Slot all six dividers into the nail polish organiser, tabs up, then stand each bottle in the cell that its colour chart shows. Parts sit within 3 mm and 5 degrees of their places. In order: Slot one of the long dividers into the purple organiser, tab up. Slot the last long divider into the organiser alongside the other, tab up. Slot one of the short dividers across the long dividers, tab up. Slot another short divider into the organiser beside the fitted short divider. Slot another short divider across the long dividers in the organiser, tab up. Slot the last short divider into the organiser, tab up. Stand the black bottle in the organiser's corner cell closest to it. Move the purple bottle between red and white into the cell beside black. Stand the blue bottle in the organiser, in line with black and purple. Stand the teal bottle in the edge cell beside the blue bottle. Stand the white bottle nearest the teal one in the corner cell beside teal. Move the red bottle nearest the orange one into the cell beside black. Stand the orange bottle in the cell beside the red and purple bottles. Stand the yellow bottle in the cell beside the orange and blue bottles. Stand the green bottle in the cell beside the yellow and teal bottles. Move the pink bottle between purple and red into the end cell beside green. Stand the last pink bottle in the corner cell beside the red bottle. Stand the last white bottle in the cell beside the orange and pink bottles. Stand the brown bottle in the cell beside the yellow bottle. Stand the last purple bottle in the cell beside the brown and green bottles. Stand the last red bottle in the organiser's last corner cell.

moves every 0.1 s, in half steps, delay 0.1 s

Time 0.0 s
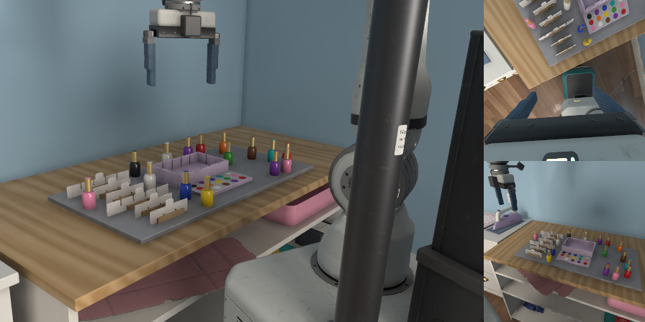C518 R473533470500600500587500550110e551457421

hold
B500500497
B500500490
B500500479
R501500502 B500500465
B500500451
B499500439
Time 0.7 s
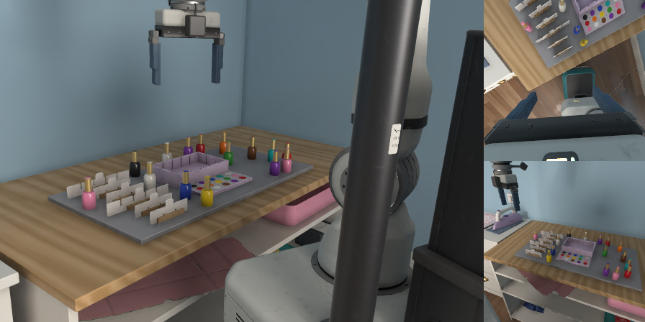C518 R477533475500600500589500545110e552457422

B499500427
R501500502 B500500416
B500500406
B500500398
B499500390
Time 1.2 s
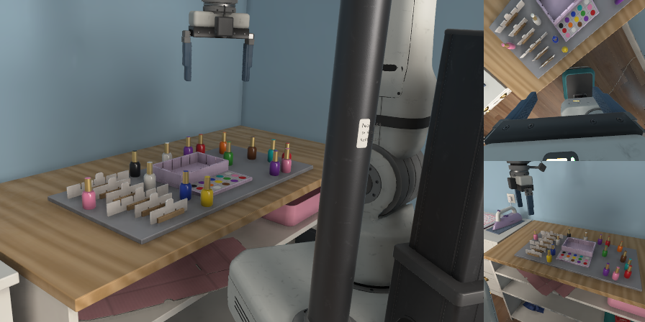C518 R493533491500600500597500525110e554457423

B500498385
R505500506 B499499382
R499500498500502500500 B498500380
B501496385
B501497387
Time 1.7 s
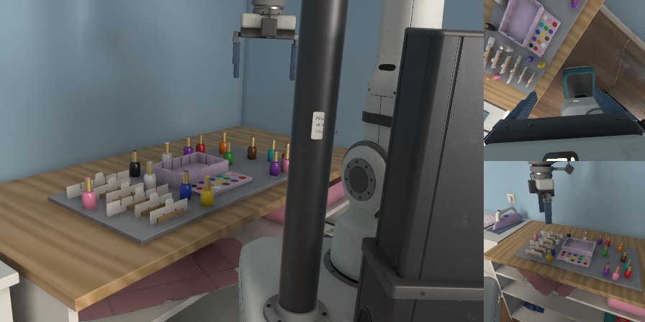C518 R522533508500600500600500494110e560457424

B498499392
B500495402
B500493411
B497496417
B499493427
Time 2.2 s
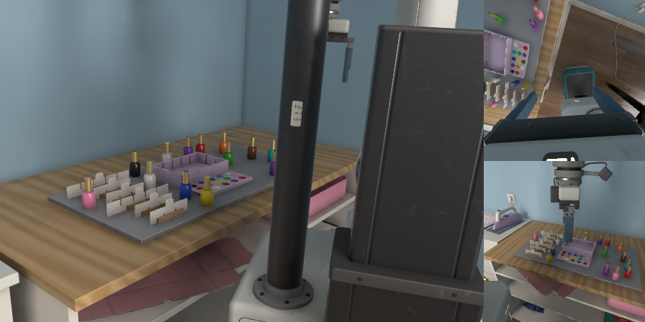C518 R547533514500600500595500468110e563457424

B500492439
R504502502 B498494452
R487498497 B498493464
R500500500500498500500 B498492477
B501492485
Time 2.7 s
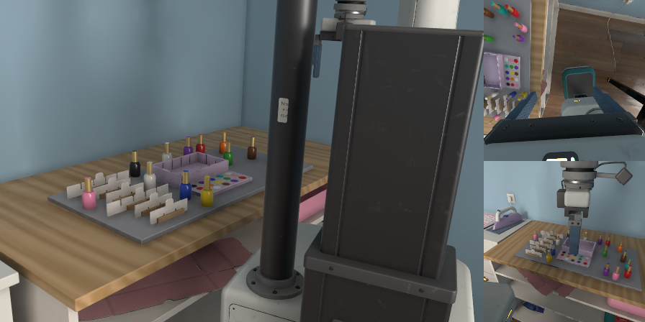C518 R561533516500600500591500458110e565457424

R494500499 B509492490
B518492496
B527493506
R497500500 B534495514
B540495517
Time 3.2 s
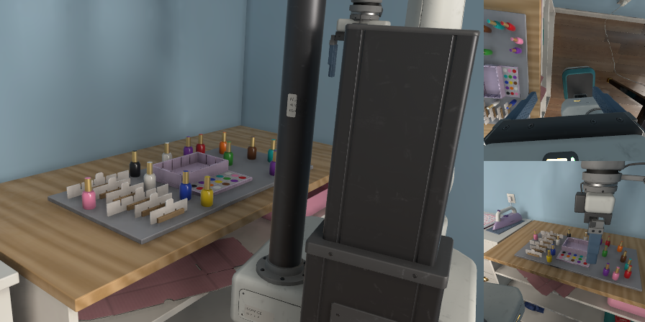C518 R571533526500600500589500454110e572457434

B546496518
B549497518
B551498518
B551498518
B549499518
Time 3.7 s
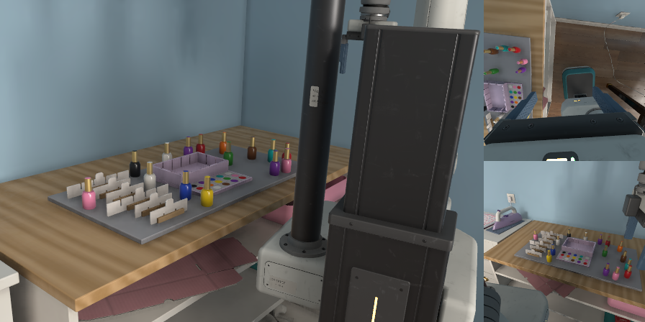C518 R583533549500600500589500454110e584457458

B546499518
B541500518
B535500518
B527501517
B519501517
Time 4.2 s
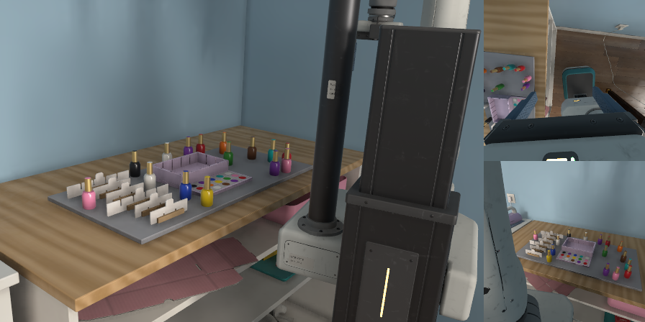C518 R592533568500600500589500454110e593457476

B509501514
B503502515
B500502518
B500502526
B500502536
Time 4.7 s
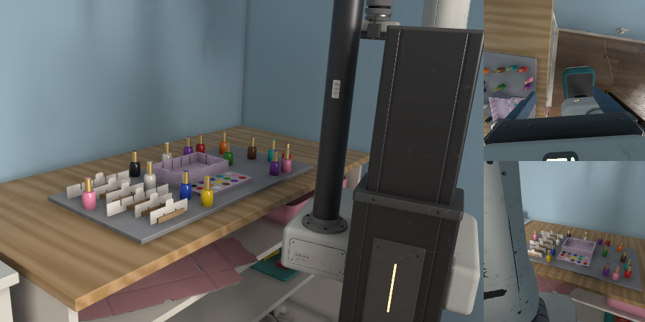C518 R589533570500600500591500458110e594457478

R497500500 B500502547
B500503560
B500503570
B500503580
B501504590
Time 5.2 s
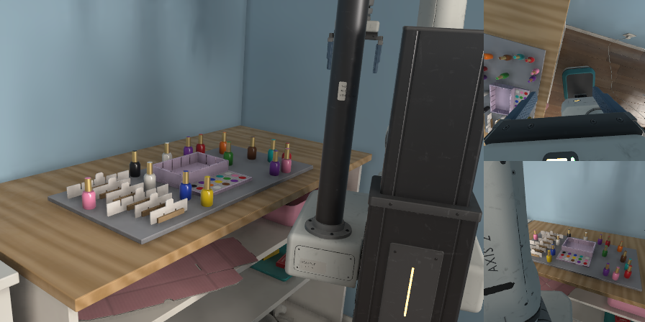C518 R573533568500600500596500472110e592457478

R498500501 B501504599
B501504607
R499500498 B502505613
R497500500500498500500 B502505615
B501504616
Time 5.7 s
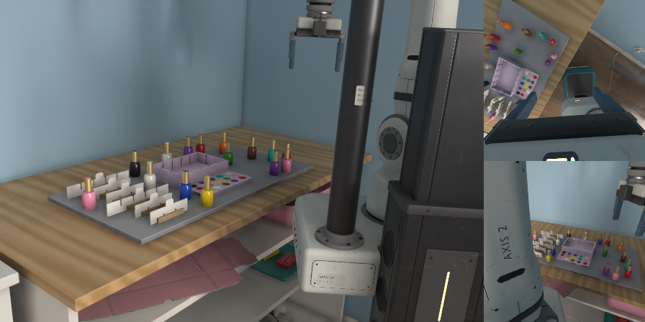C518 R545533561500600500600500499110e587457479

B501506616
B502508614
R495504504 B500505610
B500506608
B505510596
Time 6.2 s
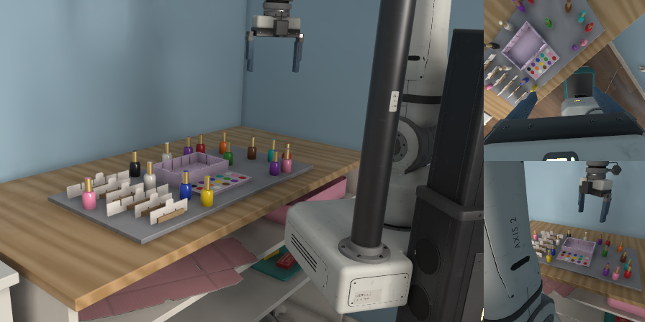C518 R517532540499600500594501533110e582457478

B501506578
B499503572
R510494497 B501507566
B500506559
R503500503500502500500 B498504550
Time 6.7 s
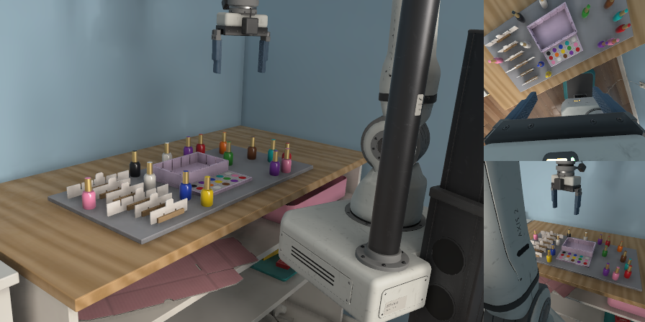C518 R498534525501600500585500552110e578457478

B498506541
B498507531
B497506521
R506498501
R501500502
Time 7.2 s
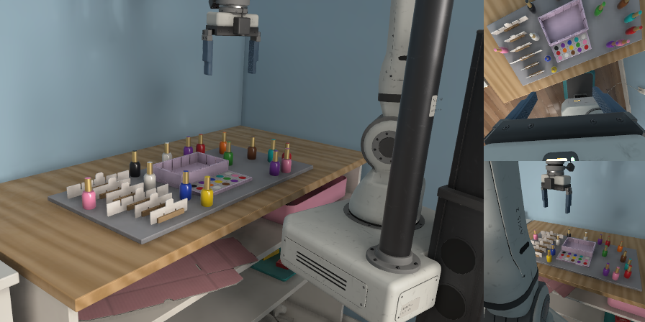C518 R496533518500600500582500558110e577457477

hold
hold
hold
hold
hold
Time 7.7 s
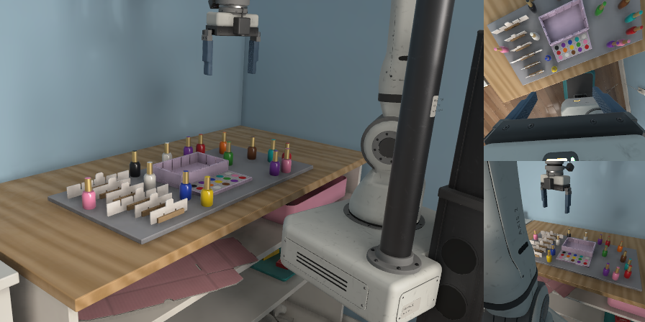C518 R496533518500600500582500558110e577457477

R494502499500494500460 B500500500
R486508496500484500460
R471526493500470500460
R460542489500458500460
R450556487500448500460
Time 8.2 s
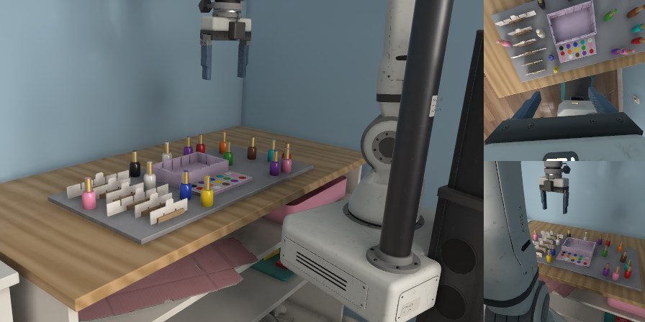C518 R490538517500600500568500573085e572458479

R443566488500442500460
R443568485500438500460
R443568485500438500460
R442568486498438501467
R442568486500438503500
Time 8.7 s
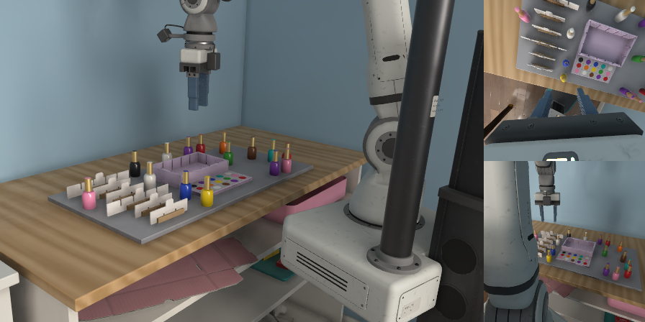C518 R475556513501600500519500598040e555461484

R442566486501438502500
R443566485500438500500
R442568486500440500500
R442568486498440501500
R443566485500438503500
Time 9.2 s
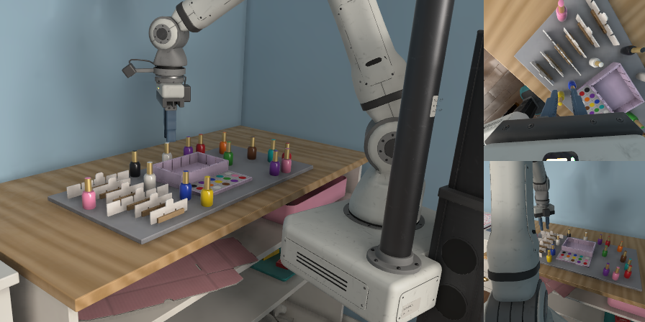C518 R459574509501600500463500593025e536468488

R444568486501438502500
R449568488500444500500
R454564489500452500500
R467548491498466501500
R481532493500478503500
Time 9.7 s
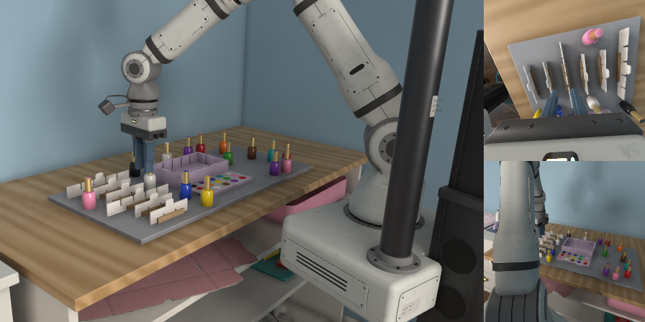C518 R447591506501600500425501566025e520478489

R492516499
R498506501500498500500
R500500500500500500500
hold
hold
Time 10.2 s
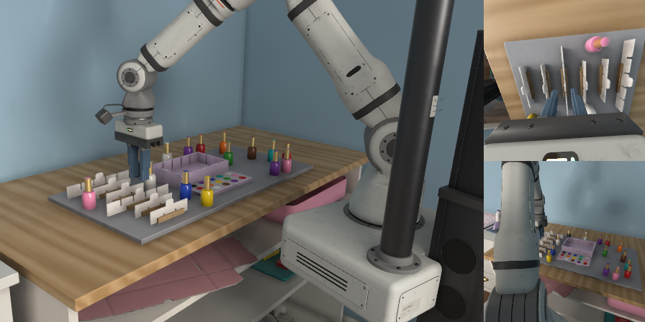C518 R445594506500600500422500562025e519479489

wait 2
R500506503
R500512503
R499518506
R500522503
R500526503
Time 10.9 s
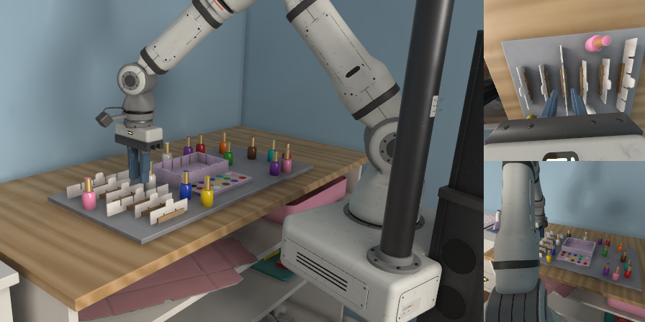C518 R445596507500600500422500562025e517481490

R500526500
R500520500
R500512500
hold
hold
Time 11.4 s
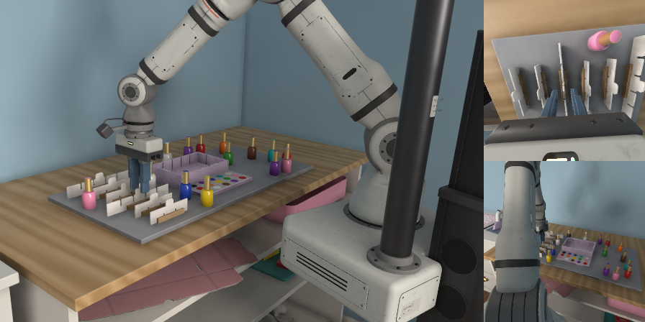C518 R445602507500600500422500562025e515483491

R500500500
hold
R500500500500500500475
hold
hold
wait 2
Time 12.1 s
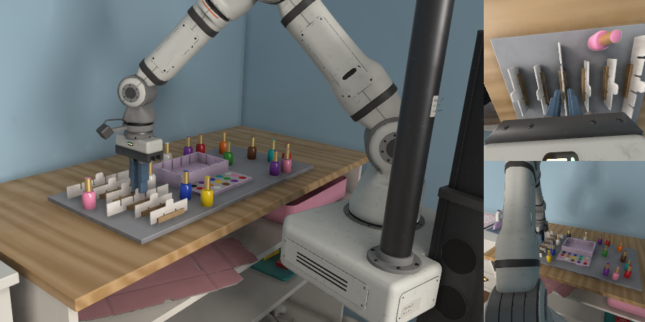C518 R445602507500600500422500562003e515483491

hold
hold
hold
R500486500
R500468500
R501444502
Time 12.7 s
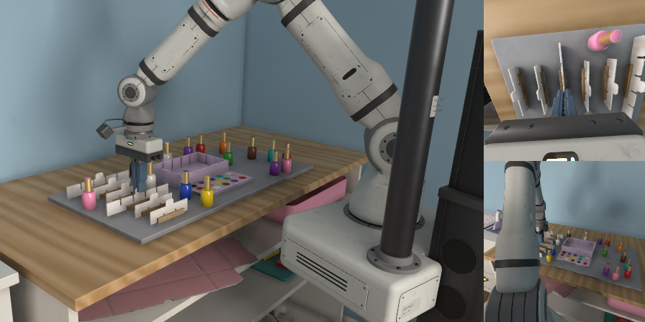C518 R445600507500600500422500562002e516481490

R504428507
R514420523
R523424541
R534444563
R542468579
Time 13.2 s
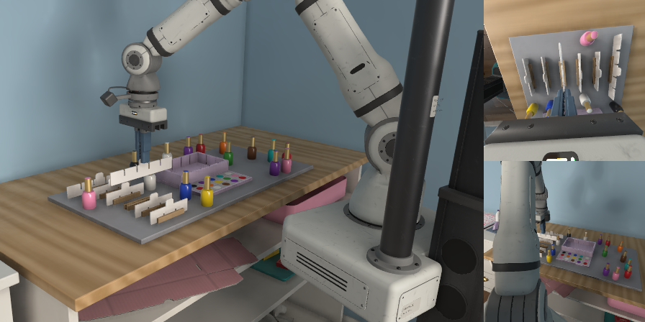C518 R449581513500600500422500562002e527474492

R547488588
R550496591
R550500591
R550500591
R550504591
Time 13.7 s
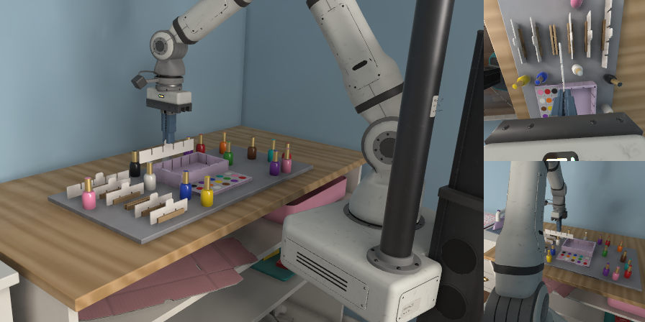C518 R461579537500600499422500562002e533472501

R548510590
R542528579
R534544566
R523542543
R512532524
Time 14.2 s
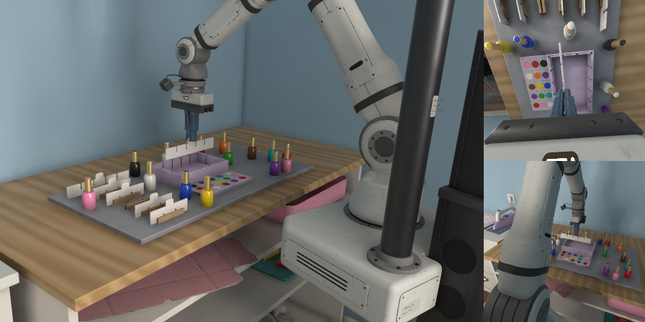C518 R473586558500600499422500562002e534476511

R506516508
R501508502
hold
hold
hold
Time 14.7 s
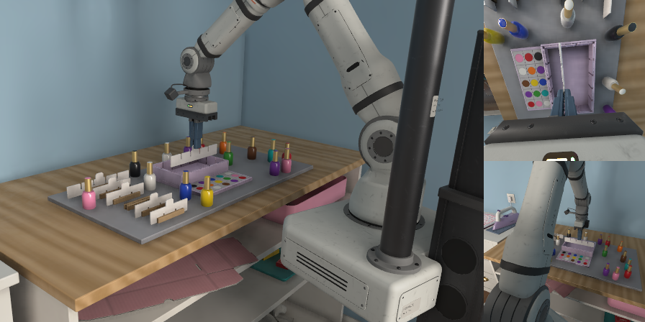C518 R474589560500600500422500562002e533476512

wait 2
R502500499
R502504499
R502506499
R500510500
R500512500
R500512500
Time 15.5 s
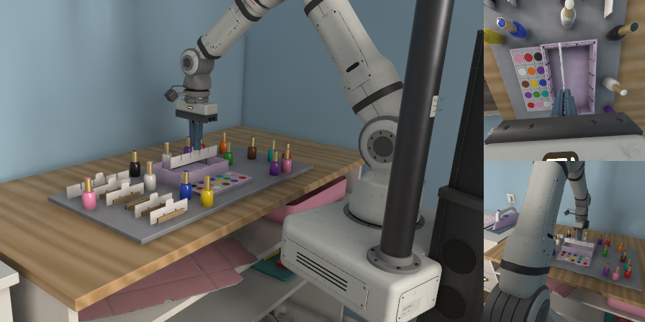C518 R474591560500600500422500562002e533477513

R500510500
R500510500
R500512500
R502512499
R502510499
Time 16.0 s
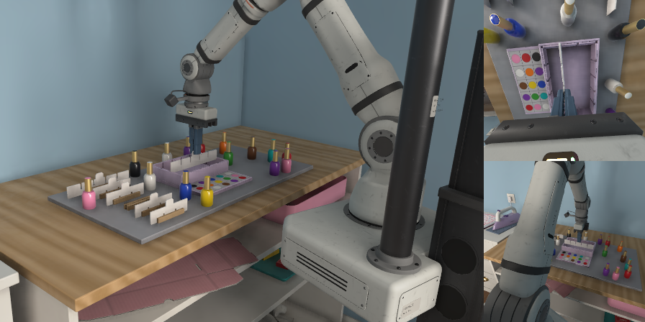C518 R474594560500600500422500562002e531478514

R500510500
R500510500
R500512500
R500510500
R500510500
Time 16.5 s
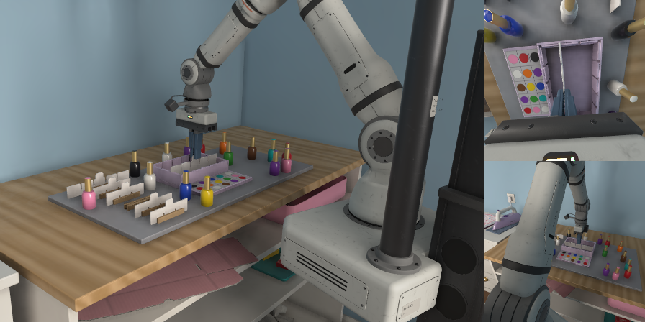C518 R474597559500600500422500562002e530479515

R500512500
R500512500
hold
hold
R500500500500500500523
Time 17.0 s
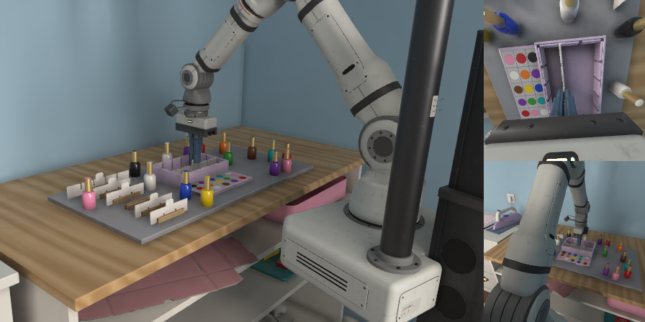C518 R474599560500600500422500562002e529480515

hold
hold
hold
hold
hold
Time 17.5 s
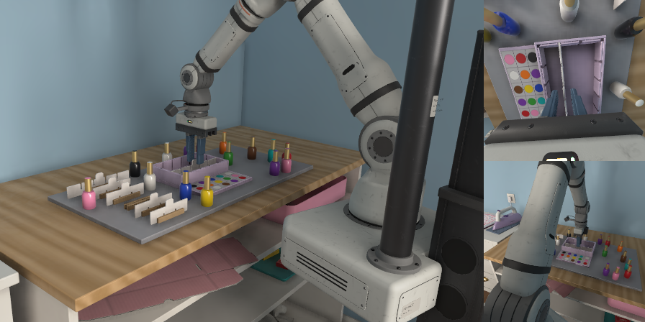C518 R474599560500600500422500562025e529480515

hold
hold
hold
hold
hold
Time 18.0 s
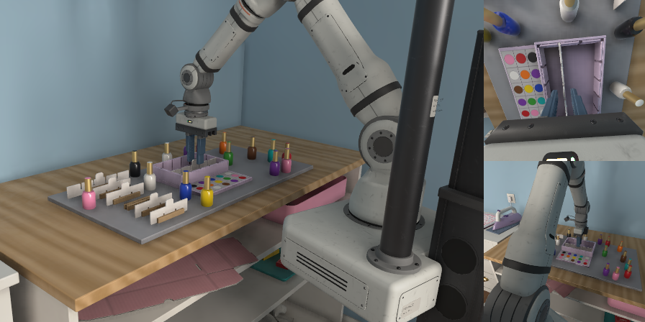C518 R474599560500600500422500562025e529480515

hold
hold
R500482500
R499464498
R488452492
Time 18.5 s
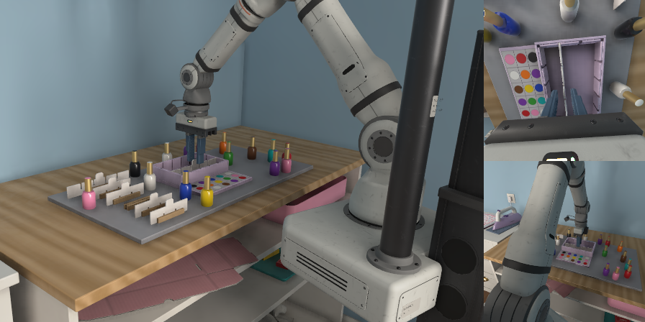C518 R474597560500600500422500562025e531479514

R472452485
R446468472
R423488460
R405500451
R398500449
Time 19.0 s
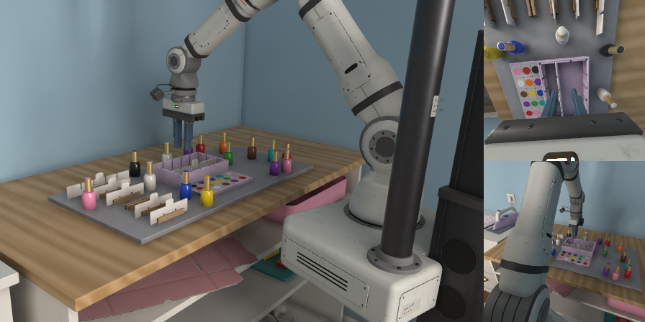C518 R460589553500600500422500562025e525481510

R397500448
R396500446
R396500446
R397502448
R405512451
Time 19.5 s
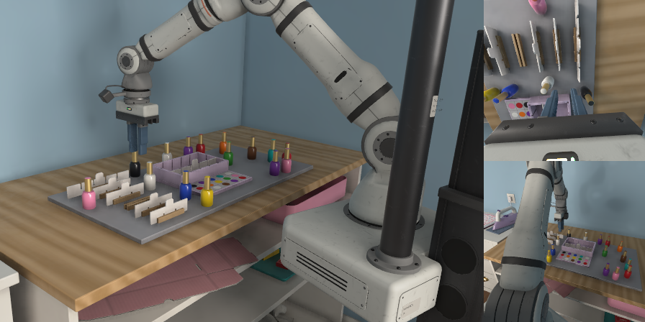C518 R433589538501600500422500562025e509493505

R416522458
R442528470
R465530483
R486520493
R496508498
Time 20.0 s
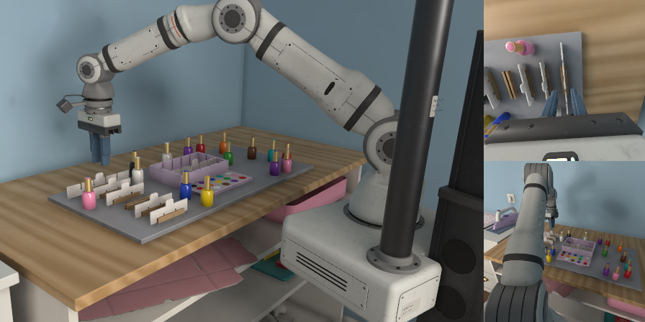C518 R416595530501600500422501562025e499504502

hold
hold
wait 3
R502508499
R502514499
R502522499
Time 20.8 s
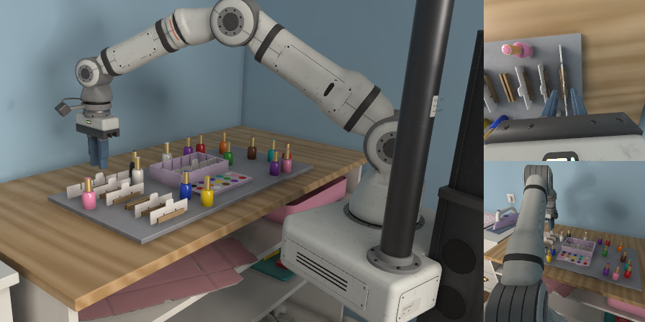C518 R416597530500600500422500562025e499505503

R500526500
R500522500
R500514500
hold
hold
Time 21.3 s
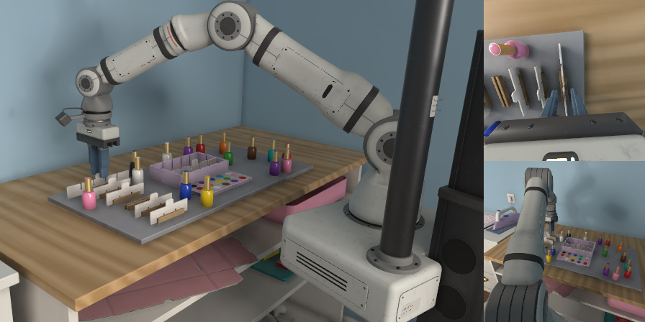C518 R416602530500600500422500562025e497507503

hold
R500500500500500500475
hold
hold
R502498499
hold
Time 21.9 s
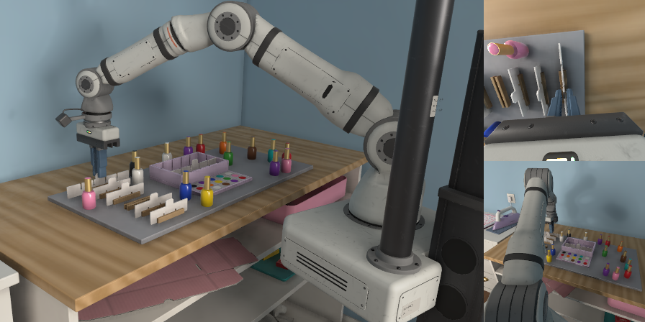C518 R416602530500600500422500562002e497507503

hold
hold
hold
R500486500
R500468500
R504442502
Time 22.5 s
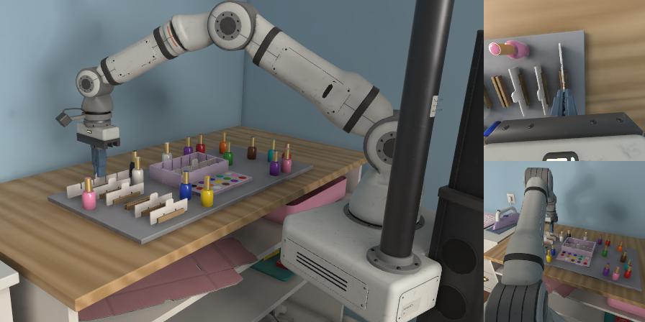C518 R416600530500600500422500562002e498505503

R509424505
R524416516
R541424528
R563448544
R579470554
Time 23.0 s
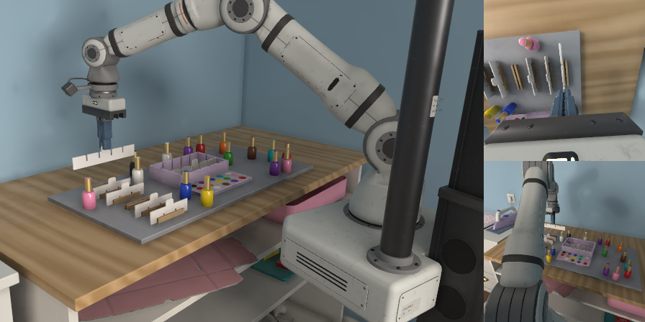C518 R423581534500600500422500562002e508493504

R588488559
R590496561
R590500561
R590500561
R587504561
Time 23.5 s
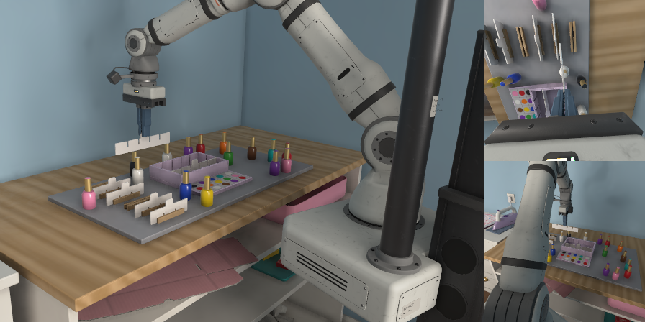C518 R446579550500600500422500562002e522482509

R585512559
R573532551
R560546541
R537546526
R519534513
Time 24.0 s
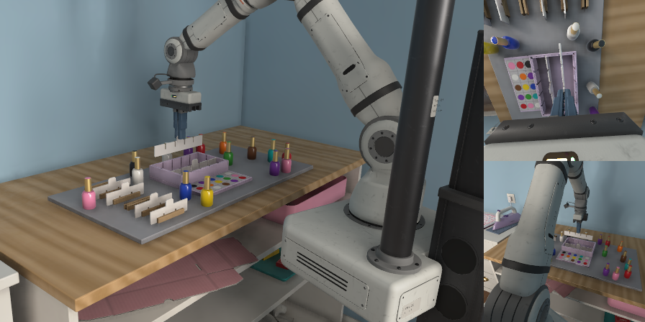C518 R465586564500600500422500562002e529481515

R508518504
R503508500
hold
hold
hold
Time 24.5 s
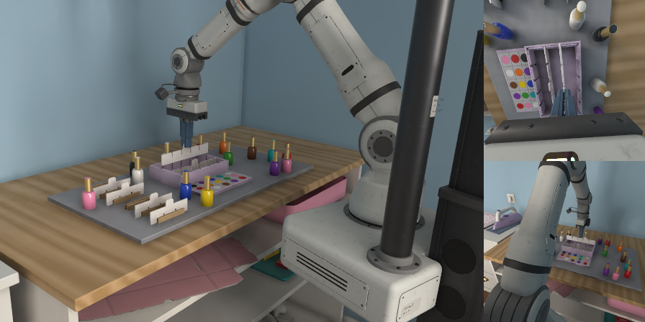C518 R467590565500600500422500562002e528481516

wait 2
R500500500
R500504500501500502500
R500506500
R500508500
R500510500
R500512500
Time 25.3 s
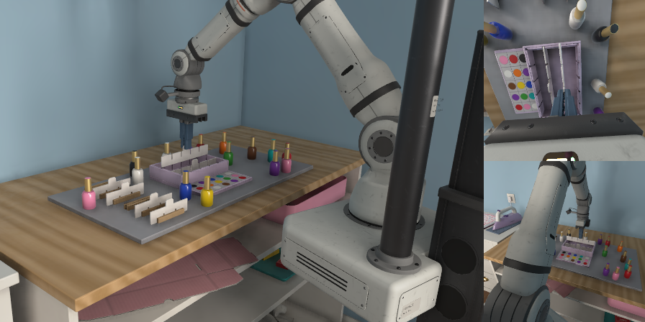C518 R467592565500600500422499562002e528482516

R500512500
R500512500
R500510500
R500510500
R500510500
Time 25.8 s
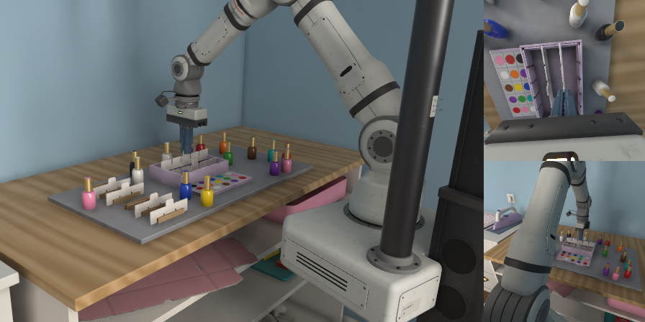C518 R467595565500600500422499562002e527483517

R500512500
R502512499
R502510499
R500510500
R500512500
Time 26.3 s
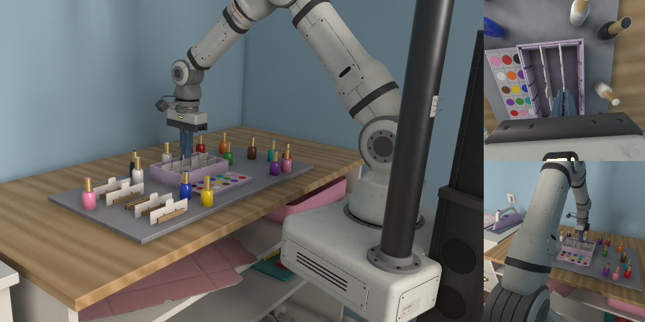C518 R467598565500600500422499562002e526484518

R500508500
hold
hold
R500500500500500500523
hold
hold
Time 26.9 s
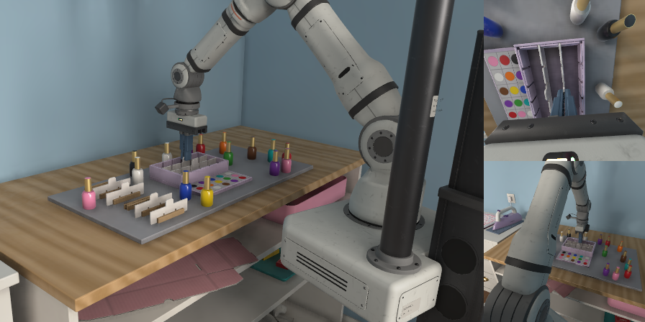C518 R467599565500600500422499562008e526485518

hold
hold
hold
hold
hold
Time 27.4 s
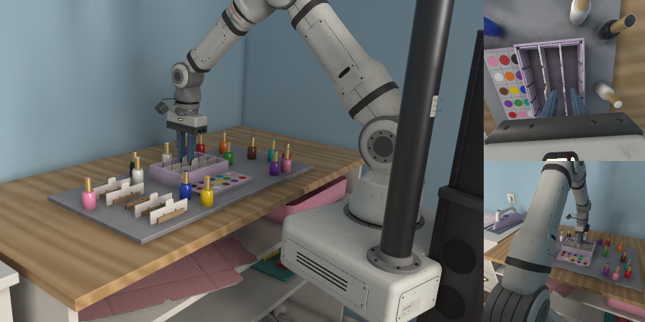C518 R467599565500600500422499562025e526485518

hold
hold
hold
hold
hold
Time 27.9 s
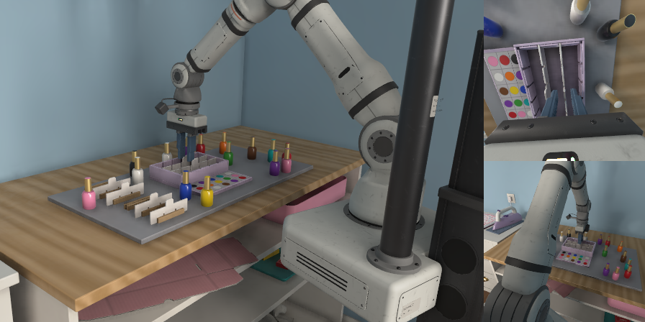C518 R467599565500600500422499562025e526485518

hold
hold
hold
hold
hold
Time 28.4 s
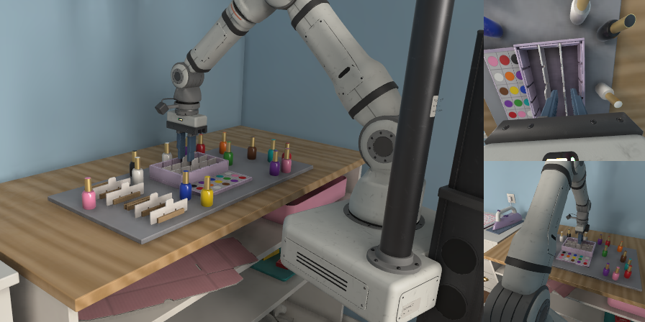C518 R467599565500600500422499562025e526485518

hold
R500484500
R499468498
R492454491
R482450481
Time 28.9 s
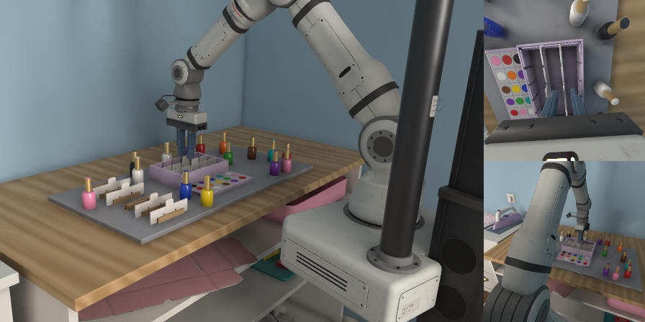C518 R467595565499600500422499562025e527482516

R464464463
R448484444
R434498430
R426500424
R424500420
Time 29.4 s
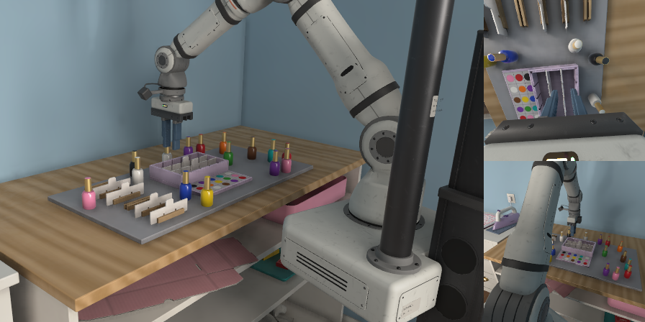C518 R454589551500600501422499562025e522483509

R424500420
R426500421
R426502424
R433512428
R440524438
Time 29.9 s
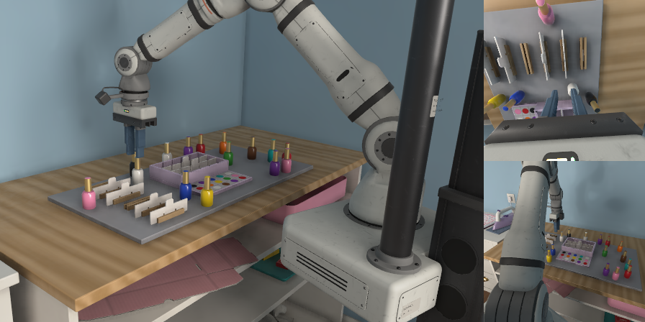C518 R434589530500600501422499562025e511489500

R459528456
R477528475
R490518491
R497508497
hold
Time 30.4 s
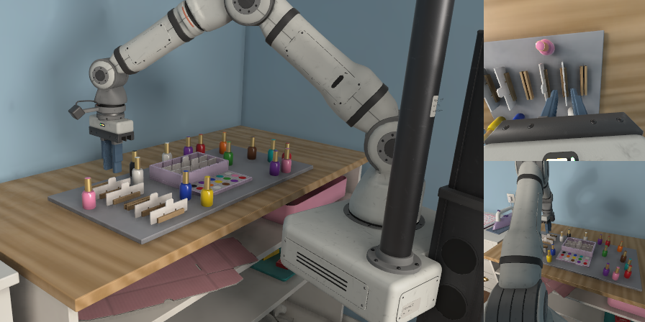C518 R426596522500600501422500562025e505494498

hold
R498500501499500498500
hold
R500500500
hold
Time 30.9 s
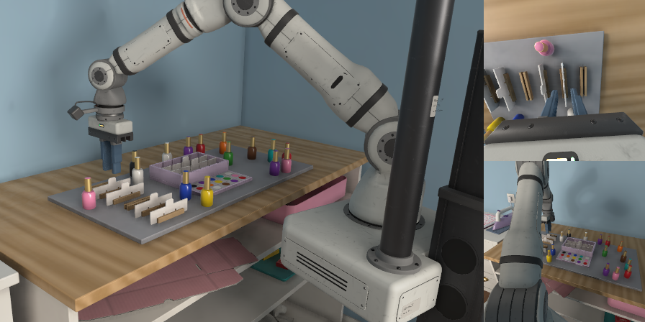C518 R426596522500600500422500562025e505494498

hold
hold
R502506499
R502514499
R500522500
R500526500
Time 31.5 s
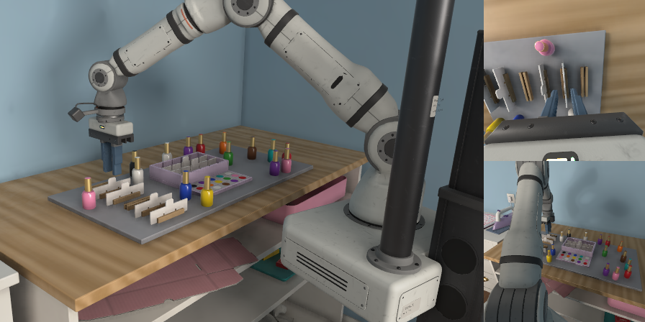C518 R426598522500600500422500562025e504495498

R500522500
R500512500
R500504500
hold
hold
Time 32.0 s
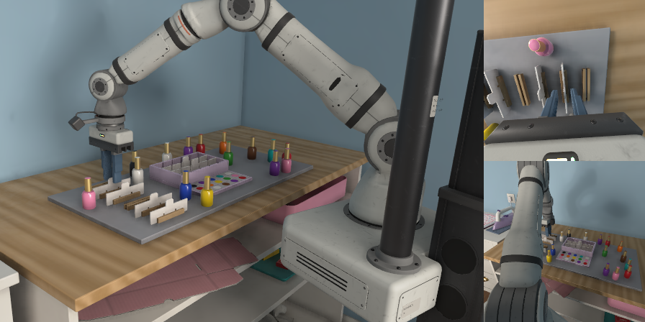C518 R426602522500600500422500562025e503497499

R500500500500500500475
hold
hold
hold
hold
hold
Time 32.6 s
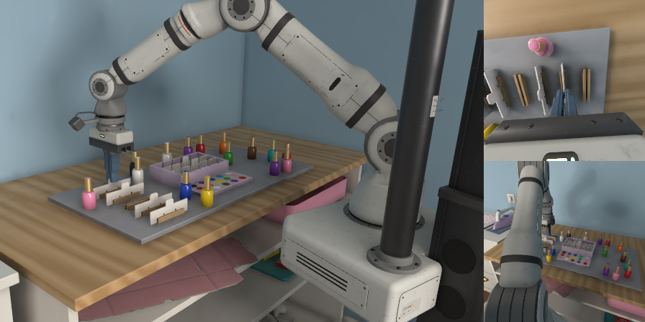C518 R426602522500600500422500562002e503497499

hold
hold
R502484499
R502466499
R504440502500502500500
R509424508500508500500
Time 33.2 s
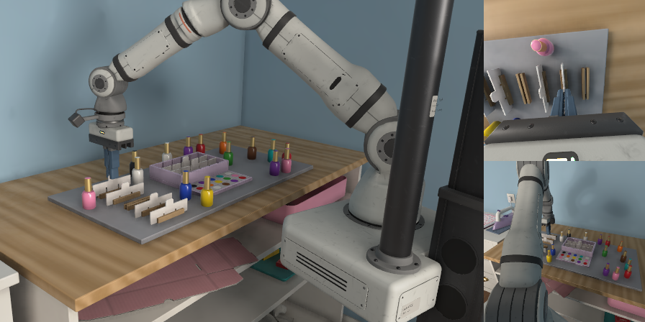C518 R426597522500600500422500562002e506494498

R523416525500520500500
R540424539500534500500
R559448555500548500500
R569474565500558500500
R574492571500564500500
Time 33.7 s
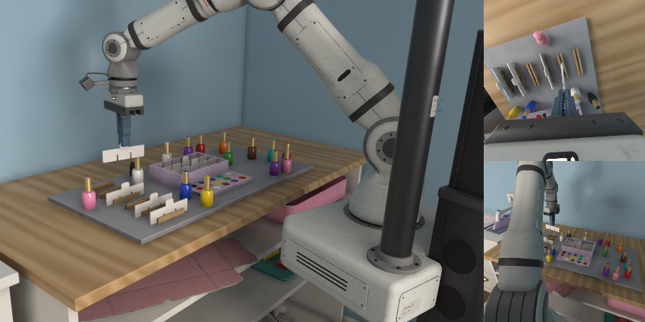C518 R436579532500600500443500582002e517483501

R576498572502564499500
R576498572502564499500
R574498571500564500500
R574500571500564500500
R574500571500564500500
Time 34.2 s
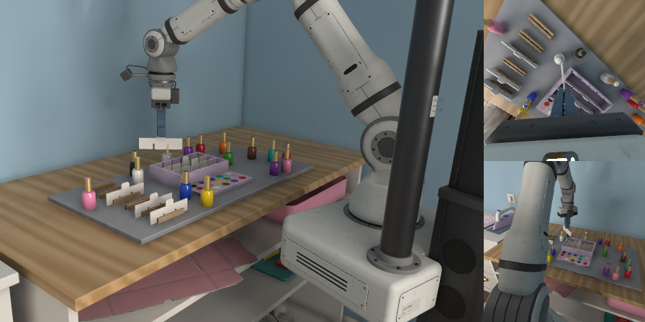C518 R456579551499600500500500600002e529478508

R574504571500564500500
R573512569500562500500
R565530563500556497500
R553546552500546497500
R537546535500530500500
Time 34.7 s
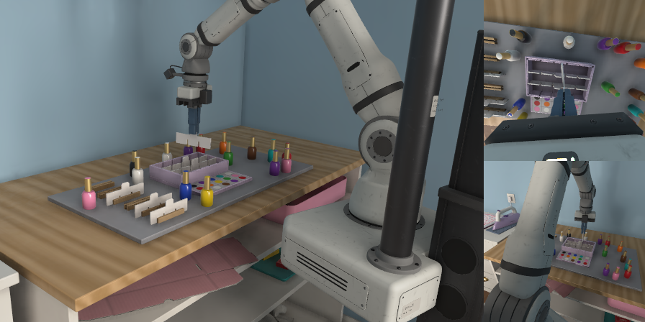C518 R475583569500600500553500585002e535478516

R521534519501516502500
R508518506502508499500
hold
R500502500500500500500
hold
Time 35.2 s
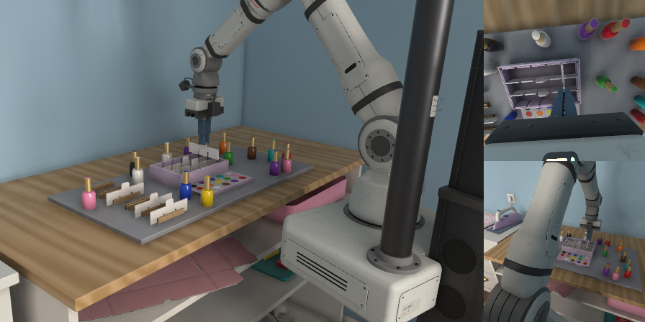C518 R479590573500600500563499578002e535479519

hold
R499498498
hold
hold
hold
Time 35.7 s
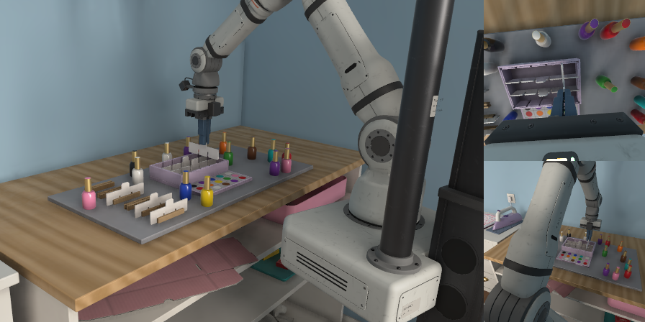C518 R479590573500600500562500578002e535479519

R500502500
R500504497
R500506497
R500508497
R500512500
R500512500
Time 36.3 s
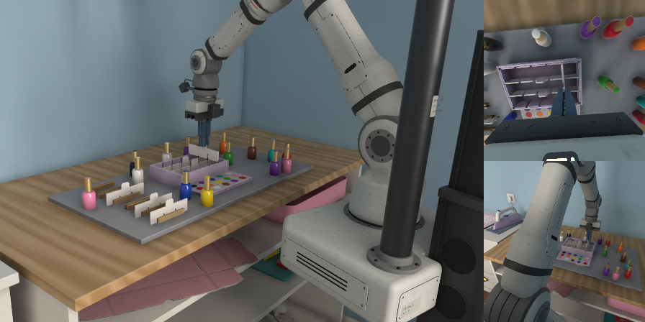C518 R479592572500600500562500578002e534480519

R500512500
R502510499
R500510500
R500510500
R500510500
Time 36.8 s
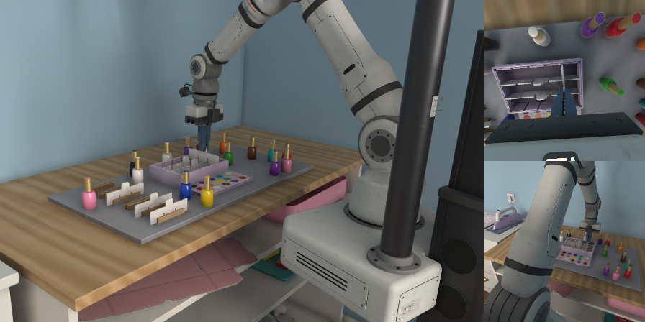C518 R479595572500600500562500578002e533481520

R500512500
R500512500
R500512500
R500510500
R500510500
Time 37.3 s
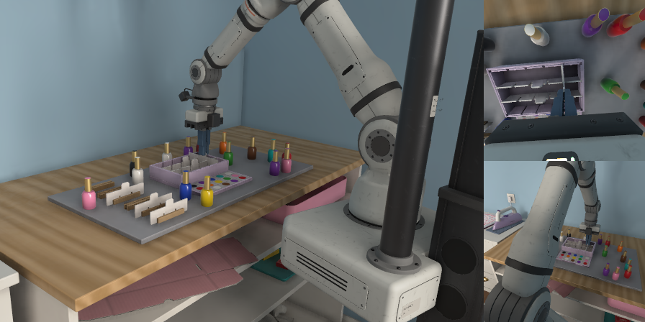C518 R479598572500600500562500578002e532482521

R500510500
hold
hold
R500500500500500500523
hold
hold
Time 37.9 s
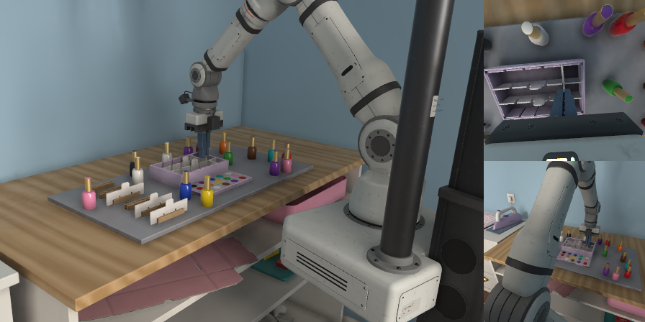C518 R479599572500600500562500578003e531483522

hold
hold
hold
hold
R502498499
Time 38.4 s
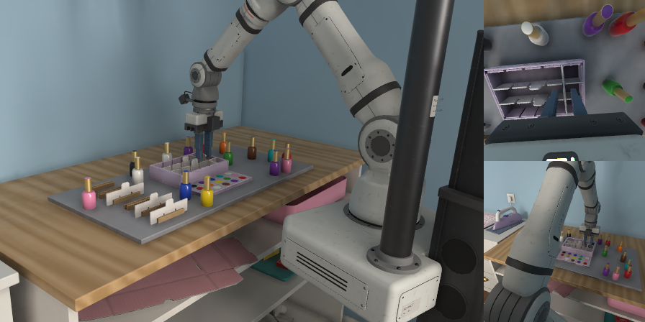C518 R479599572500600500562500578025e531483522

hold
hold
hold
hold
R500484500
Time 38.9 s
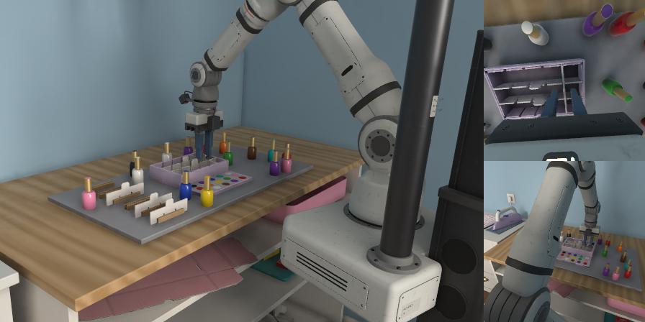C518 R479599572500600500562500578025e531482521

R499466498500498500500
R491452489500492500500
R482452476500482500500
R467466454500466500500
R455486436500450500500
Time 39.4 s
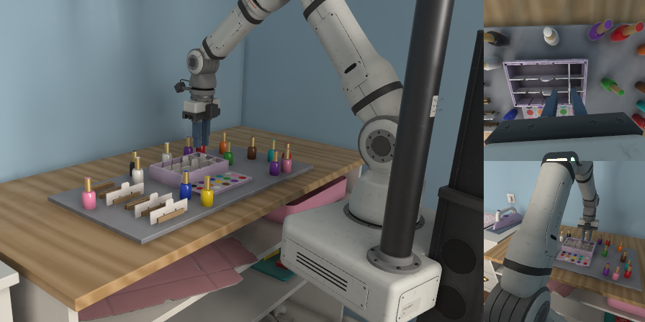C518 R475589567500600500551500586025e533478516

R443498422500440500500
R438500416500434500500
R437500415500432500500
R437500415498432501500
R437500415497434500500
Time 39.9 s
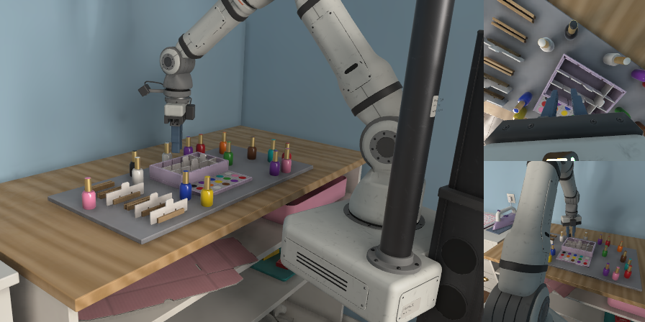C518 R459589545500600500493500600025e526478506

R437500415500434500500
R436500413500432500500
R437502415500432500500
R439510420498438501500
R446520428498444501500
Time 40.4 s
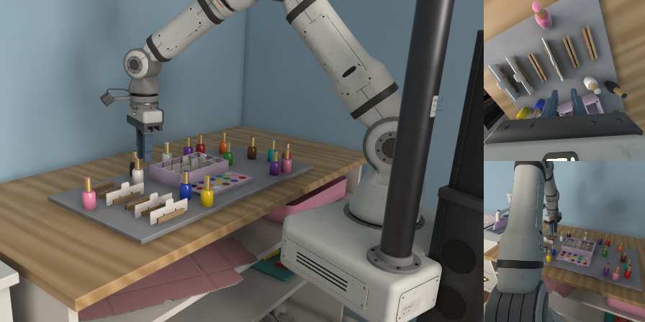C518 R442590523500600500437500578025e517482497

R461530447500458500500
R476530468500474500500
R491520486
R497508497
hold
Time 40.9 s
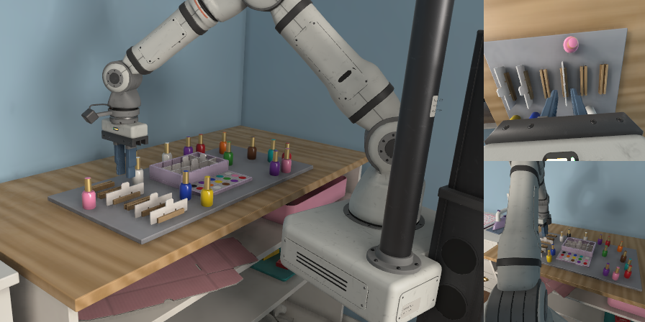C518 R436596514500600500422500562025e511486494

R500500500
hold
hold
R500498500500498500500
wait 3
R500508500
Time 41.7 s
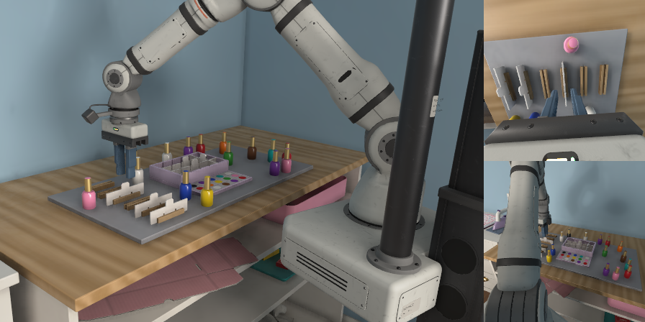C518 R436596515500600500421500562025e511486494

R499516498
R499522498
R500524500
R500522500
R500514500
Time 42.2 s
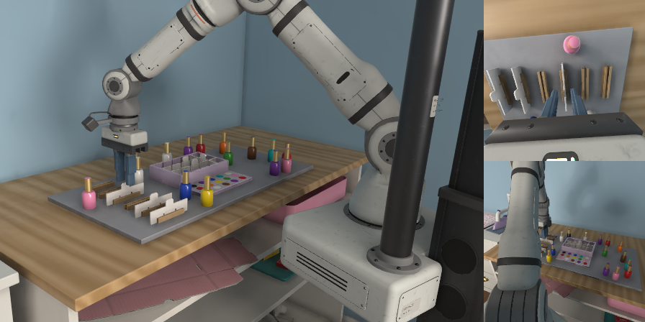C518 R436601514500600500421500562025e509489495

R500506500
hold
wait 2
R500498500500500500475
hold
hold
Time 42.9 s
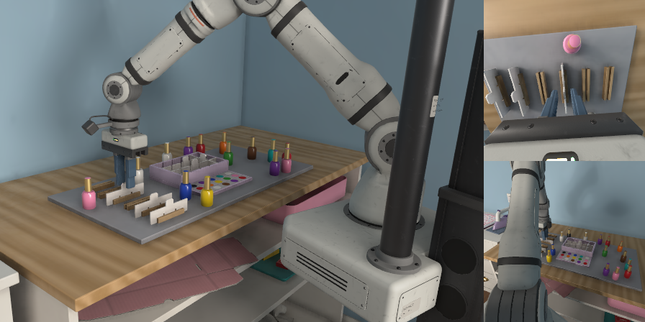C518 R435602514500600500421500562025e509489495

hold
hold
hold
hold
hold
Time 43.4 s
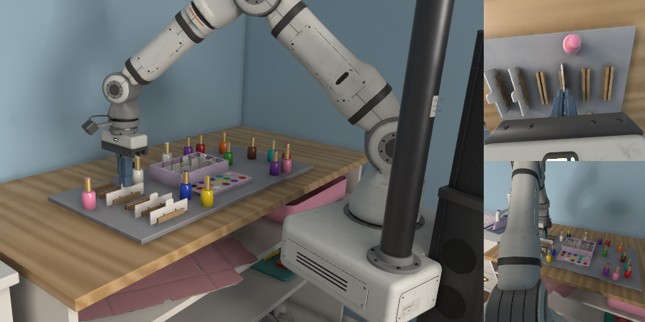C518 R435602514500600500421500562002e509489495

hold
R500484500
R501464502
R505436506500504500500
R511418514500512500500
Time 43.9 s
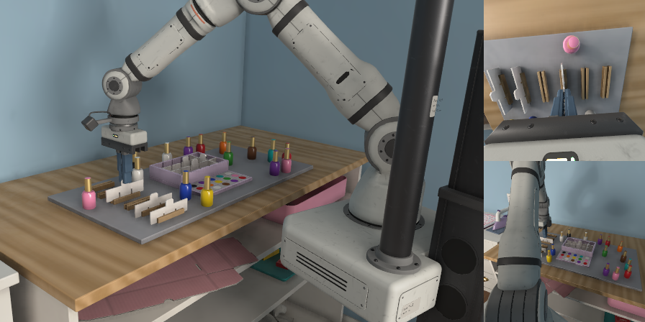C518 R436597515500600500421500562002e512486494

R523414531500528500500
R537426547500544500500
R548454564500556500500
R553478573500564500500
R555494576500568500500
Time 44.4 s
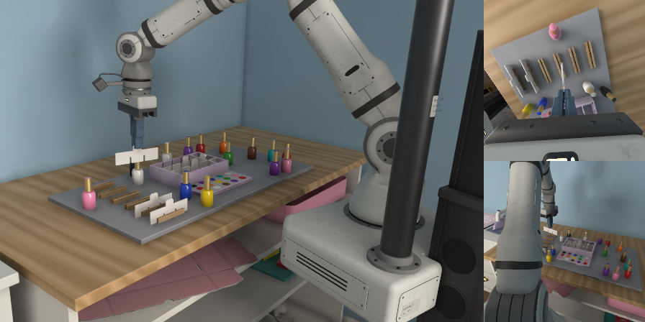C518 R444579526500600500449500586002e523478498

R555498576500568500500
R557500575502568499500
R557500575502568499500
R557500575500568500500
R555500576500566500500
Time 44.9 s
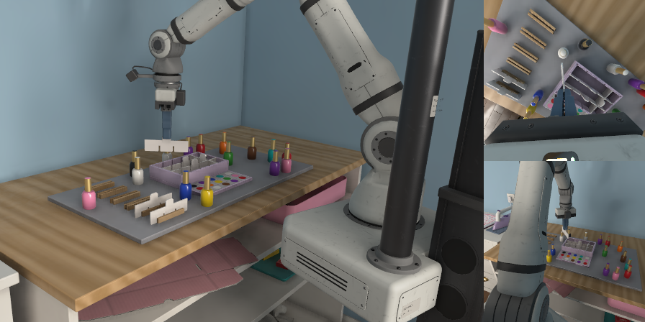C518 R459579547500600500510500600002e531475506

R553502573500564500500
R549508566500560500500
R541528552500548500500
R528546537502534499500
R513548518502518499500
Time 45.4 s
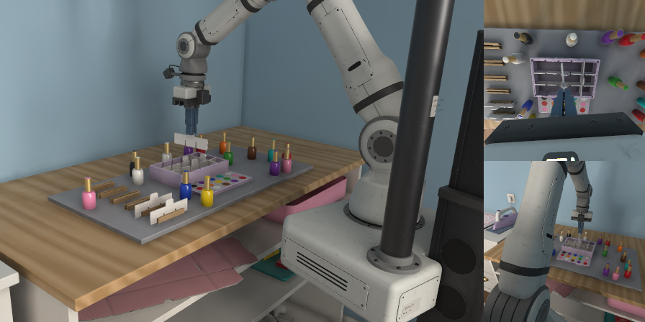C518 R472583564499600500558501581002e534477513

R504536507
R503520500500500500500
R502508499
R499502498
hold
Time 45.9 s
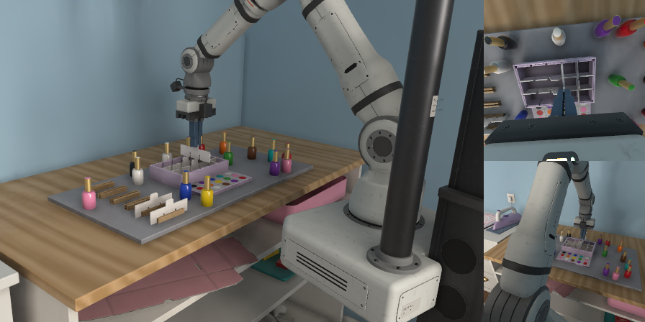C518 R473590565500600500562500578002e532479515

hold
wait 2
R500500500
R500504500
R500508500
R500510500
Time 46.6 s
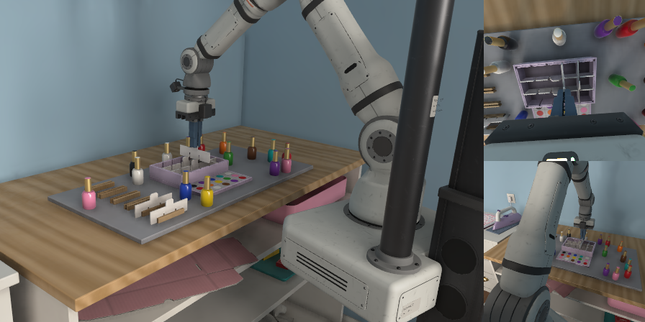C518 R473590565500600500562500578002e532479516

R500510500
R500510500
R500512500
R500512500
R500512500
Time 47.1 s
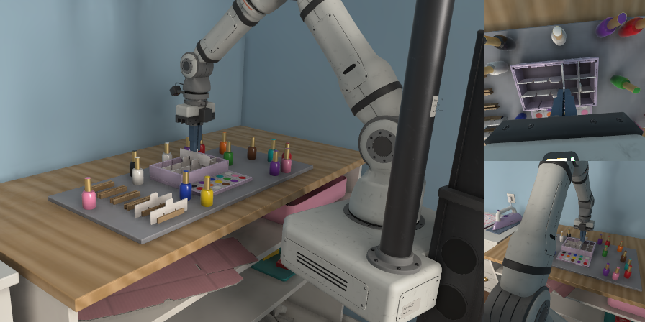C518 R473593565500600500562500578002e531480517

R500510500
R500510500
R500510500
R500512500
R500512500
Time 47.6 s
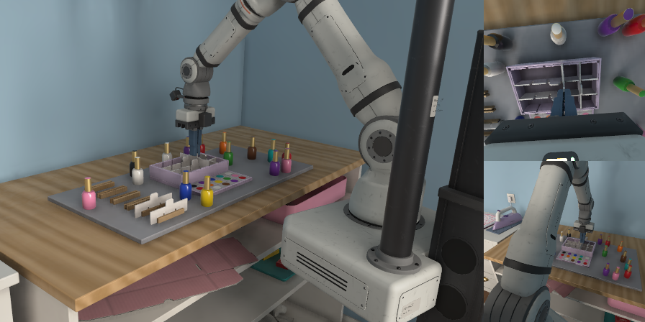C518 R473596565500600500562500578002e530481517

R500512500
R500510500
R500508500
R500504500
hold
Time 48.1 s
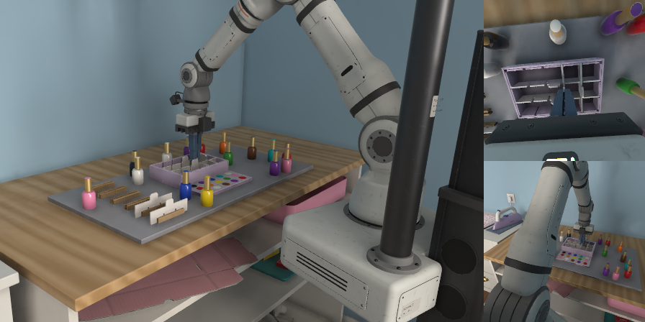C518 R473599565500600500562500578002e529482518

hold
R500500500500500500523
hold
hold
hold
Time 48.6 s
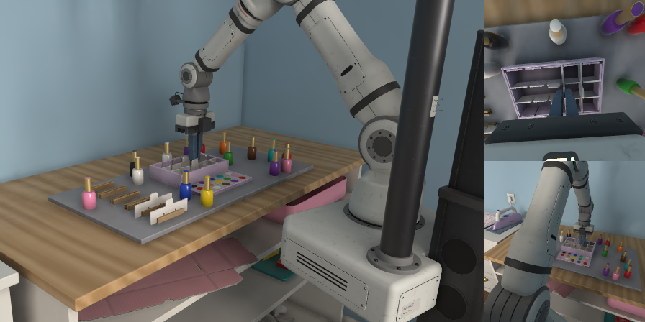C518 R473599565500600500562500578014e529482518

R502500499
hold
hold
hold
R500484500
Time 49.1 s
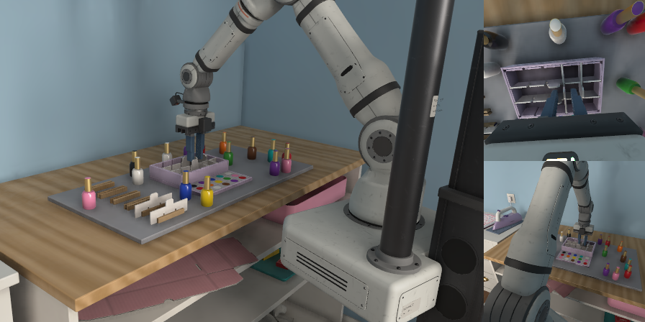C518 R473599565500600500562500578025e529482518

R499466498500498500500
R497452487500490500500
R493452470500480500500
R485466445500464500500
R480486423500448500500
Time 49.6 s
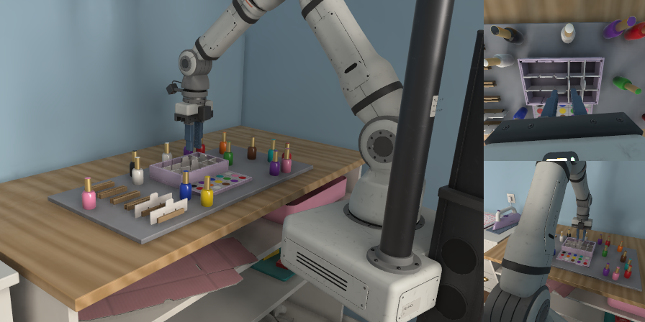C518 R471589559500600500550500587025e532477512

R477498410500440500500
R476500405500436500500
R475500404500434500500
R474500402500432500500
R475500401499432498500
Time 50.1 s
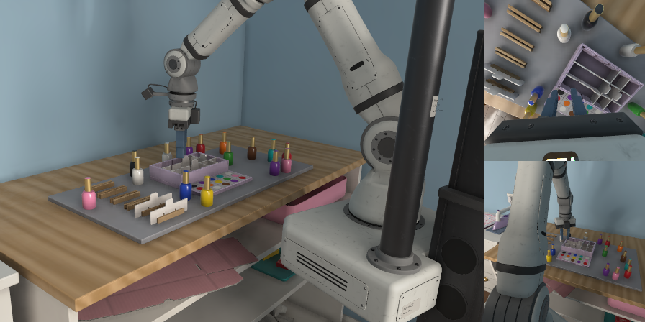C518 R465589534500600501492499600025e531473500

R475500401499434498500
R474500402498434501500
R475500404498434501500
R477510410500438500500
R479522419500446500500
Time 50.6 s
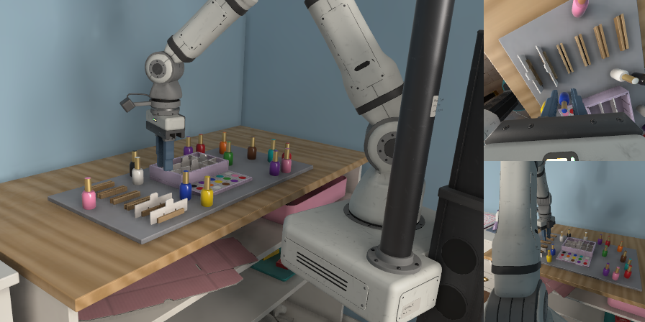C518 R458590508500600501437499577025e528473489

R484528440497460500500
R491528464497476500500
R494520484498488501500
R499510496
hold
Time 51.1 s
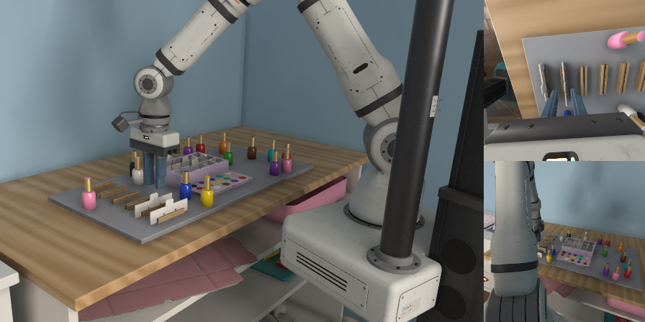C518 R455596499500600500421500562025e524475486

hold
hold
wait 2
R497506500
R496514498
R497522500
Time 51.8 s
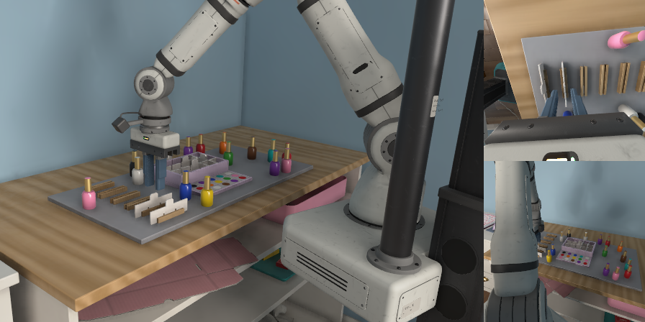C518 R455597499500600500422500562025e523475486

R500526500
R502522499
R500514500
hold
hold
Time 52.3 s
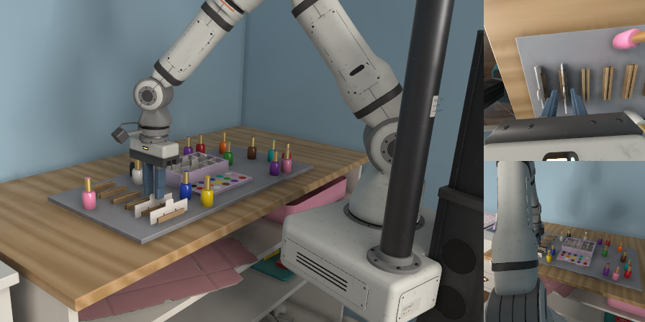C518 R455602499500600500422500562025e520477487

hold
R500500500500500500475
hold
hold
hold
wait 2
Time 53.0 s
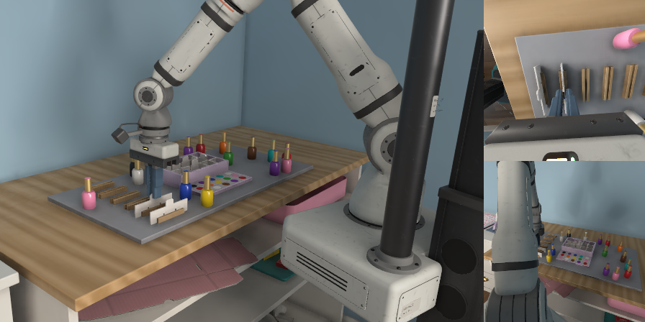C518 R455602499500600500422500562002e520477487

hold
hold
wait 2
R500482500
R500462500
R502436506500506500500
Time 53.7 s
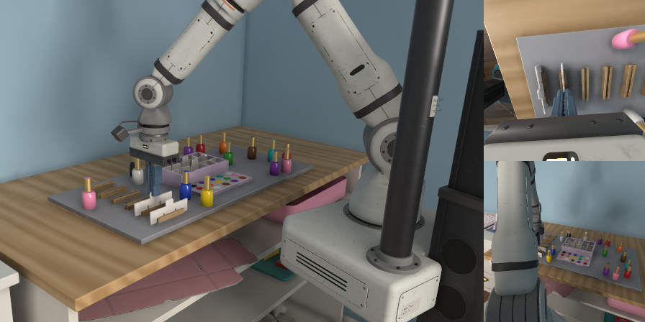C518 R455598499500600500422500562002e522476486

R504420517502514499500
R508416538500528500500
R513426557500542500500
R516452573500556500500
R518480584500564500500
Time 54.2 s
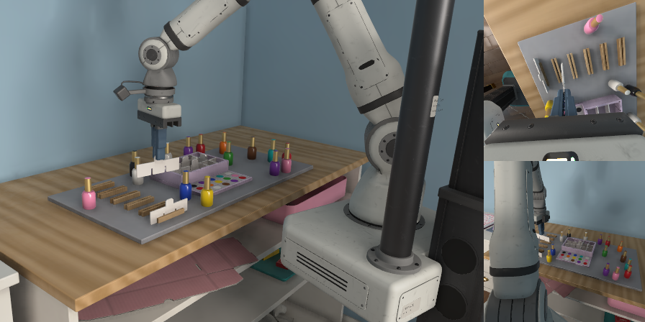C518 R458579511499600500444500583002e533470489

R517496587500568500500
R519498588502568499500
R519500588502566499500
R519500588500566500500
R519500588500568500500
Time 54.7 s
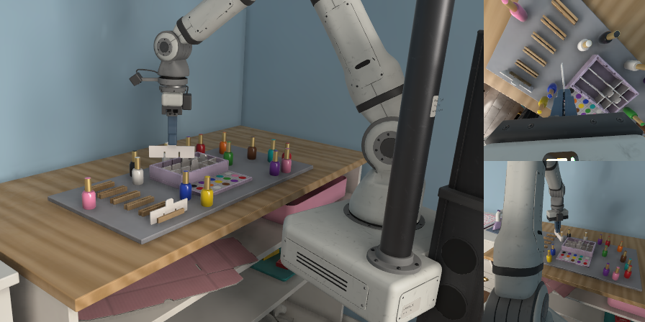C518 R462579534500600500503500600002e534471499

R517500587500568500500
R518504584501564502500
R517510580503560500500
R513528562502548499500
R509546542500532500500
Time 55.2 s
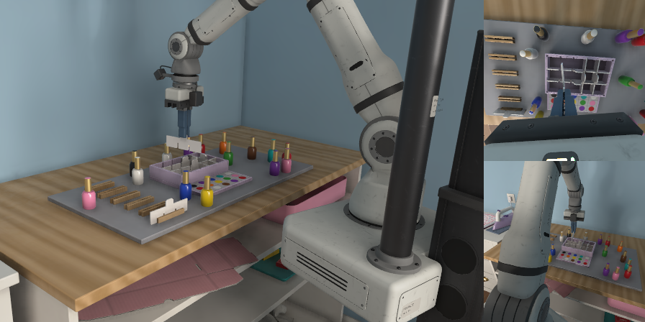C518 R467582555500600500556500583002e533475509

R504548520500516500500
R502534506
R500520500
hold
R500502500
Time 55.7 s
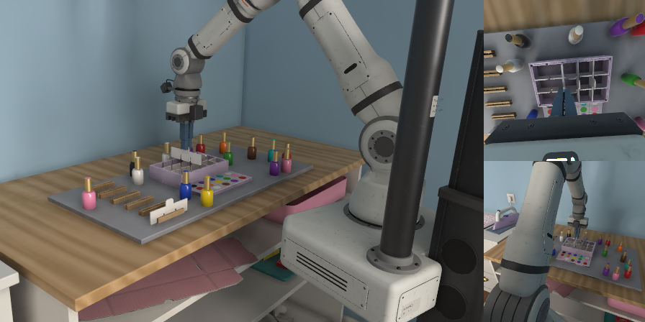C518 R467590558500600500562500578002e530479512

hold
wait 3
R500500500
R500504500
R500508500
R500510500
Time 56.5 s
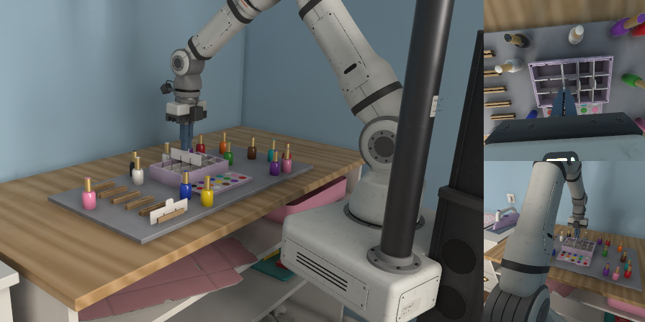C518 R467591558500600500562500579002e529479512

R500510500
R502512499
R502512499
R500512500
R500510500
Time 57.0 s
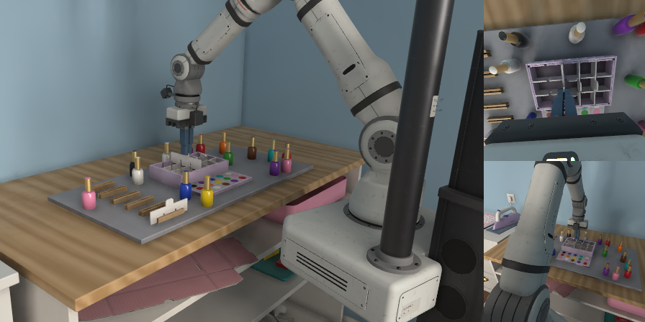C518 R468594558500600500562500579002e528480513

R500510500
R500510500
R500512500
R500512500
R500510500
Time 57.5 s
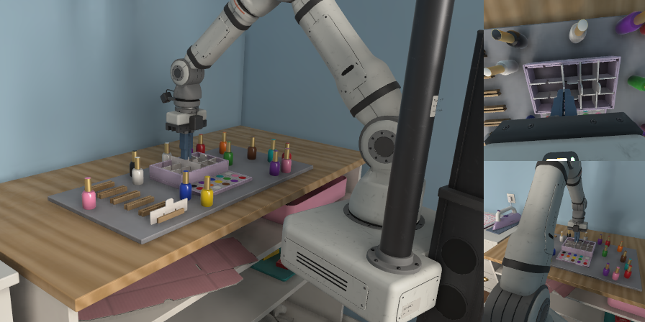C518 R467597558500600500562500579002e527481514

R500510500
R502512499
R502510499
hold
R500500500
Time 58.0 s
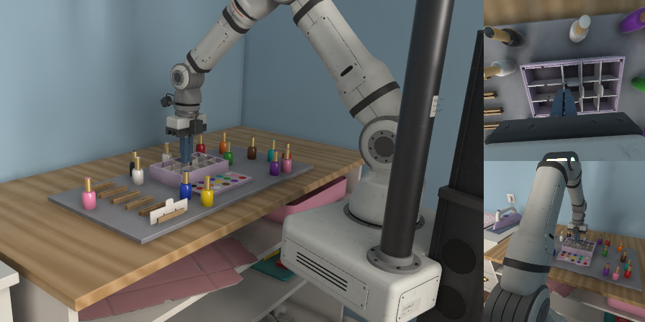C518 R467599558500600500562500579002e526482515

hold
hold
R500500500500502500523
hold
hold
hold
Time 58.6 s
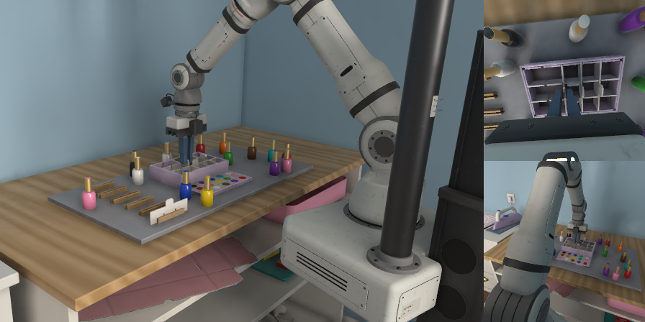C518 R467599558500600500563500578018e526482515

hold
hold
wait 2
R500484500
R502466499500498500500
R501452489500492500500
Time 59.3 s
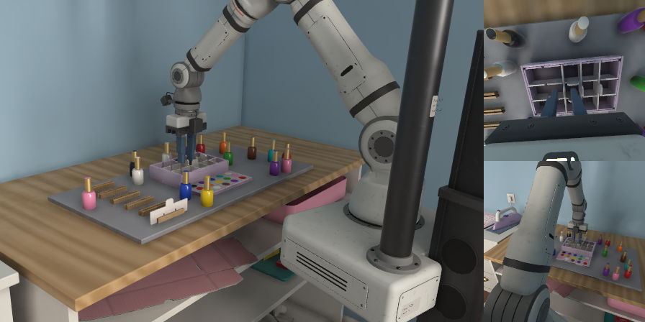C518 R468596558500600500562500578025e528481514

R498450473500482500500
R496466449500466500500
R498486426500450500500
R497498409500440500500
R496498402500434500500
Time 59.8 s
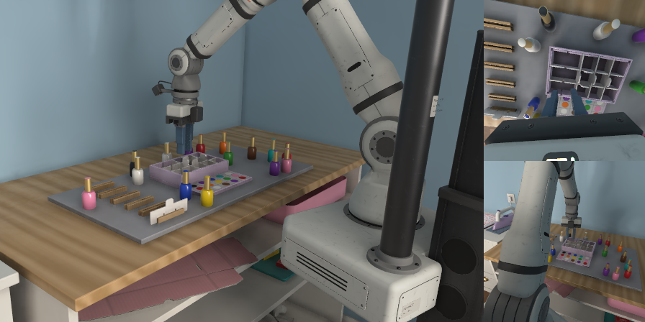C518 R467589543500600500531500595025e531474504

R498498400500432500500
R498500400499432498500
R496500402499432498500
R495500400500434500500
R497500399500434500500
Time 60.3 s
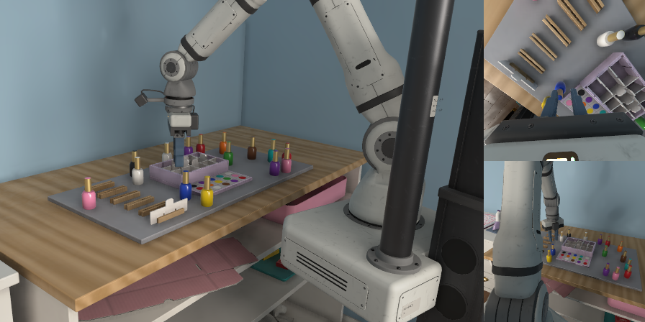C518 R466589516500600501469499595025e533470492

R498502400499434498500
R497510409497436500500
R498520419498444501500
R499528439500460500500
R499530462499474498500
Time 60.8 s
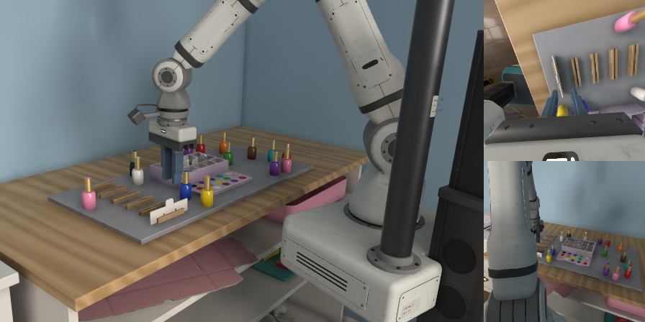C518 R465593493500600501425500566025e532470483

R499520483
R499508496498496501500
R500502500
hold
hold
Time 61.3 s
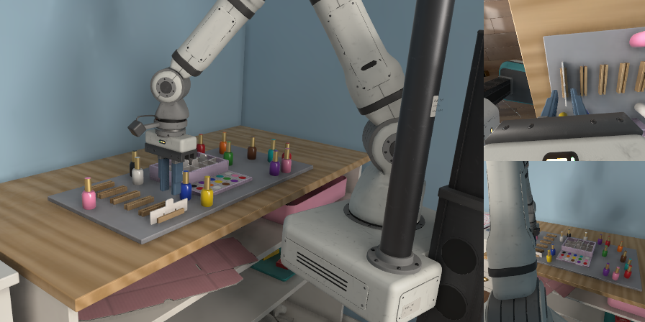C518 R465596491500600500421500562025e530471482

hold
hold
R500508500
R499516498
R499524498
R500524500
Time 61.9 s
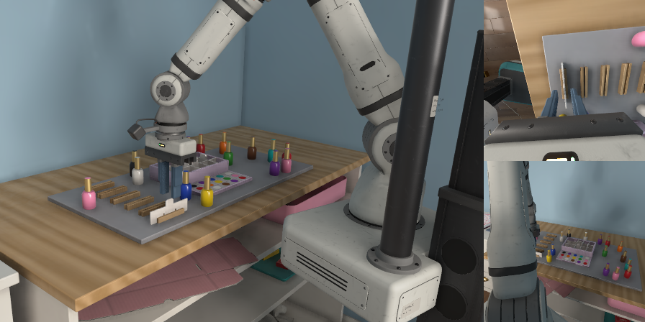C518 R465599491500600500422500562025e528472483

R500520500
R500512500
R500506500
hold
hold
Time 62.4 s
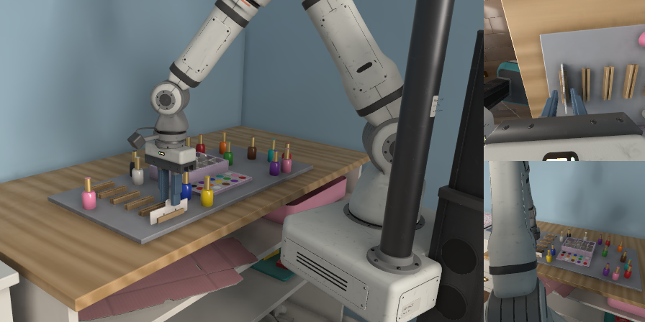C518 R465602491500600500422500562025e526473483

hold
R500498500500500500475
hold
hold
hold
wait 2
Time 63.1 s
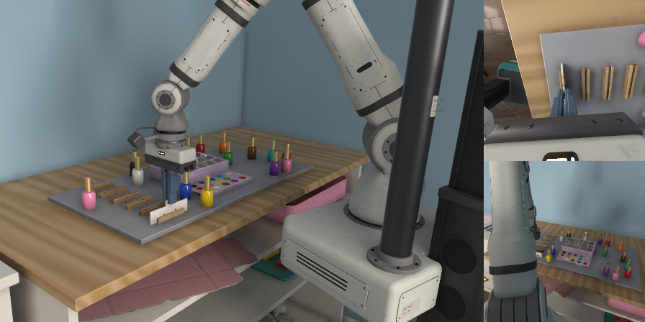C518 R465602491500600500422500562002e526473483

hold
hold
R500486500
R500470500500502500500
R501444504500504500500
R499428511500508500500
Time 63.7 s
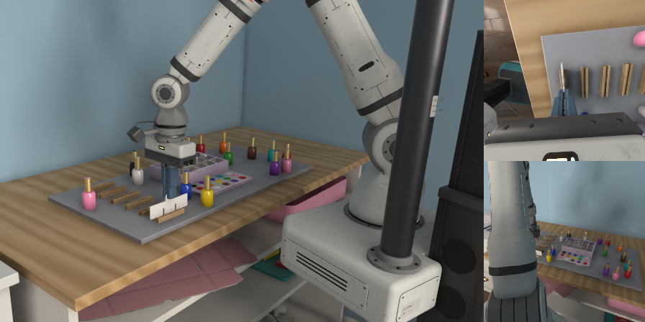C518 R465596491500600500422500563002e530471482

R499420527500520500500
R497424544500534500500
R497444565500548500500
R496468576502558499500
R495488582502562499500
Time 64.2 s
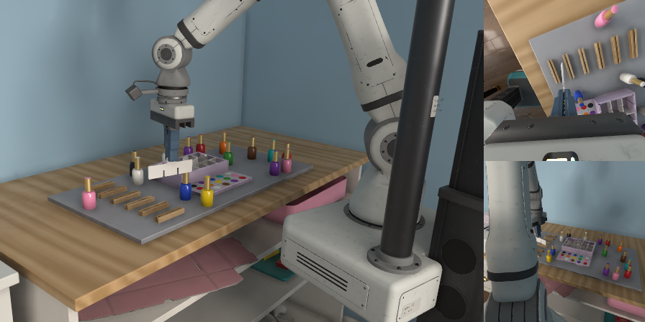C518 R464579505500600500449500586002e538467486

R495498582500562500500
R495500582500560500500
R495500582500562500500
R495500582500562500500
R498500582501562502500
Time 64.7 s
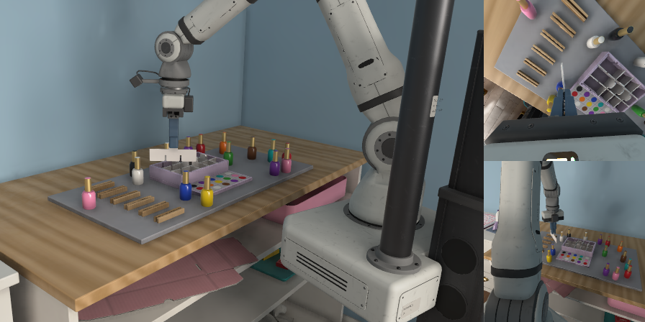C518 R463579527500600499504501600002e535470495

R497504583503562500500
R497512581502560499500
R496532573500556500500
R497548565500550500500
R497546547500536500500
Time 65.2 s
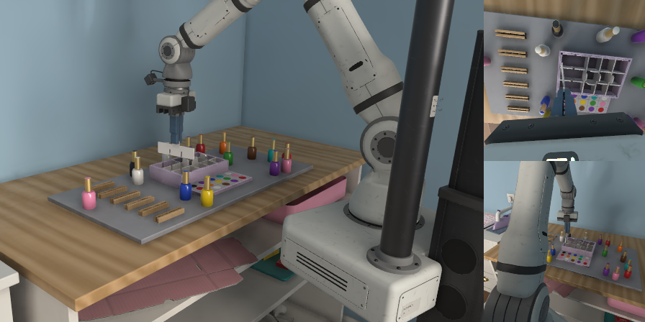C518 R462585547500600500554500584002e529476506

R499532530501520502500
R500516513501510502500
R500506503
hold
hold
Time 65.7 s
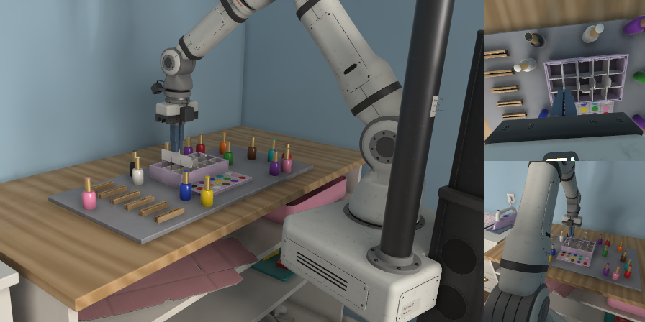C518 R462590551500600500563500578002e527479509

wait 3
R502502499
R503504500
R501506502
R500508500
R499512498
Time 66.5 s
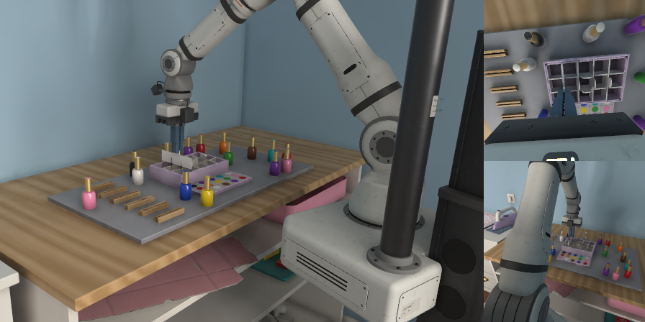C518 R462591551500600500562500578002e527479509

R502512499
R500512500
R500510500
R500510500
R500510500
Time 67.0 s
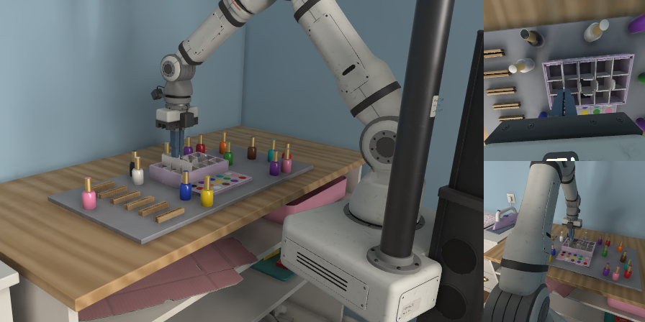C518 R462594551500600500562500578002e526480510

R500510500
R500512500
R500512500
R500512500
R502510499
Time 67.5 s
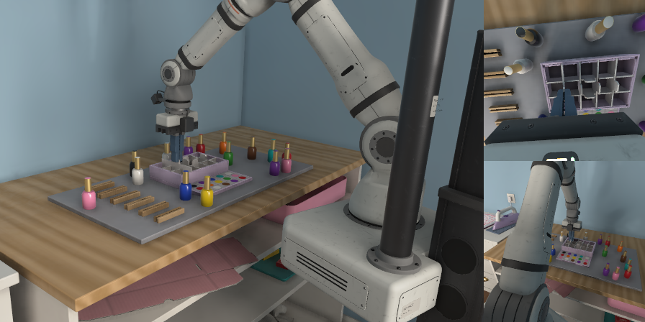C518 R462597551500600500562500578002e524482511

R502510499
R500508500
R500506500
hold
hold
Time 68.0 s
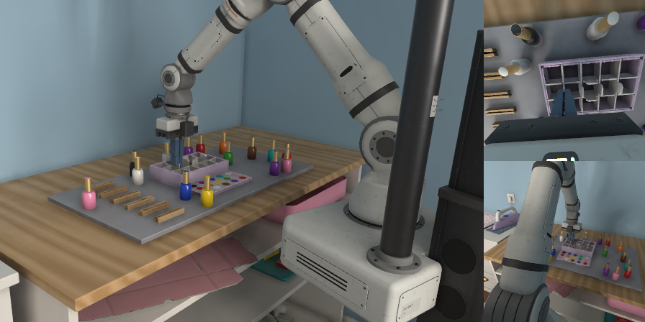C518 R462599551500600500562500578002e524482511

R500500500502500499523
hold
hold
hold
hold
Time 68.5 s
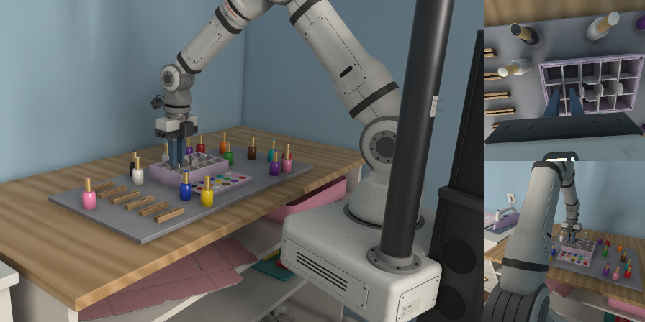C518 R462599551500600501562499578025e523483511

R500498500
hold
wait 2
R500484500
R500466500500498500500
R496450501500492500500
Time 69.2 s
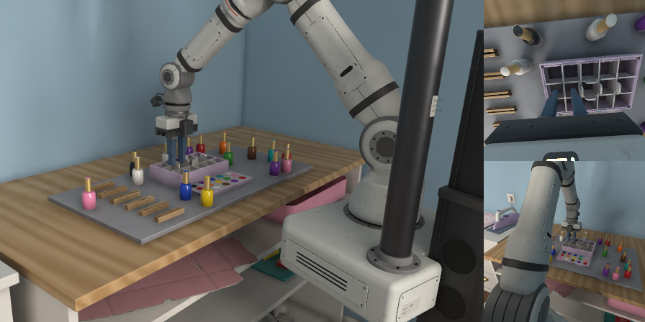C518 R462596551500600501562499578025e525481510

R488448502500482500500
R478464505500466500500
R468486508500450500500
R459500510499440498500
R456500510499434498500
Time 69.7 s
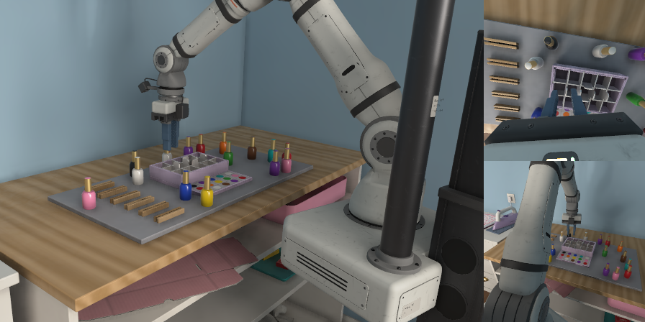C518 R455588553500600500531499595025e523482510

R456500510500432500500
R456500510500432500500
R456500510500432500500
R456500510498432501500
R456500510498434501500
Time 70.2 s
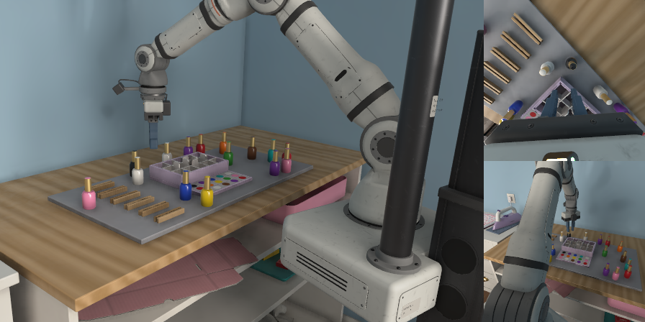C518 R444588556500600500469500595025e516489513

R456500510501434502500
R459500510501436502500
R464498509500442500500
R472498507500458500500
R484500503500474500500
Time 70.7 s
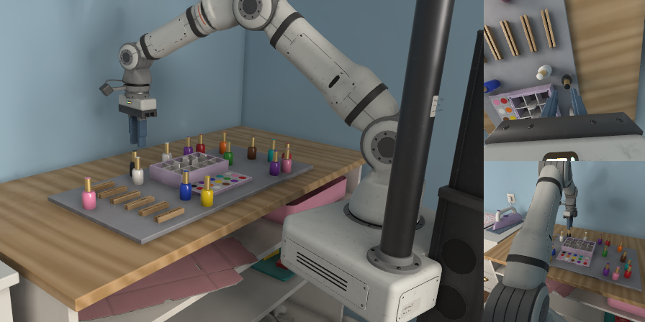C518 R434588558500600500425500566025e510497515

R493502501
hold
hold
hold
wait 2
R502506499
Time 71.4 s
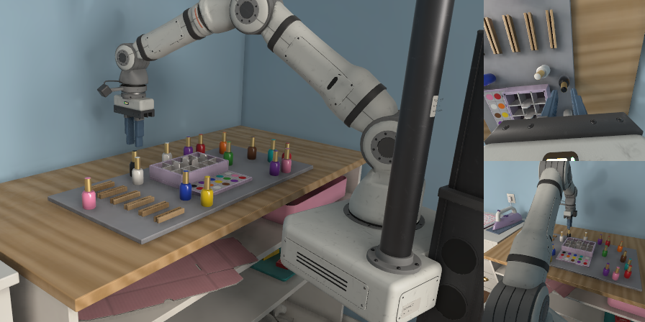C518 R433589558500600500422500563025e509498515

R502516499
R502530499
R500540500
R502534499500498500500
R502522499
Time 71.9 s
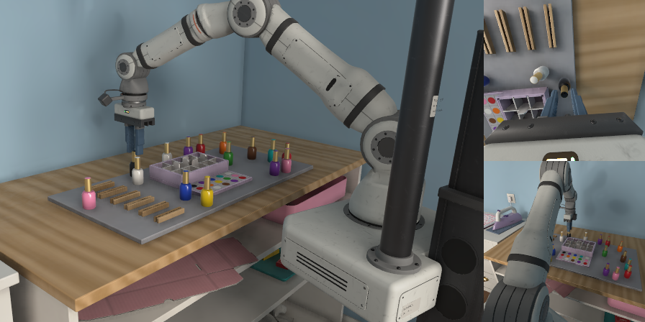C518 R433596558500600500422500562025e507501516

R500510500
hold
hold
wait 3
R502498499500500500485
hold
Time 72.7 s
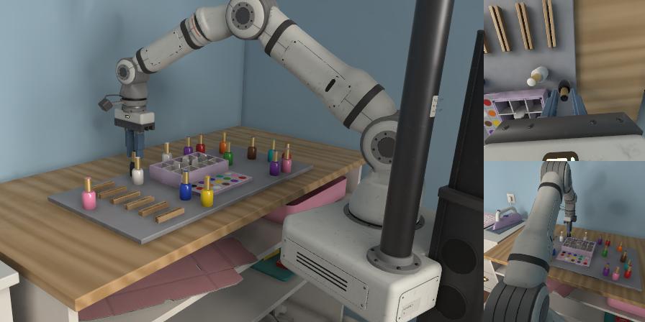C518 R433598558500600500422500562025e507501516

R500500500
hold
R500500500
hold
R500500500500500500495
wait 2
R500484500
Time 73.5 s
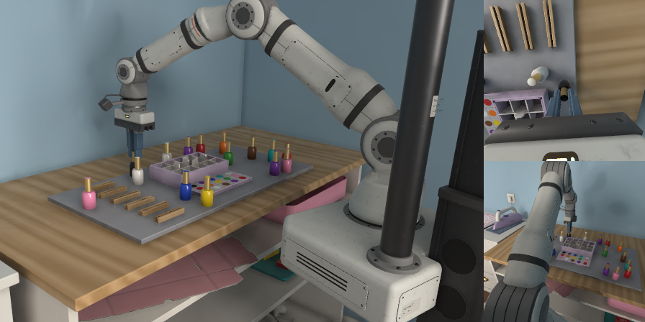C518 R433597558500600500421500562013e507501516

R500466500
R504438499
R510422497
R528420493
R549434488
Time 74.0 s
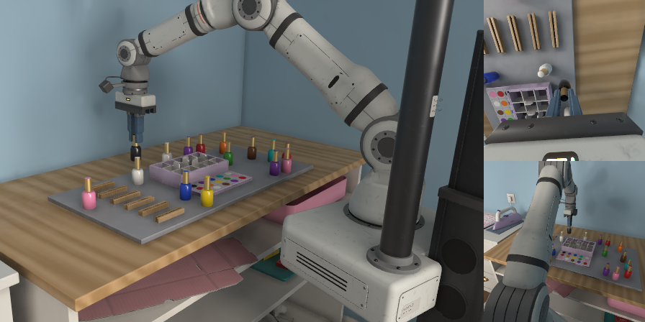C518 R435582557500600500421500562013e512494514

R570466484
R578498482
R563520485500500500500
R539526491
R517520496
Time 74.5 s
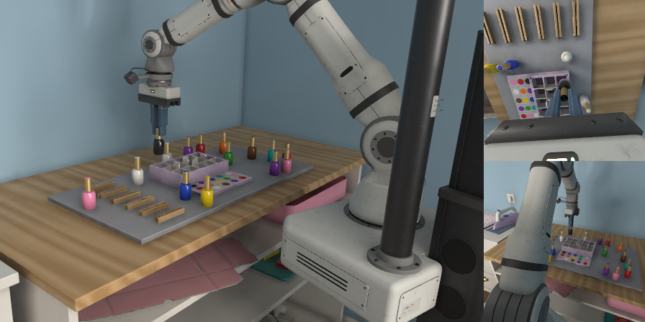C518 R451581554500600500422500562013e523482510

hold
R502500499
hold
R500500500
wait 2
R500502500
R500508500499500498500
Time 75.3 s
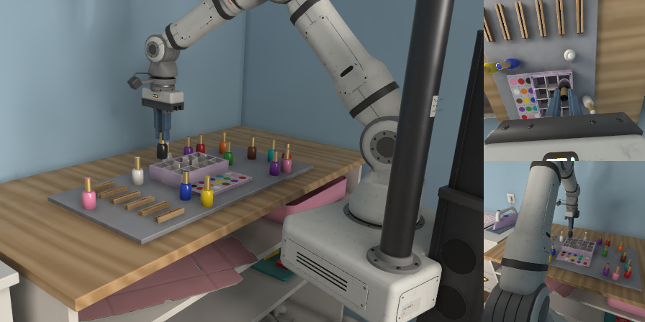C518 R452582554500600500421500562013e523482510

R500518500
R500526500
R502532499
R500538500
R500536500
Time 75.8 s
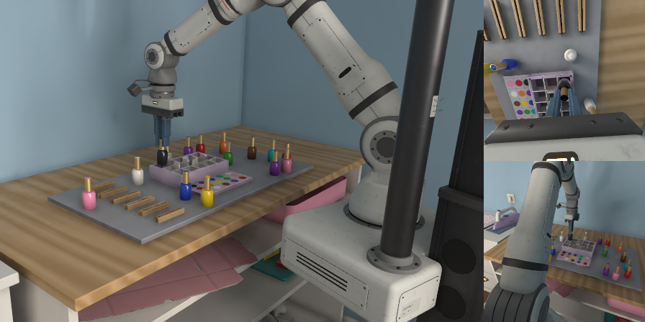C518 R452589554501600499421501562013e521485512

R500530500
R502520499
R500514500
hold
hold
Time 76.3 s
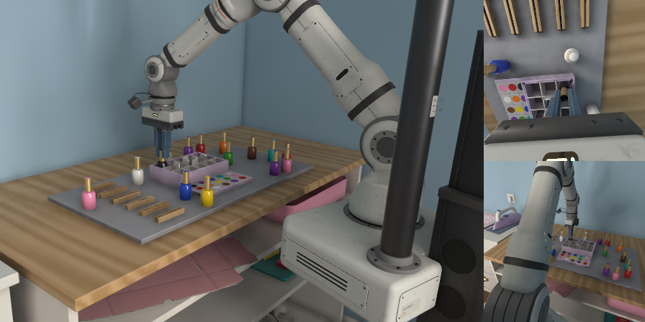C518 R452595554500600499421501562014e519487513

R500500500500500500511
hold
hold
hold
hold
hold
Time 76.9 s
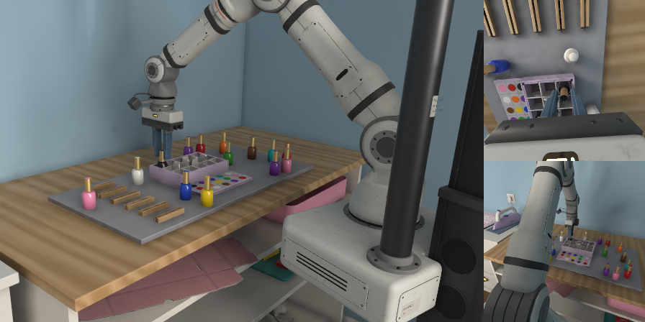C518 R452595554500600499421501562025e519487513

R500486500
R500472500
R501460502
R502460506
R506472523
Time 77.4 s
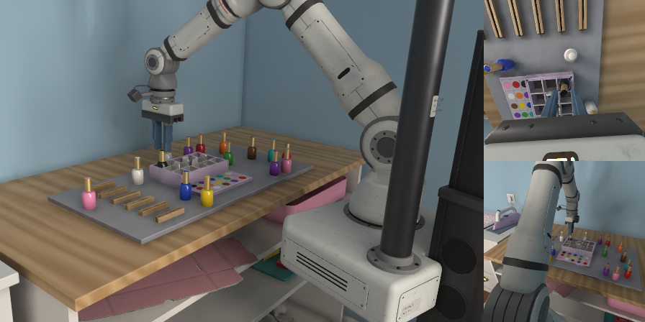C518 R452588554500600500421501562025e521484511

R512488542
R518500568
R523500587
R526500598
R527500602
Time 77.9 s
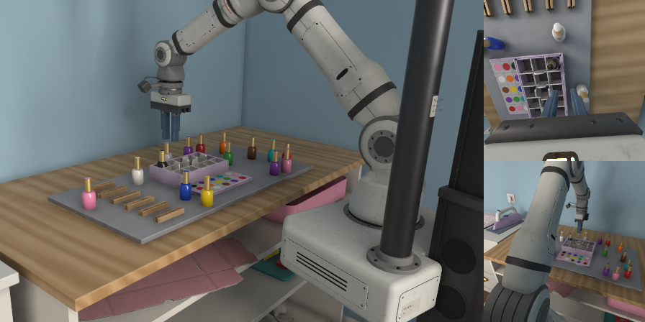C518 R457586573500600499421501562025e523488521

R527500602
R527500602501502502500
R524500595
R522502583
R516508560
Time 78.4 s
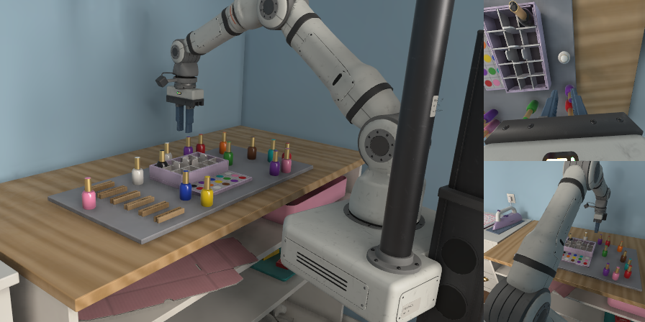C518 R464587598500600499422500563025e524498534

R509512536
R503510516
hold
hold
hold
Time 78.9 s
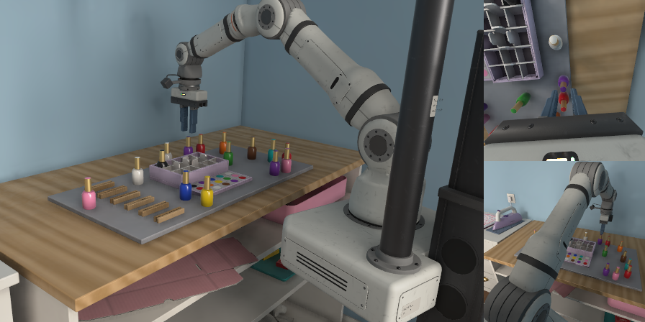C518 R465589603500600500422500563025e524501537

hold
R503506497
R503516495
R502530496
R500540500
R500536500
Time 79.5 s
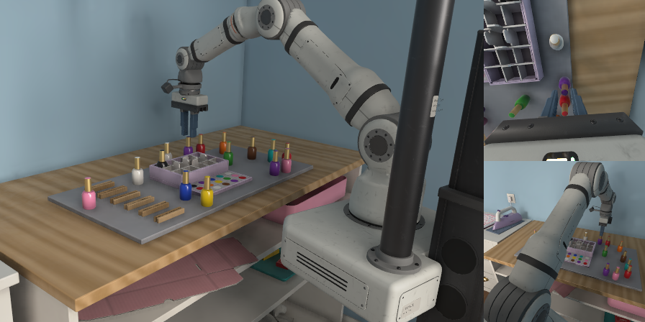C518 R465594603500600500422500563025e524502538

R500522500
hold
R500502500
hold
hold
R500498500500500500485
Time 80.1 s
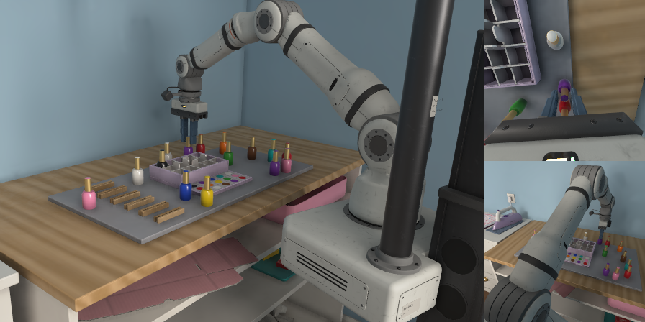C518 R465598603500600500422500563025e523504539

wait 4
R500500500500500500495
hold
hold
R500486500
R502466499
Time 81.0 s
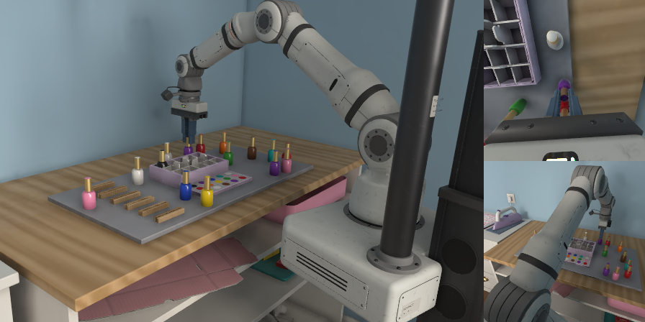C518 R465597603500600499422500563014e523503539

R499440496
R498424488
R494418471
R492424447
R487446422
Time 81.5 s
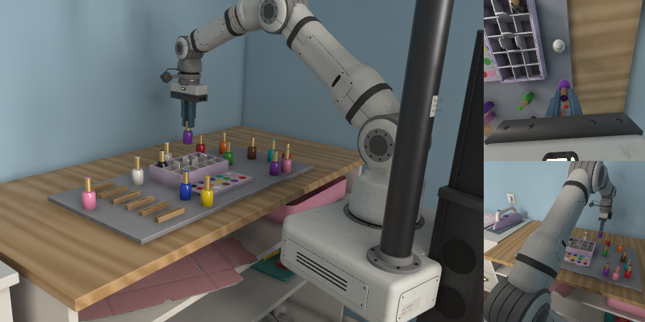C518 R464580599500600500422500563014e526494532

R483470405
R480488394500498500500
R480500394
R482516400
R485530413
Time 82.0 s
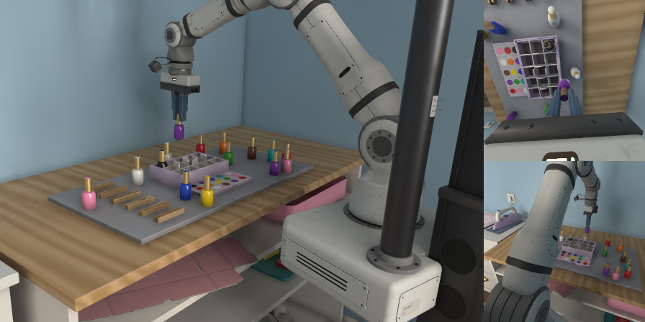C518 R460575573500600500421499562014e527482517

R489534436
R494528461
R497518484
R499508496
hold
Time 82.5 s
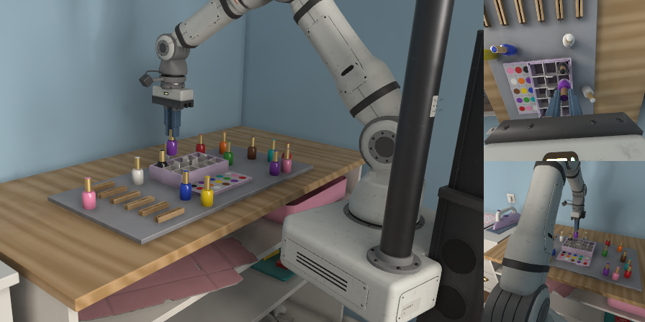C518 R458582561500600500422500562014e526481513

hold
R500504500
R500508500499500498500
R500518500
R500526500
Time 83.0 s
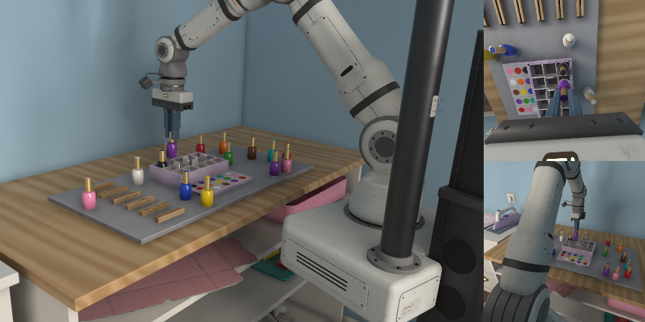C518 R457584561500600499422501562014e525482514

R500534500
R500536500
R502536499
R500530500
R500520500
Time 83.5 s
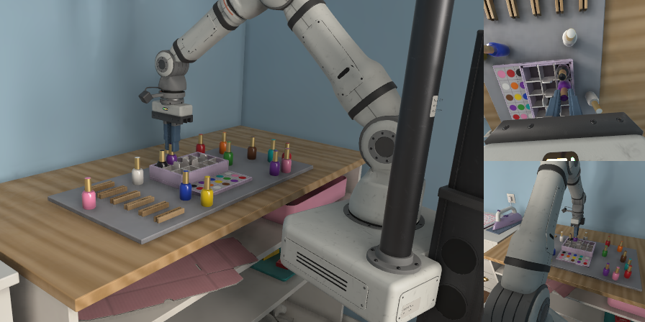C518 R458593561500600499422501562014e522486516

R500512500
hold
hold
R500502500500500500511
hold
hold
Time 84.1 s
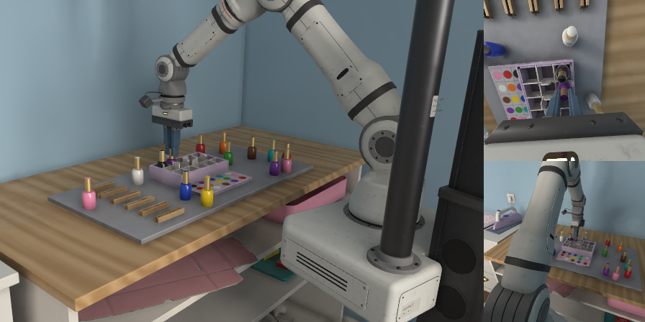C518 R457595561500600499422501562014e522486516

R500500500
hold
hold
hold
R500484500
R502468499
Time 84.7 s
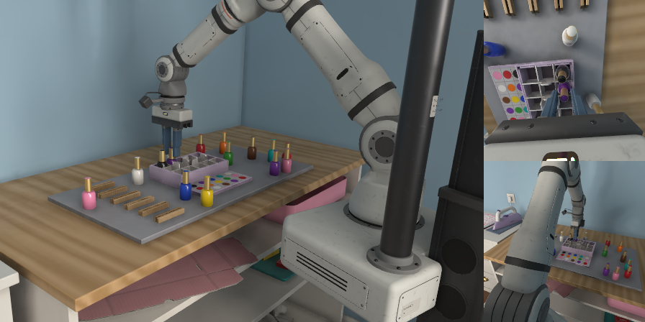C518 R457594561500600499422501562025e522486516

R502458496
R502458490
R508472472
R517490452
R525498427
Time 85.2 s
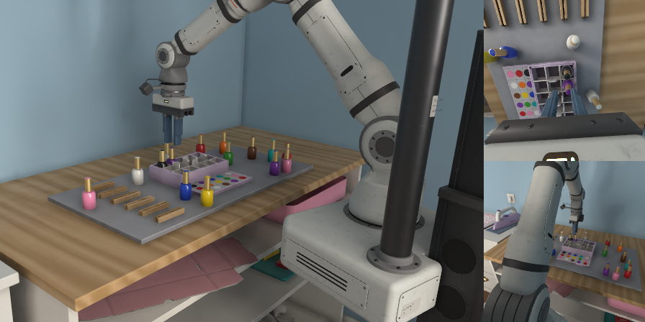C518 R459586555500600499422501562025e526480511

R531500406
R535500395
R535500395
R533500402500500500500
R529500413
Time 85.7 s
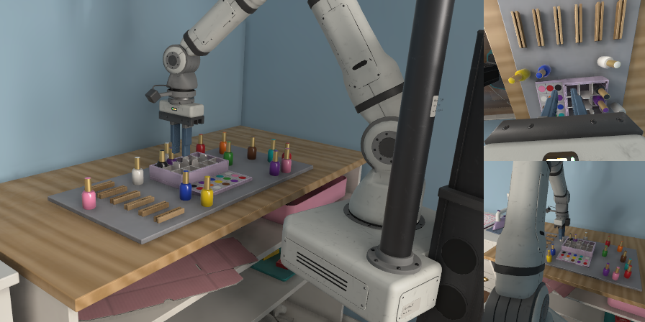C518 R468586529500600500422500562025e535471497

R523506437
R513512463
R504512483
R501506494
hold
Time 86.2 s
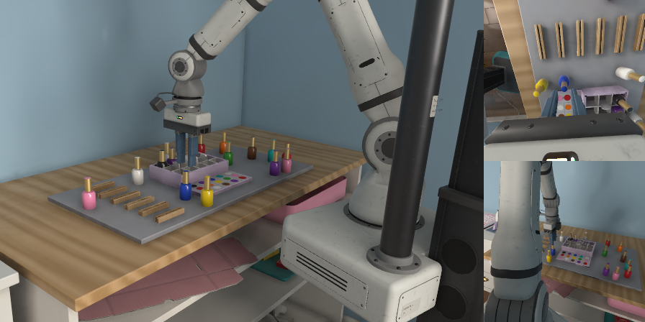C518 R471588519500600500422500562025e537469493

hold
hold
R500506500
R498516501
R498530501
R500540500
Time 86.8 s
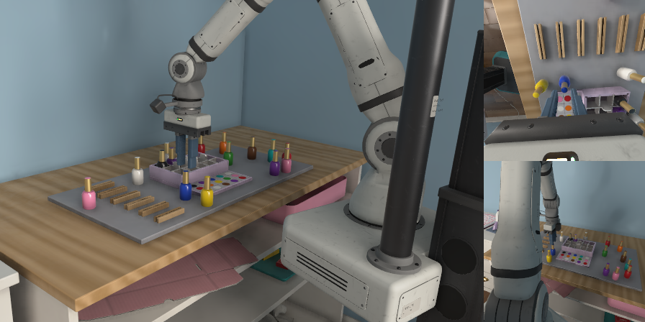C518 R471591520500600500421500562025e534470494

R500534500
R500522500
hold
R500502500
hold
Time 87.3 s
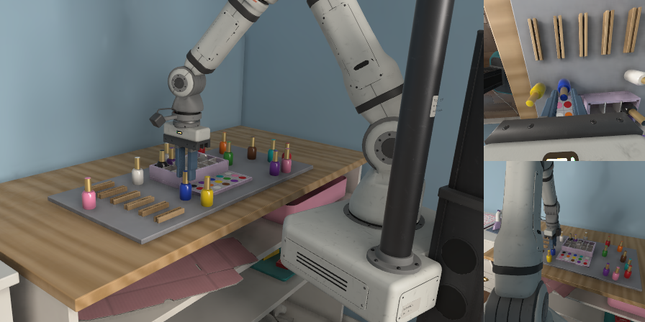C518 R471597520500600500421500562025e531472495

hold
R500500500501500502485
hold
hold
hold
hold
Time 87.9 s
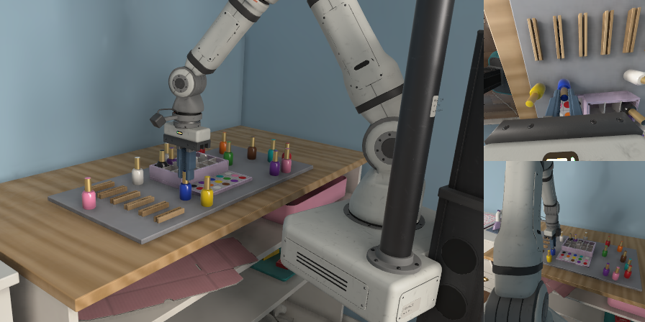C518 R471597520500600500421499562014e531472495

hold
R502498499500500500495
hold
R500500500
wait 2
R500482500
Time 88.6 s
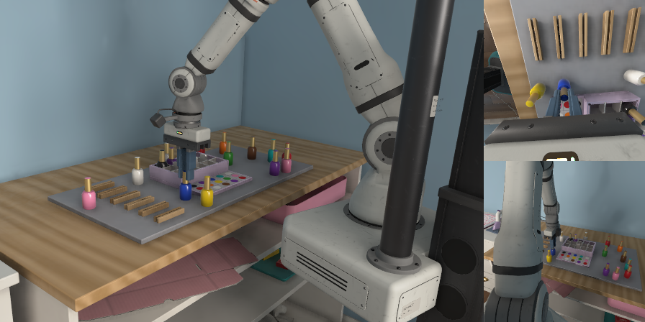C518 R471597520500600500421500562014e531472495

R500462500
R499436506
R497418518
R493414545
R488424570
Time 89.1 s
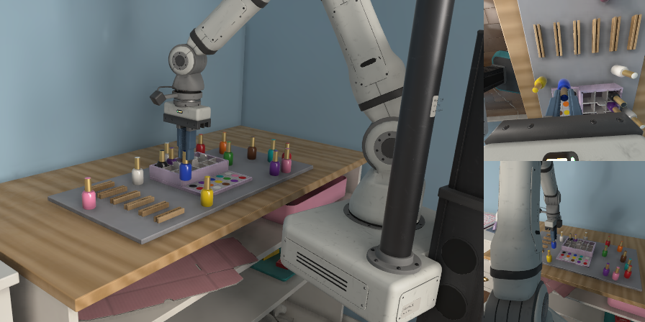C518 R470580524499600500421499562014e540467493

R484452594
R483478608
R482496616
R481500615
R483500605
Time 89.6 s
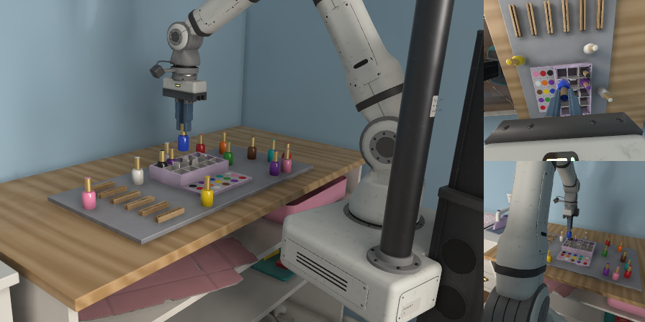C518 R466574552500600500422500562014e535473506

R486502592
R490516566
R494530539
R496536517
R498532504
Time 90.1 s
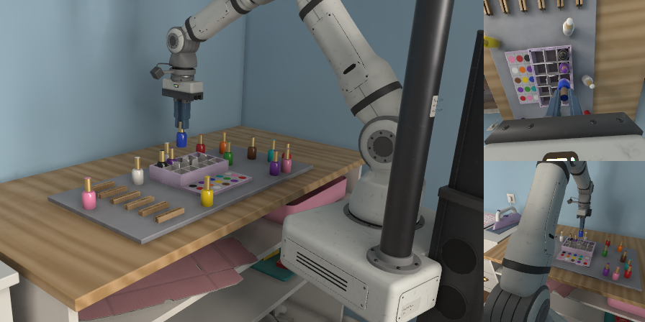C518 R463579568500600500421500562014e529480515

R500520500
R502508499
R502502499
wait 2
R500502500
R500508500501500502500
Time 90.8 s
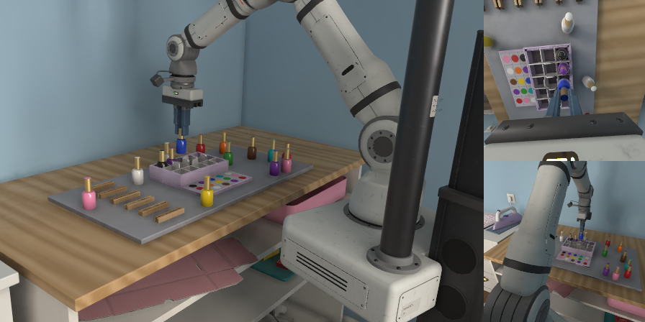C518 R463582568500600500422500562014e529481516

R500518500
R500526500
R500534500
R500538500
R500534500
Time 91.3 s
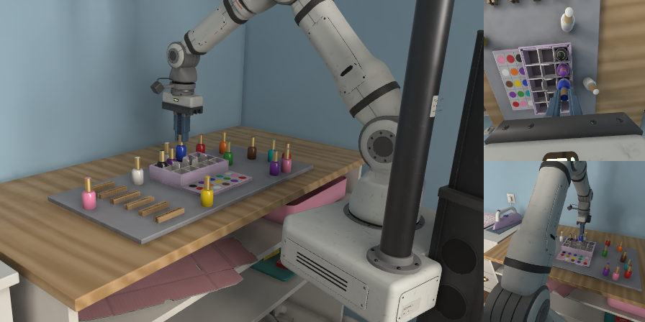C518 R463589568499600501422499562014e527483517

R500530500
R502522499
R500512500
R500504500
hold
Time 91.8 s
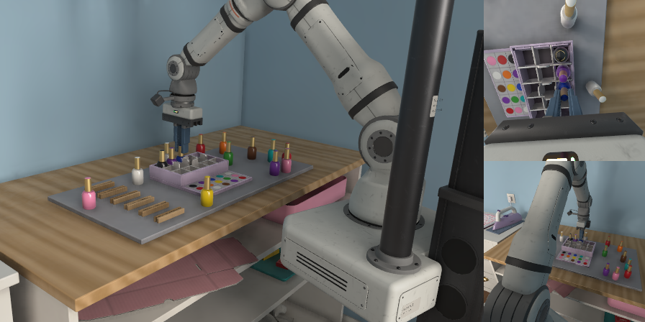C518 R463595568499600501422499562014e525485519

hold
R500500500500500500511
hold
hold
hold
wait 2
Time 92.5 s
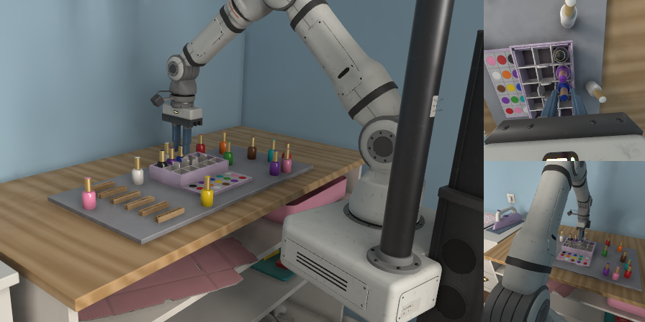C518 R463595568499600501421499562025e525485519

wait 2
R500486500
R502470499
R503458500
R508458504
R527474514
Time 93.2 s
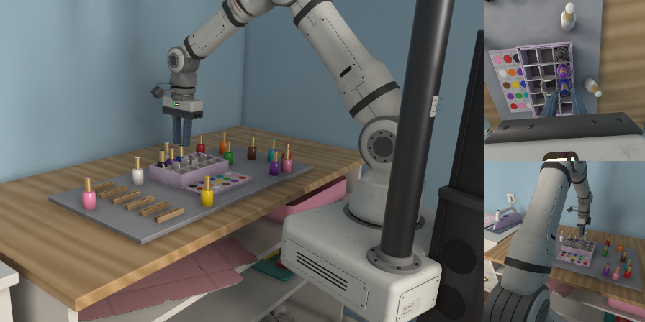C518 R464588568499600501421499562025e528482517

R547490526
R570500538
R585500546
R593498550
R595500551
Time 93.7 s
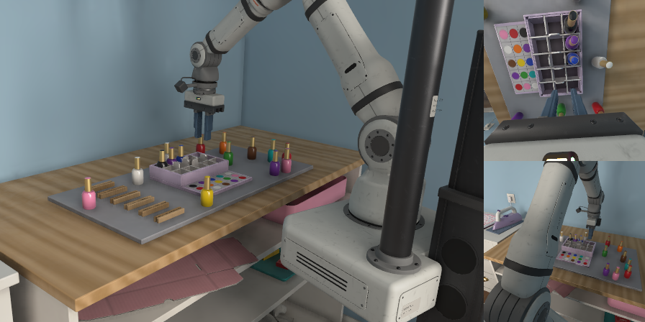C518 R483586578499600501422499562025e538478520

R596500553
R596500553
R596500550
R595500551
R595500551500502497500
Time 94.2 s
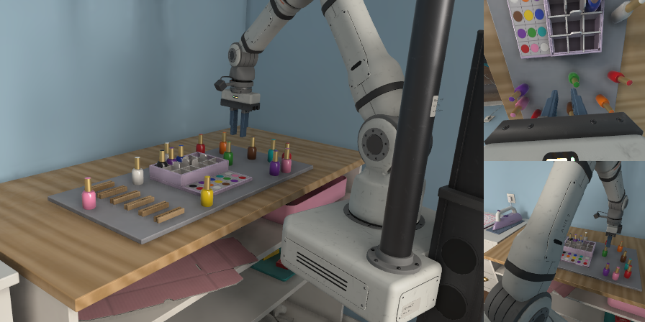C518 R508587592499600500421499562025e549476526

R595500551
R588500547499500498500
R579500541
R557506531
R534512519
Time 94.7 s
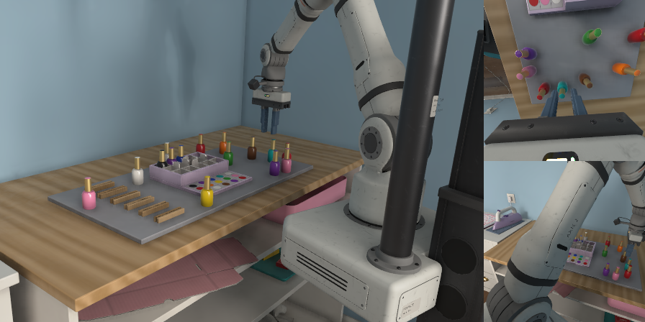C518 R530587604499600500422500562025e558477531

R515510508
R503506503
R500502500
hold
hold
R500506500
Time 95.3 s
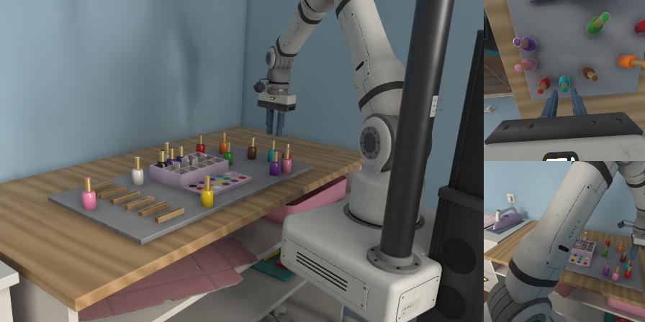C518 R532589605500600500422500562025e559478532

R500516500
R500530500
R500538500
R499534498
R500522500
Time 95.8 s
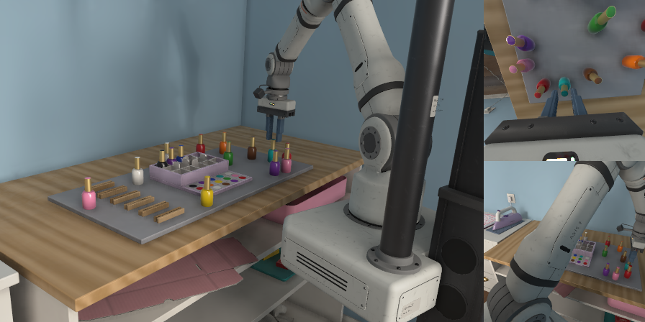C518 R532595605500600500422500562025e557480536

R500510500
hold
hold
hold
R500498500500500500485
hold
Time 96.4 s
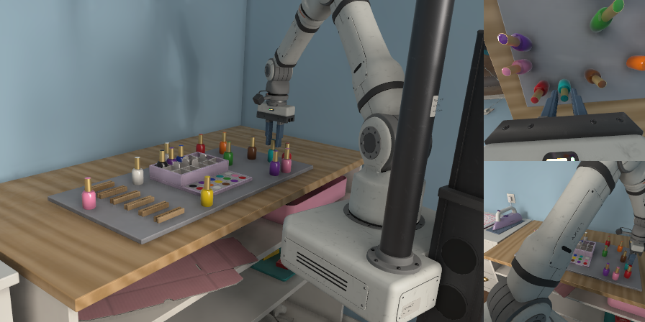C518 R532598605500600500422500562025e557481536

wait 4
R500500500500500500495
hold
hold
R500484500
R499464498
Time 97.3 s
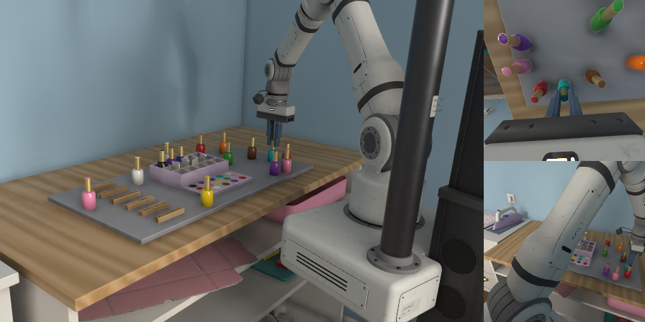C518 R532597605500600500422500562014e557481536

R497438497
R489420493
R470416486
R447426474
R422452463
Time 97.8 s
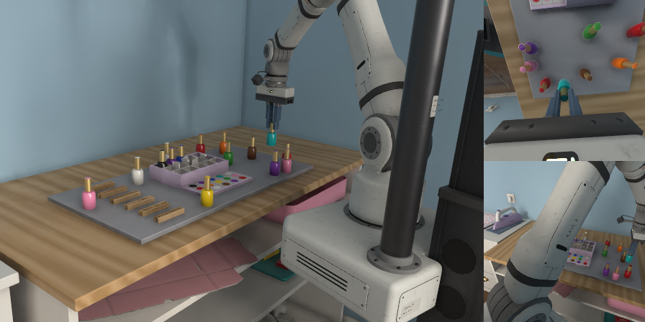C518 R527579603500600500422500562014e558474527

R406474456
R401492452
R399498451
R399500451
R399500451
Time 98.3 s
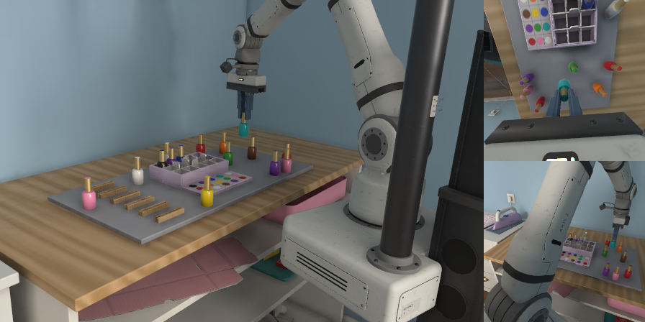C518 R502574591500600500422500562014e547474521

R399500451
R399502451
R405514454
R417528460
R440534472
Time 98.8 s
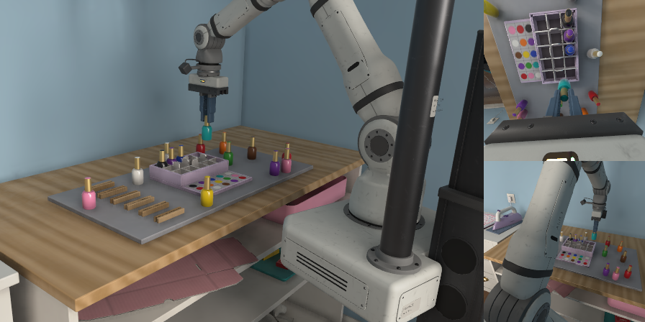C518 R476576578500600500422500562014e535479519

R463530481
R485518492
R496508498
R500502500
hold
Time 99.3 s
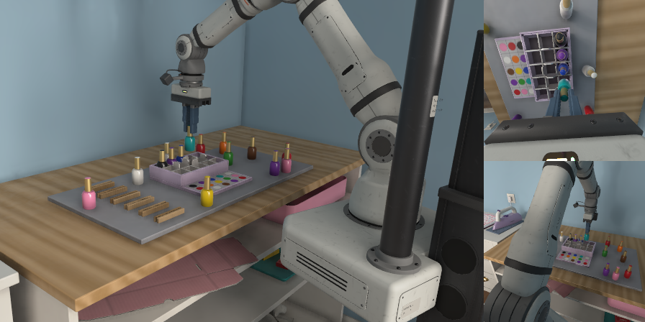C518 R469582575500600500422500562014e531481519

hold
hold
R501504502
R500508500
R500518500
R500526500
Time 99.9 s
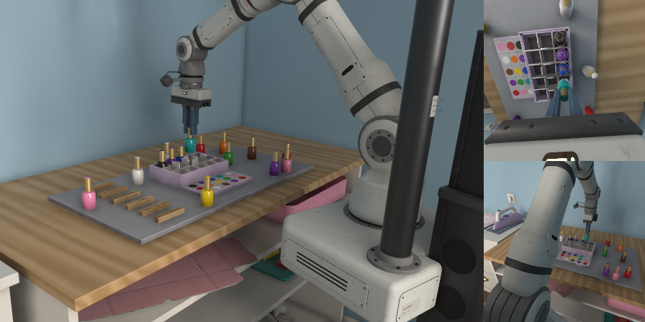C518 R469584575500600500422500562014e530482520

R500534500
R502536499
R502534499
R500530500
R500520500
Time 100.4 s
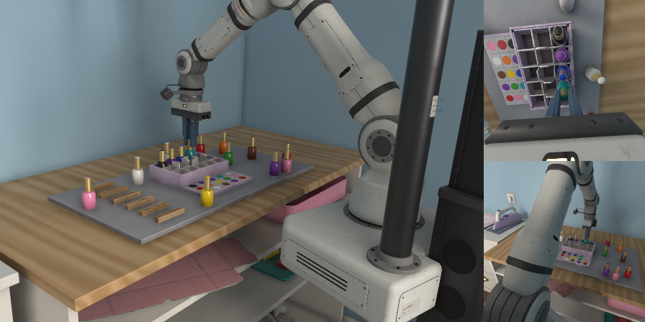C518 R469593575500600500422500562014e528485522

R500512500
R500506500
hold
hold
R500502500500500500511
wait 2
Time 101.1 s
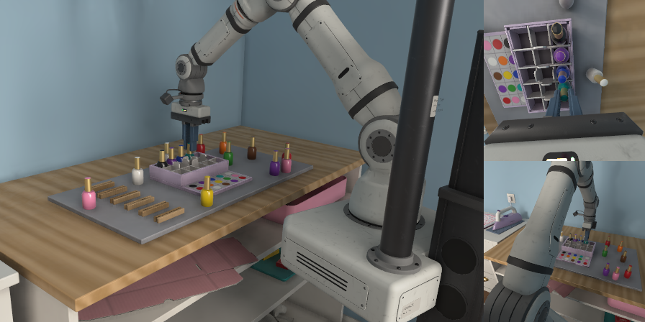C518 R469595575500600500422500562014e527486522

hold
hold
hold
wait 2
R502482499
R500466500
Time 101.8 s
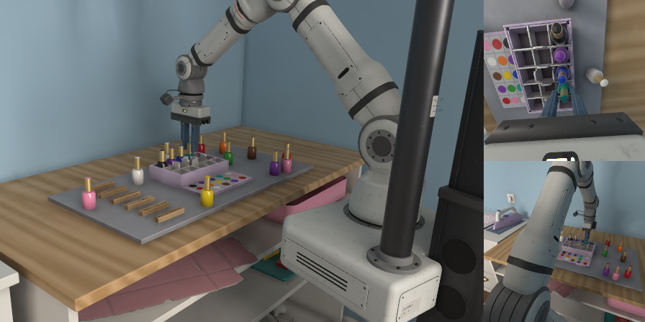C518 R469595575500600500422500562025e528486522

R498458501
R494460502
R478474511
R458490519
R438502528
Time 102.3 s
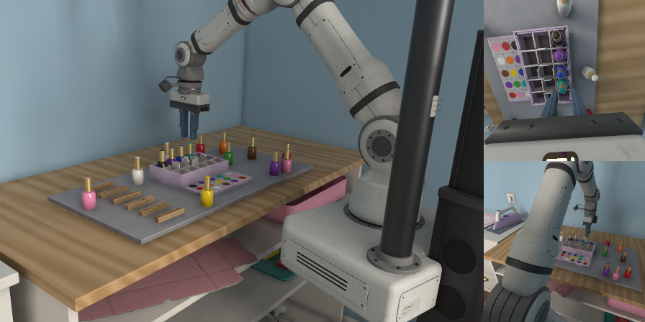C518 R466586576500600500422500562025e527486522

R430502532
R441506526
R462512516
R482512507
hold
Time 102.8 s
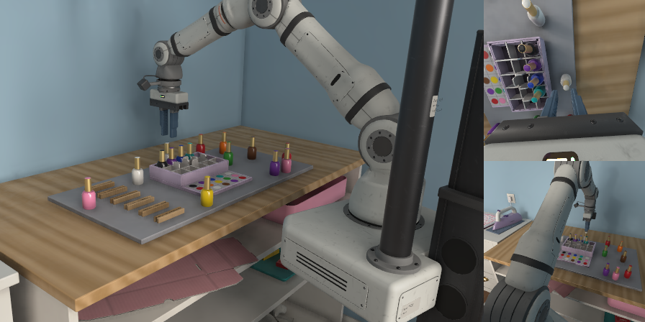C518 R452588582500600499422501562025e518497527

hold
hold
hold
R500506500
R500516500
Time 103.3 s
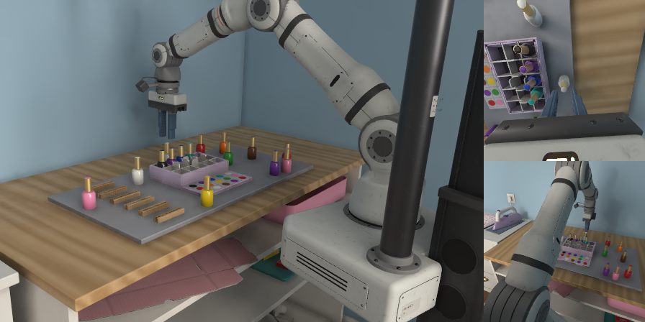C518 R451589583500600500422500562025e518497527

R500532500
R502540499
R502534499
R500520500
R500510500
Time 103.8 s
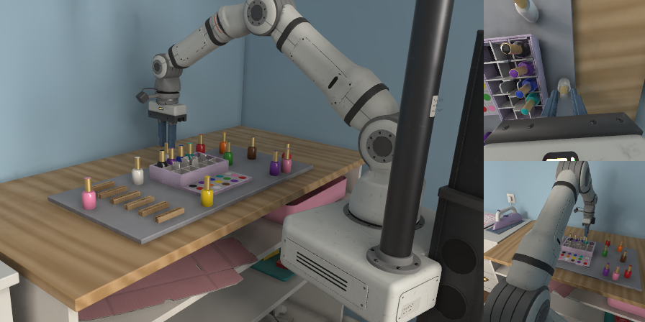C518 R451597582500600500422500562025e517500528

hold
hold
hold
R500498500500500500485
hold
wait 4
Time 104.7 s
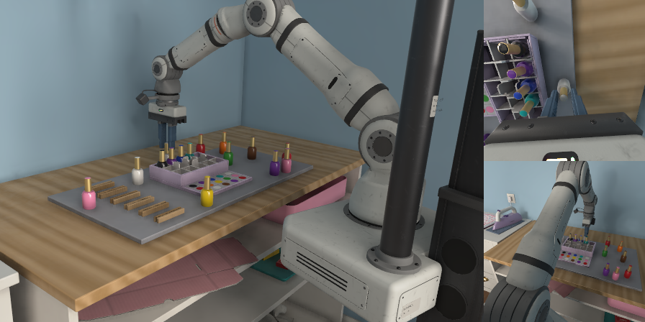C518 R451597582500600500422500562025e516500528

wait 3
R500500500500500500495
hold
hold
R500482500
R502462499
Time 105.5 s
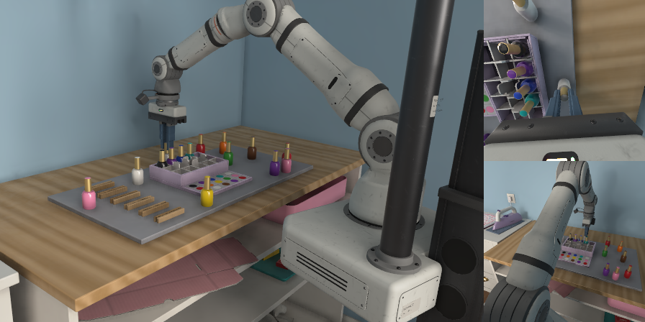C518 R451597582500600499422500562014e517499528

R507434499
R516416500
R540412498
R566424498
R584450498
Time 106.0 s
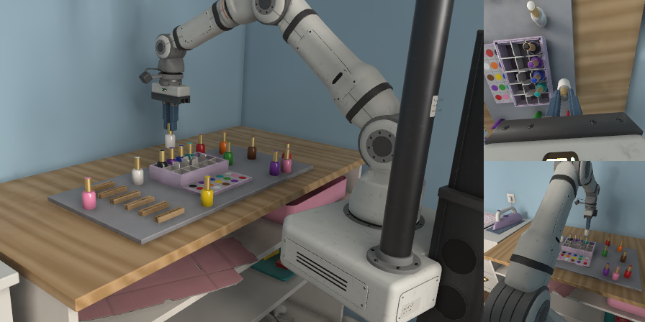C518 R457579582500600500422500562014e526488524

R587480498500500500500
R567510496
R543528498
R518536500
R506534501
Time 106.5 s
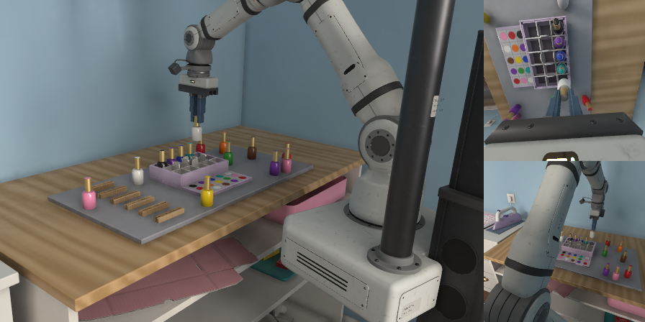C518 R474578582500600500422500562014e534481522

R500520500
R499510498
hold
hold
hold
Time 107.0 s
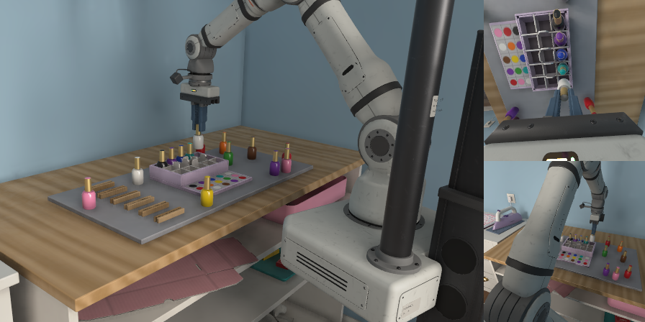C518 R474582582500600500422500562014e533482522

R501502502501500502500
R501508502
R500518500501500502500
R500526500
R500534500
R500538500
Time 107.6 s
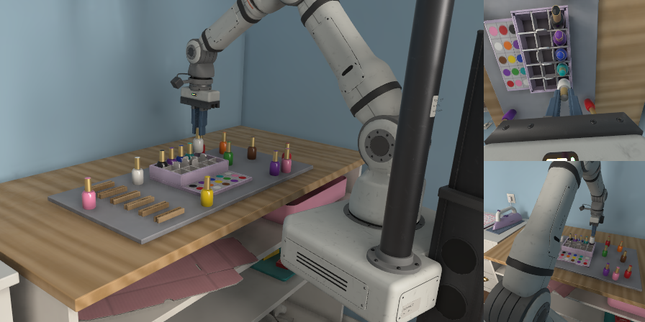C518 R474587582499600501422499562014e532483524

R500536500
R500530500
R500520500
R500512500
hold
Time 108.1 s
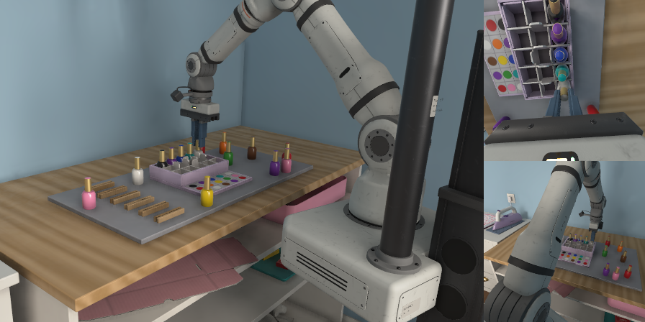C518 R474595582499600501422499562014e530486526

hold
R502502499500500500511
hold
hold
R500500500
hold
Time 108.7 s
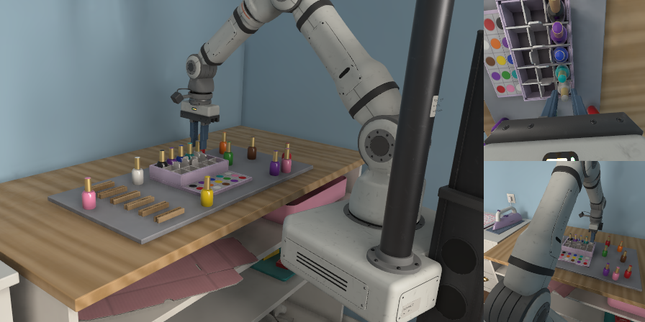C518 R474595582499600501422499562025e530486526

hold
R500484500
R500468500
R501458502
R499460506
R499474524
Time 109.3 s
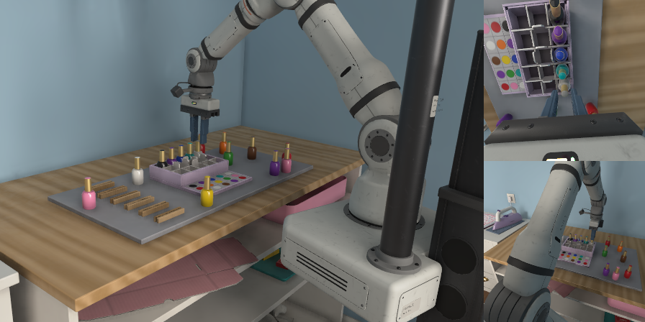C518 R474589582499600501422498562025e532483524

R500490547
R500500575
R501500595499500498500
R499500599
R499502592
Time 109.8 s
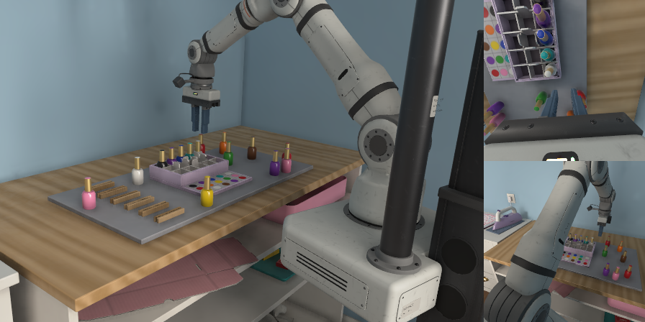C518 R474586600499600500422500562025e530494535

R501508567
R502512540502500499500
R500510518
R499506506
hold
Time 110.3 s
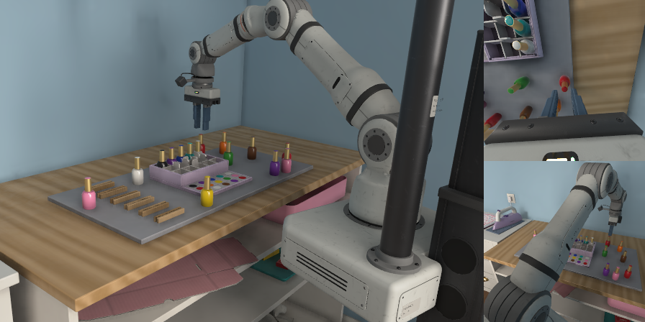C518 R474589613500600500422500562025e528502542

hold
hold
R500506500
R502516499
R500530497
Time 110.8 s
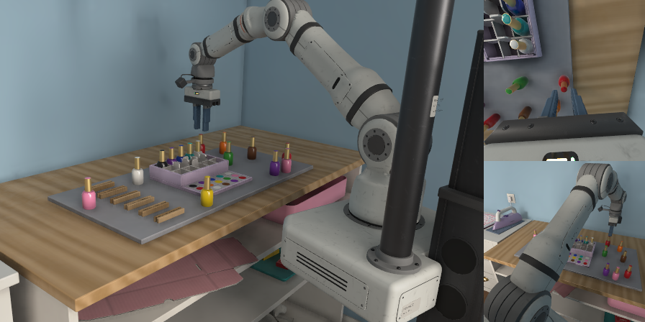C518 R474590613500600500422500562025e528503542

R499540498
R500536500
R500522500
hold
R500502500
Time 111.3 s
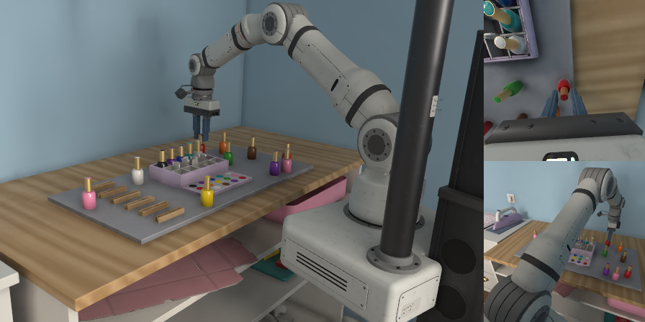C518 R474597613500600500422500562025e527505543

hold
hold
R502498499500500500485
hold
hold
hold
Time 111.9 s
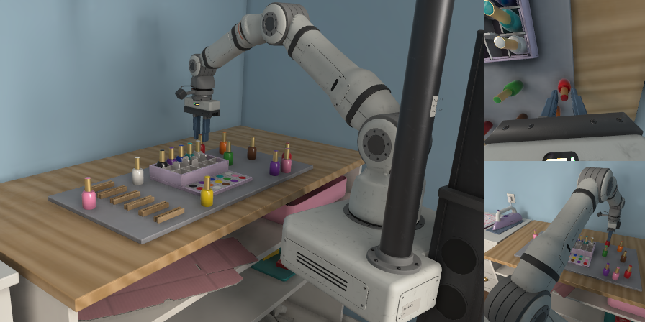C518 R474597613500600500422500562025e527505543

hold
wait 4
R500500500500500500495
hold
hold
R500486500
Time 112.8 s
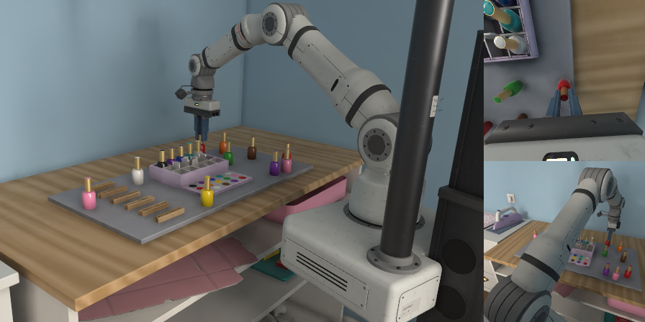C518 R474597613500600500422500562014e527505543

R500468500
R500444497
R498426491
R494418474
R490422454
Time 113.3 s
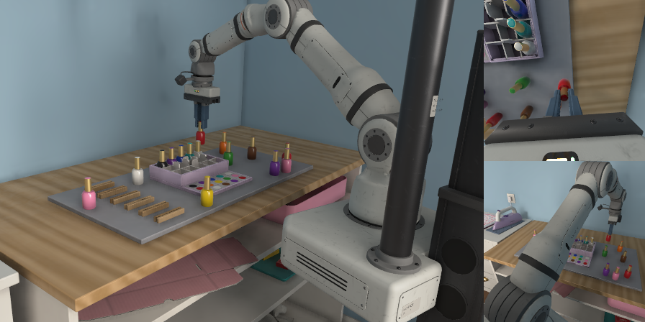C518 R474583610500600500422500562014e529498539

R484442427
R478464411
R478484401
R478494399
R477498397
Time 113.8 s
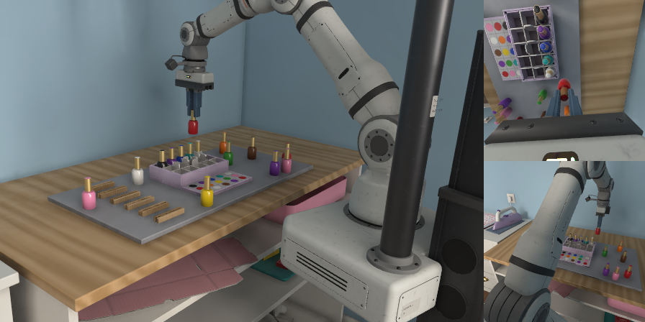C518 R469574587500600501422500562014e531485524

R475500398
R475500398
R477500397
R478500401
R479504409
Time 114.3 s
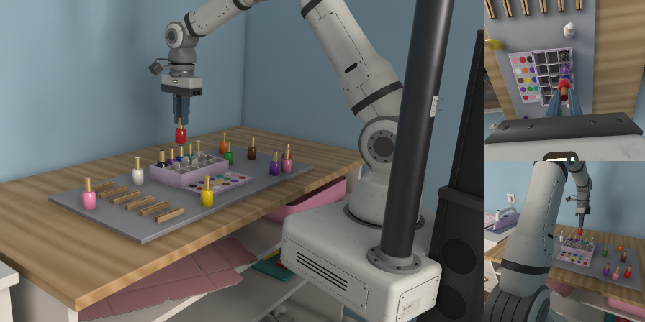C518 R462574560500600501422500562014e531477510

R484518427
R488532448
R494536471
R498530488
R500518497
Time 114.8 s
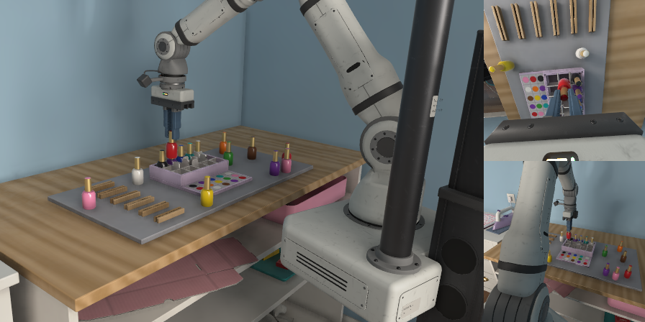C518 R459581548500600500422500562014e529477506

hold
hold
R501500502
hold
R500500500
hold
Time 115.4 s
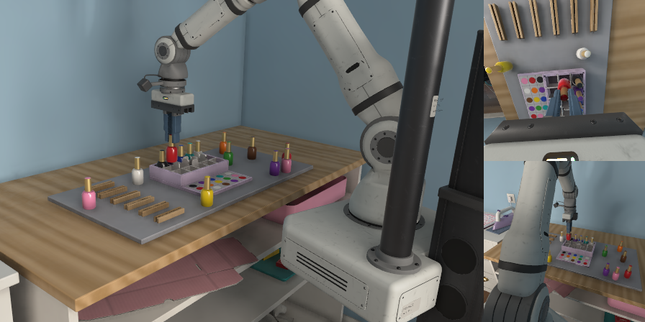C518 R459582548500600500422500562014e528477506

R500502500
R501508502
R501518502
R500526500
R500534500
R500538500
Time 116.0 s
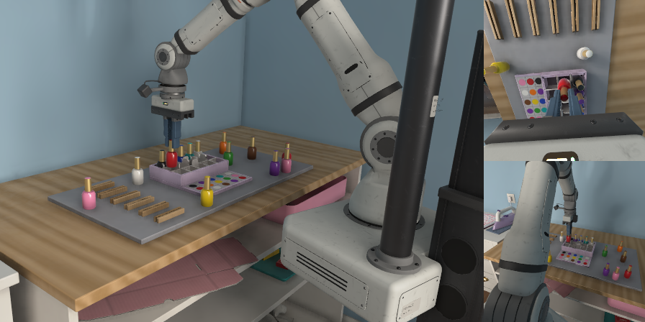C518 R459588548500600500422500562014e526479508

R500534500
R500528500
R500520500
R500514500
hold
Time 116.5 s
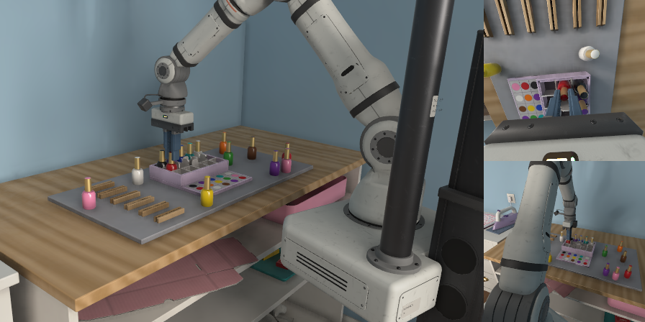C518 R459595548500600500422500562014e524481509

hold
R502502499500500500511
hold
hold
hold
hold
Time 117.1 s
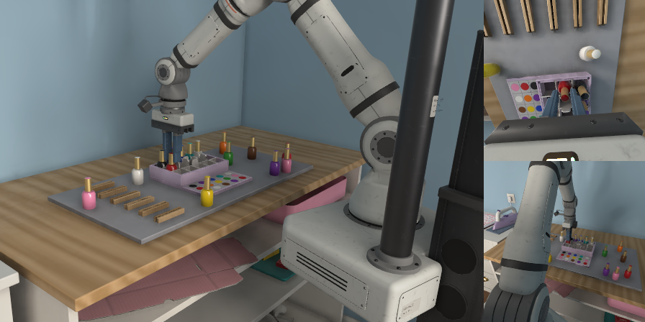C518 R459595548500600500422500562025e524481509

hold
R500484500
R500468500
R503458503
R505458512
R514474533
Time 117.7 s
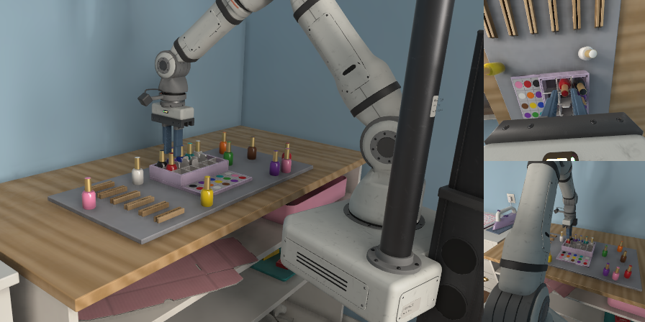C518 R460589549500600500422500562025e527479508

R523490553
R535500577
R541500593
R545500601
R546500602
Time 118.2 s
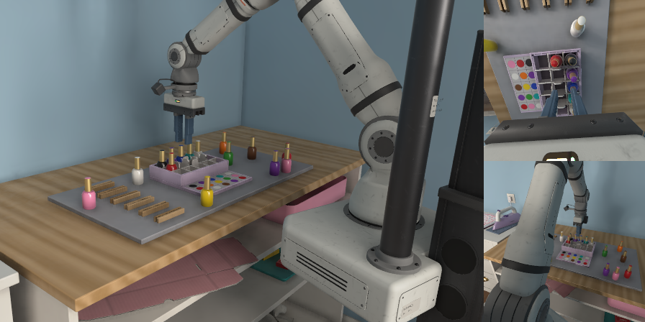C518 R468586567500600500422500562025e530481517

R546500602
R546500602
R546500602
R546500602
R546500602
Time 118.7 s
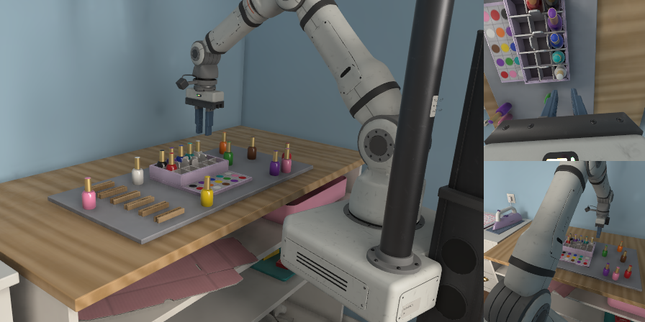C518 R480586595500600500422500562025e534488532

R545500601
R542500595
R537500586
R528506562
R518514537
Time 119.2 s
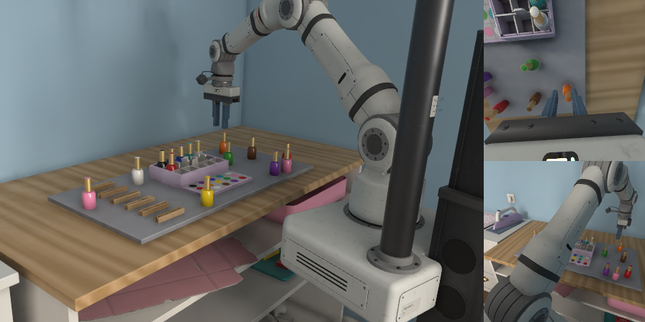C518 R491587619500600500422500562025e537499545

R507512515
R501504504
hold
R500500500
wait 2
R502506499
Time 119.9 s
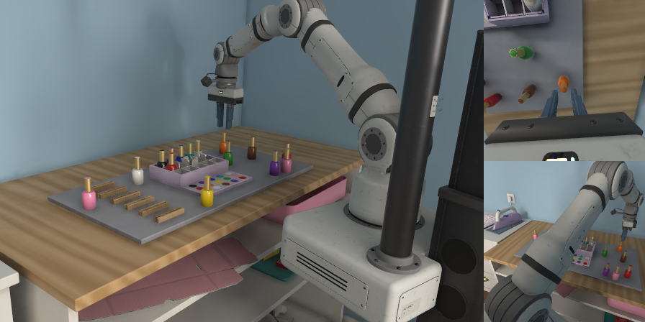C518 R493589623500600500422500562025e537500546

R502516499
R502532499
R500540500
R500534500
R500520500
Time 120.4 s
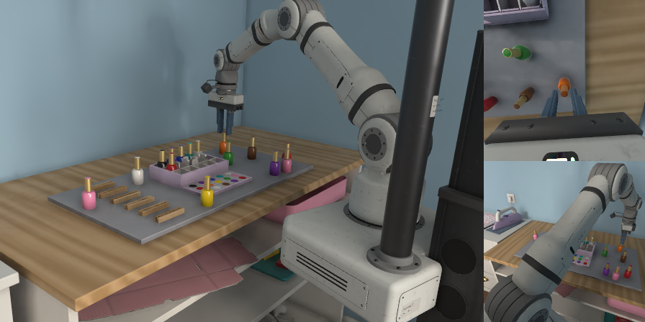C518 R493596623500600500422500562025e537503548

R502508499
hold
R500500500
hold
R500500500500500500485
hold
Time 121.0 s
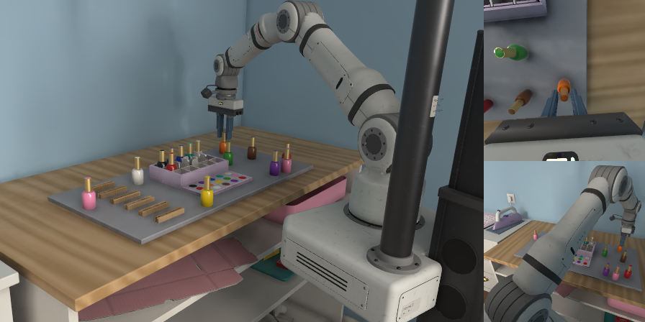C518 R493598623500600500422500562025e536503548

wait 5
R500500500500500500495
hold
hold
R500484500
R499466498
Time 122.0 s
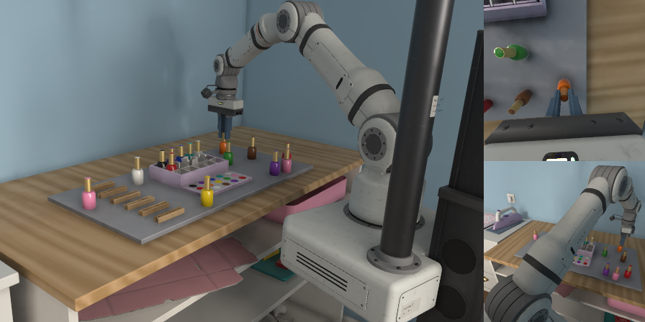C518 R493598623500600500422500562014e537503548

R499440496
R497422487
R486414467
R477422444
R469446422
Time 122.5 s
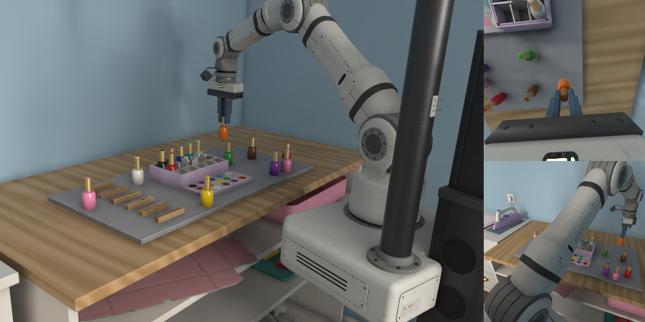C518 R491580618500600501422500562014e538493540

R463470409
R458488400
R458496397
R460498398
R458498400
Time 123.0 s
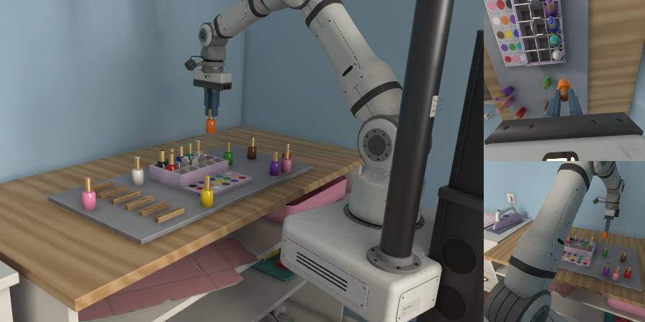C518 R480574593500600501422500562014e537481524

R458500400
R458500400
R459500401
R462502404
R469516422
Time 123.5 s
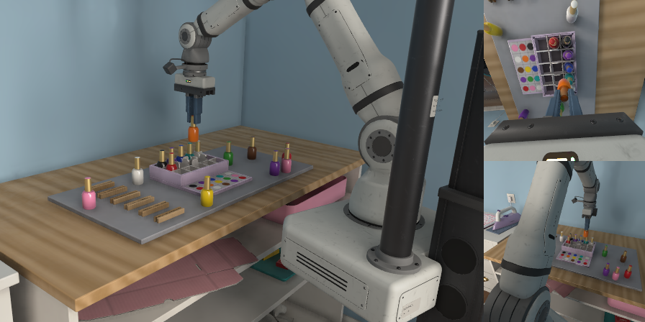C518 R469574566500600501422500562014e534475511

R477532441
R486538467
R493532485
R499518496
R500508500
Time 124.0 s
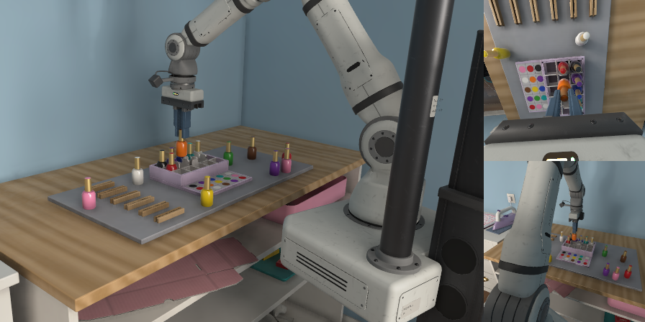C518 R465582555500600500422500562014e531476509

hold
hold
hold
R502502499
R502508499
R500518500
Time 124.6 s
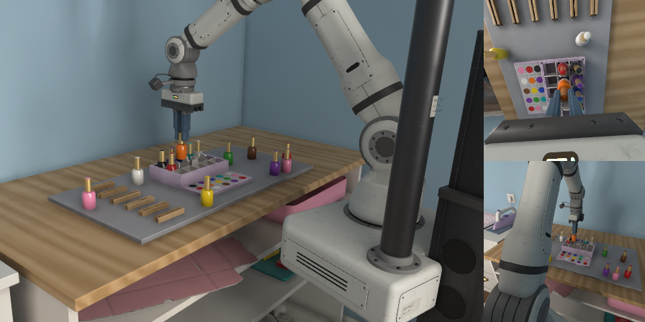C518 R465583555500600500422500562014e531477509

R500526500
R500534500
R500538500
R500534500501500502500
R500528500
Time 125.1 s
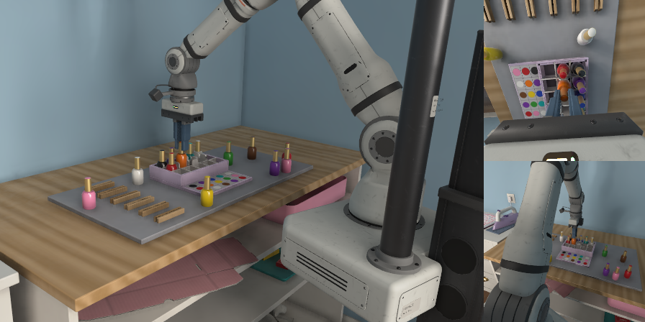C518 R465591555500600500422500562014e528480511

R502520499
R500514500
hold
hold
R500502500500500500511
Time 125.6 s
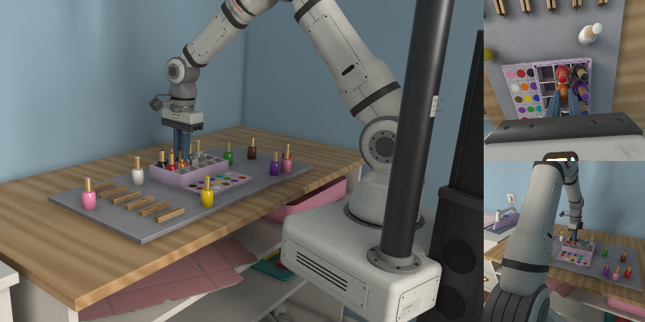C518 R465595555500600501422499562014e527481512

hold
hold
hold
hold
hold
R500486500
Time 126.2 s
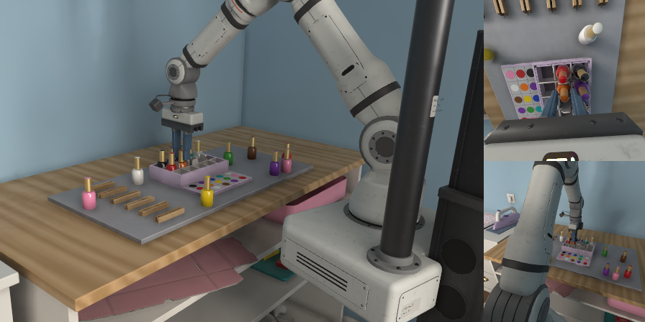C518 R465596555500600501422499562025e526481512

R500470500
R502458499
R503458495
R509472482
R516488463
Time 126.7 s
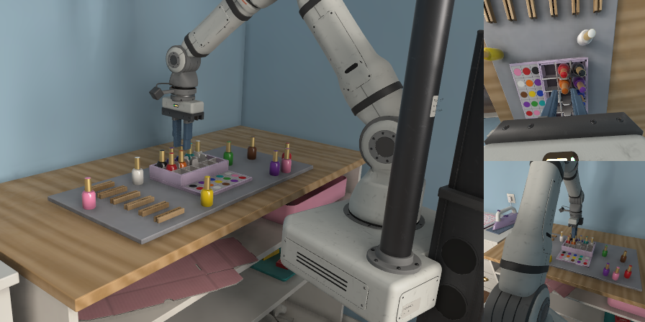C518 R465587554499600501422499562025e530477509

R527498441
R535498424
R541498411
R543500407
R541500406497500500500
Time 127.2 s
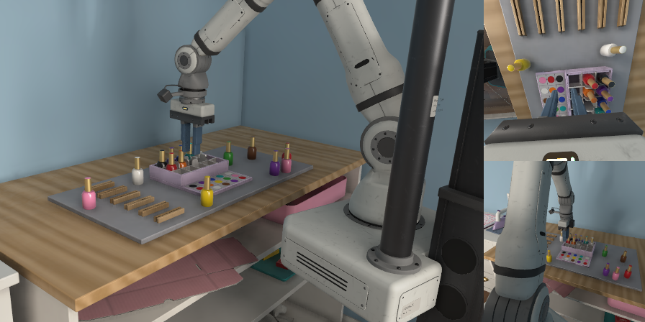C518 R475587533499600501422499562025e538469498

R543500407
R539500416
R534500428
R523506447499500498500
R514512467
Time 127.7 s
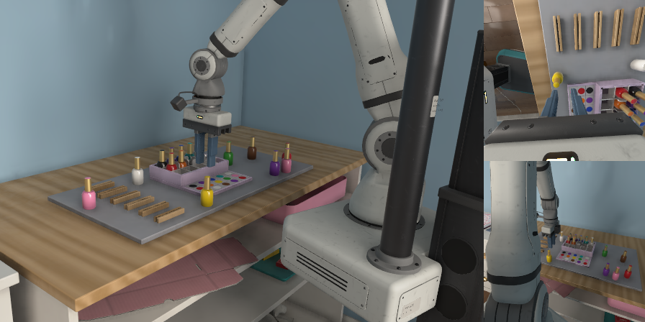C518 R484587513499600500422499562025e547464488

R507512486
R502506496
hold
hold
hold
R500506500
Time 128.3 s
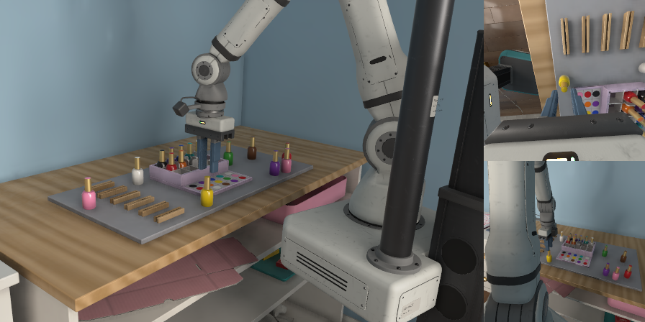C518 R485589511500600500422500562025e546464488

R500516497
R500530497
R499540498
R498534501
R500522500
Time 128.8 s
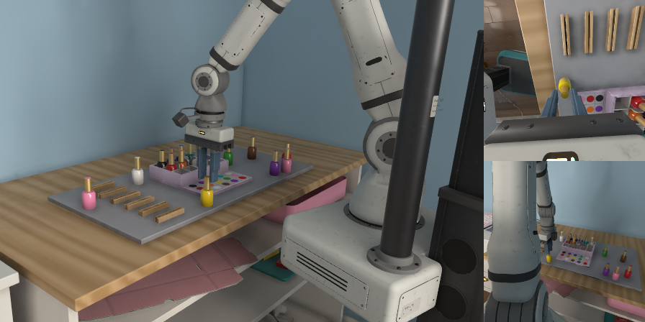C518 R484596511500600500422500562025e541466490

hold
R500502500
hold
R500500500
R500500500500500500485
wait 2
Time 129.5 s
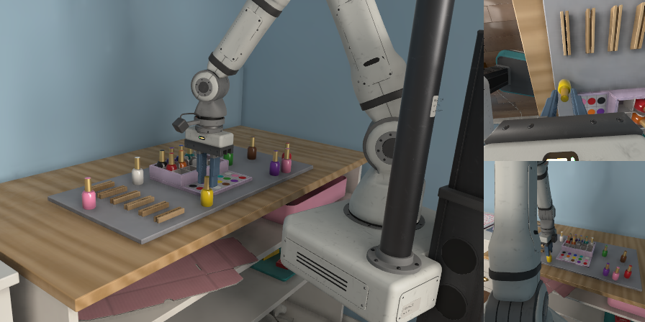C518 R484598511500600500422500562024e540467490

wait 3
R500500500500500500495
hold
hold
R500484500
R500466500
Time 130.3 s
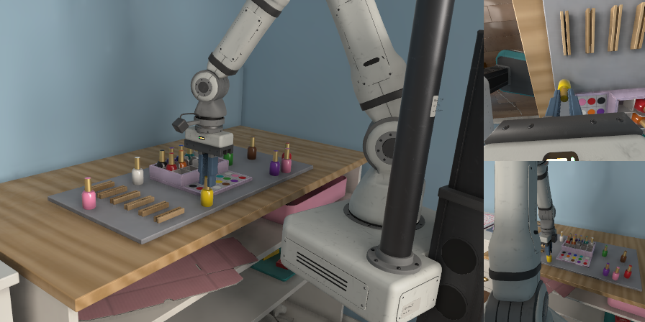C518 R484597511500600500422500562014e541466490

R501442504
R497424513
R491418533
R483424555
R477448579
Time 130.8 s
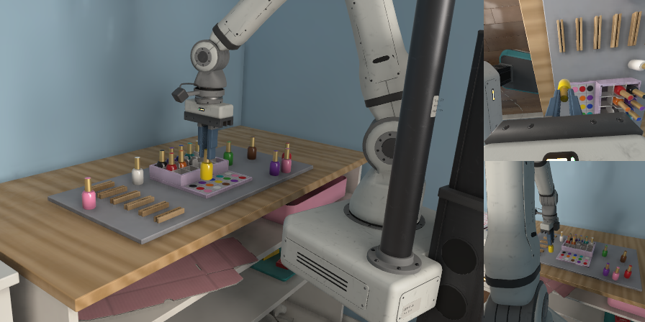C518 R483578517500600500422500562014e551462488

R473470595
R471488602
R470496605
R470500605
R471502602
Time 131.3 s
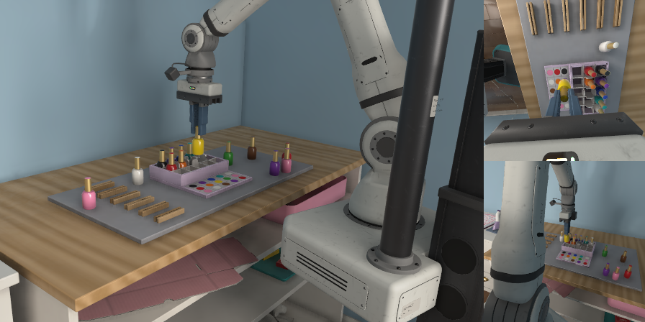C518 R475574544500600499422501562014e542468500

R474502591
R479504578
R485518551
R490532529501500502500
R496536511
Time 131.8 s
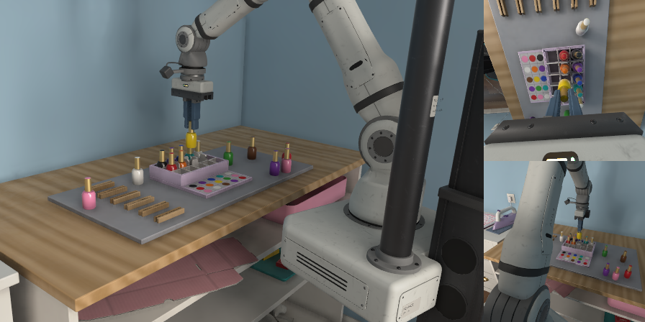C518 R470578562500600500422500562014e535475511

R500528503
R502518499
R502508499
hold
hold
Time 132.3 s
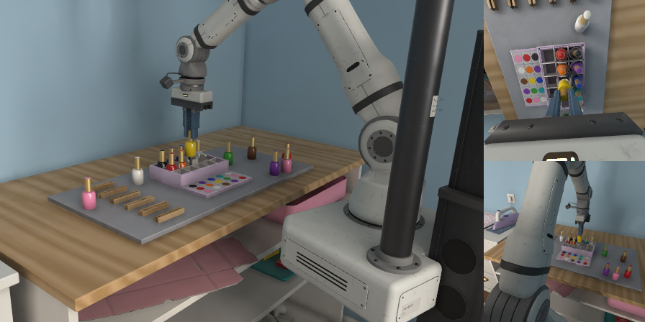C518 R470582562500600500422500562014e533476512

hold
R499502498
R499508498499500498500
R499518498
R498526501
R500534500
R500538500
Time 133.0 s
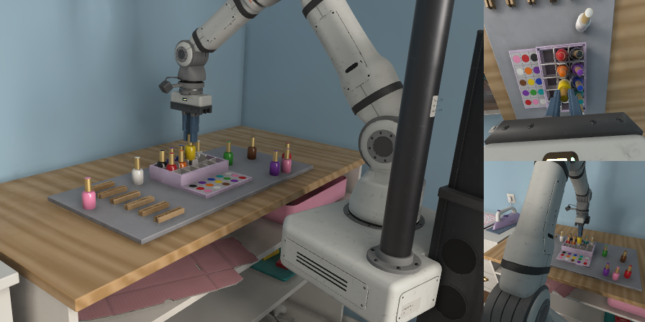C518 R470587562500600499422501562014e531479514

R500536500
R500530500
R502520499
R502512499
hold
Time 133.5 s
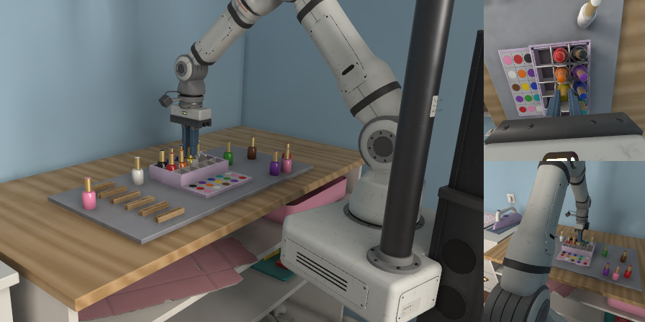C518 R470595562500600499422501562014e529481516

R500502500
hold
hold
R500502500500500500511
hold
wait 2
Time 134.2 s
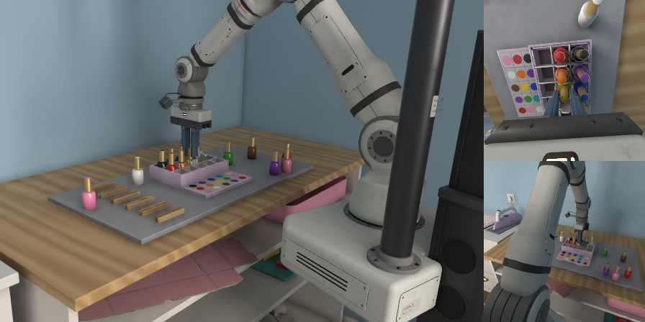C518 R470596562500600499422501562025e529481516

hold
hold
R500484500
R500470500
R501458502
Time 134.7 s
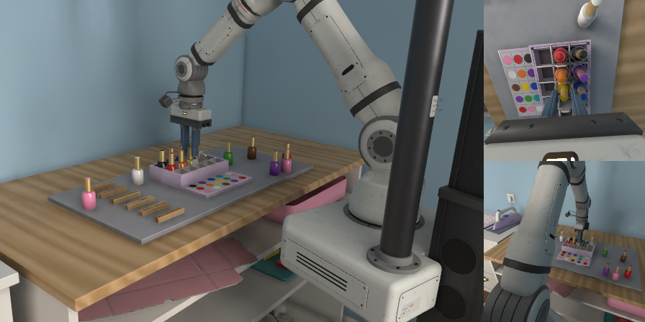C518 R470592562500600499422501562025e530480515

R505456506
R517470517
R531488534
R548500554
R560500570
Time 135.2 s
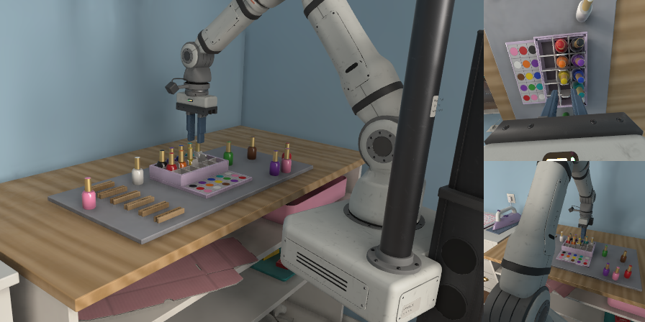C518 R476586569500600499422501562025e534478516

R567500577
R568500579
R564500574
R556500565503500500500
R540506548
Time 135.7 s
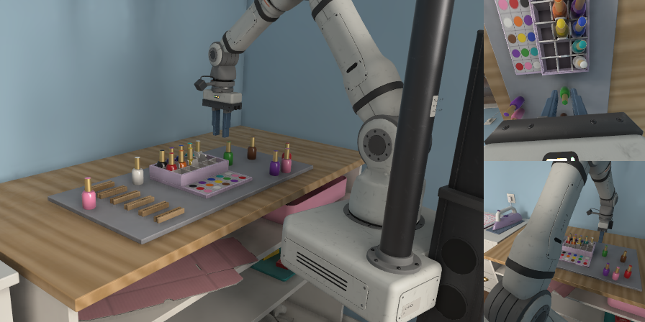C518 R493586589500600500422500562025e542479525

R524514529
R511512514
R504506505
hold
hold
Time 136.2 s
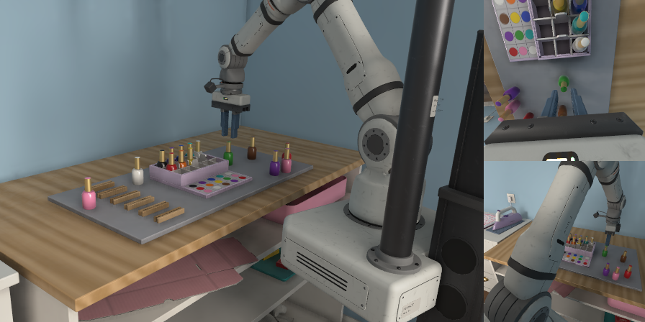C518 R496589593500600500422500562025e542481528

hold
hold
R500506497
R502516499
R502530499
R500540500
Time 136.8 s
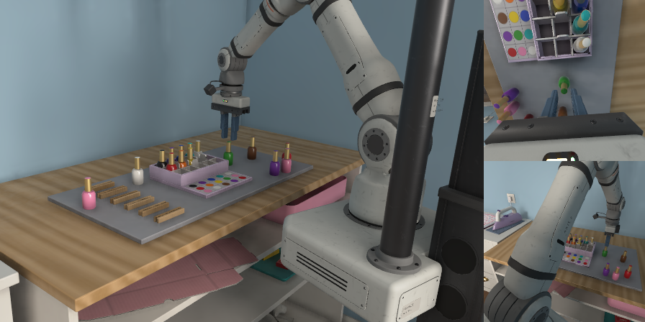C518 R497592593500600500422500562025e542482529

R500534500
R500520500
R502508499
R500504500
hold
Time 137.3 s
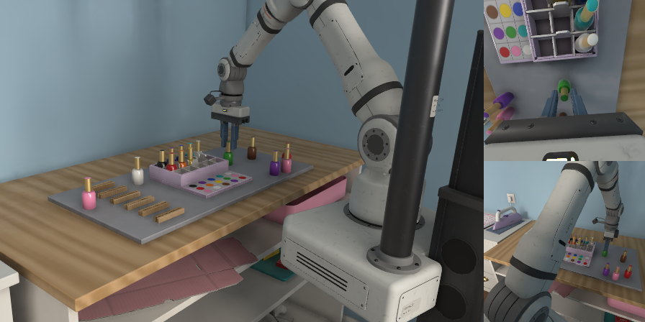C518 R497598593500600500422500562025e540484531

hold
R500498500500500500485
hold
hold
hold
hold
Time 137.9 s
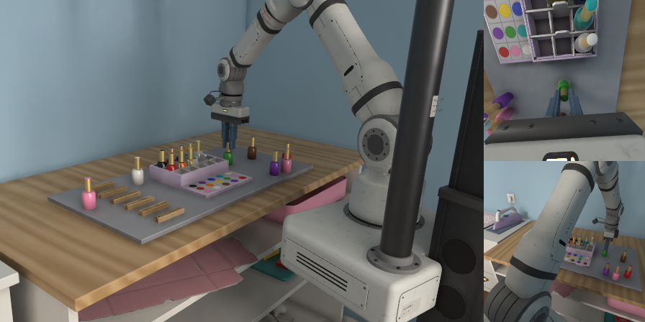C518 R496597593500600500422500562014e540484531

hold
R502500499500500500495
hold
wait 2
R500484500
R499466498
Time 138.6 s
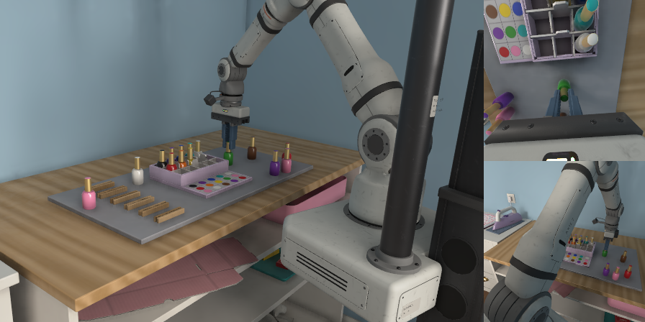C518 R497597593500600500422500562014e540483531

R497440497
R494424492
R481420477
R465428461
R447450443
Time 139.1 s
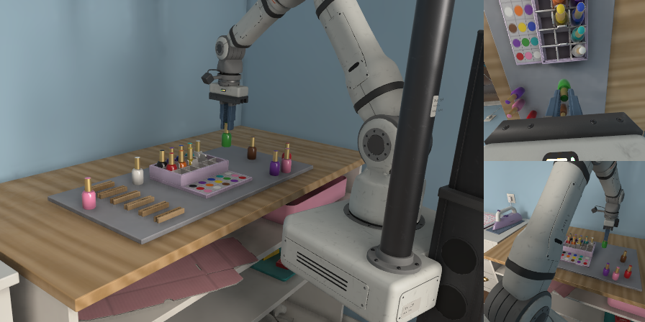C518 R492578588500600500422500562014e543477522

R436478429
R436506426
R442522434
R458530452
R473528470
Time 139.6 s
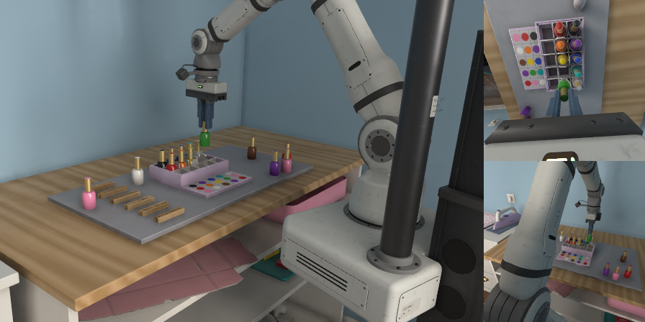C518 R477580571500600500422500562014e537476515

R489518486
R496508495
hold
hold
hold
R501502502501500502500
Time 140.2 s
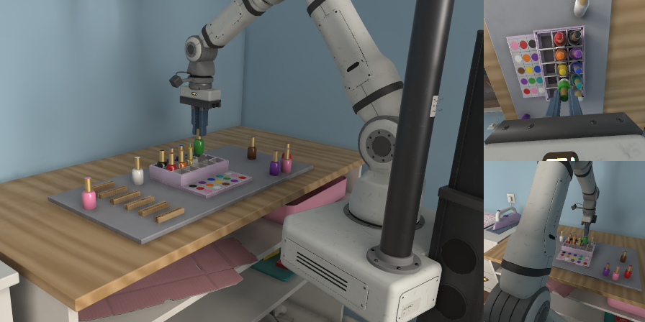C518 R476582569500600500422500562014e536477515

R500508500
R502516499
R500526500
R500534500
R500538500
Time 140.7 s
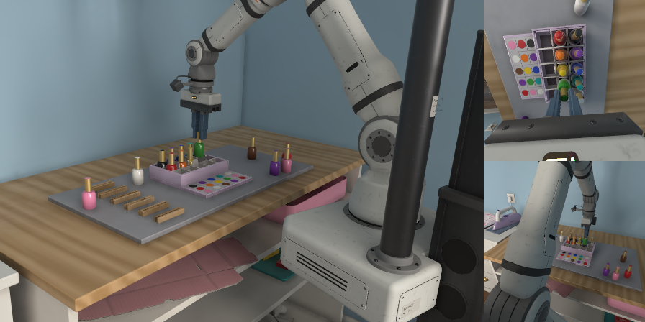C518 R476587569499600501422499562014e534478517

R500536500
R500530500
R500522500
R500512500
R500504500
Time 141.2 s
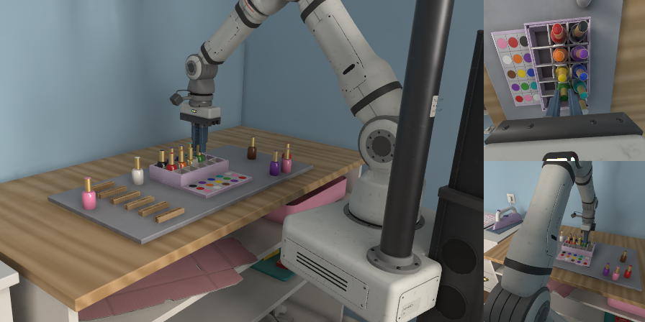C518 R476595569499600501422499562014e532481519

hold
hold
R500500500500500500511
hold
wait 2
R502500499
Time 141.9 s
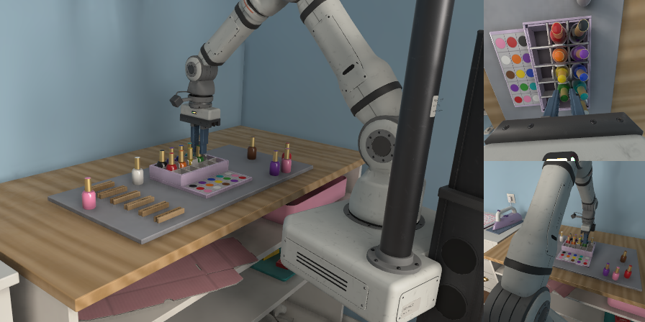C518 R475595569499600501422499562025e532481519

hold
hold
hold
R500486500
R500470500
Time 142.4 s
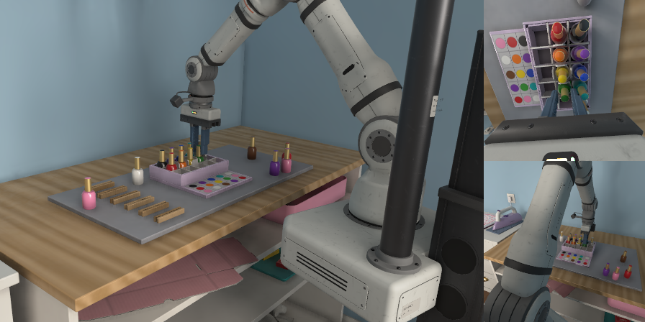C518 R476594569499600501422499562025e532480518

R503458500
R510458502
R528474505
R550490508
R577498511
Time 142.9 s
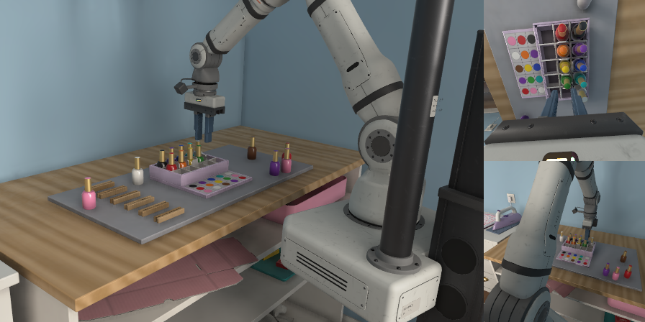C518 R481587570499600501422499562025e538476516

R595500517
R603500518
R606500518
R608500517499500498500
R606500518
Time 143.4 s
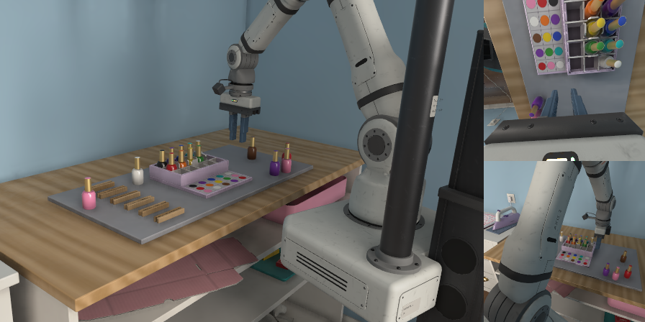C518 R508587575499600500422499562025e551470515

R606500518
R605498517
R598498515
R585502515
R561508511
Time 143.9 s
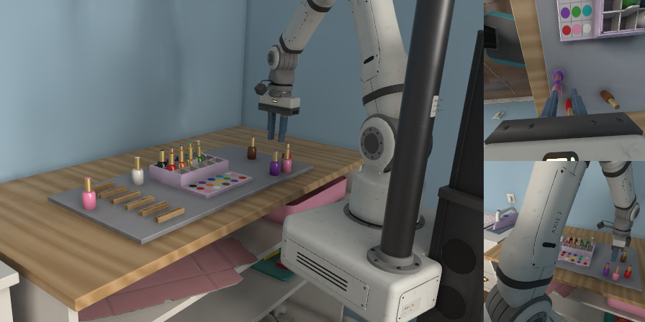C518 R535587580499600500422499562025e563467515

R539512506
R517510504
R504506502
hold
hold
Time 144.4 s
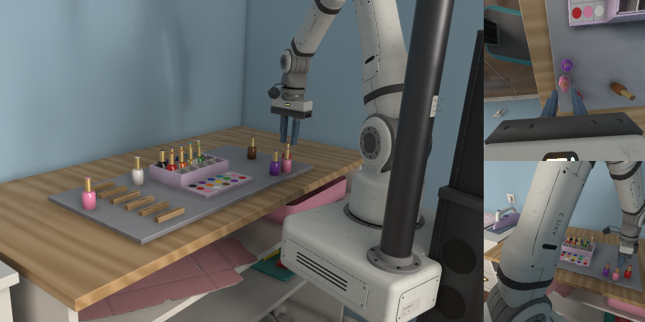C518 R540589581500600500422500562025e564467516

hold
R498506501
R497516503
R497530503
R498540501
R500534500
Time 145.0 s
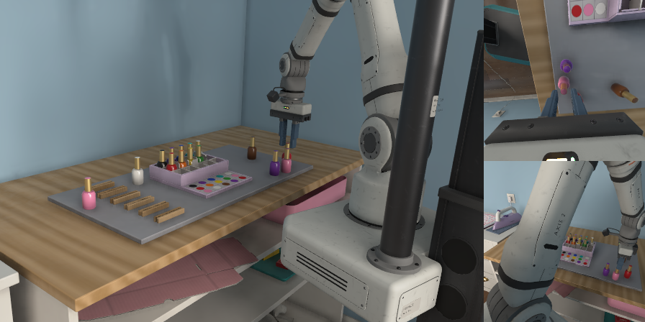C518 R540593581500600500422500562025e563469520

R502522499
hold
R500502500
hold
hold
R500500500500500500485
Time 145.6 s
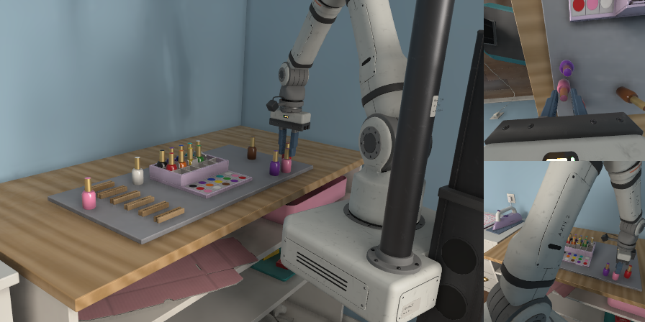C518 R540598581500600500422500562025e562470522

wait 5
R500498500500500500495
hold
hold
R500500500
hold
R500498500
R500482500
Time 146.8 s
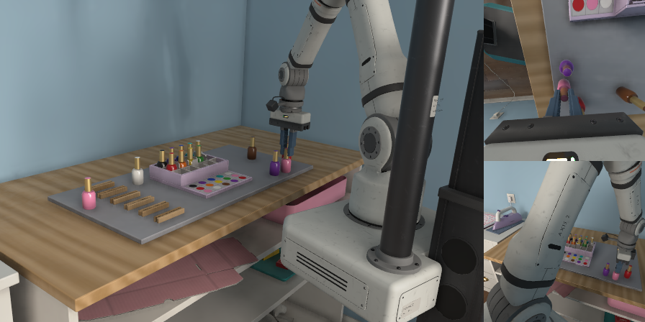C518 R540598581500600500422500562014e562470522

R500464500
R499438498
R492418499
R472414497
R446426495
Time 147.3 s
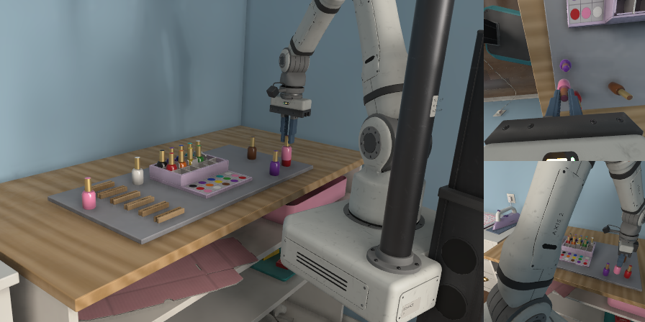C518 R538583581500600500422499562014e565465512

R418454495
R397478492
R386494491
R385500489
R386500491
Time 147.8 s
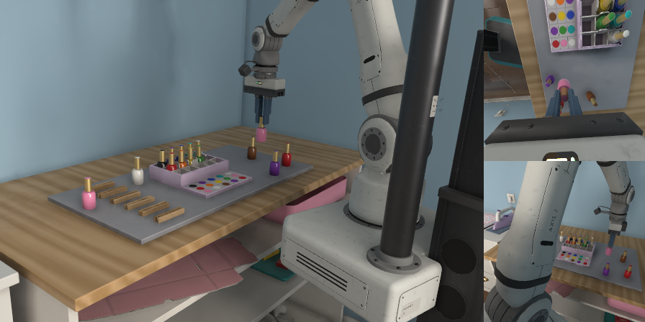C518 R513574579500600500422500562014e555467512

R386502491
R391514491
R403528492
R428534495
R456532497
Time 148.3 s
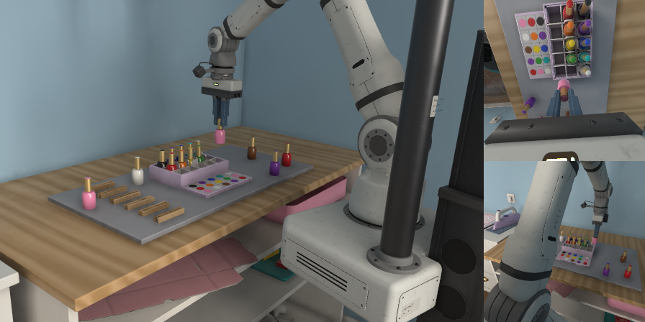C518 R485578576500600500422500562014e540475517

R482520500
R494508499
hold
R502500499
hold
hold
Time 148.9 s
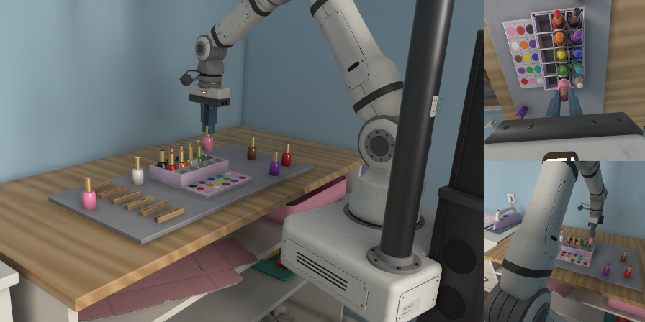C518 R481582576500600500422500562014e538477518

R502502499501500502500
R500508500
R501518502501500502500
R501528502
R502534499
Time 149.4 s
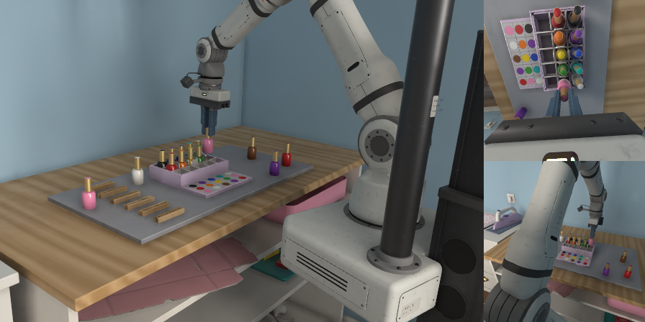C518 R482585576499600501422498562014e537478519

R500538500
R500536500
R500530500
R502520499
R500512500
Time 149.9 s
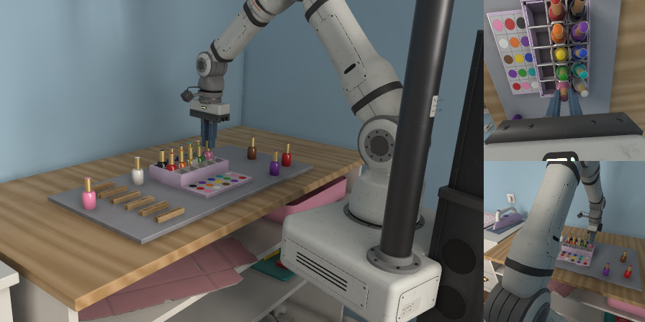C518 R482594576499600501422498562014e535481522

R500506500
hold
hold
R500500500500500500511
hold
hold
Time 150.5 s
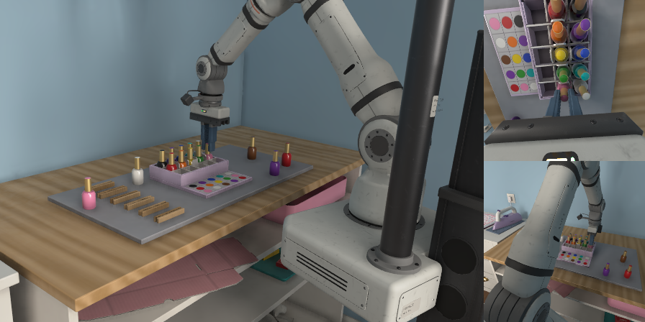C518 R482595576499600501422498562020e535481522

hold
hold
hold
R500486500
R499470498
R497458497
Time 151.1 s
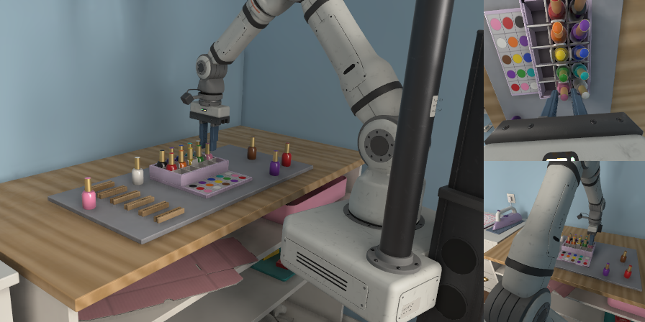C518 R481592576499600501422498562025e535480521

R494458492
R484474477
R468490462
R453498443
R440500428
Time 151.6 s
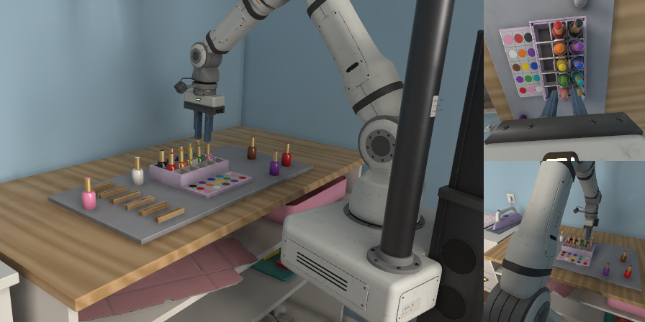C518 R475586569499600501422498562025e535477516

R435500419
R432500418
R431500420
R431500417
R431500417497500500500
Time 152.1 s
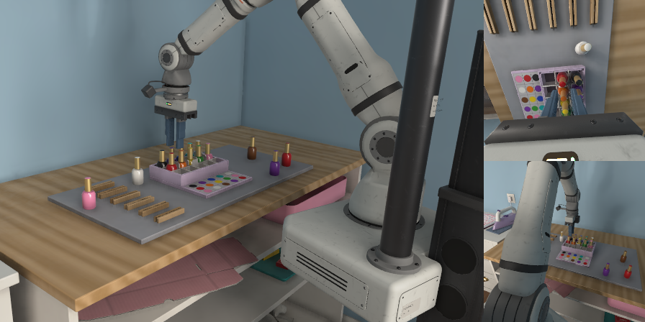C518 R457587547499600501422498562025e526478506

R432498418
R431500420
R432500418500500500500
R432500418
R432500418
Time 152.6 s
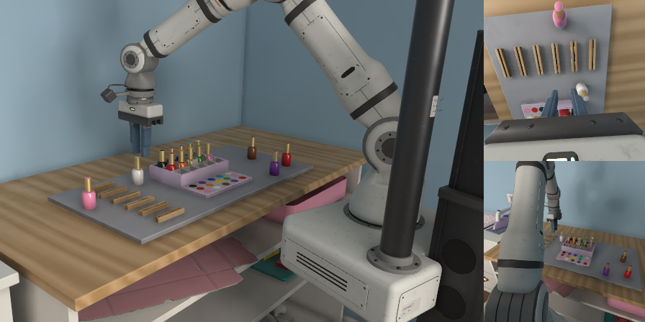C518 R439587525500600501422499562025e516483498

R429500418
R432500418
R437500425
R445500434
R462506454
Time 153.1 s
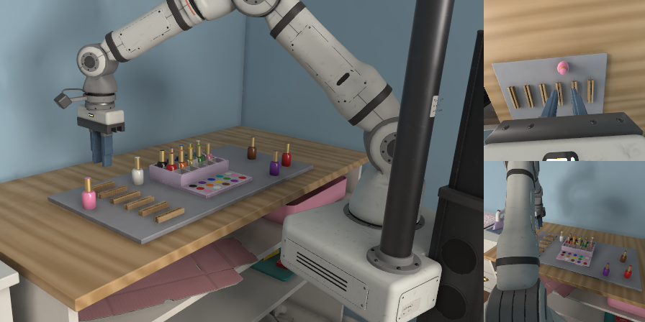C518 R421587504500600501422499562025e506491489

R477512472
R490510488
R496506495499500498500
hold
hold
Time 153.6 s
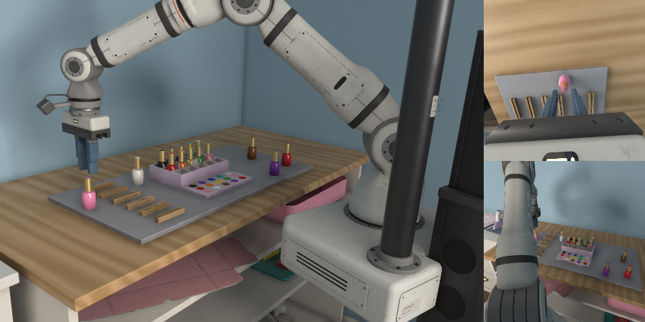C518 R418589500500600500422500562025e503494487

hold
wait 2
R498506501
R497516500
R497532500
R500540500
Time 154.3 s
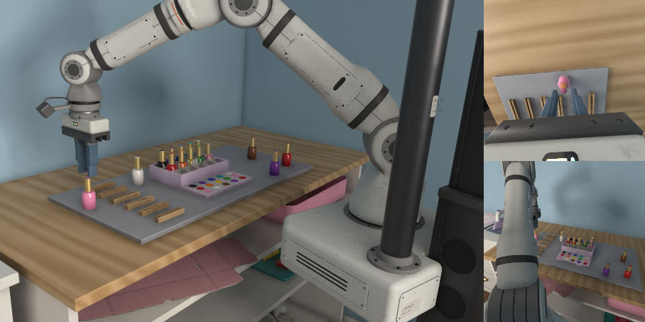C518 R418592500500600500422500562025e502495488

R502534499
R500522500
R500510500
hold
hold
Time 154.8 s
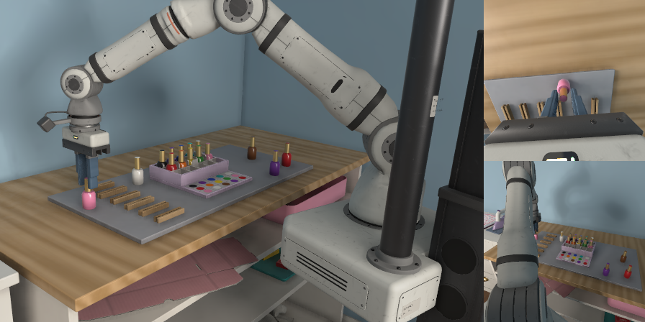C518 R418598500500600500422500562025e500497488

hold
R500500500500500500485
hold
hold
hold
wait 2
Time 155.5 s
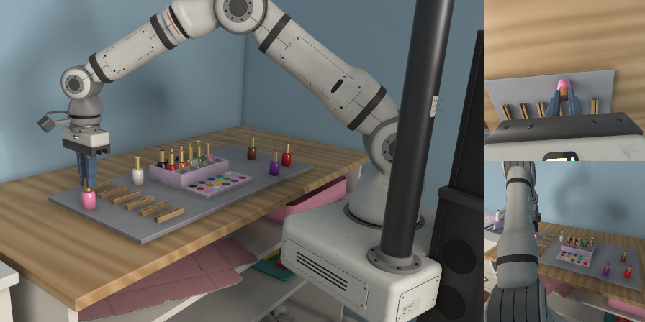C518 R418598500500600500422500562014e500497488

R500498500500500500495
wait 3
R500486500
R502468499
R504442502
R508424506
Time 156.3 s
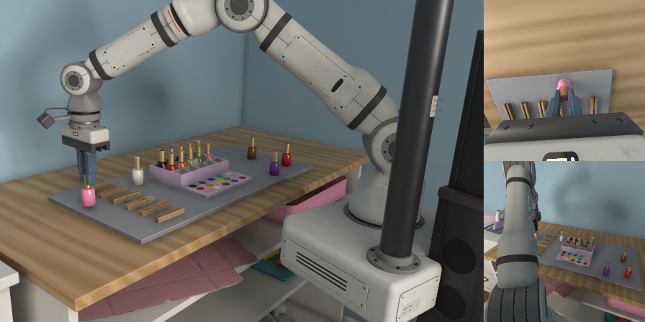C518 R418593500500600500422500562014e502495488

R521418519
R537424532
R558446548
R571470561
R577488568
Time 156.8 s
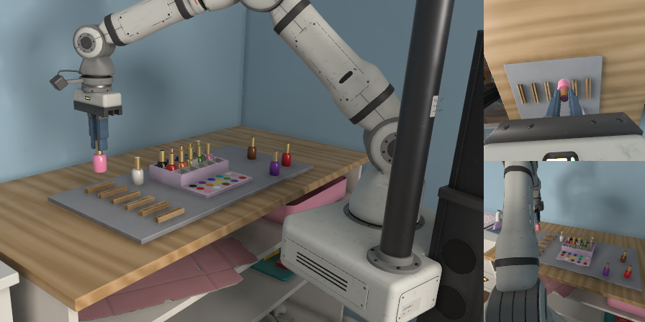C518 R428575509500600500422500562014e514483491

R582496570
R582500570
R582500570
R580500569
R579502567
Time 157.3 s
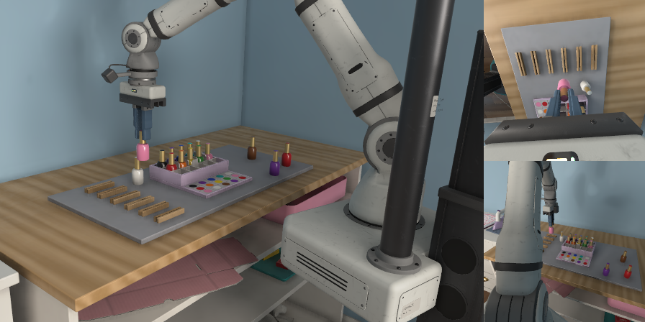C518 R449575528500600500422500562014e528474497

R574516564
R564530556
R546534540
R528528524
R513518510
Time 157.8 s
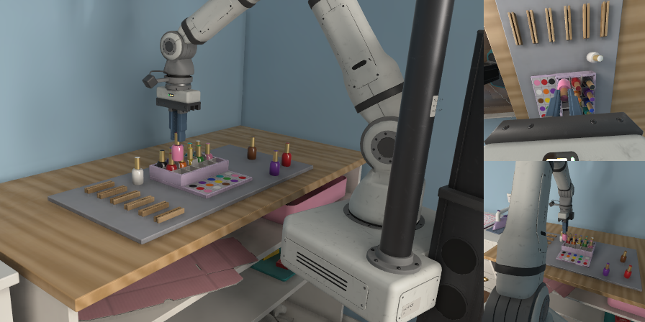C518 R465581542500600500422500562014e534473502

R505508503501500502500
hold
hold
hold
R500502500
R500508500501500502500
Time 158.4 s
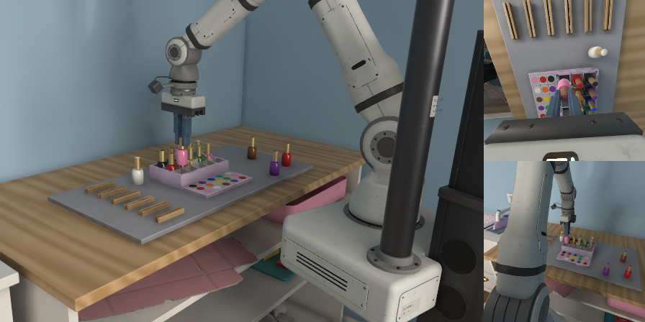C518 R466582542500600500422499562014e534473503

R500518500
R500526500
R498534501
R500538500
R500536500
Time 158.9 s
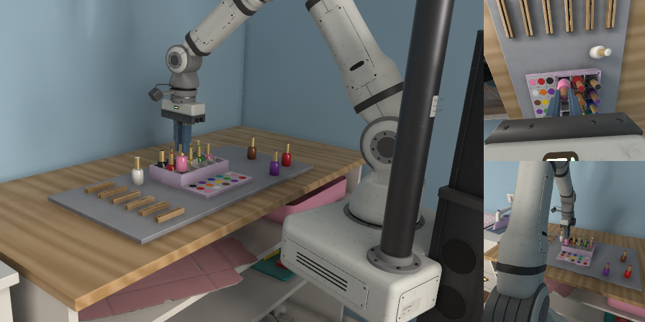C518 R466589543499600501422499562014e531475504

R500530500
R502522499
R502512499
R500504500
hold
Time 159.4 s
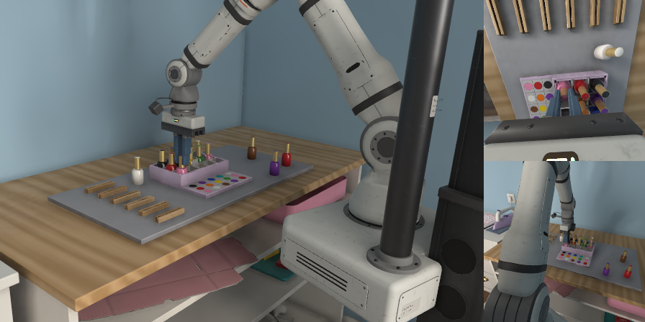C518 R466595543499600501422499562014e528477506

hold
R500500500
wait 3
R500500500500500500511
hold
hold
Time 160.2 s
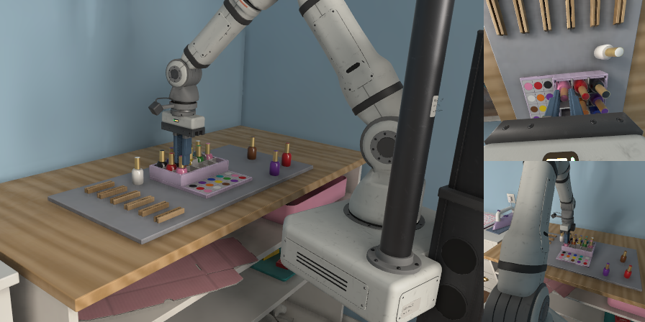C518 R466595543499600501422499562024e528477506

hold
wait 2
R500486500
R500470500
R497458500
R494458499
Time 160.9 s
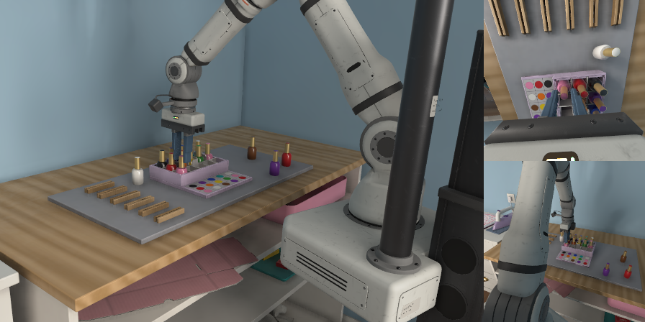C518 R466591543499600501422499562025e531475504

R477474501
R457490502
R430500503
R409500503499500498500
R406500503
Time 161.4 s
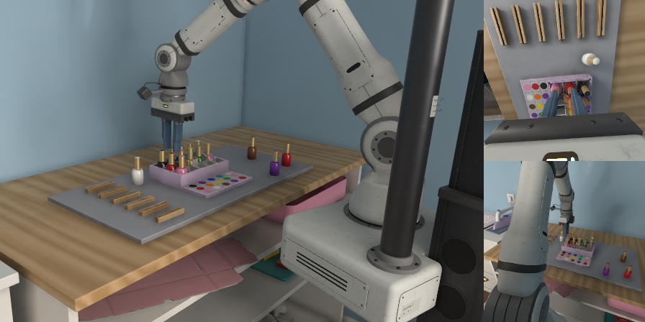C518 R455586543499600501422499562025e523480505

R413502502
R437508503
R460514502
R480510501
R494504499
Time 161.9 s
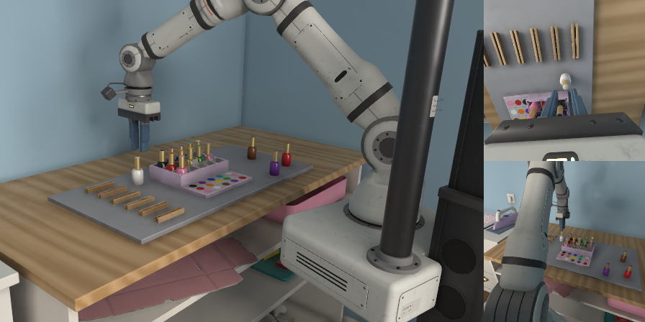C518 R437588544500600500422500562025e513489507

R500500500
hold
hold
R502506499
R503516497
R503530497
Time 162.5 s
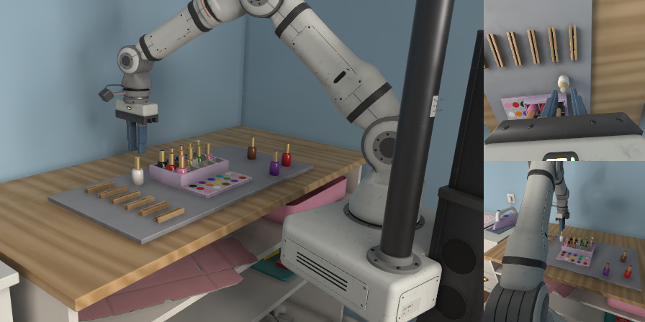C518 R437590543500600500422499562025e513490507

R502540499
R500536500
R500522500
R500508500
hold
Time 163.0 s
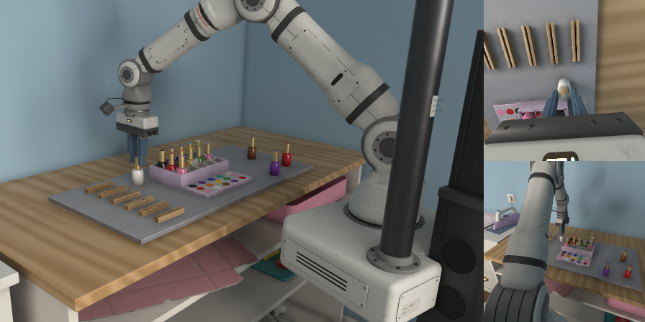C518 R437597543500600500422500562025e511492508

hold
hold
R500500500500500500485
hold
hold
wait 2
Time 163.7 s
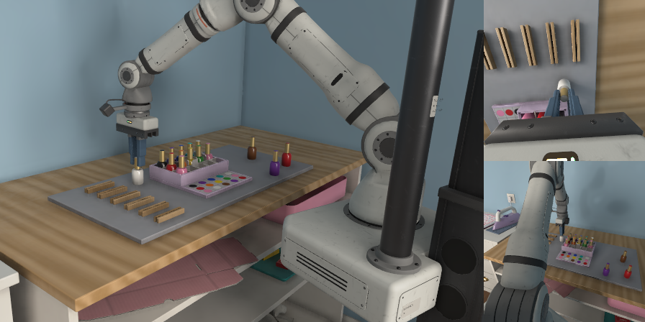C518 R437598543500600500422500562014e511492508

hold
R502498499500500500495
hold
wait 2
R500486500
R500470500
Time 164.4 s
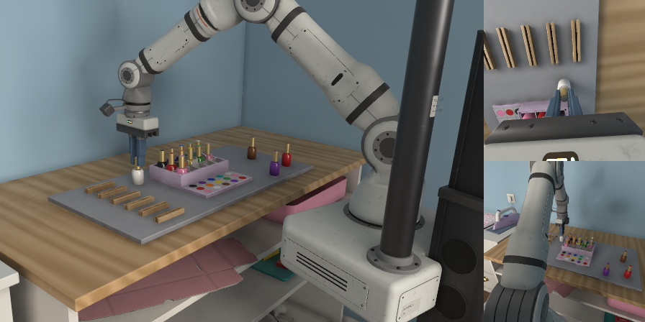C518 R437597543500600500422500562014e511492508

R503446500
R507428502
R524420504
R543422508
R567440512
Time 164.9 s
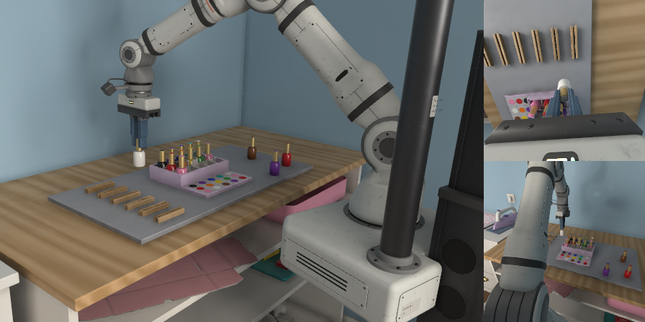C518 R441581544499600500422499562014e519483506

R585462515
R598482518
R598494518
R582500515
R564506512
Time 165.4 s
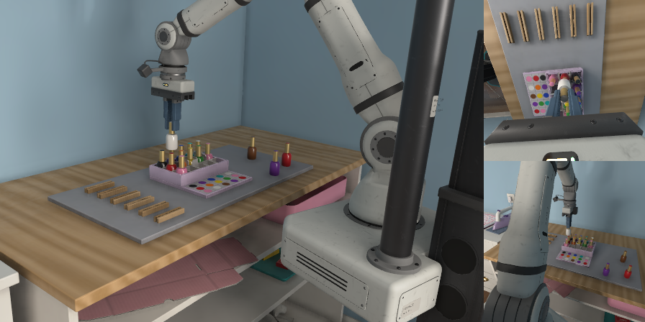C518 R464574548499600500422499562014e536472504

R540520508
R521534503
R507536502
R501528502
R502516499
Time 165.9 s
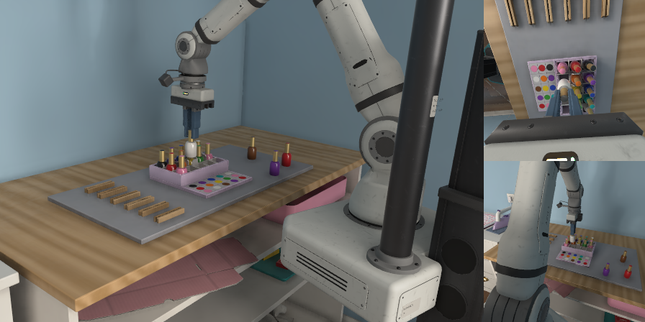C518 R471581550500600500422500562014e536472505

R499508498
hold
R500500500
hold
hold
R500504500
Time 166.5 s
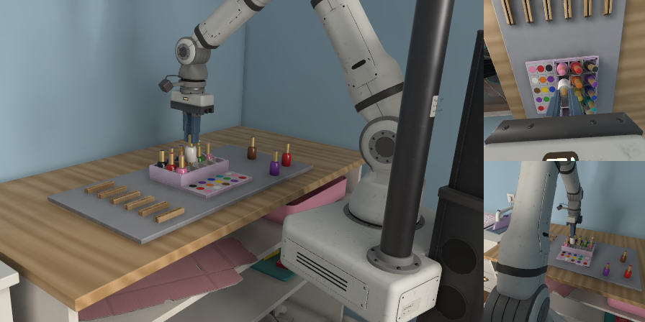C518 R471582550500600500422500562014e536472505

R500508500501500502500
R500518500
R500524500
R500534500
R500538500
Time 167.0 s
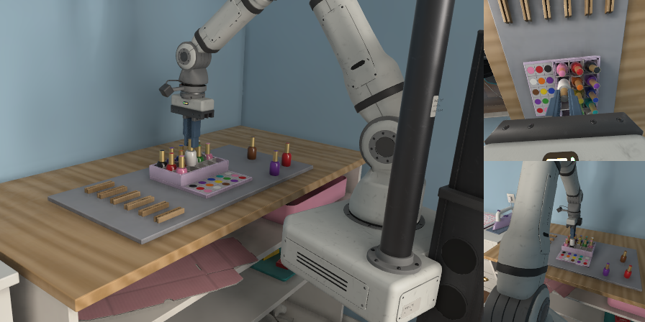C518 R471587550499600501422499562014e534474507

R500536500
R500530500
R502520499
R500512500
R500504500
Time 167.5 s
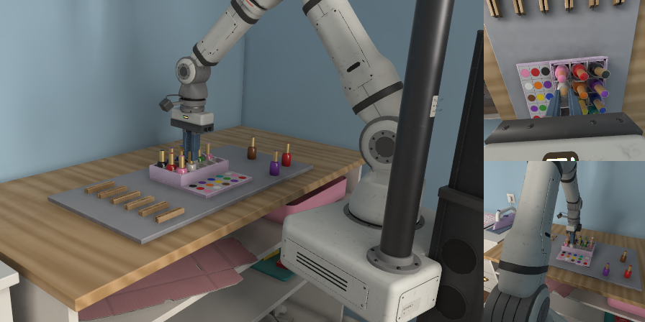C518 R471595550499600501422499562014e531476509

hold
hold
R500502500500500500511
hold
hold
hold
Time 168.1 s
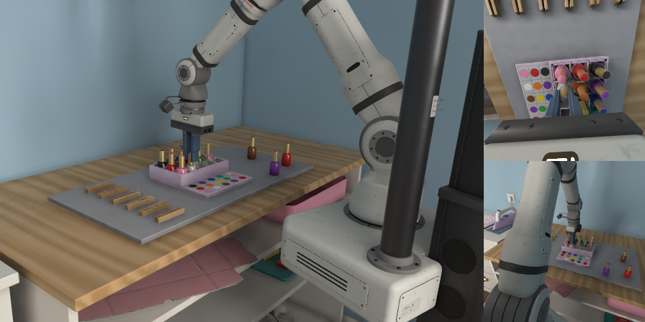C518 R471595550499600501422499562023e531477509

hold
hold
R500498500
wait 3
R500486500
R500470500
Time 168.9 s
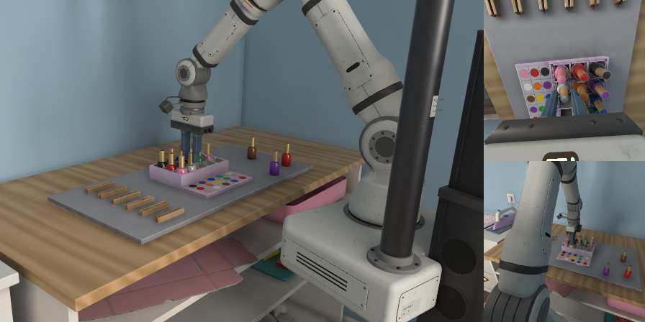C518 R471594550499600501422499562025e531476509

R501458502
R505458506
R516472523
R530488540
R543498561
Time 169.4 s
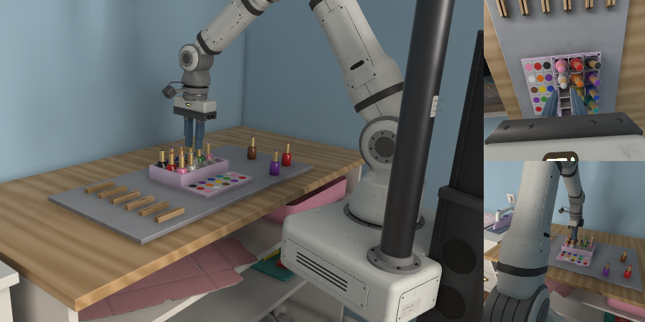C518 R475586554499600501422499562025e536473508

R553500576
R560500585
R562500587
R563500585
R563500585499500498500
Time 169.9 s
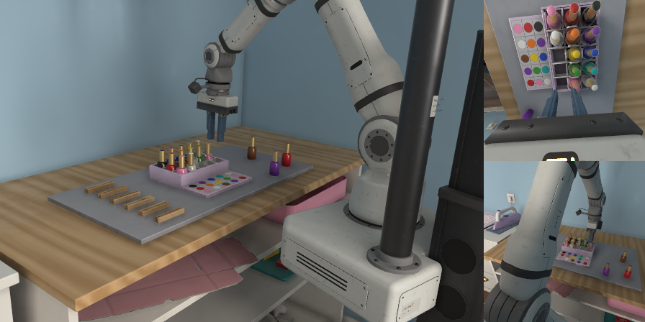C518 R490586576499600500422499562025e542475518

R562500587
R562502587
R562500587502500499500
R560498585
R555500579
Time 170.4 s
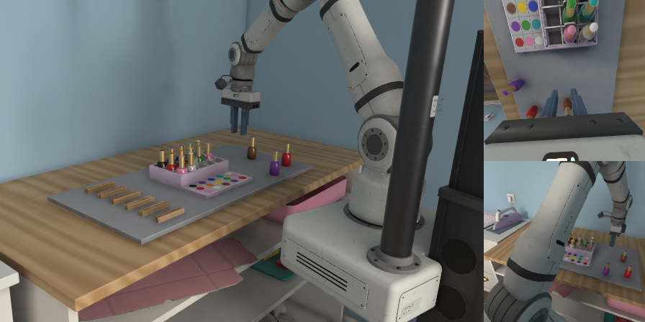C518 R507586599499600500422500562025e548480530

R549502568
R535508549
R523512531
R509510514
R503506503
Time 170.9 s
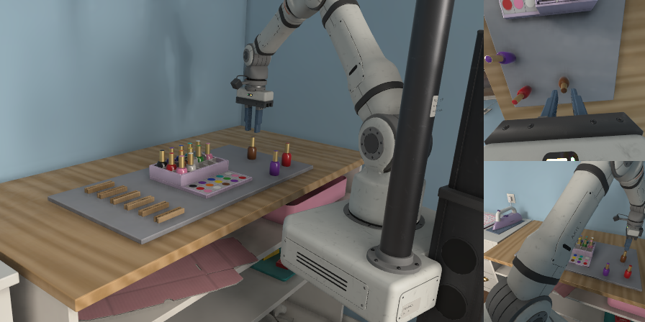C518 R515588611500600500422500562025e550484537

R500502500
hold
hold
R500506500
R500514500
R500530500
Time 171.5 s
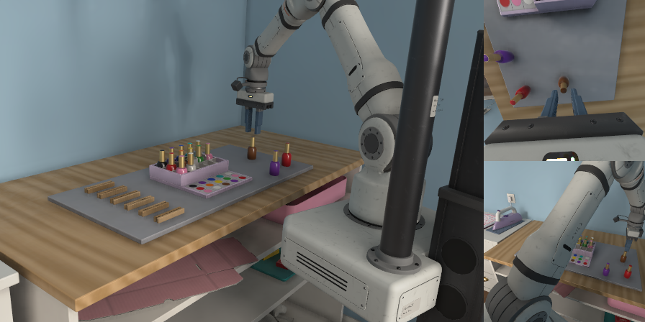C518 R515590611500600500422500562025e550485538

R502540499
R502534499
R500522500
hold
R500502500
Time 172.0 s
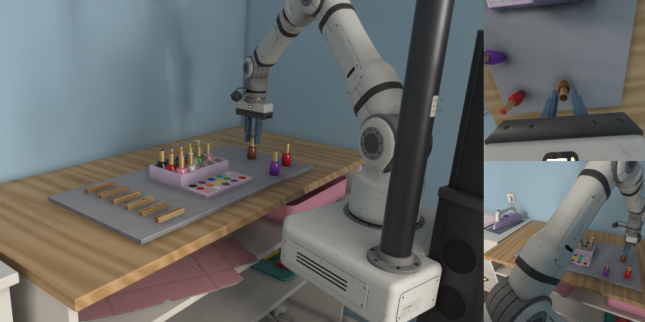C518 R515597611500600500422500562025e549488541

hold
hold
R500500500500500500485
hold
hold
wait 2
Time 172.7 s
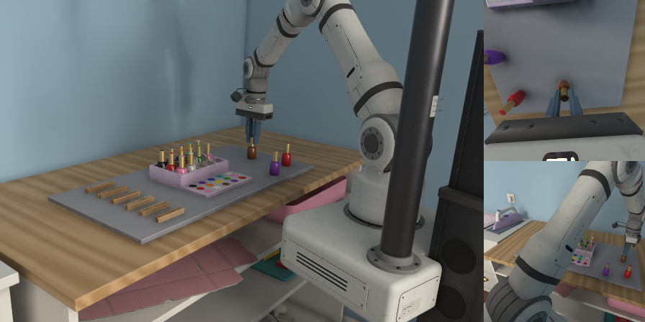C518 R515598611500600500422500562014e549488541

R500498500500500500495
R500498500500500500495
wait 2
R500486500
R502466499
R499440496
R495422491
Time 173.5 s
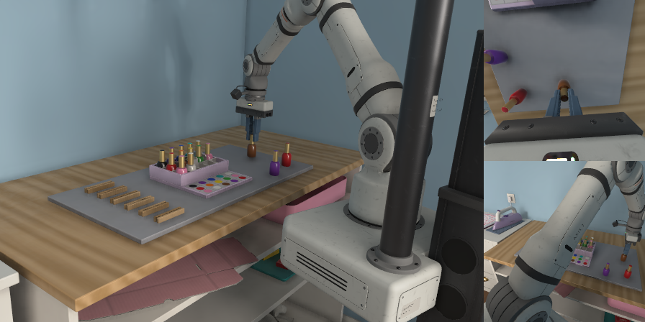C518 R515593611500600500422500562014e550485538

R482418476
R469424456
R454444435
R445468418
R440488412
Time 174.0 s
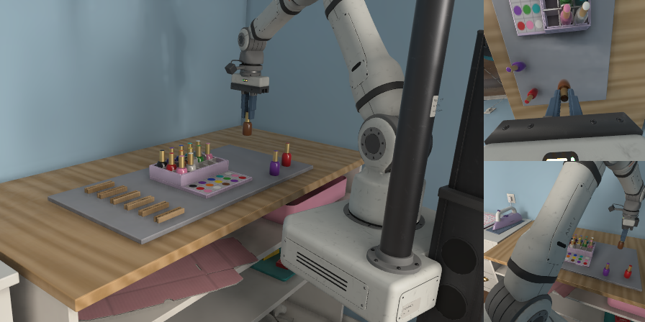C518 R507575600500600501422499562014e550476525

R439496411
R437500412
R437500409
R439500411
R440504412
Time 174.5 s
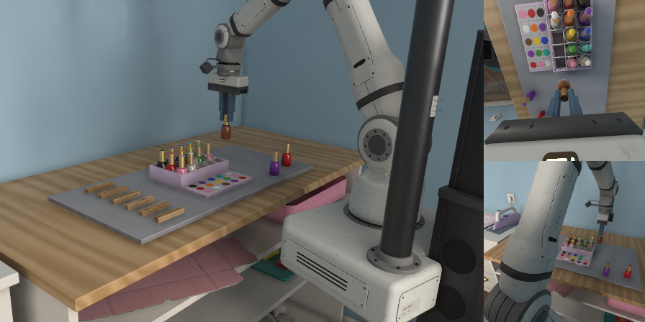C518 R491574576500600500422500562014e545471513

R442518418
R450532427
R464536447
R479530468
R490518485
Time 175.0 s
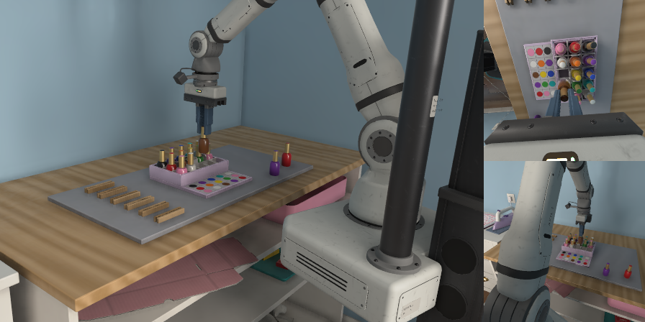C518 R478580558500600500422500562014e539472508

R496508495
hold
hold
hold
hold
R500502500501500502500
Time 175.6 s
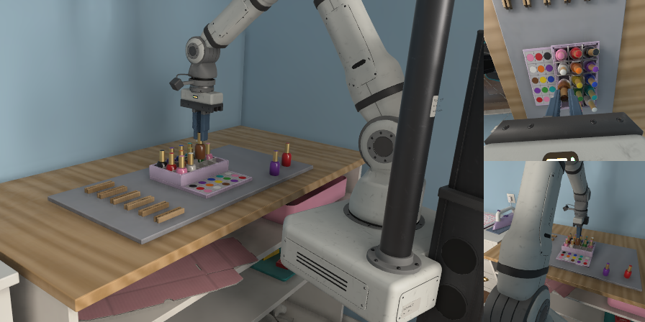C518 R477582557500600500422500562014e538472508

R500508500503500503500
R500518500
R500526500
R500534500
R500538500
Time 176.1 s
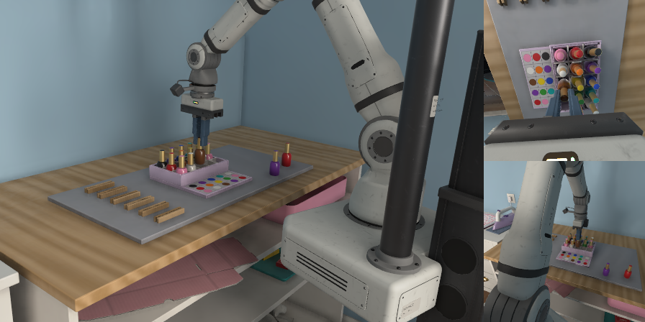C518 R477588557498600501422498562014e537473509

R502536499
R500530500
R500520500
R500512500
hold
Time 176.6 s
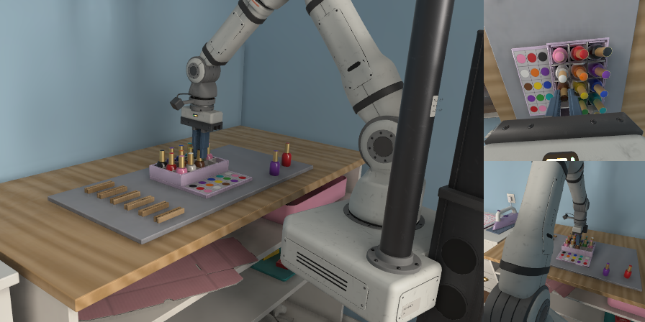C518 R477595557498600501422498562014e534476512

hold
R502500499
hold
R500500500500500500511
R500500500
hold
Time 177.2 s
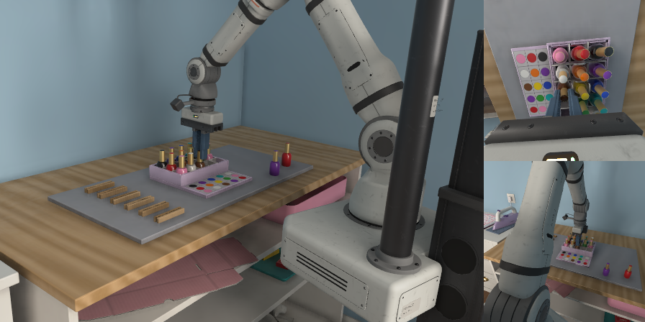C518 R477595557498600501422498562014e534476512

hold
hold
hold
R500484500
R500468500
R503458500
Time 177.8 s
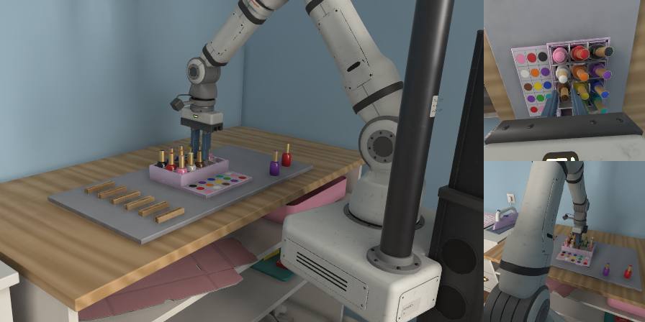C518 R477593557498600501422498562025e535475511

R510460502
R528474508
R550490516
R576500523499500498500
R594500529
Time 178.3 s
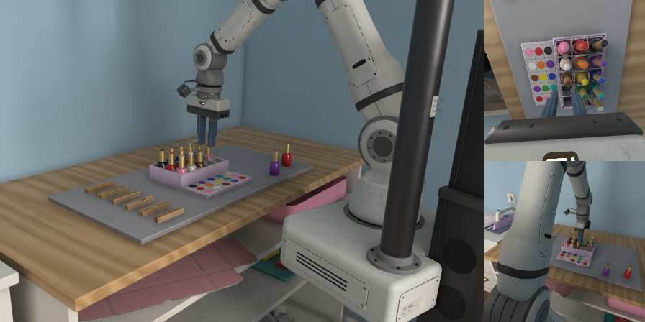C518 R485586559498600501422498562025e543471509

R605498532
R608498533
R608500533500500497500
R605500532
R598500530
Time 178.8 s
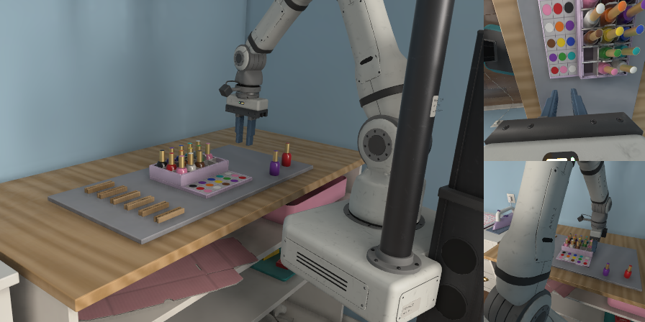C518 R513586568499600501422499562025e556466510

R587500527499500498500
R565508519
R540512514
R518510506
R506506501
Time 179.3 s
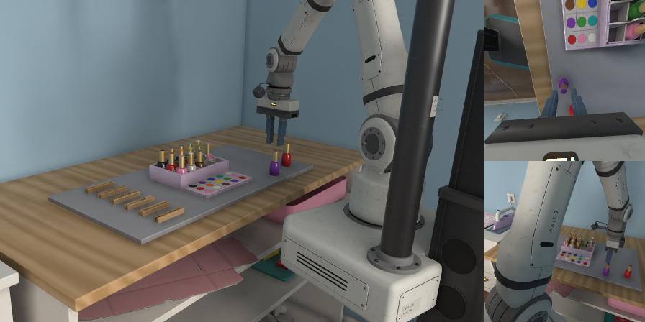C518 R530588573499600500422500562025e561466512

hold
hold
hold
R500506503
R500516503
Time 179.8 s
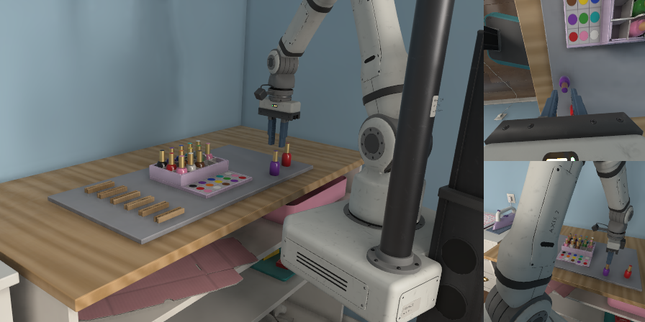C518 R531589573500600500422500562025e561466512

R500530503
R500540500
R500534500
R500522500
R500508500
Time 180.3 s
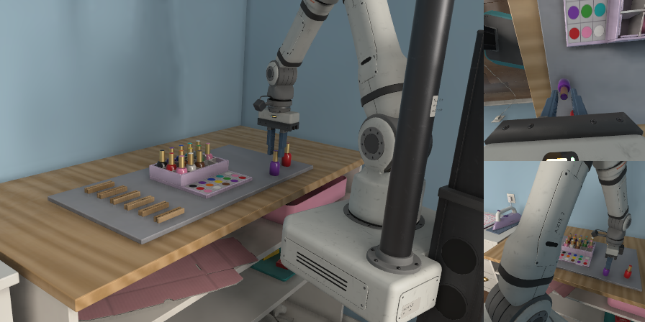C518 R530597573500600500422500562025e558469518

hold
R500500500
hold
R500500500500500500485
hold
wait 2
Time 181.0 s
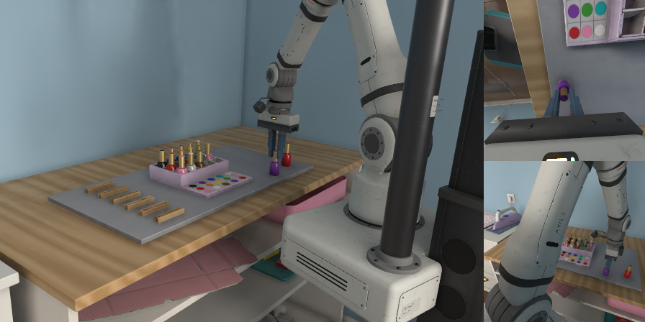C518 R530597573500600500422500562014e558469518

hold
hold
R500500500500500500495
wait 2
R500482500
R500462500
R496436498
R486418496
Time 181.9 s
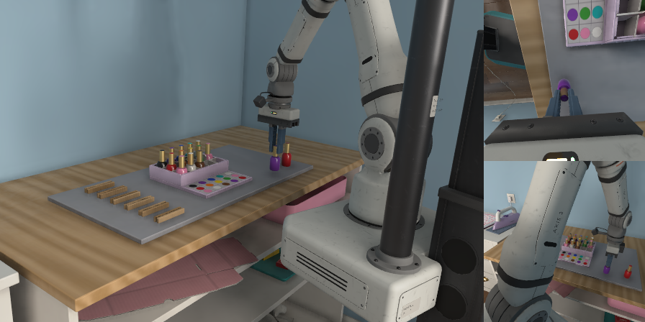C518 R530590573500600500422500562014e561467513

R462414492
R436426488
R409454482
R393480477
R386496478
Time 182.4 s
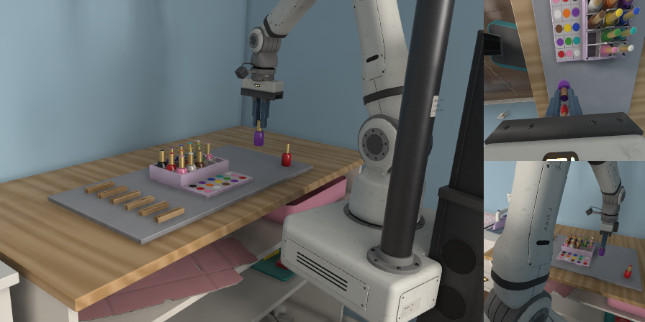C518 R512574569500600500422500562014e557465506

R386502478
R393516477
R404528478
R429534486
R457532492
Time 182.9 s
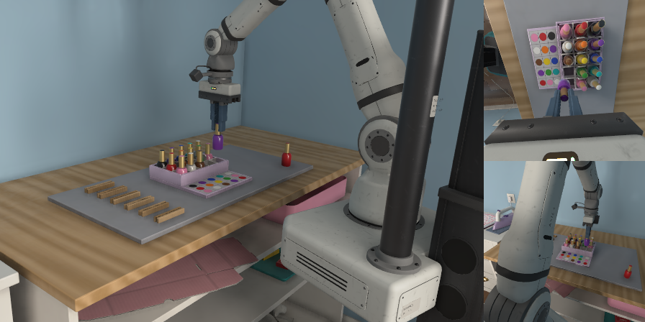C518 R485579564500600500422500562014e543471510

R482522497
R494510499
hold
hold
hold
R500504500501500502500
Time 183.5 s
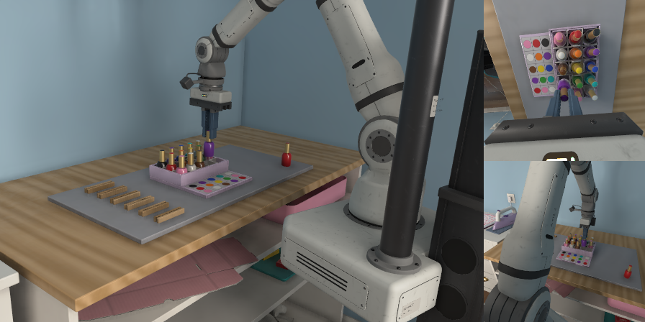C518 R483582564500600500422500562014e541472511

R500508500
R502516499501500502500
R500524500
R500534500
R500538500
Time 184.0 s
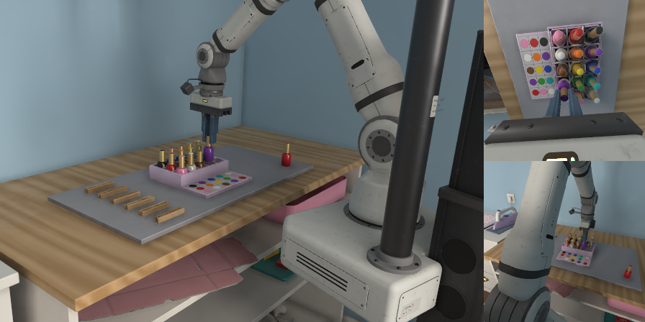C518 R483588564499600501422498562014e539474513

R502536499
R500530500
R500520500
R500512500
hold
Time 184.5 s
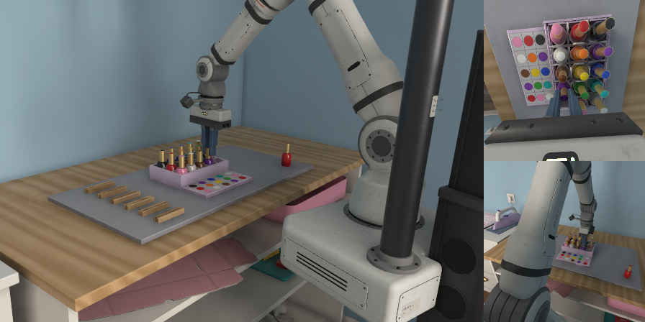C518 R483595564499600501422498562014e536476515

hold
R500502500500500500511
hold
hold
hold
R502498499
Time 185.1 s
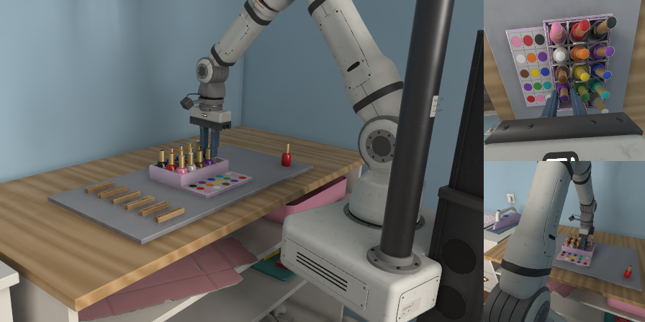C518 R483595564499600501422498562025e536476515

hold
hold
hold
R500484500
R501468502
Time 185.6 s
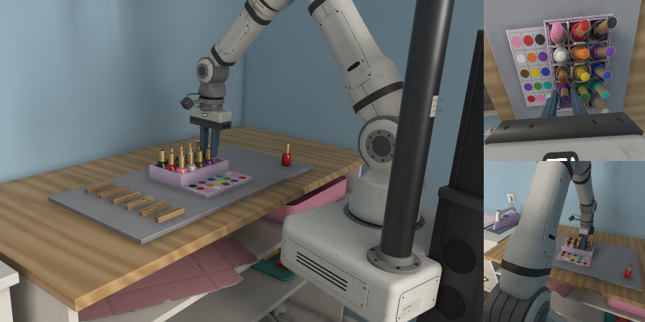C518 R483594564499600501422498562025e537476515

R504458502
R507460505
R523472515
R545490525
R570498538
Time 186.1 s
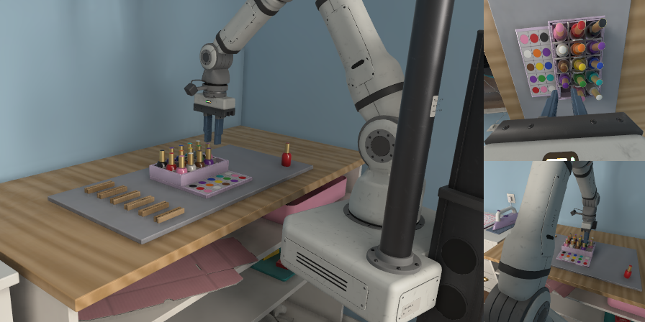C518 R488586567499600501422498562025e542472513

R586500548499500498500
R595500551
R596500553
R599500553
R597500554
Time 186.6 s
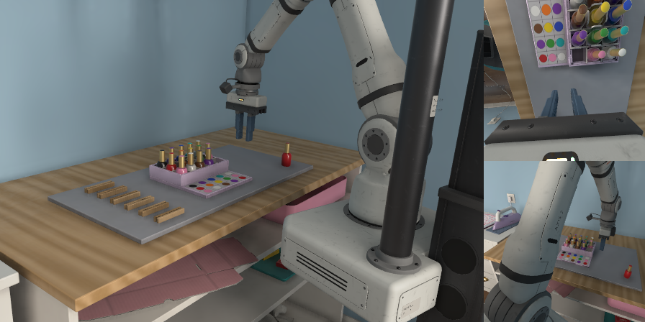C518 R513586580499600500422499562025e553471518

R597500554
R596500553500500497500
R589500551
R578500544
R557506531
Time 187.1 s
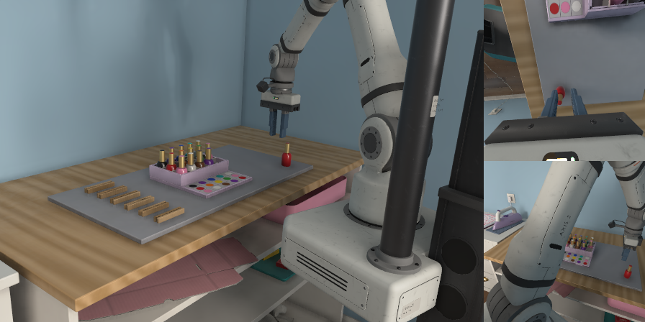C518 R537586594500600500422500562025e562471524

R537512519
R516512510
hold
hold
R499500498
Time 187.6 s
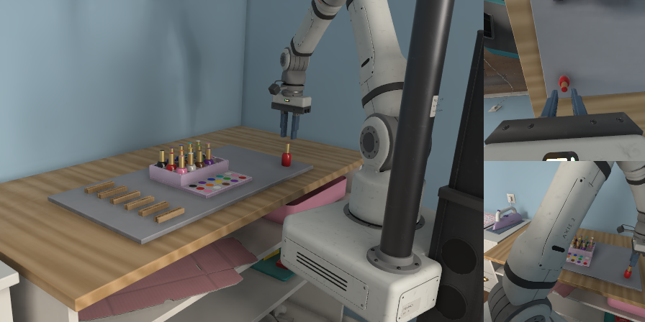C518 R542588597500600500422500562025e564472526

hold
hold
R498506501
R500516503
R500530503
R500540500
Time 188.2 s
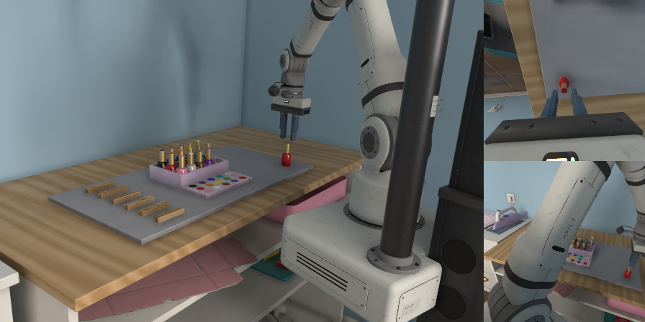C518 R542591597500600500422500562025e563474528

R499534498
R500522500
hold
R502502499
hold
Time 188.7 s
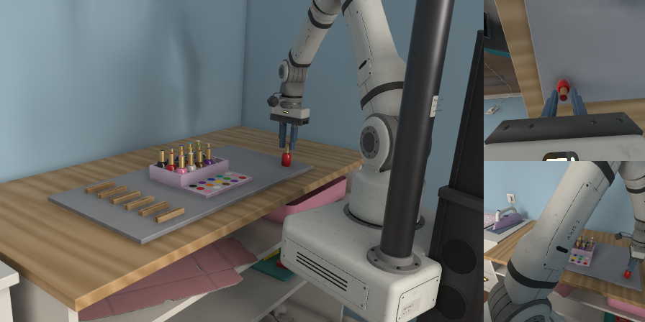C518 R542597597500600500422500562025e562476531

hold
R500500500500500500485
hold
hold
hold
hold
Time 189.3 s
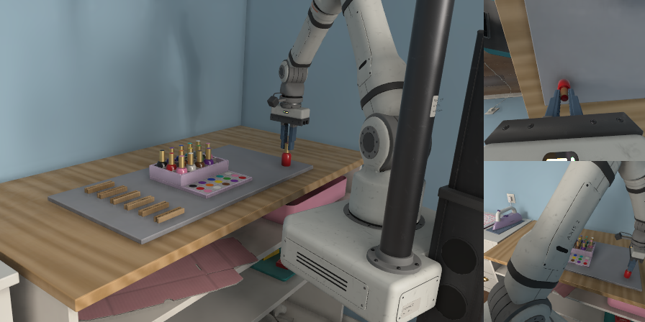C518 R542597597500600500422500562014e562476531

hold
R500500500500500500495
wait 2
R500484500
R500464500
R496436498
R488418495
R468416483
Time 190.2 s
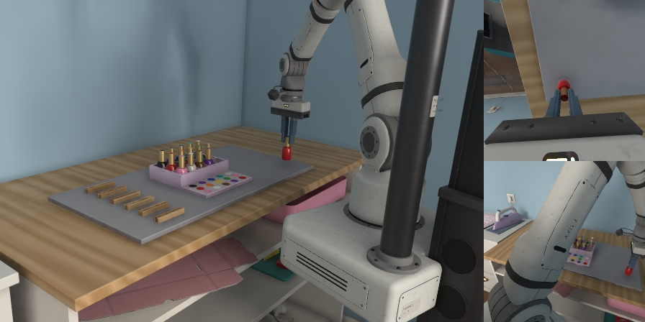C518 R541588597500600500422500562014e564472524

R446426472
R421452461
R405478454
R398494449
R398498449
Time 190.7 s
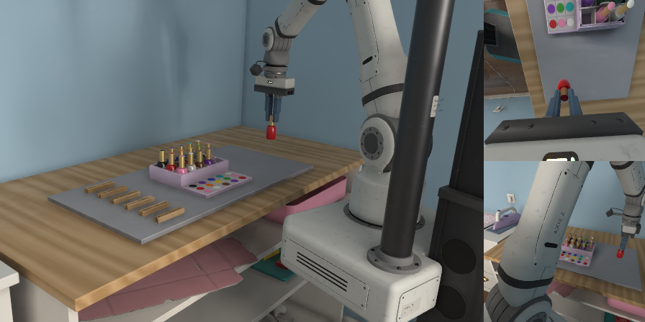C518 R522574587501600500422500562014e558468515

R398498449
R399502451
R406516453
R416528458
R438534469
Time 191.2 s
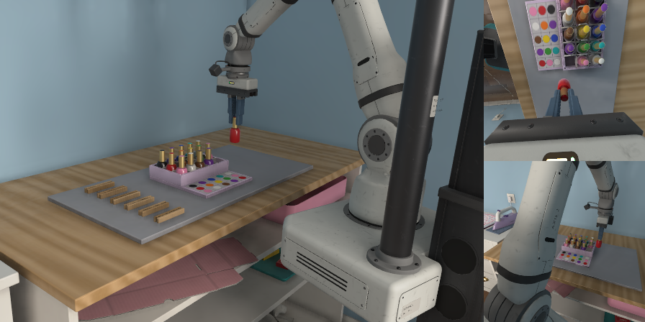C518 R496576574501600500422500562014e547471513

R461532481
R484520493
R496508498
hold
hold
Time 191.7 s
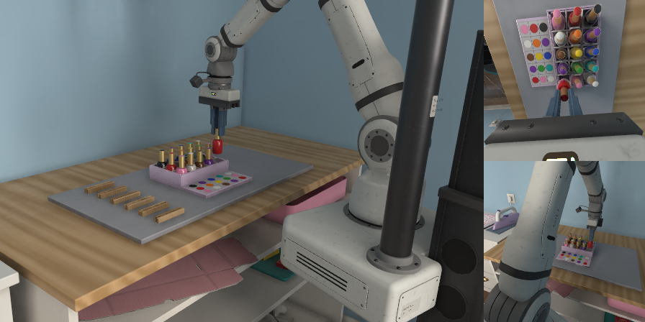C518 R489582571500600500422500562014e543473514

hold
R500504500501500502500
R500508500
R500518500
R500526500
R500534500
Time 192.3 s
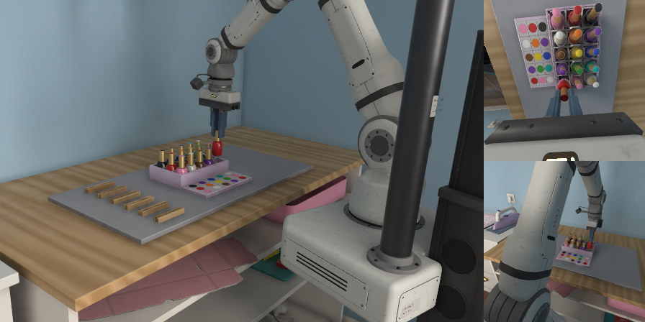C518 R488585571499600501422499562014e542474515

R502536499
R500536500
R500530500
R500522500
R502512499
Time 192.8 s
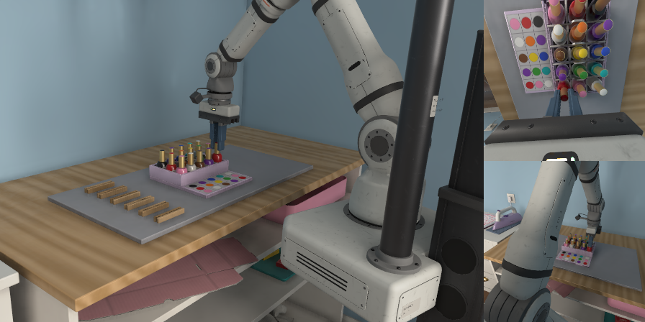C518 R488594571499600501422499562014e539476518

R500504500
hold
hold
R500502500501500502511
hold
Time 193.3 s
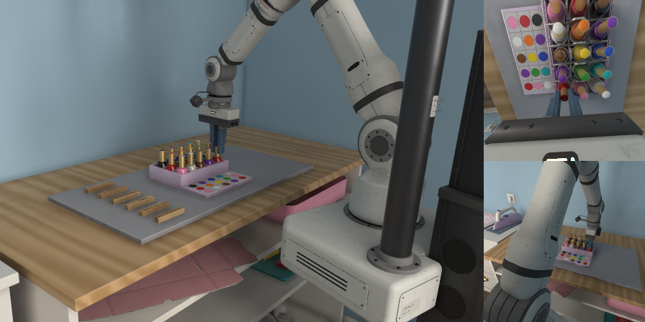C518 R489595571499600501422499562014e539477518

hold
hold
hold
hold
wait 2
R500486500
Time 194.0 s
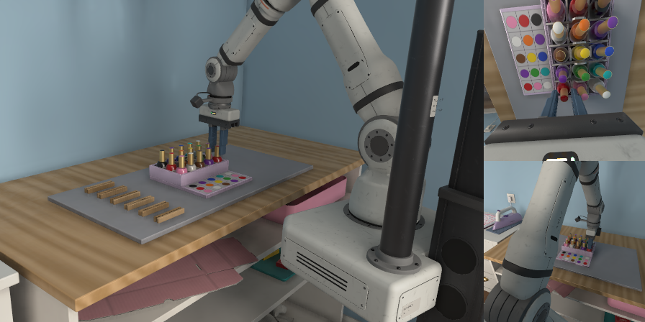C518 R488595571499600501422498562025e539477518

R500470500
R502446499
R505428493
R516418482
R530416467
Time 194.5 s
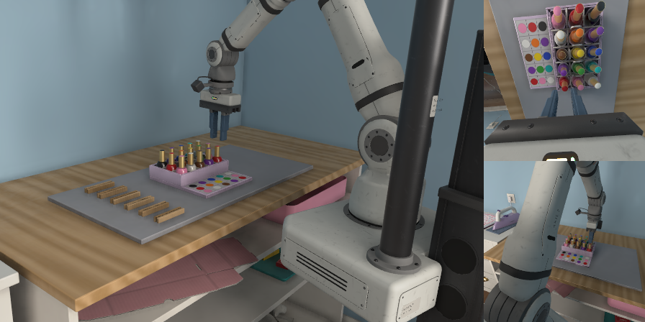C518 R490580569499600501422498562025e545471512

R547416450
R561416439
R564420436
R556428443
R540448457
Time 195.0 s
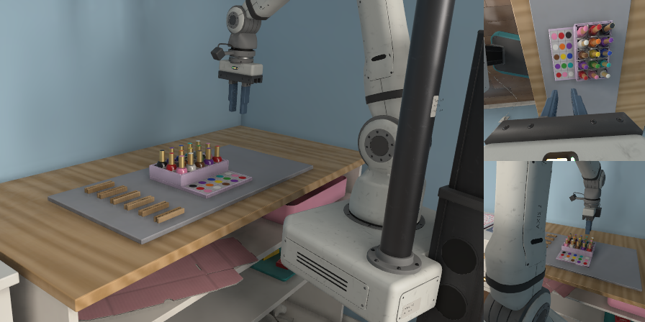C518 R504559554498600502422498562025e563460492

R525470474
R509488490
R503498497
hold
hold
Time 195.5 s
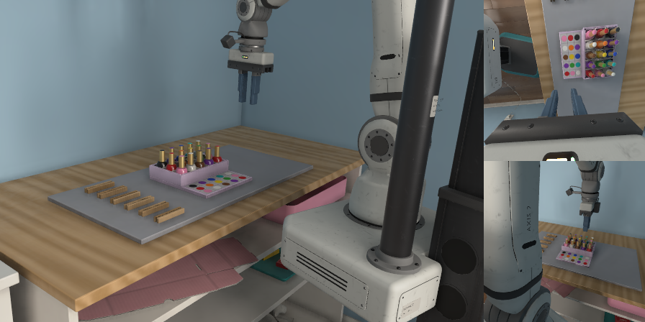C518 R508555551499600501422498562025e567459488

hold
hold
hold
hold
hold
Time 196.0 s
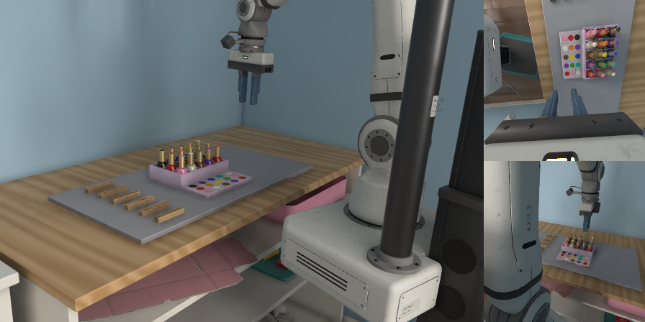C518 R508555551499600501422498562025e567459488

hold
hold
hold
hold
hold
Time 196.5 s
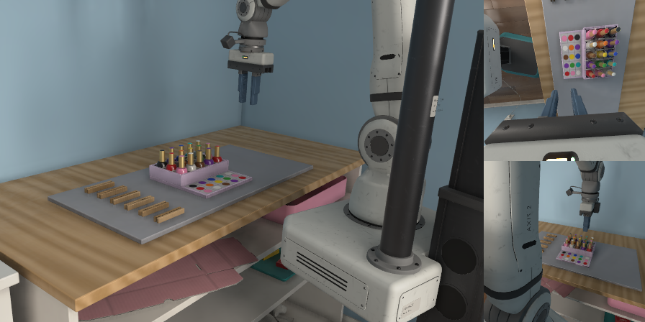C518 R508555551499600501422498562025e567459488

done
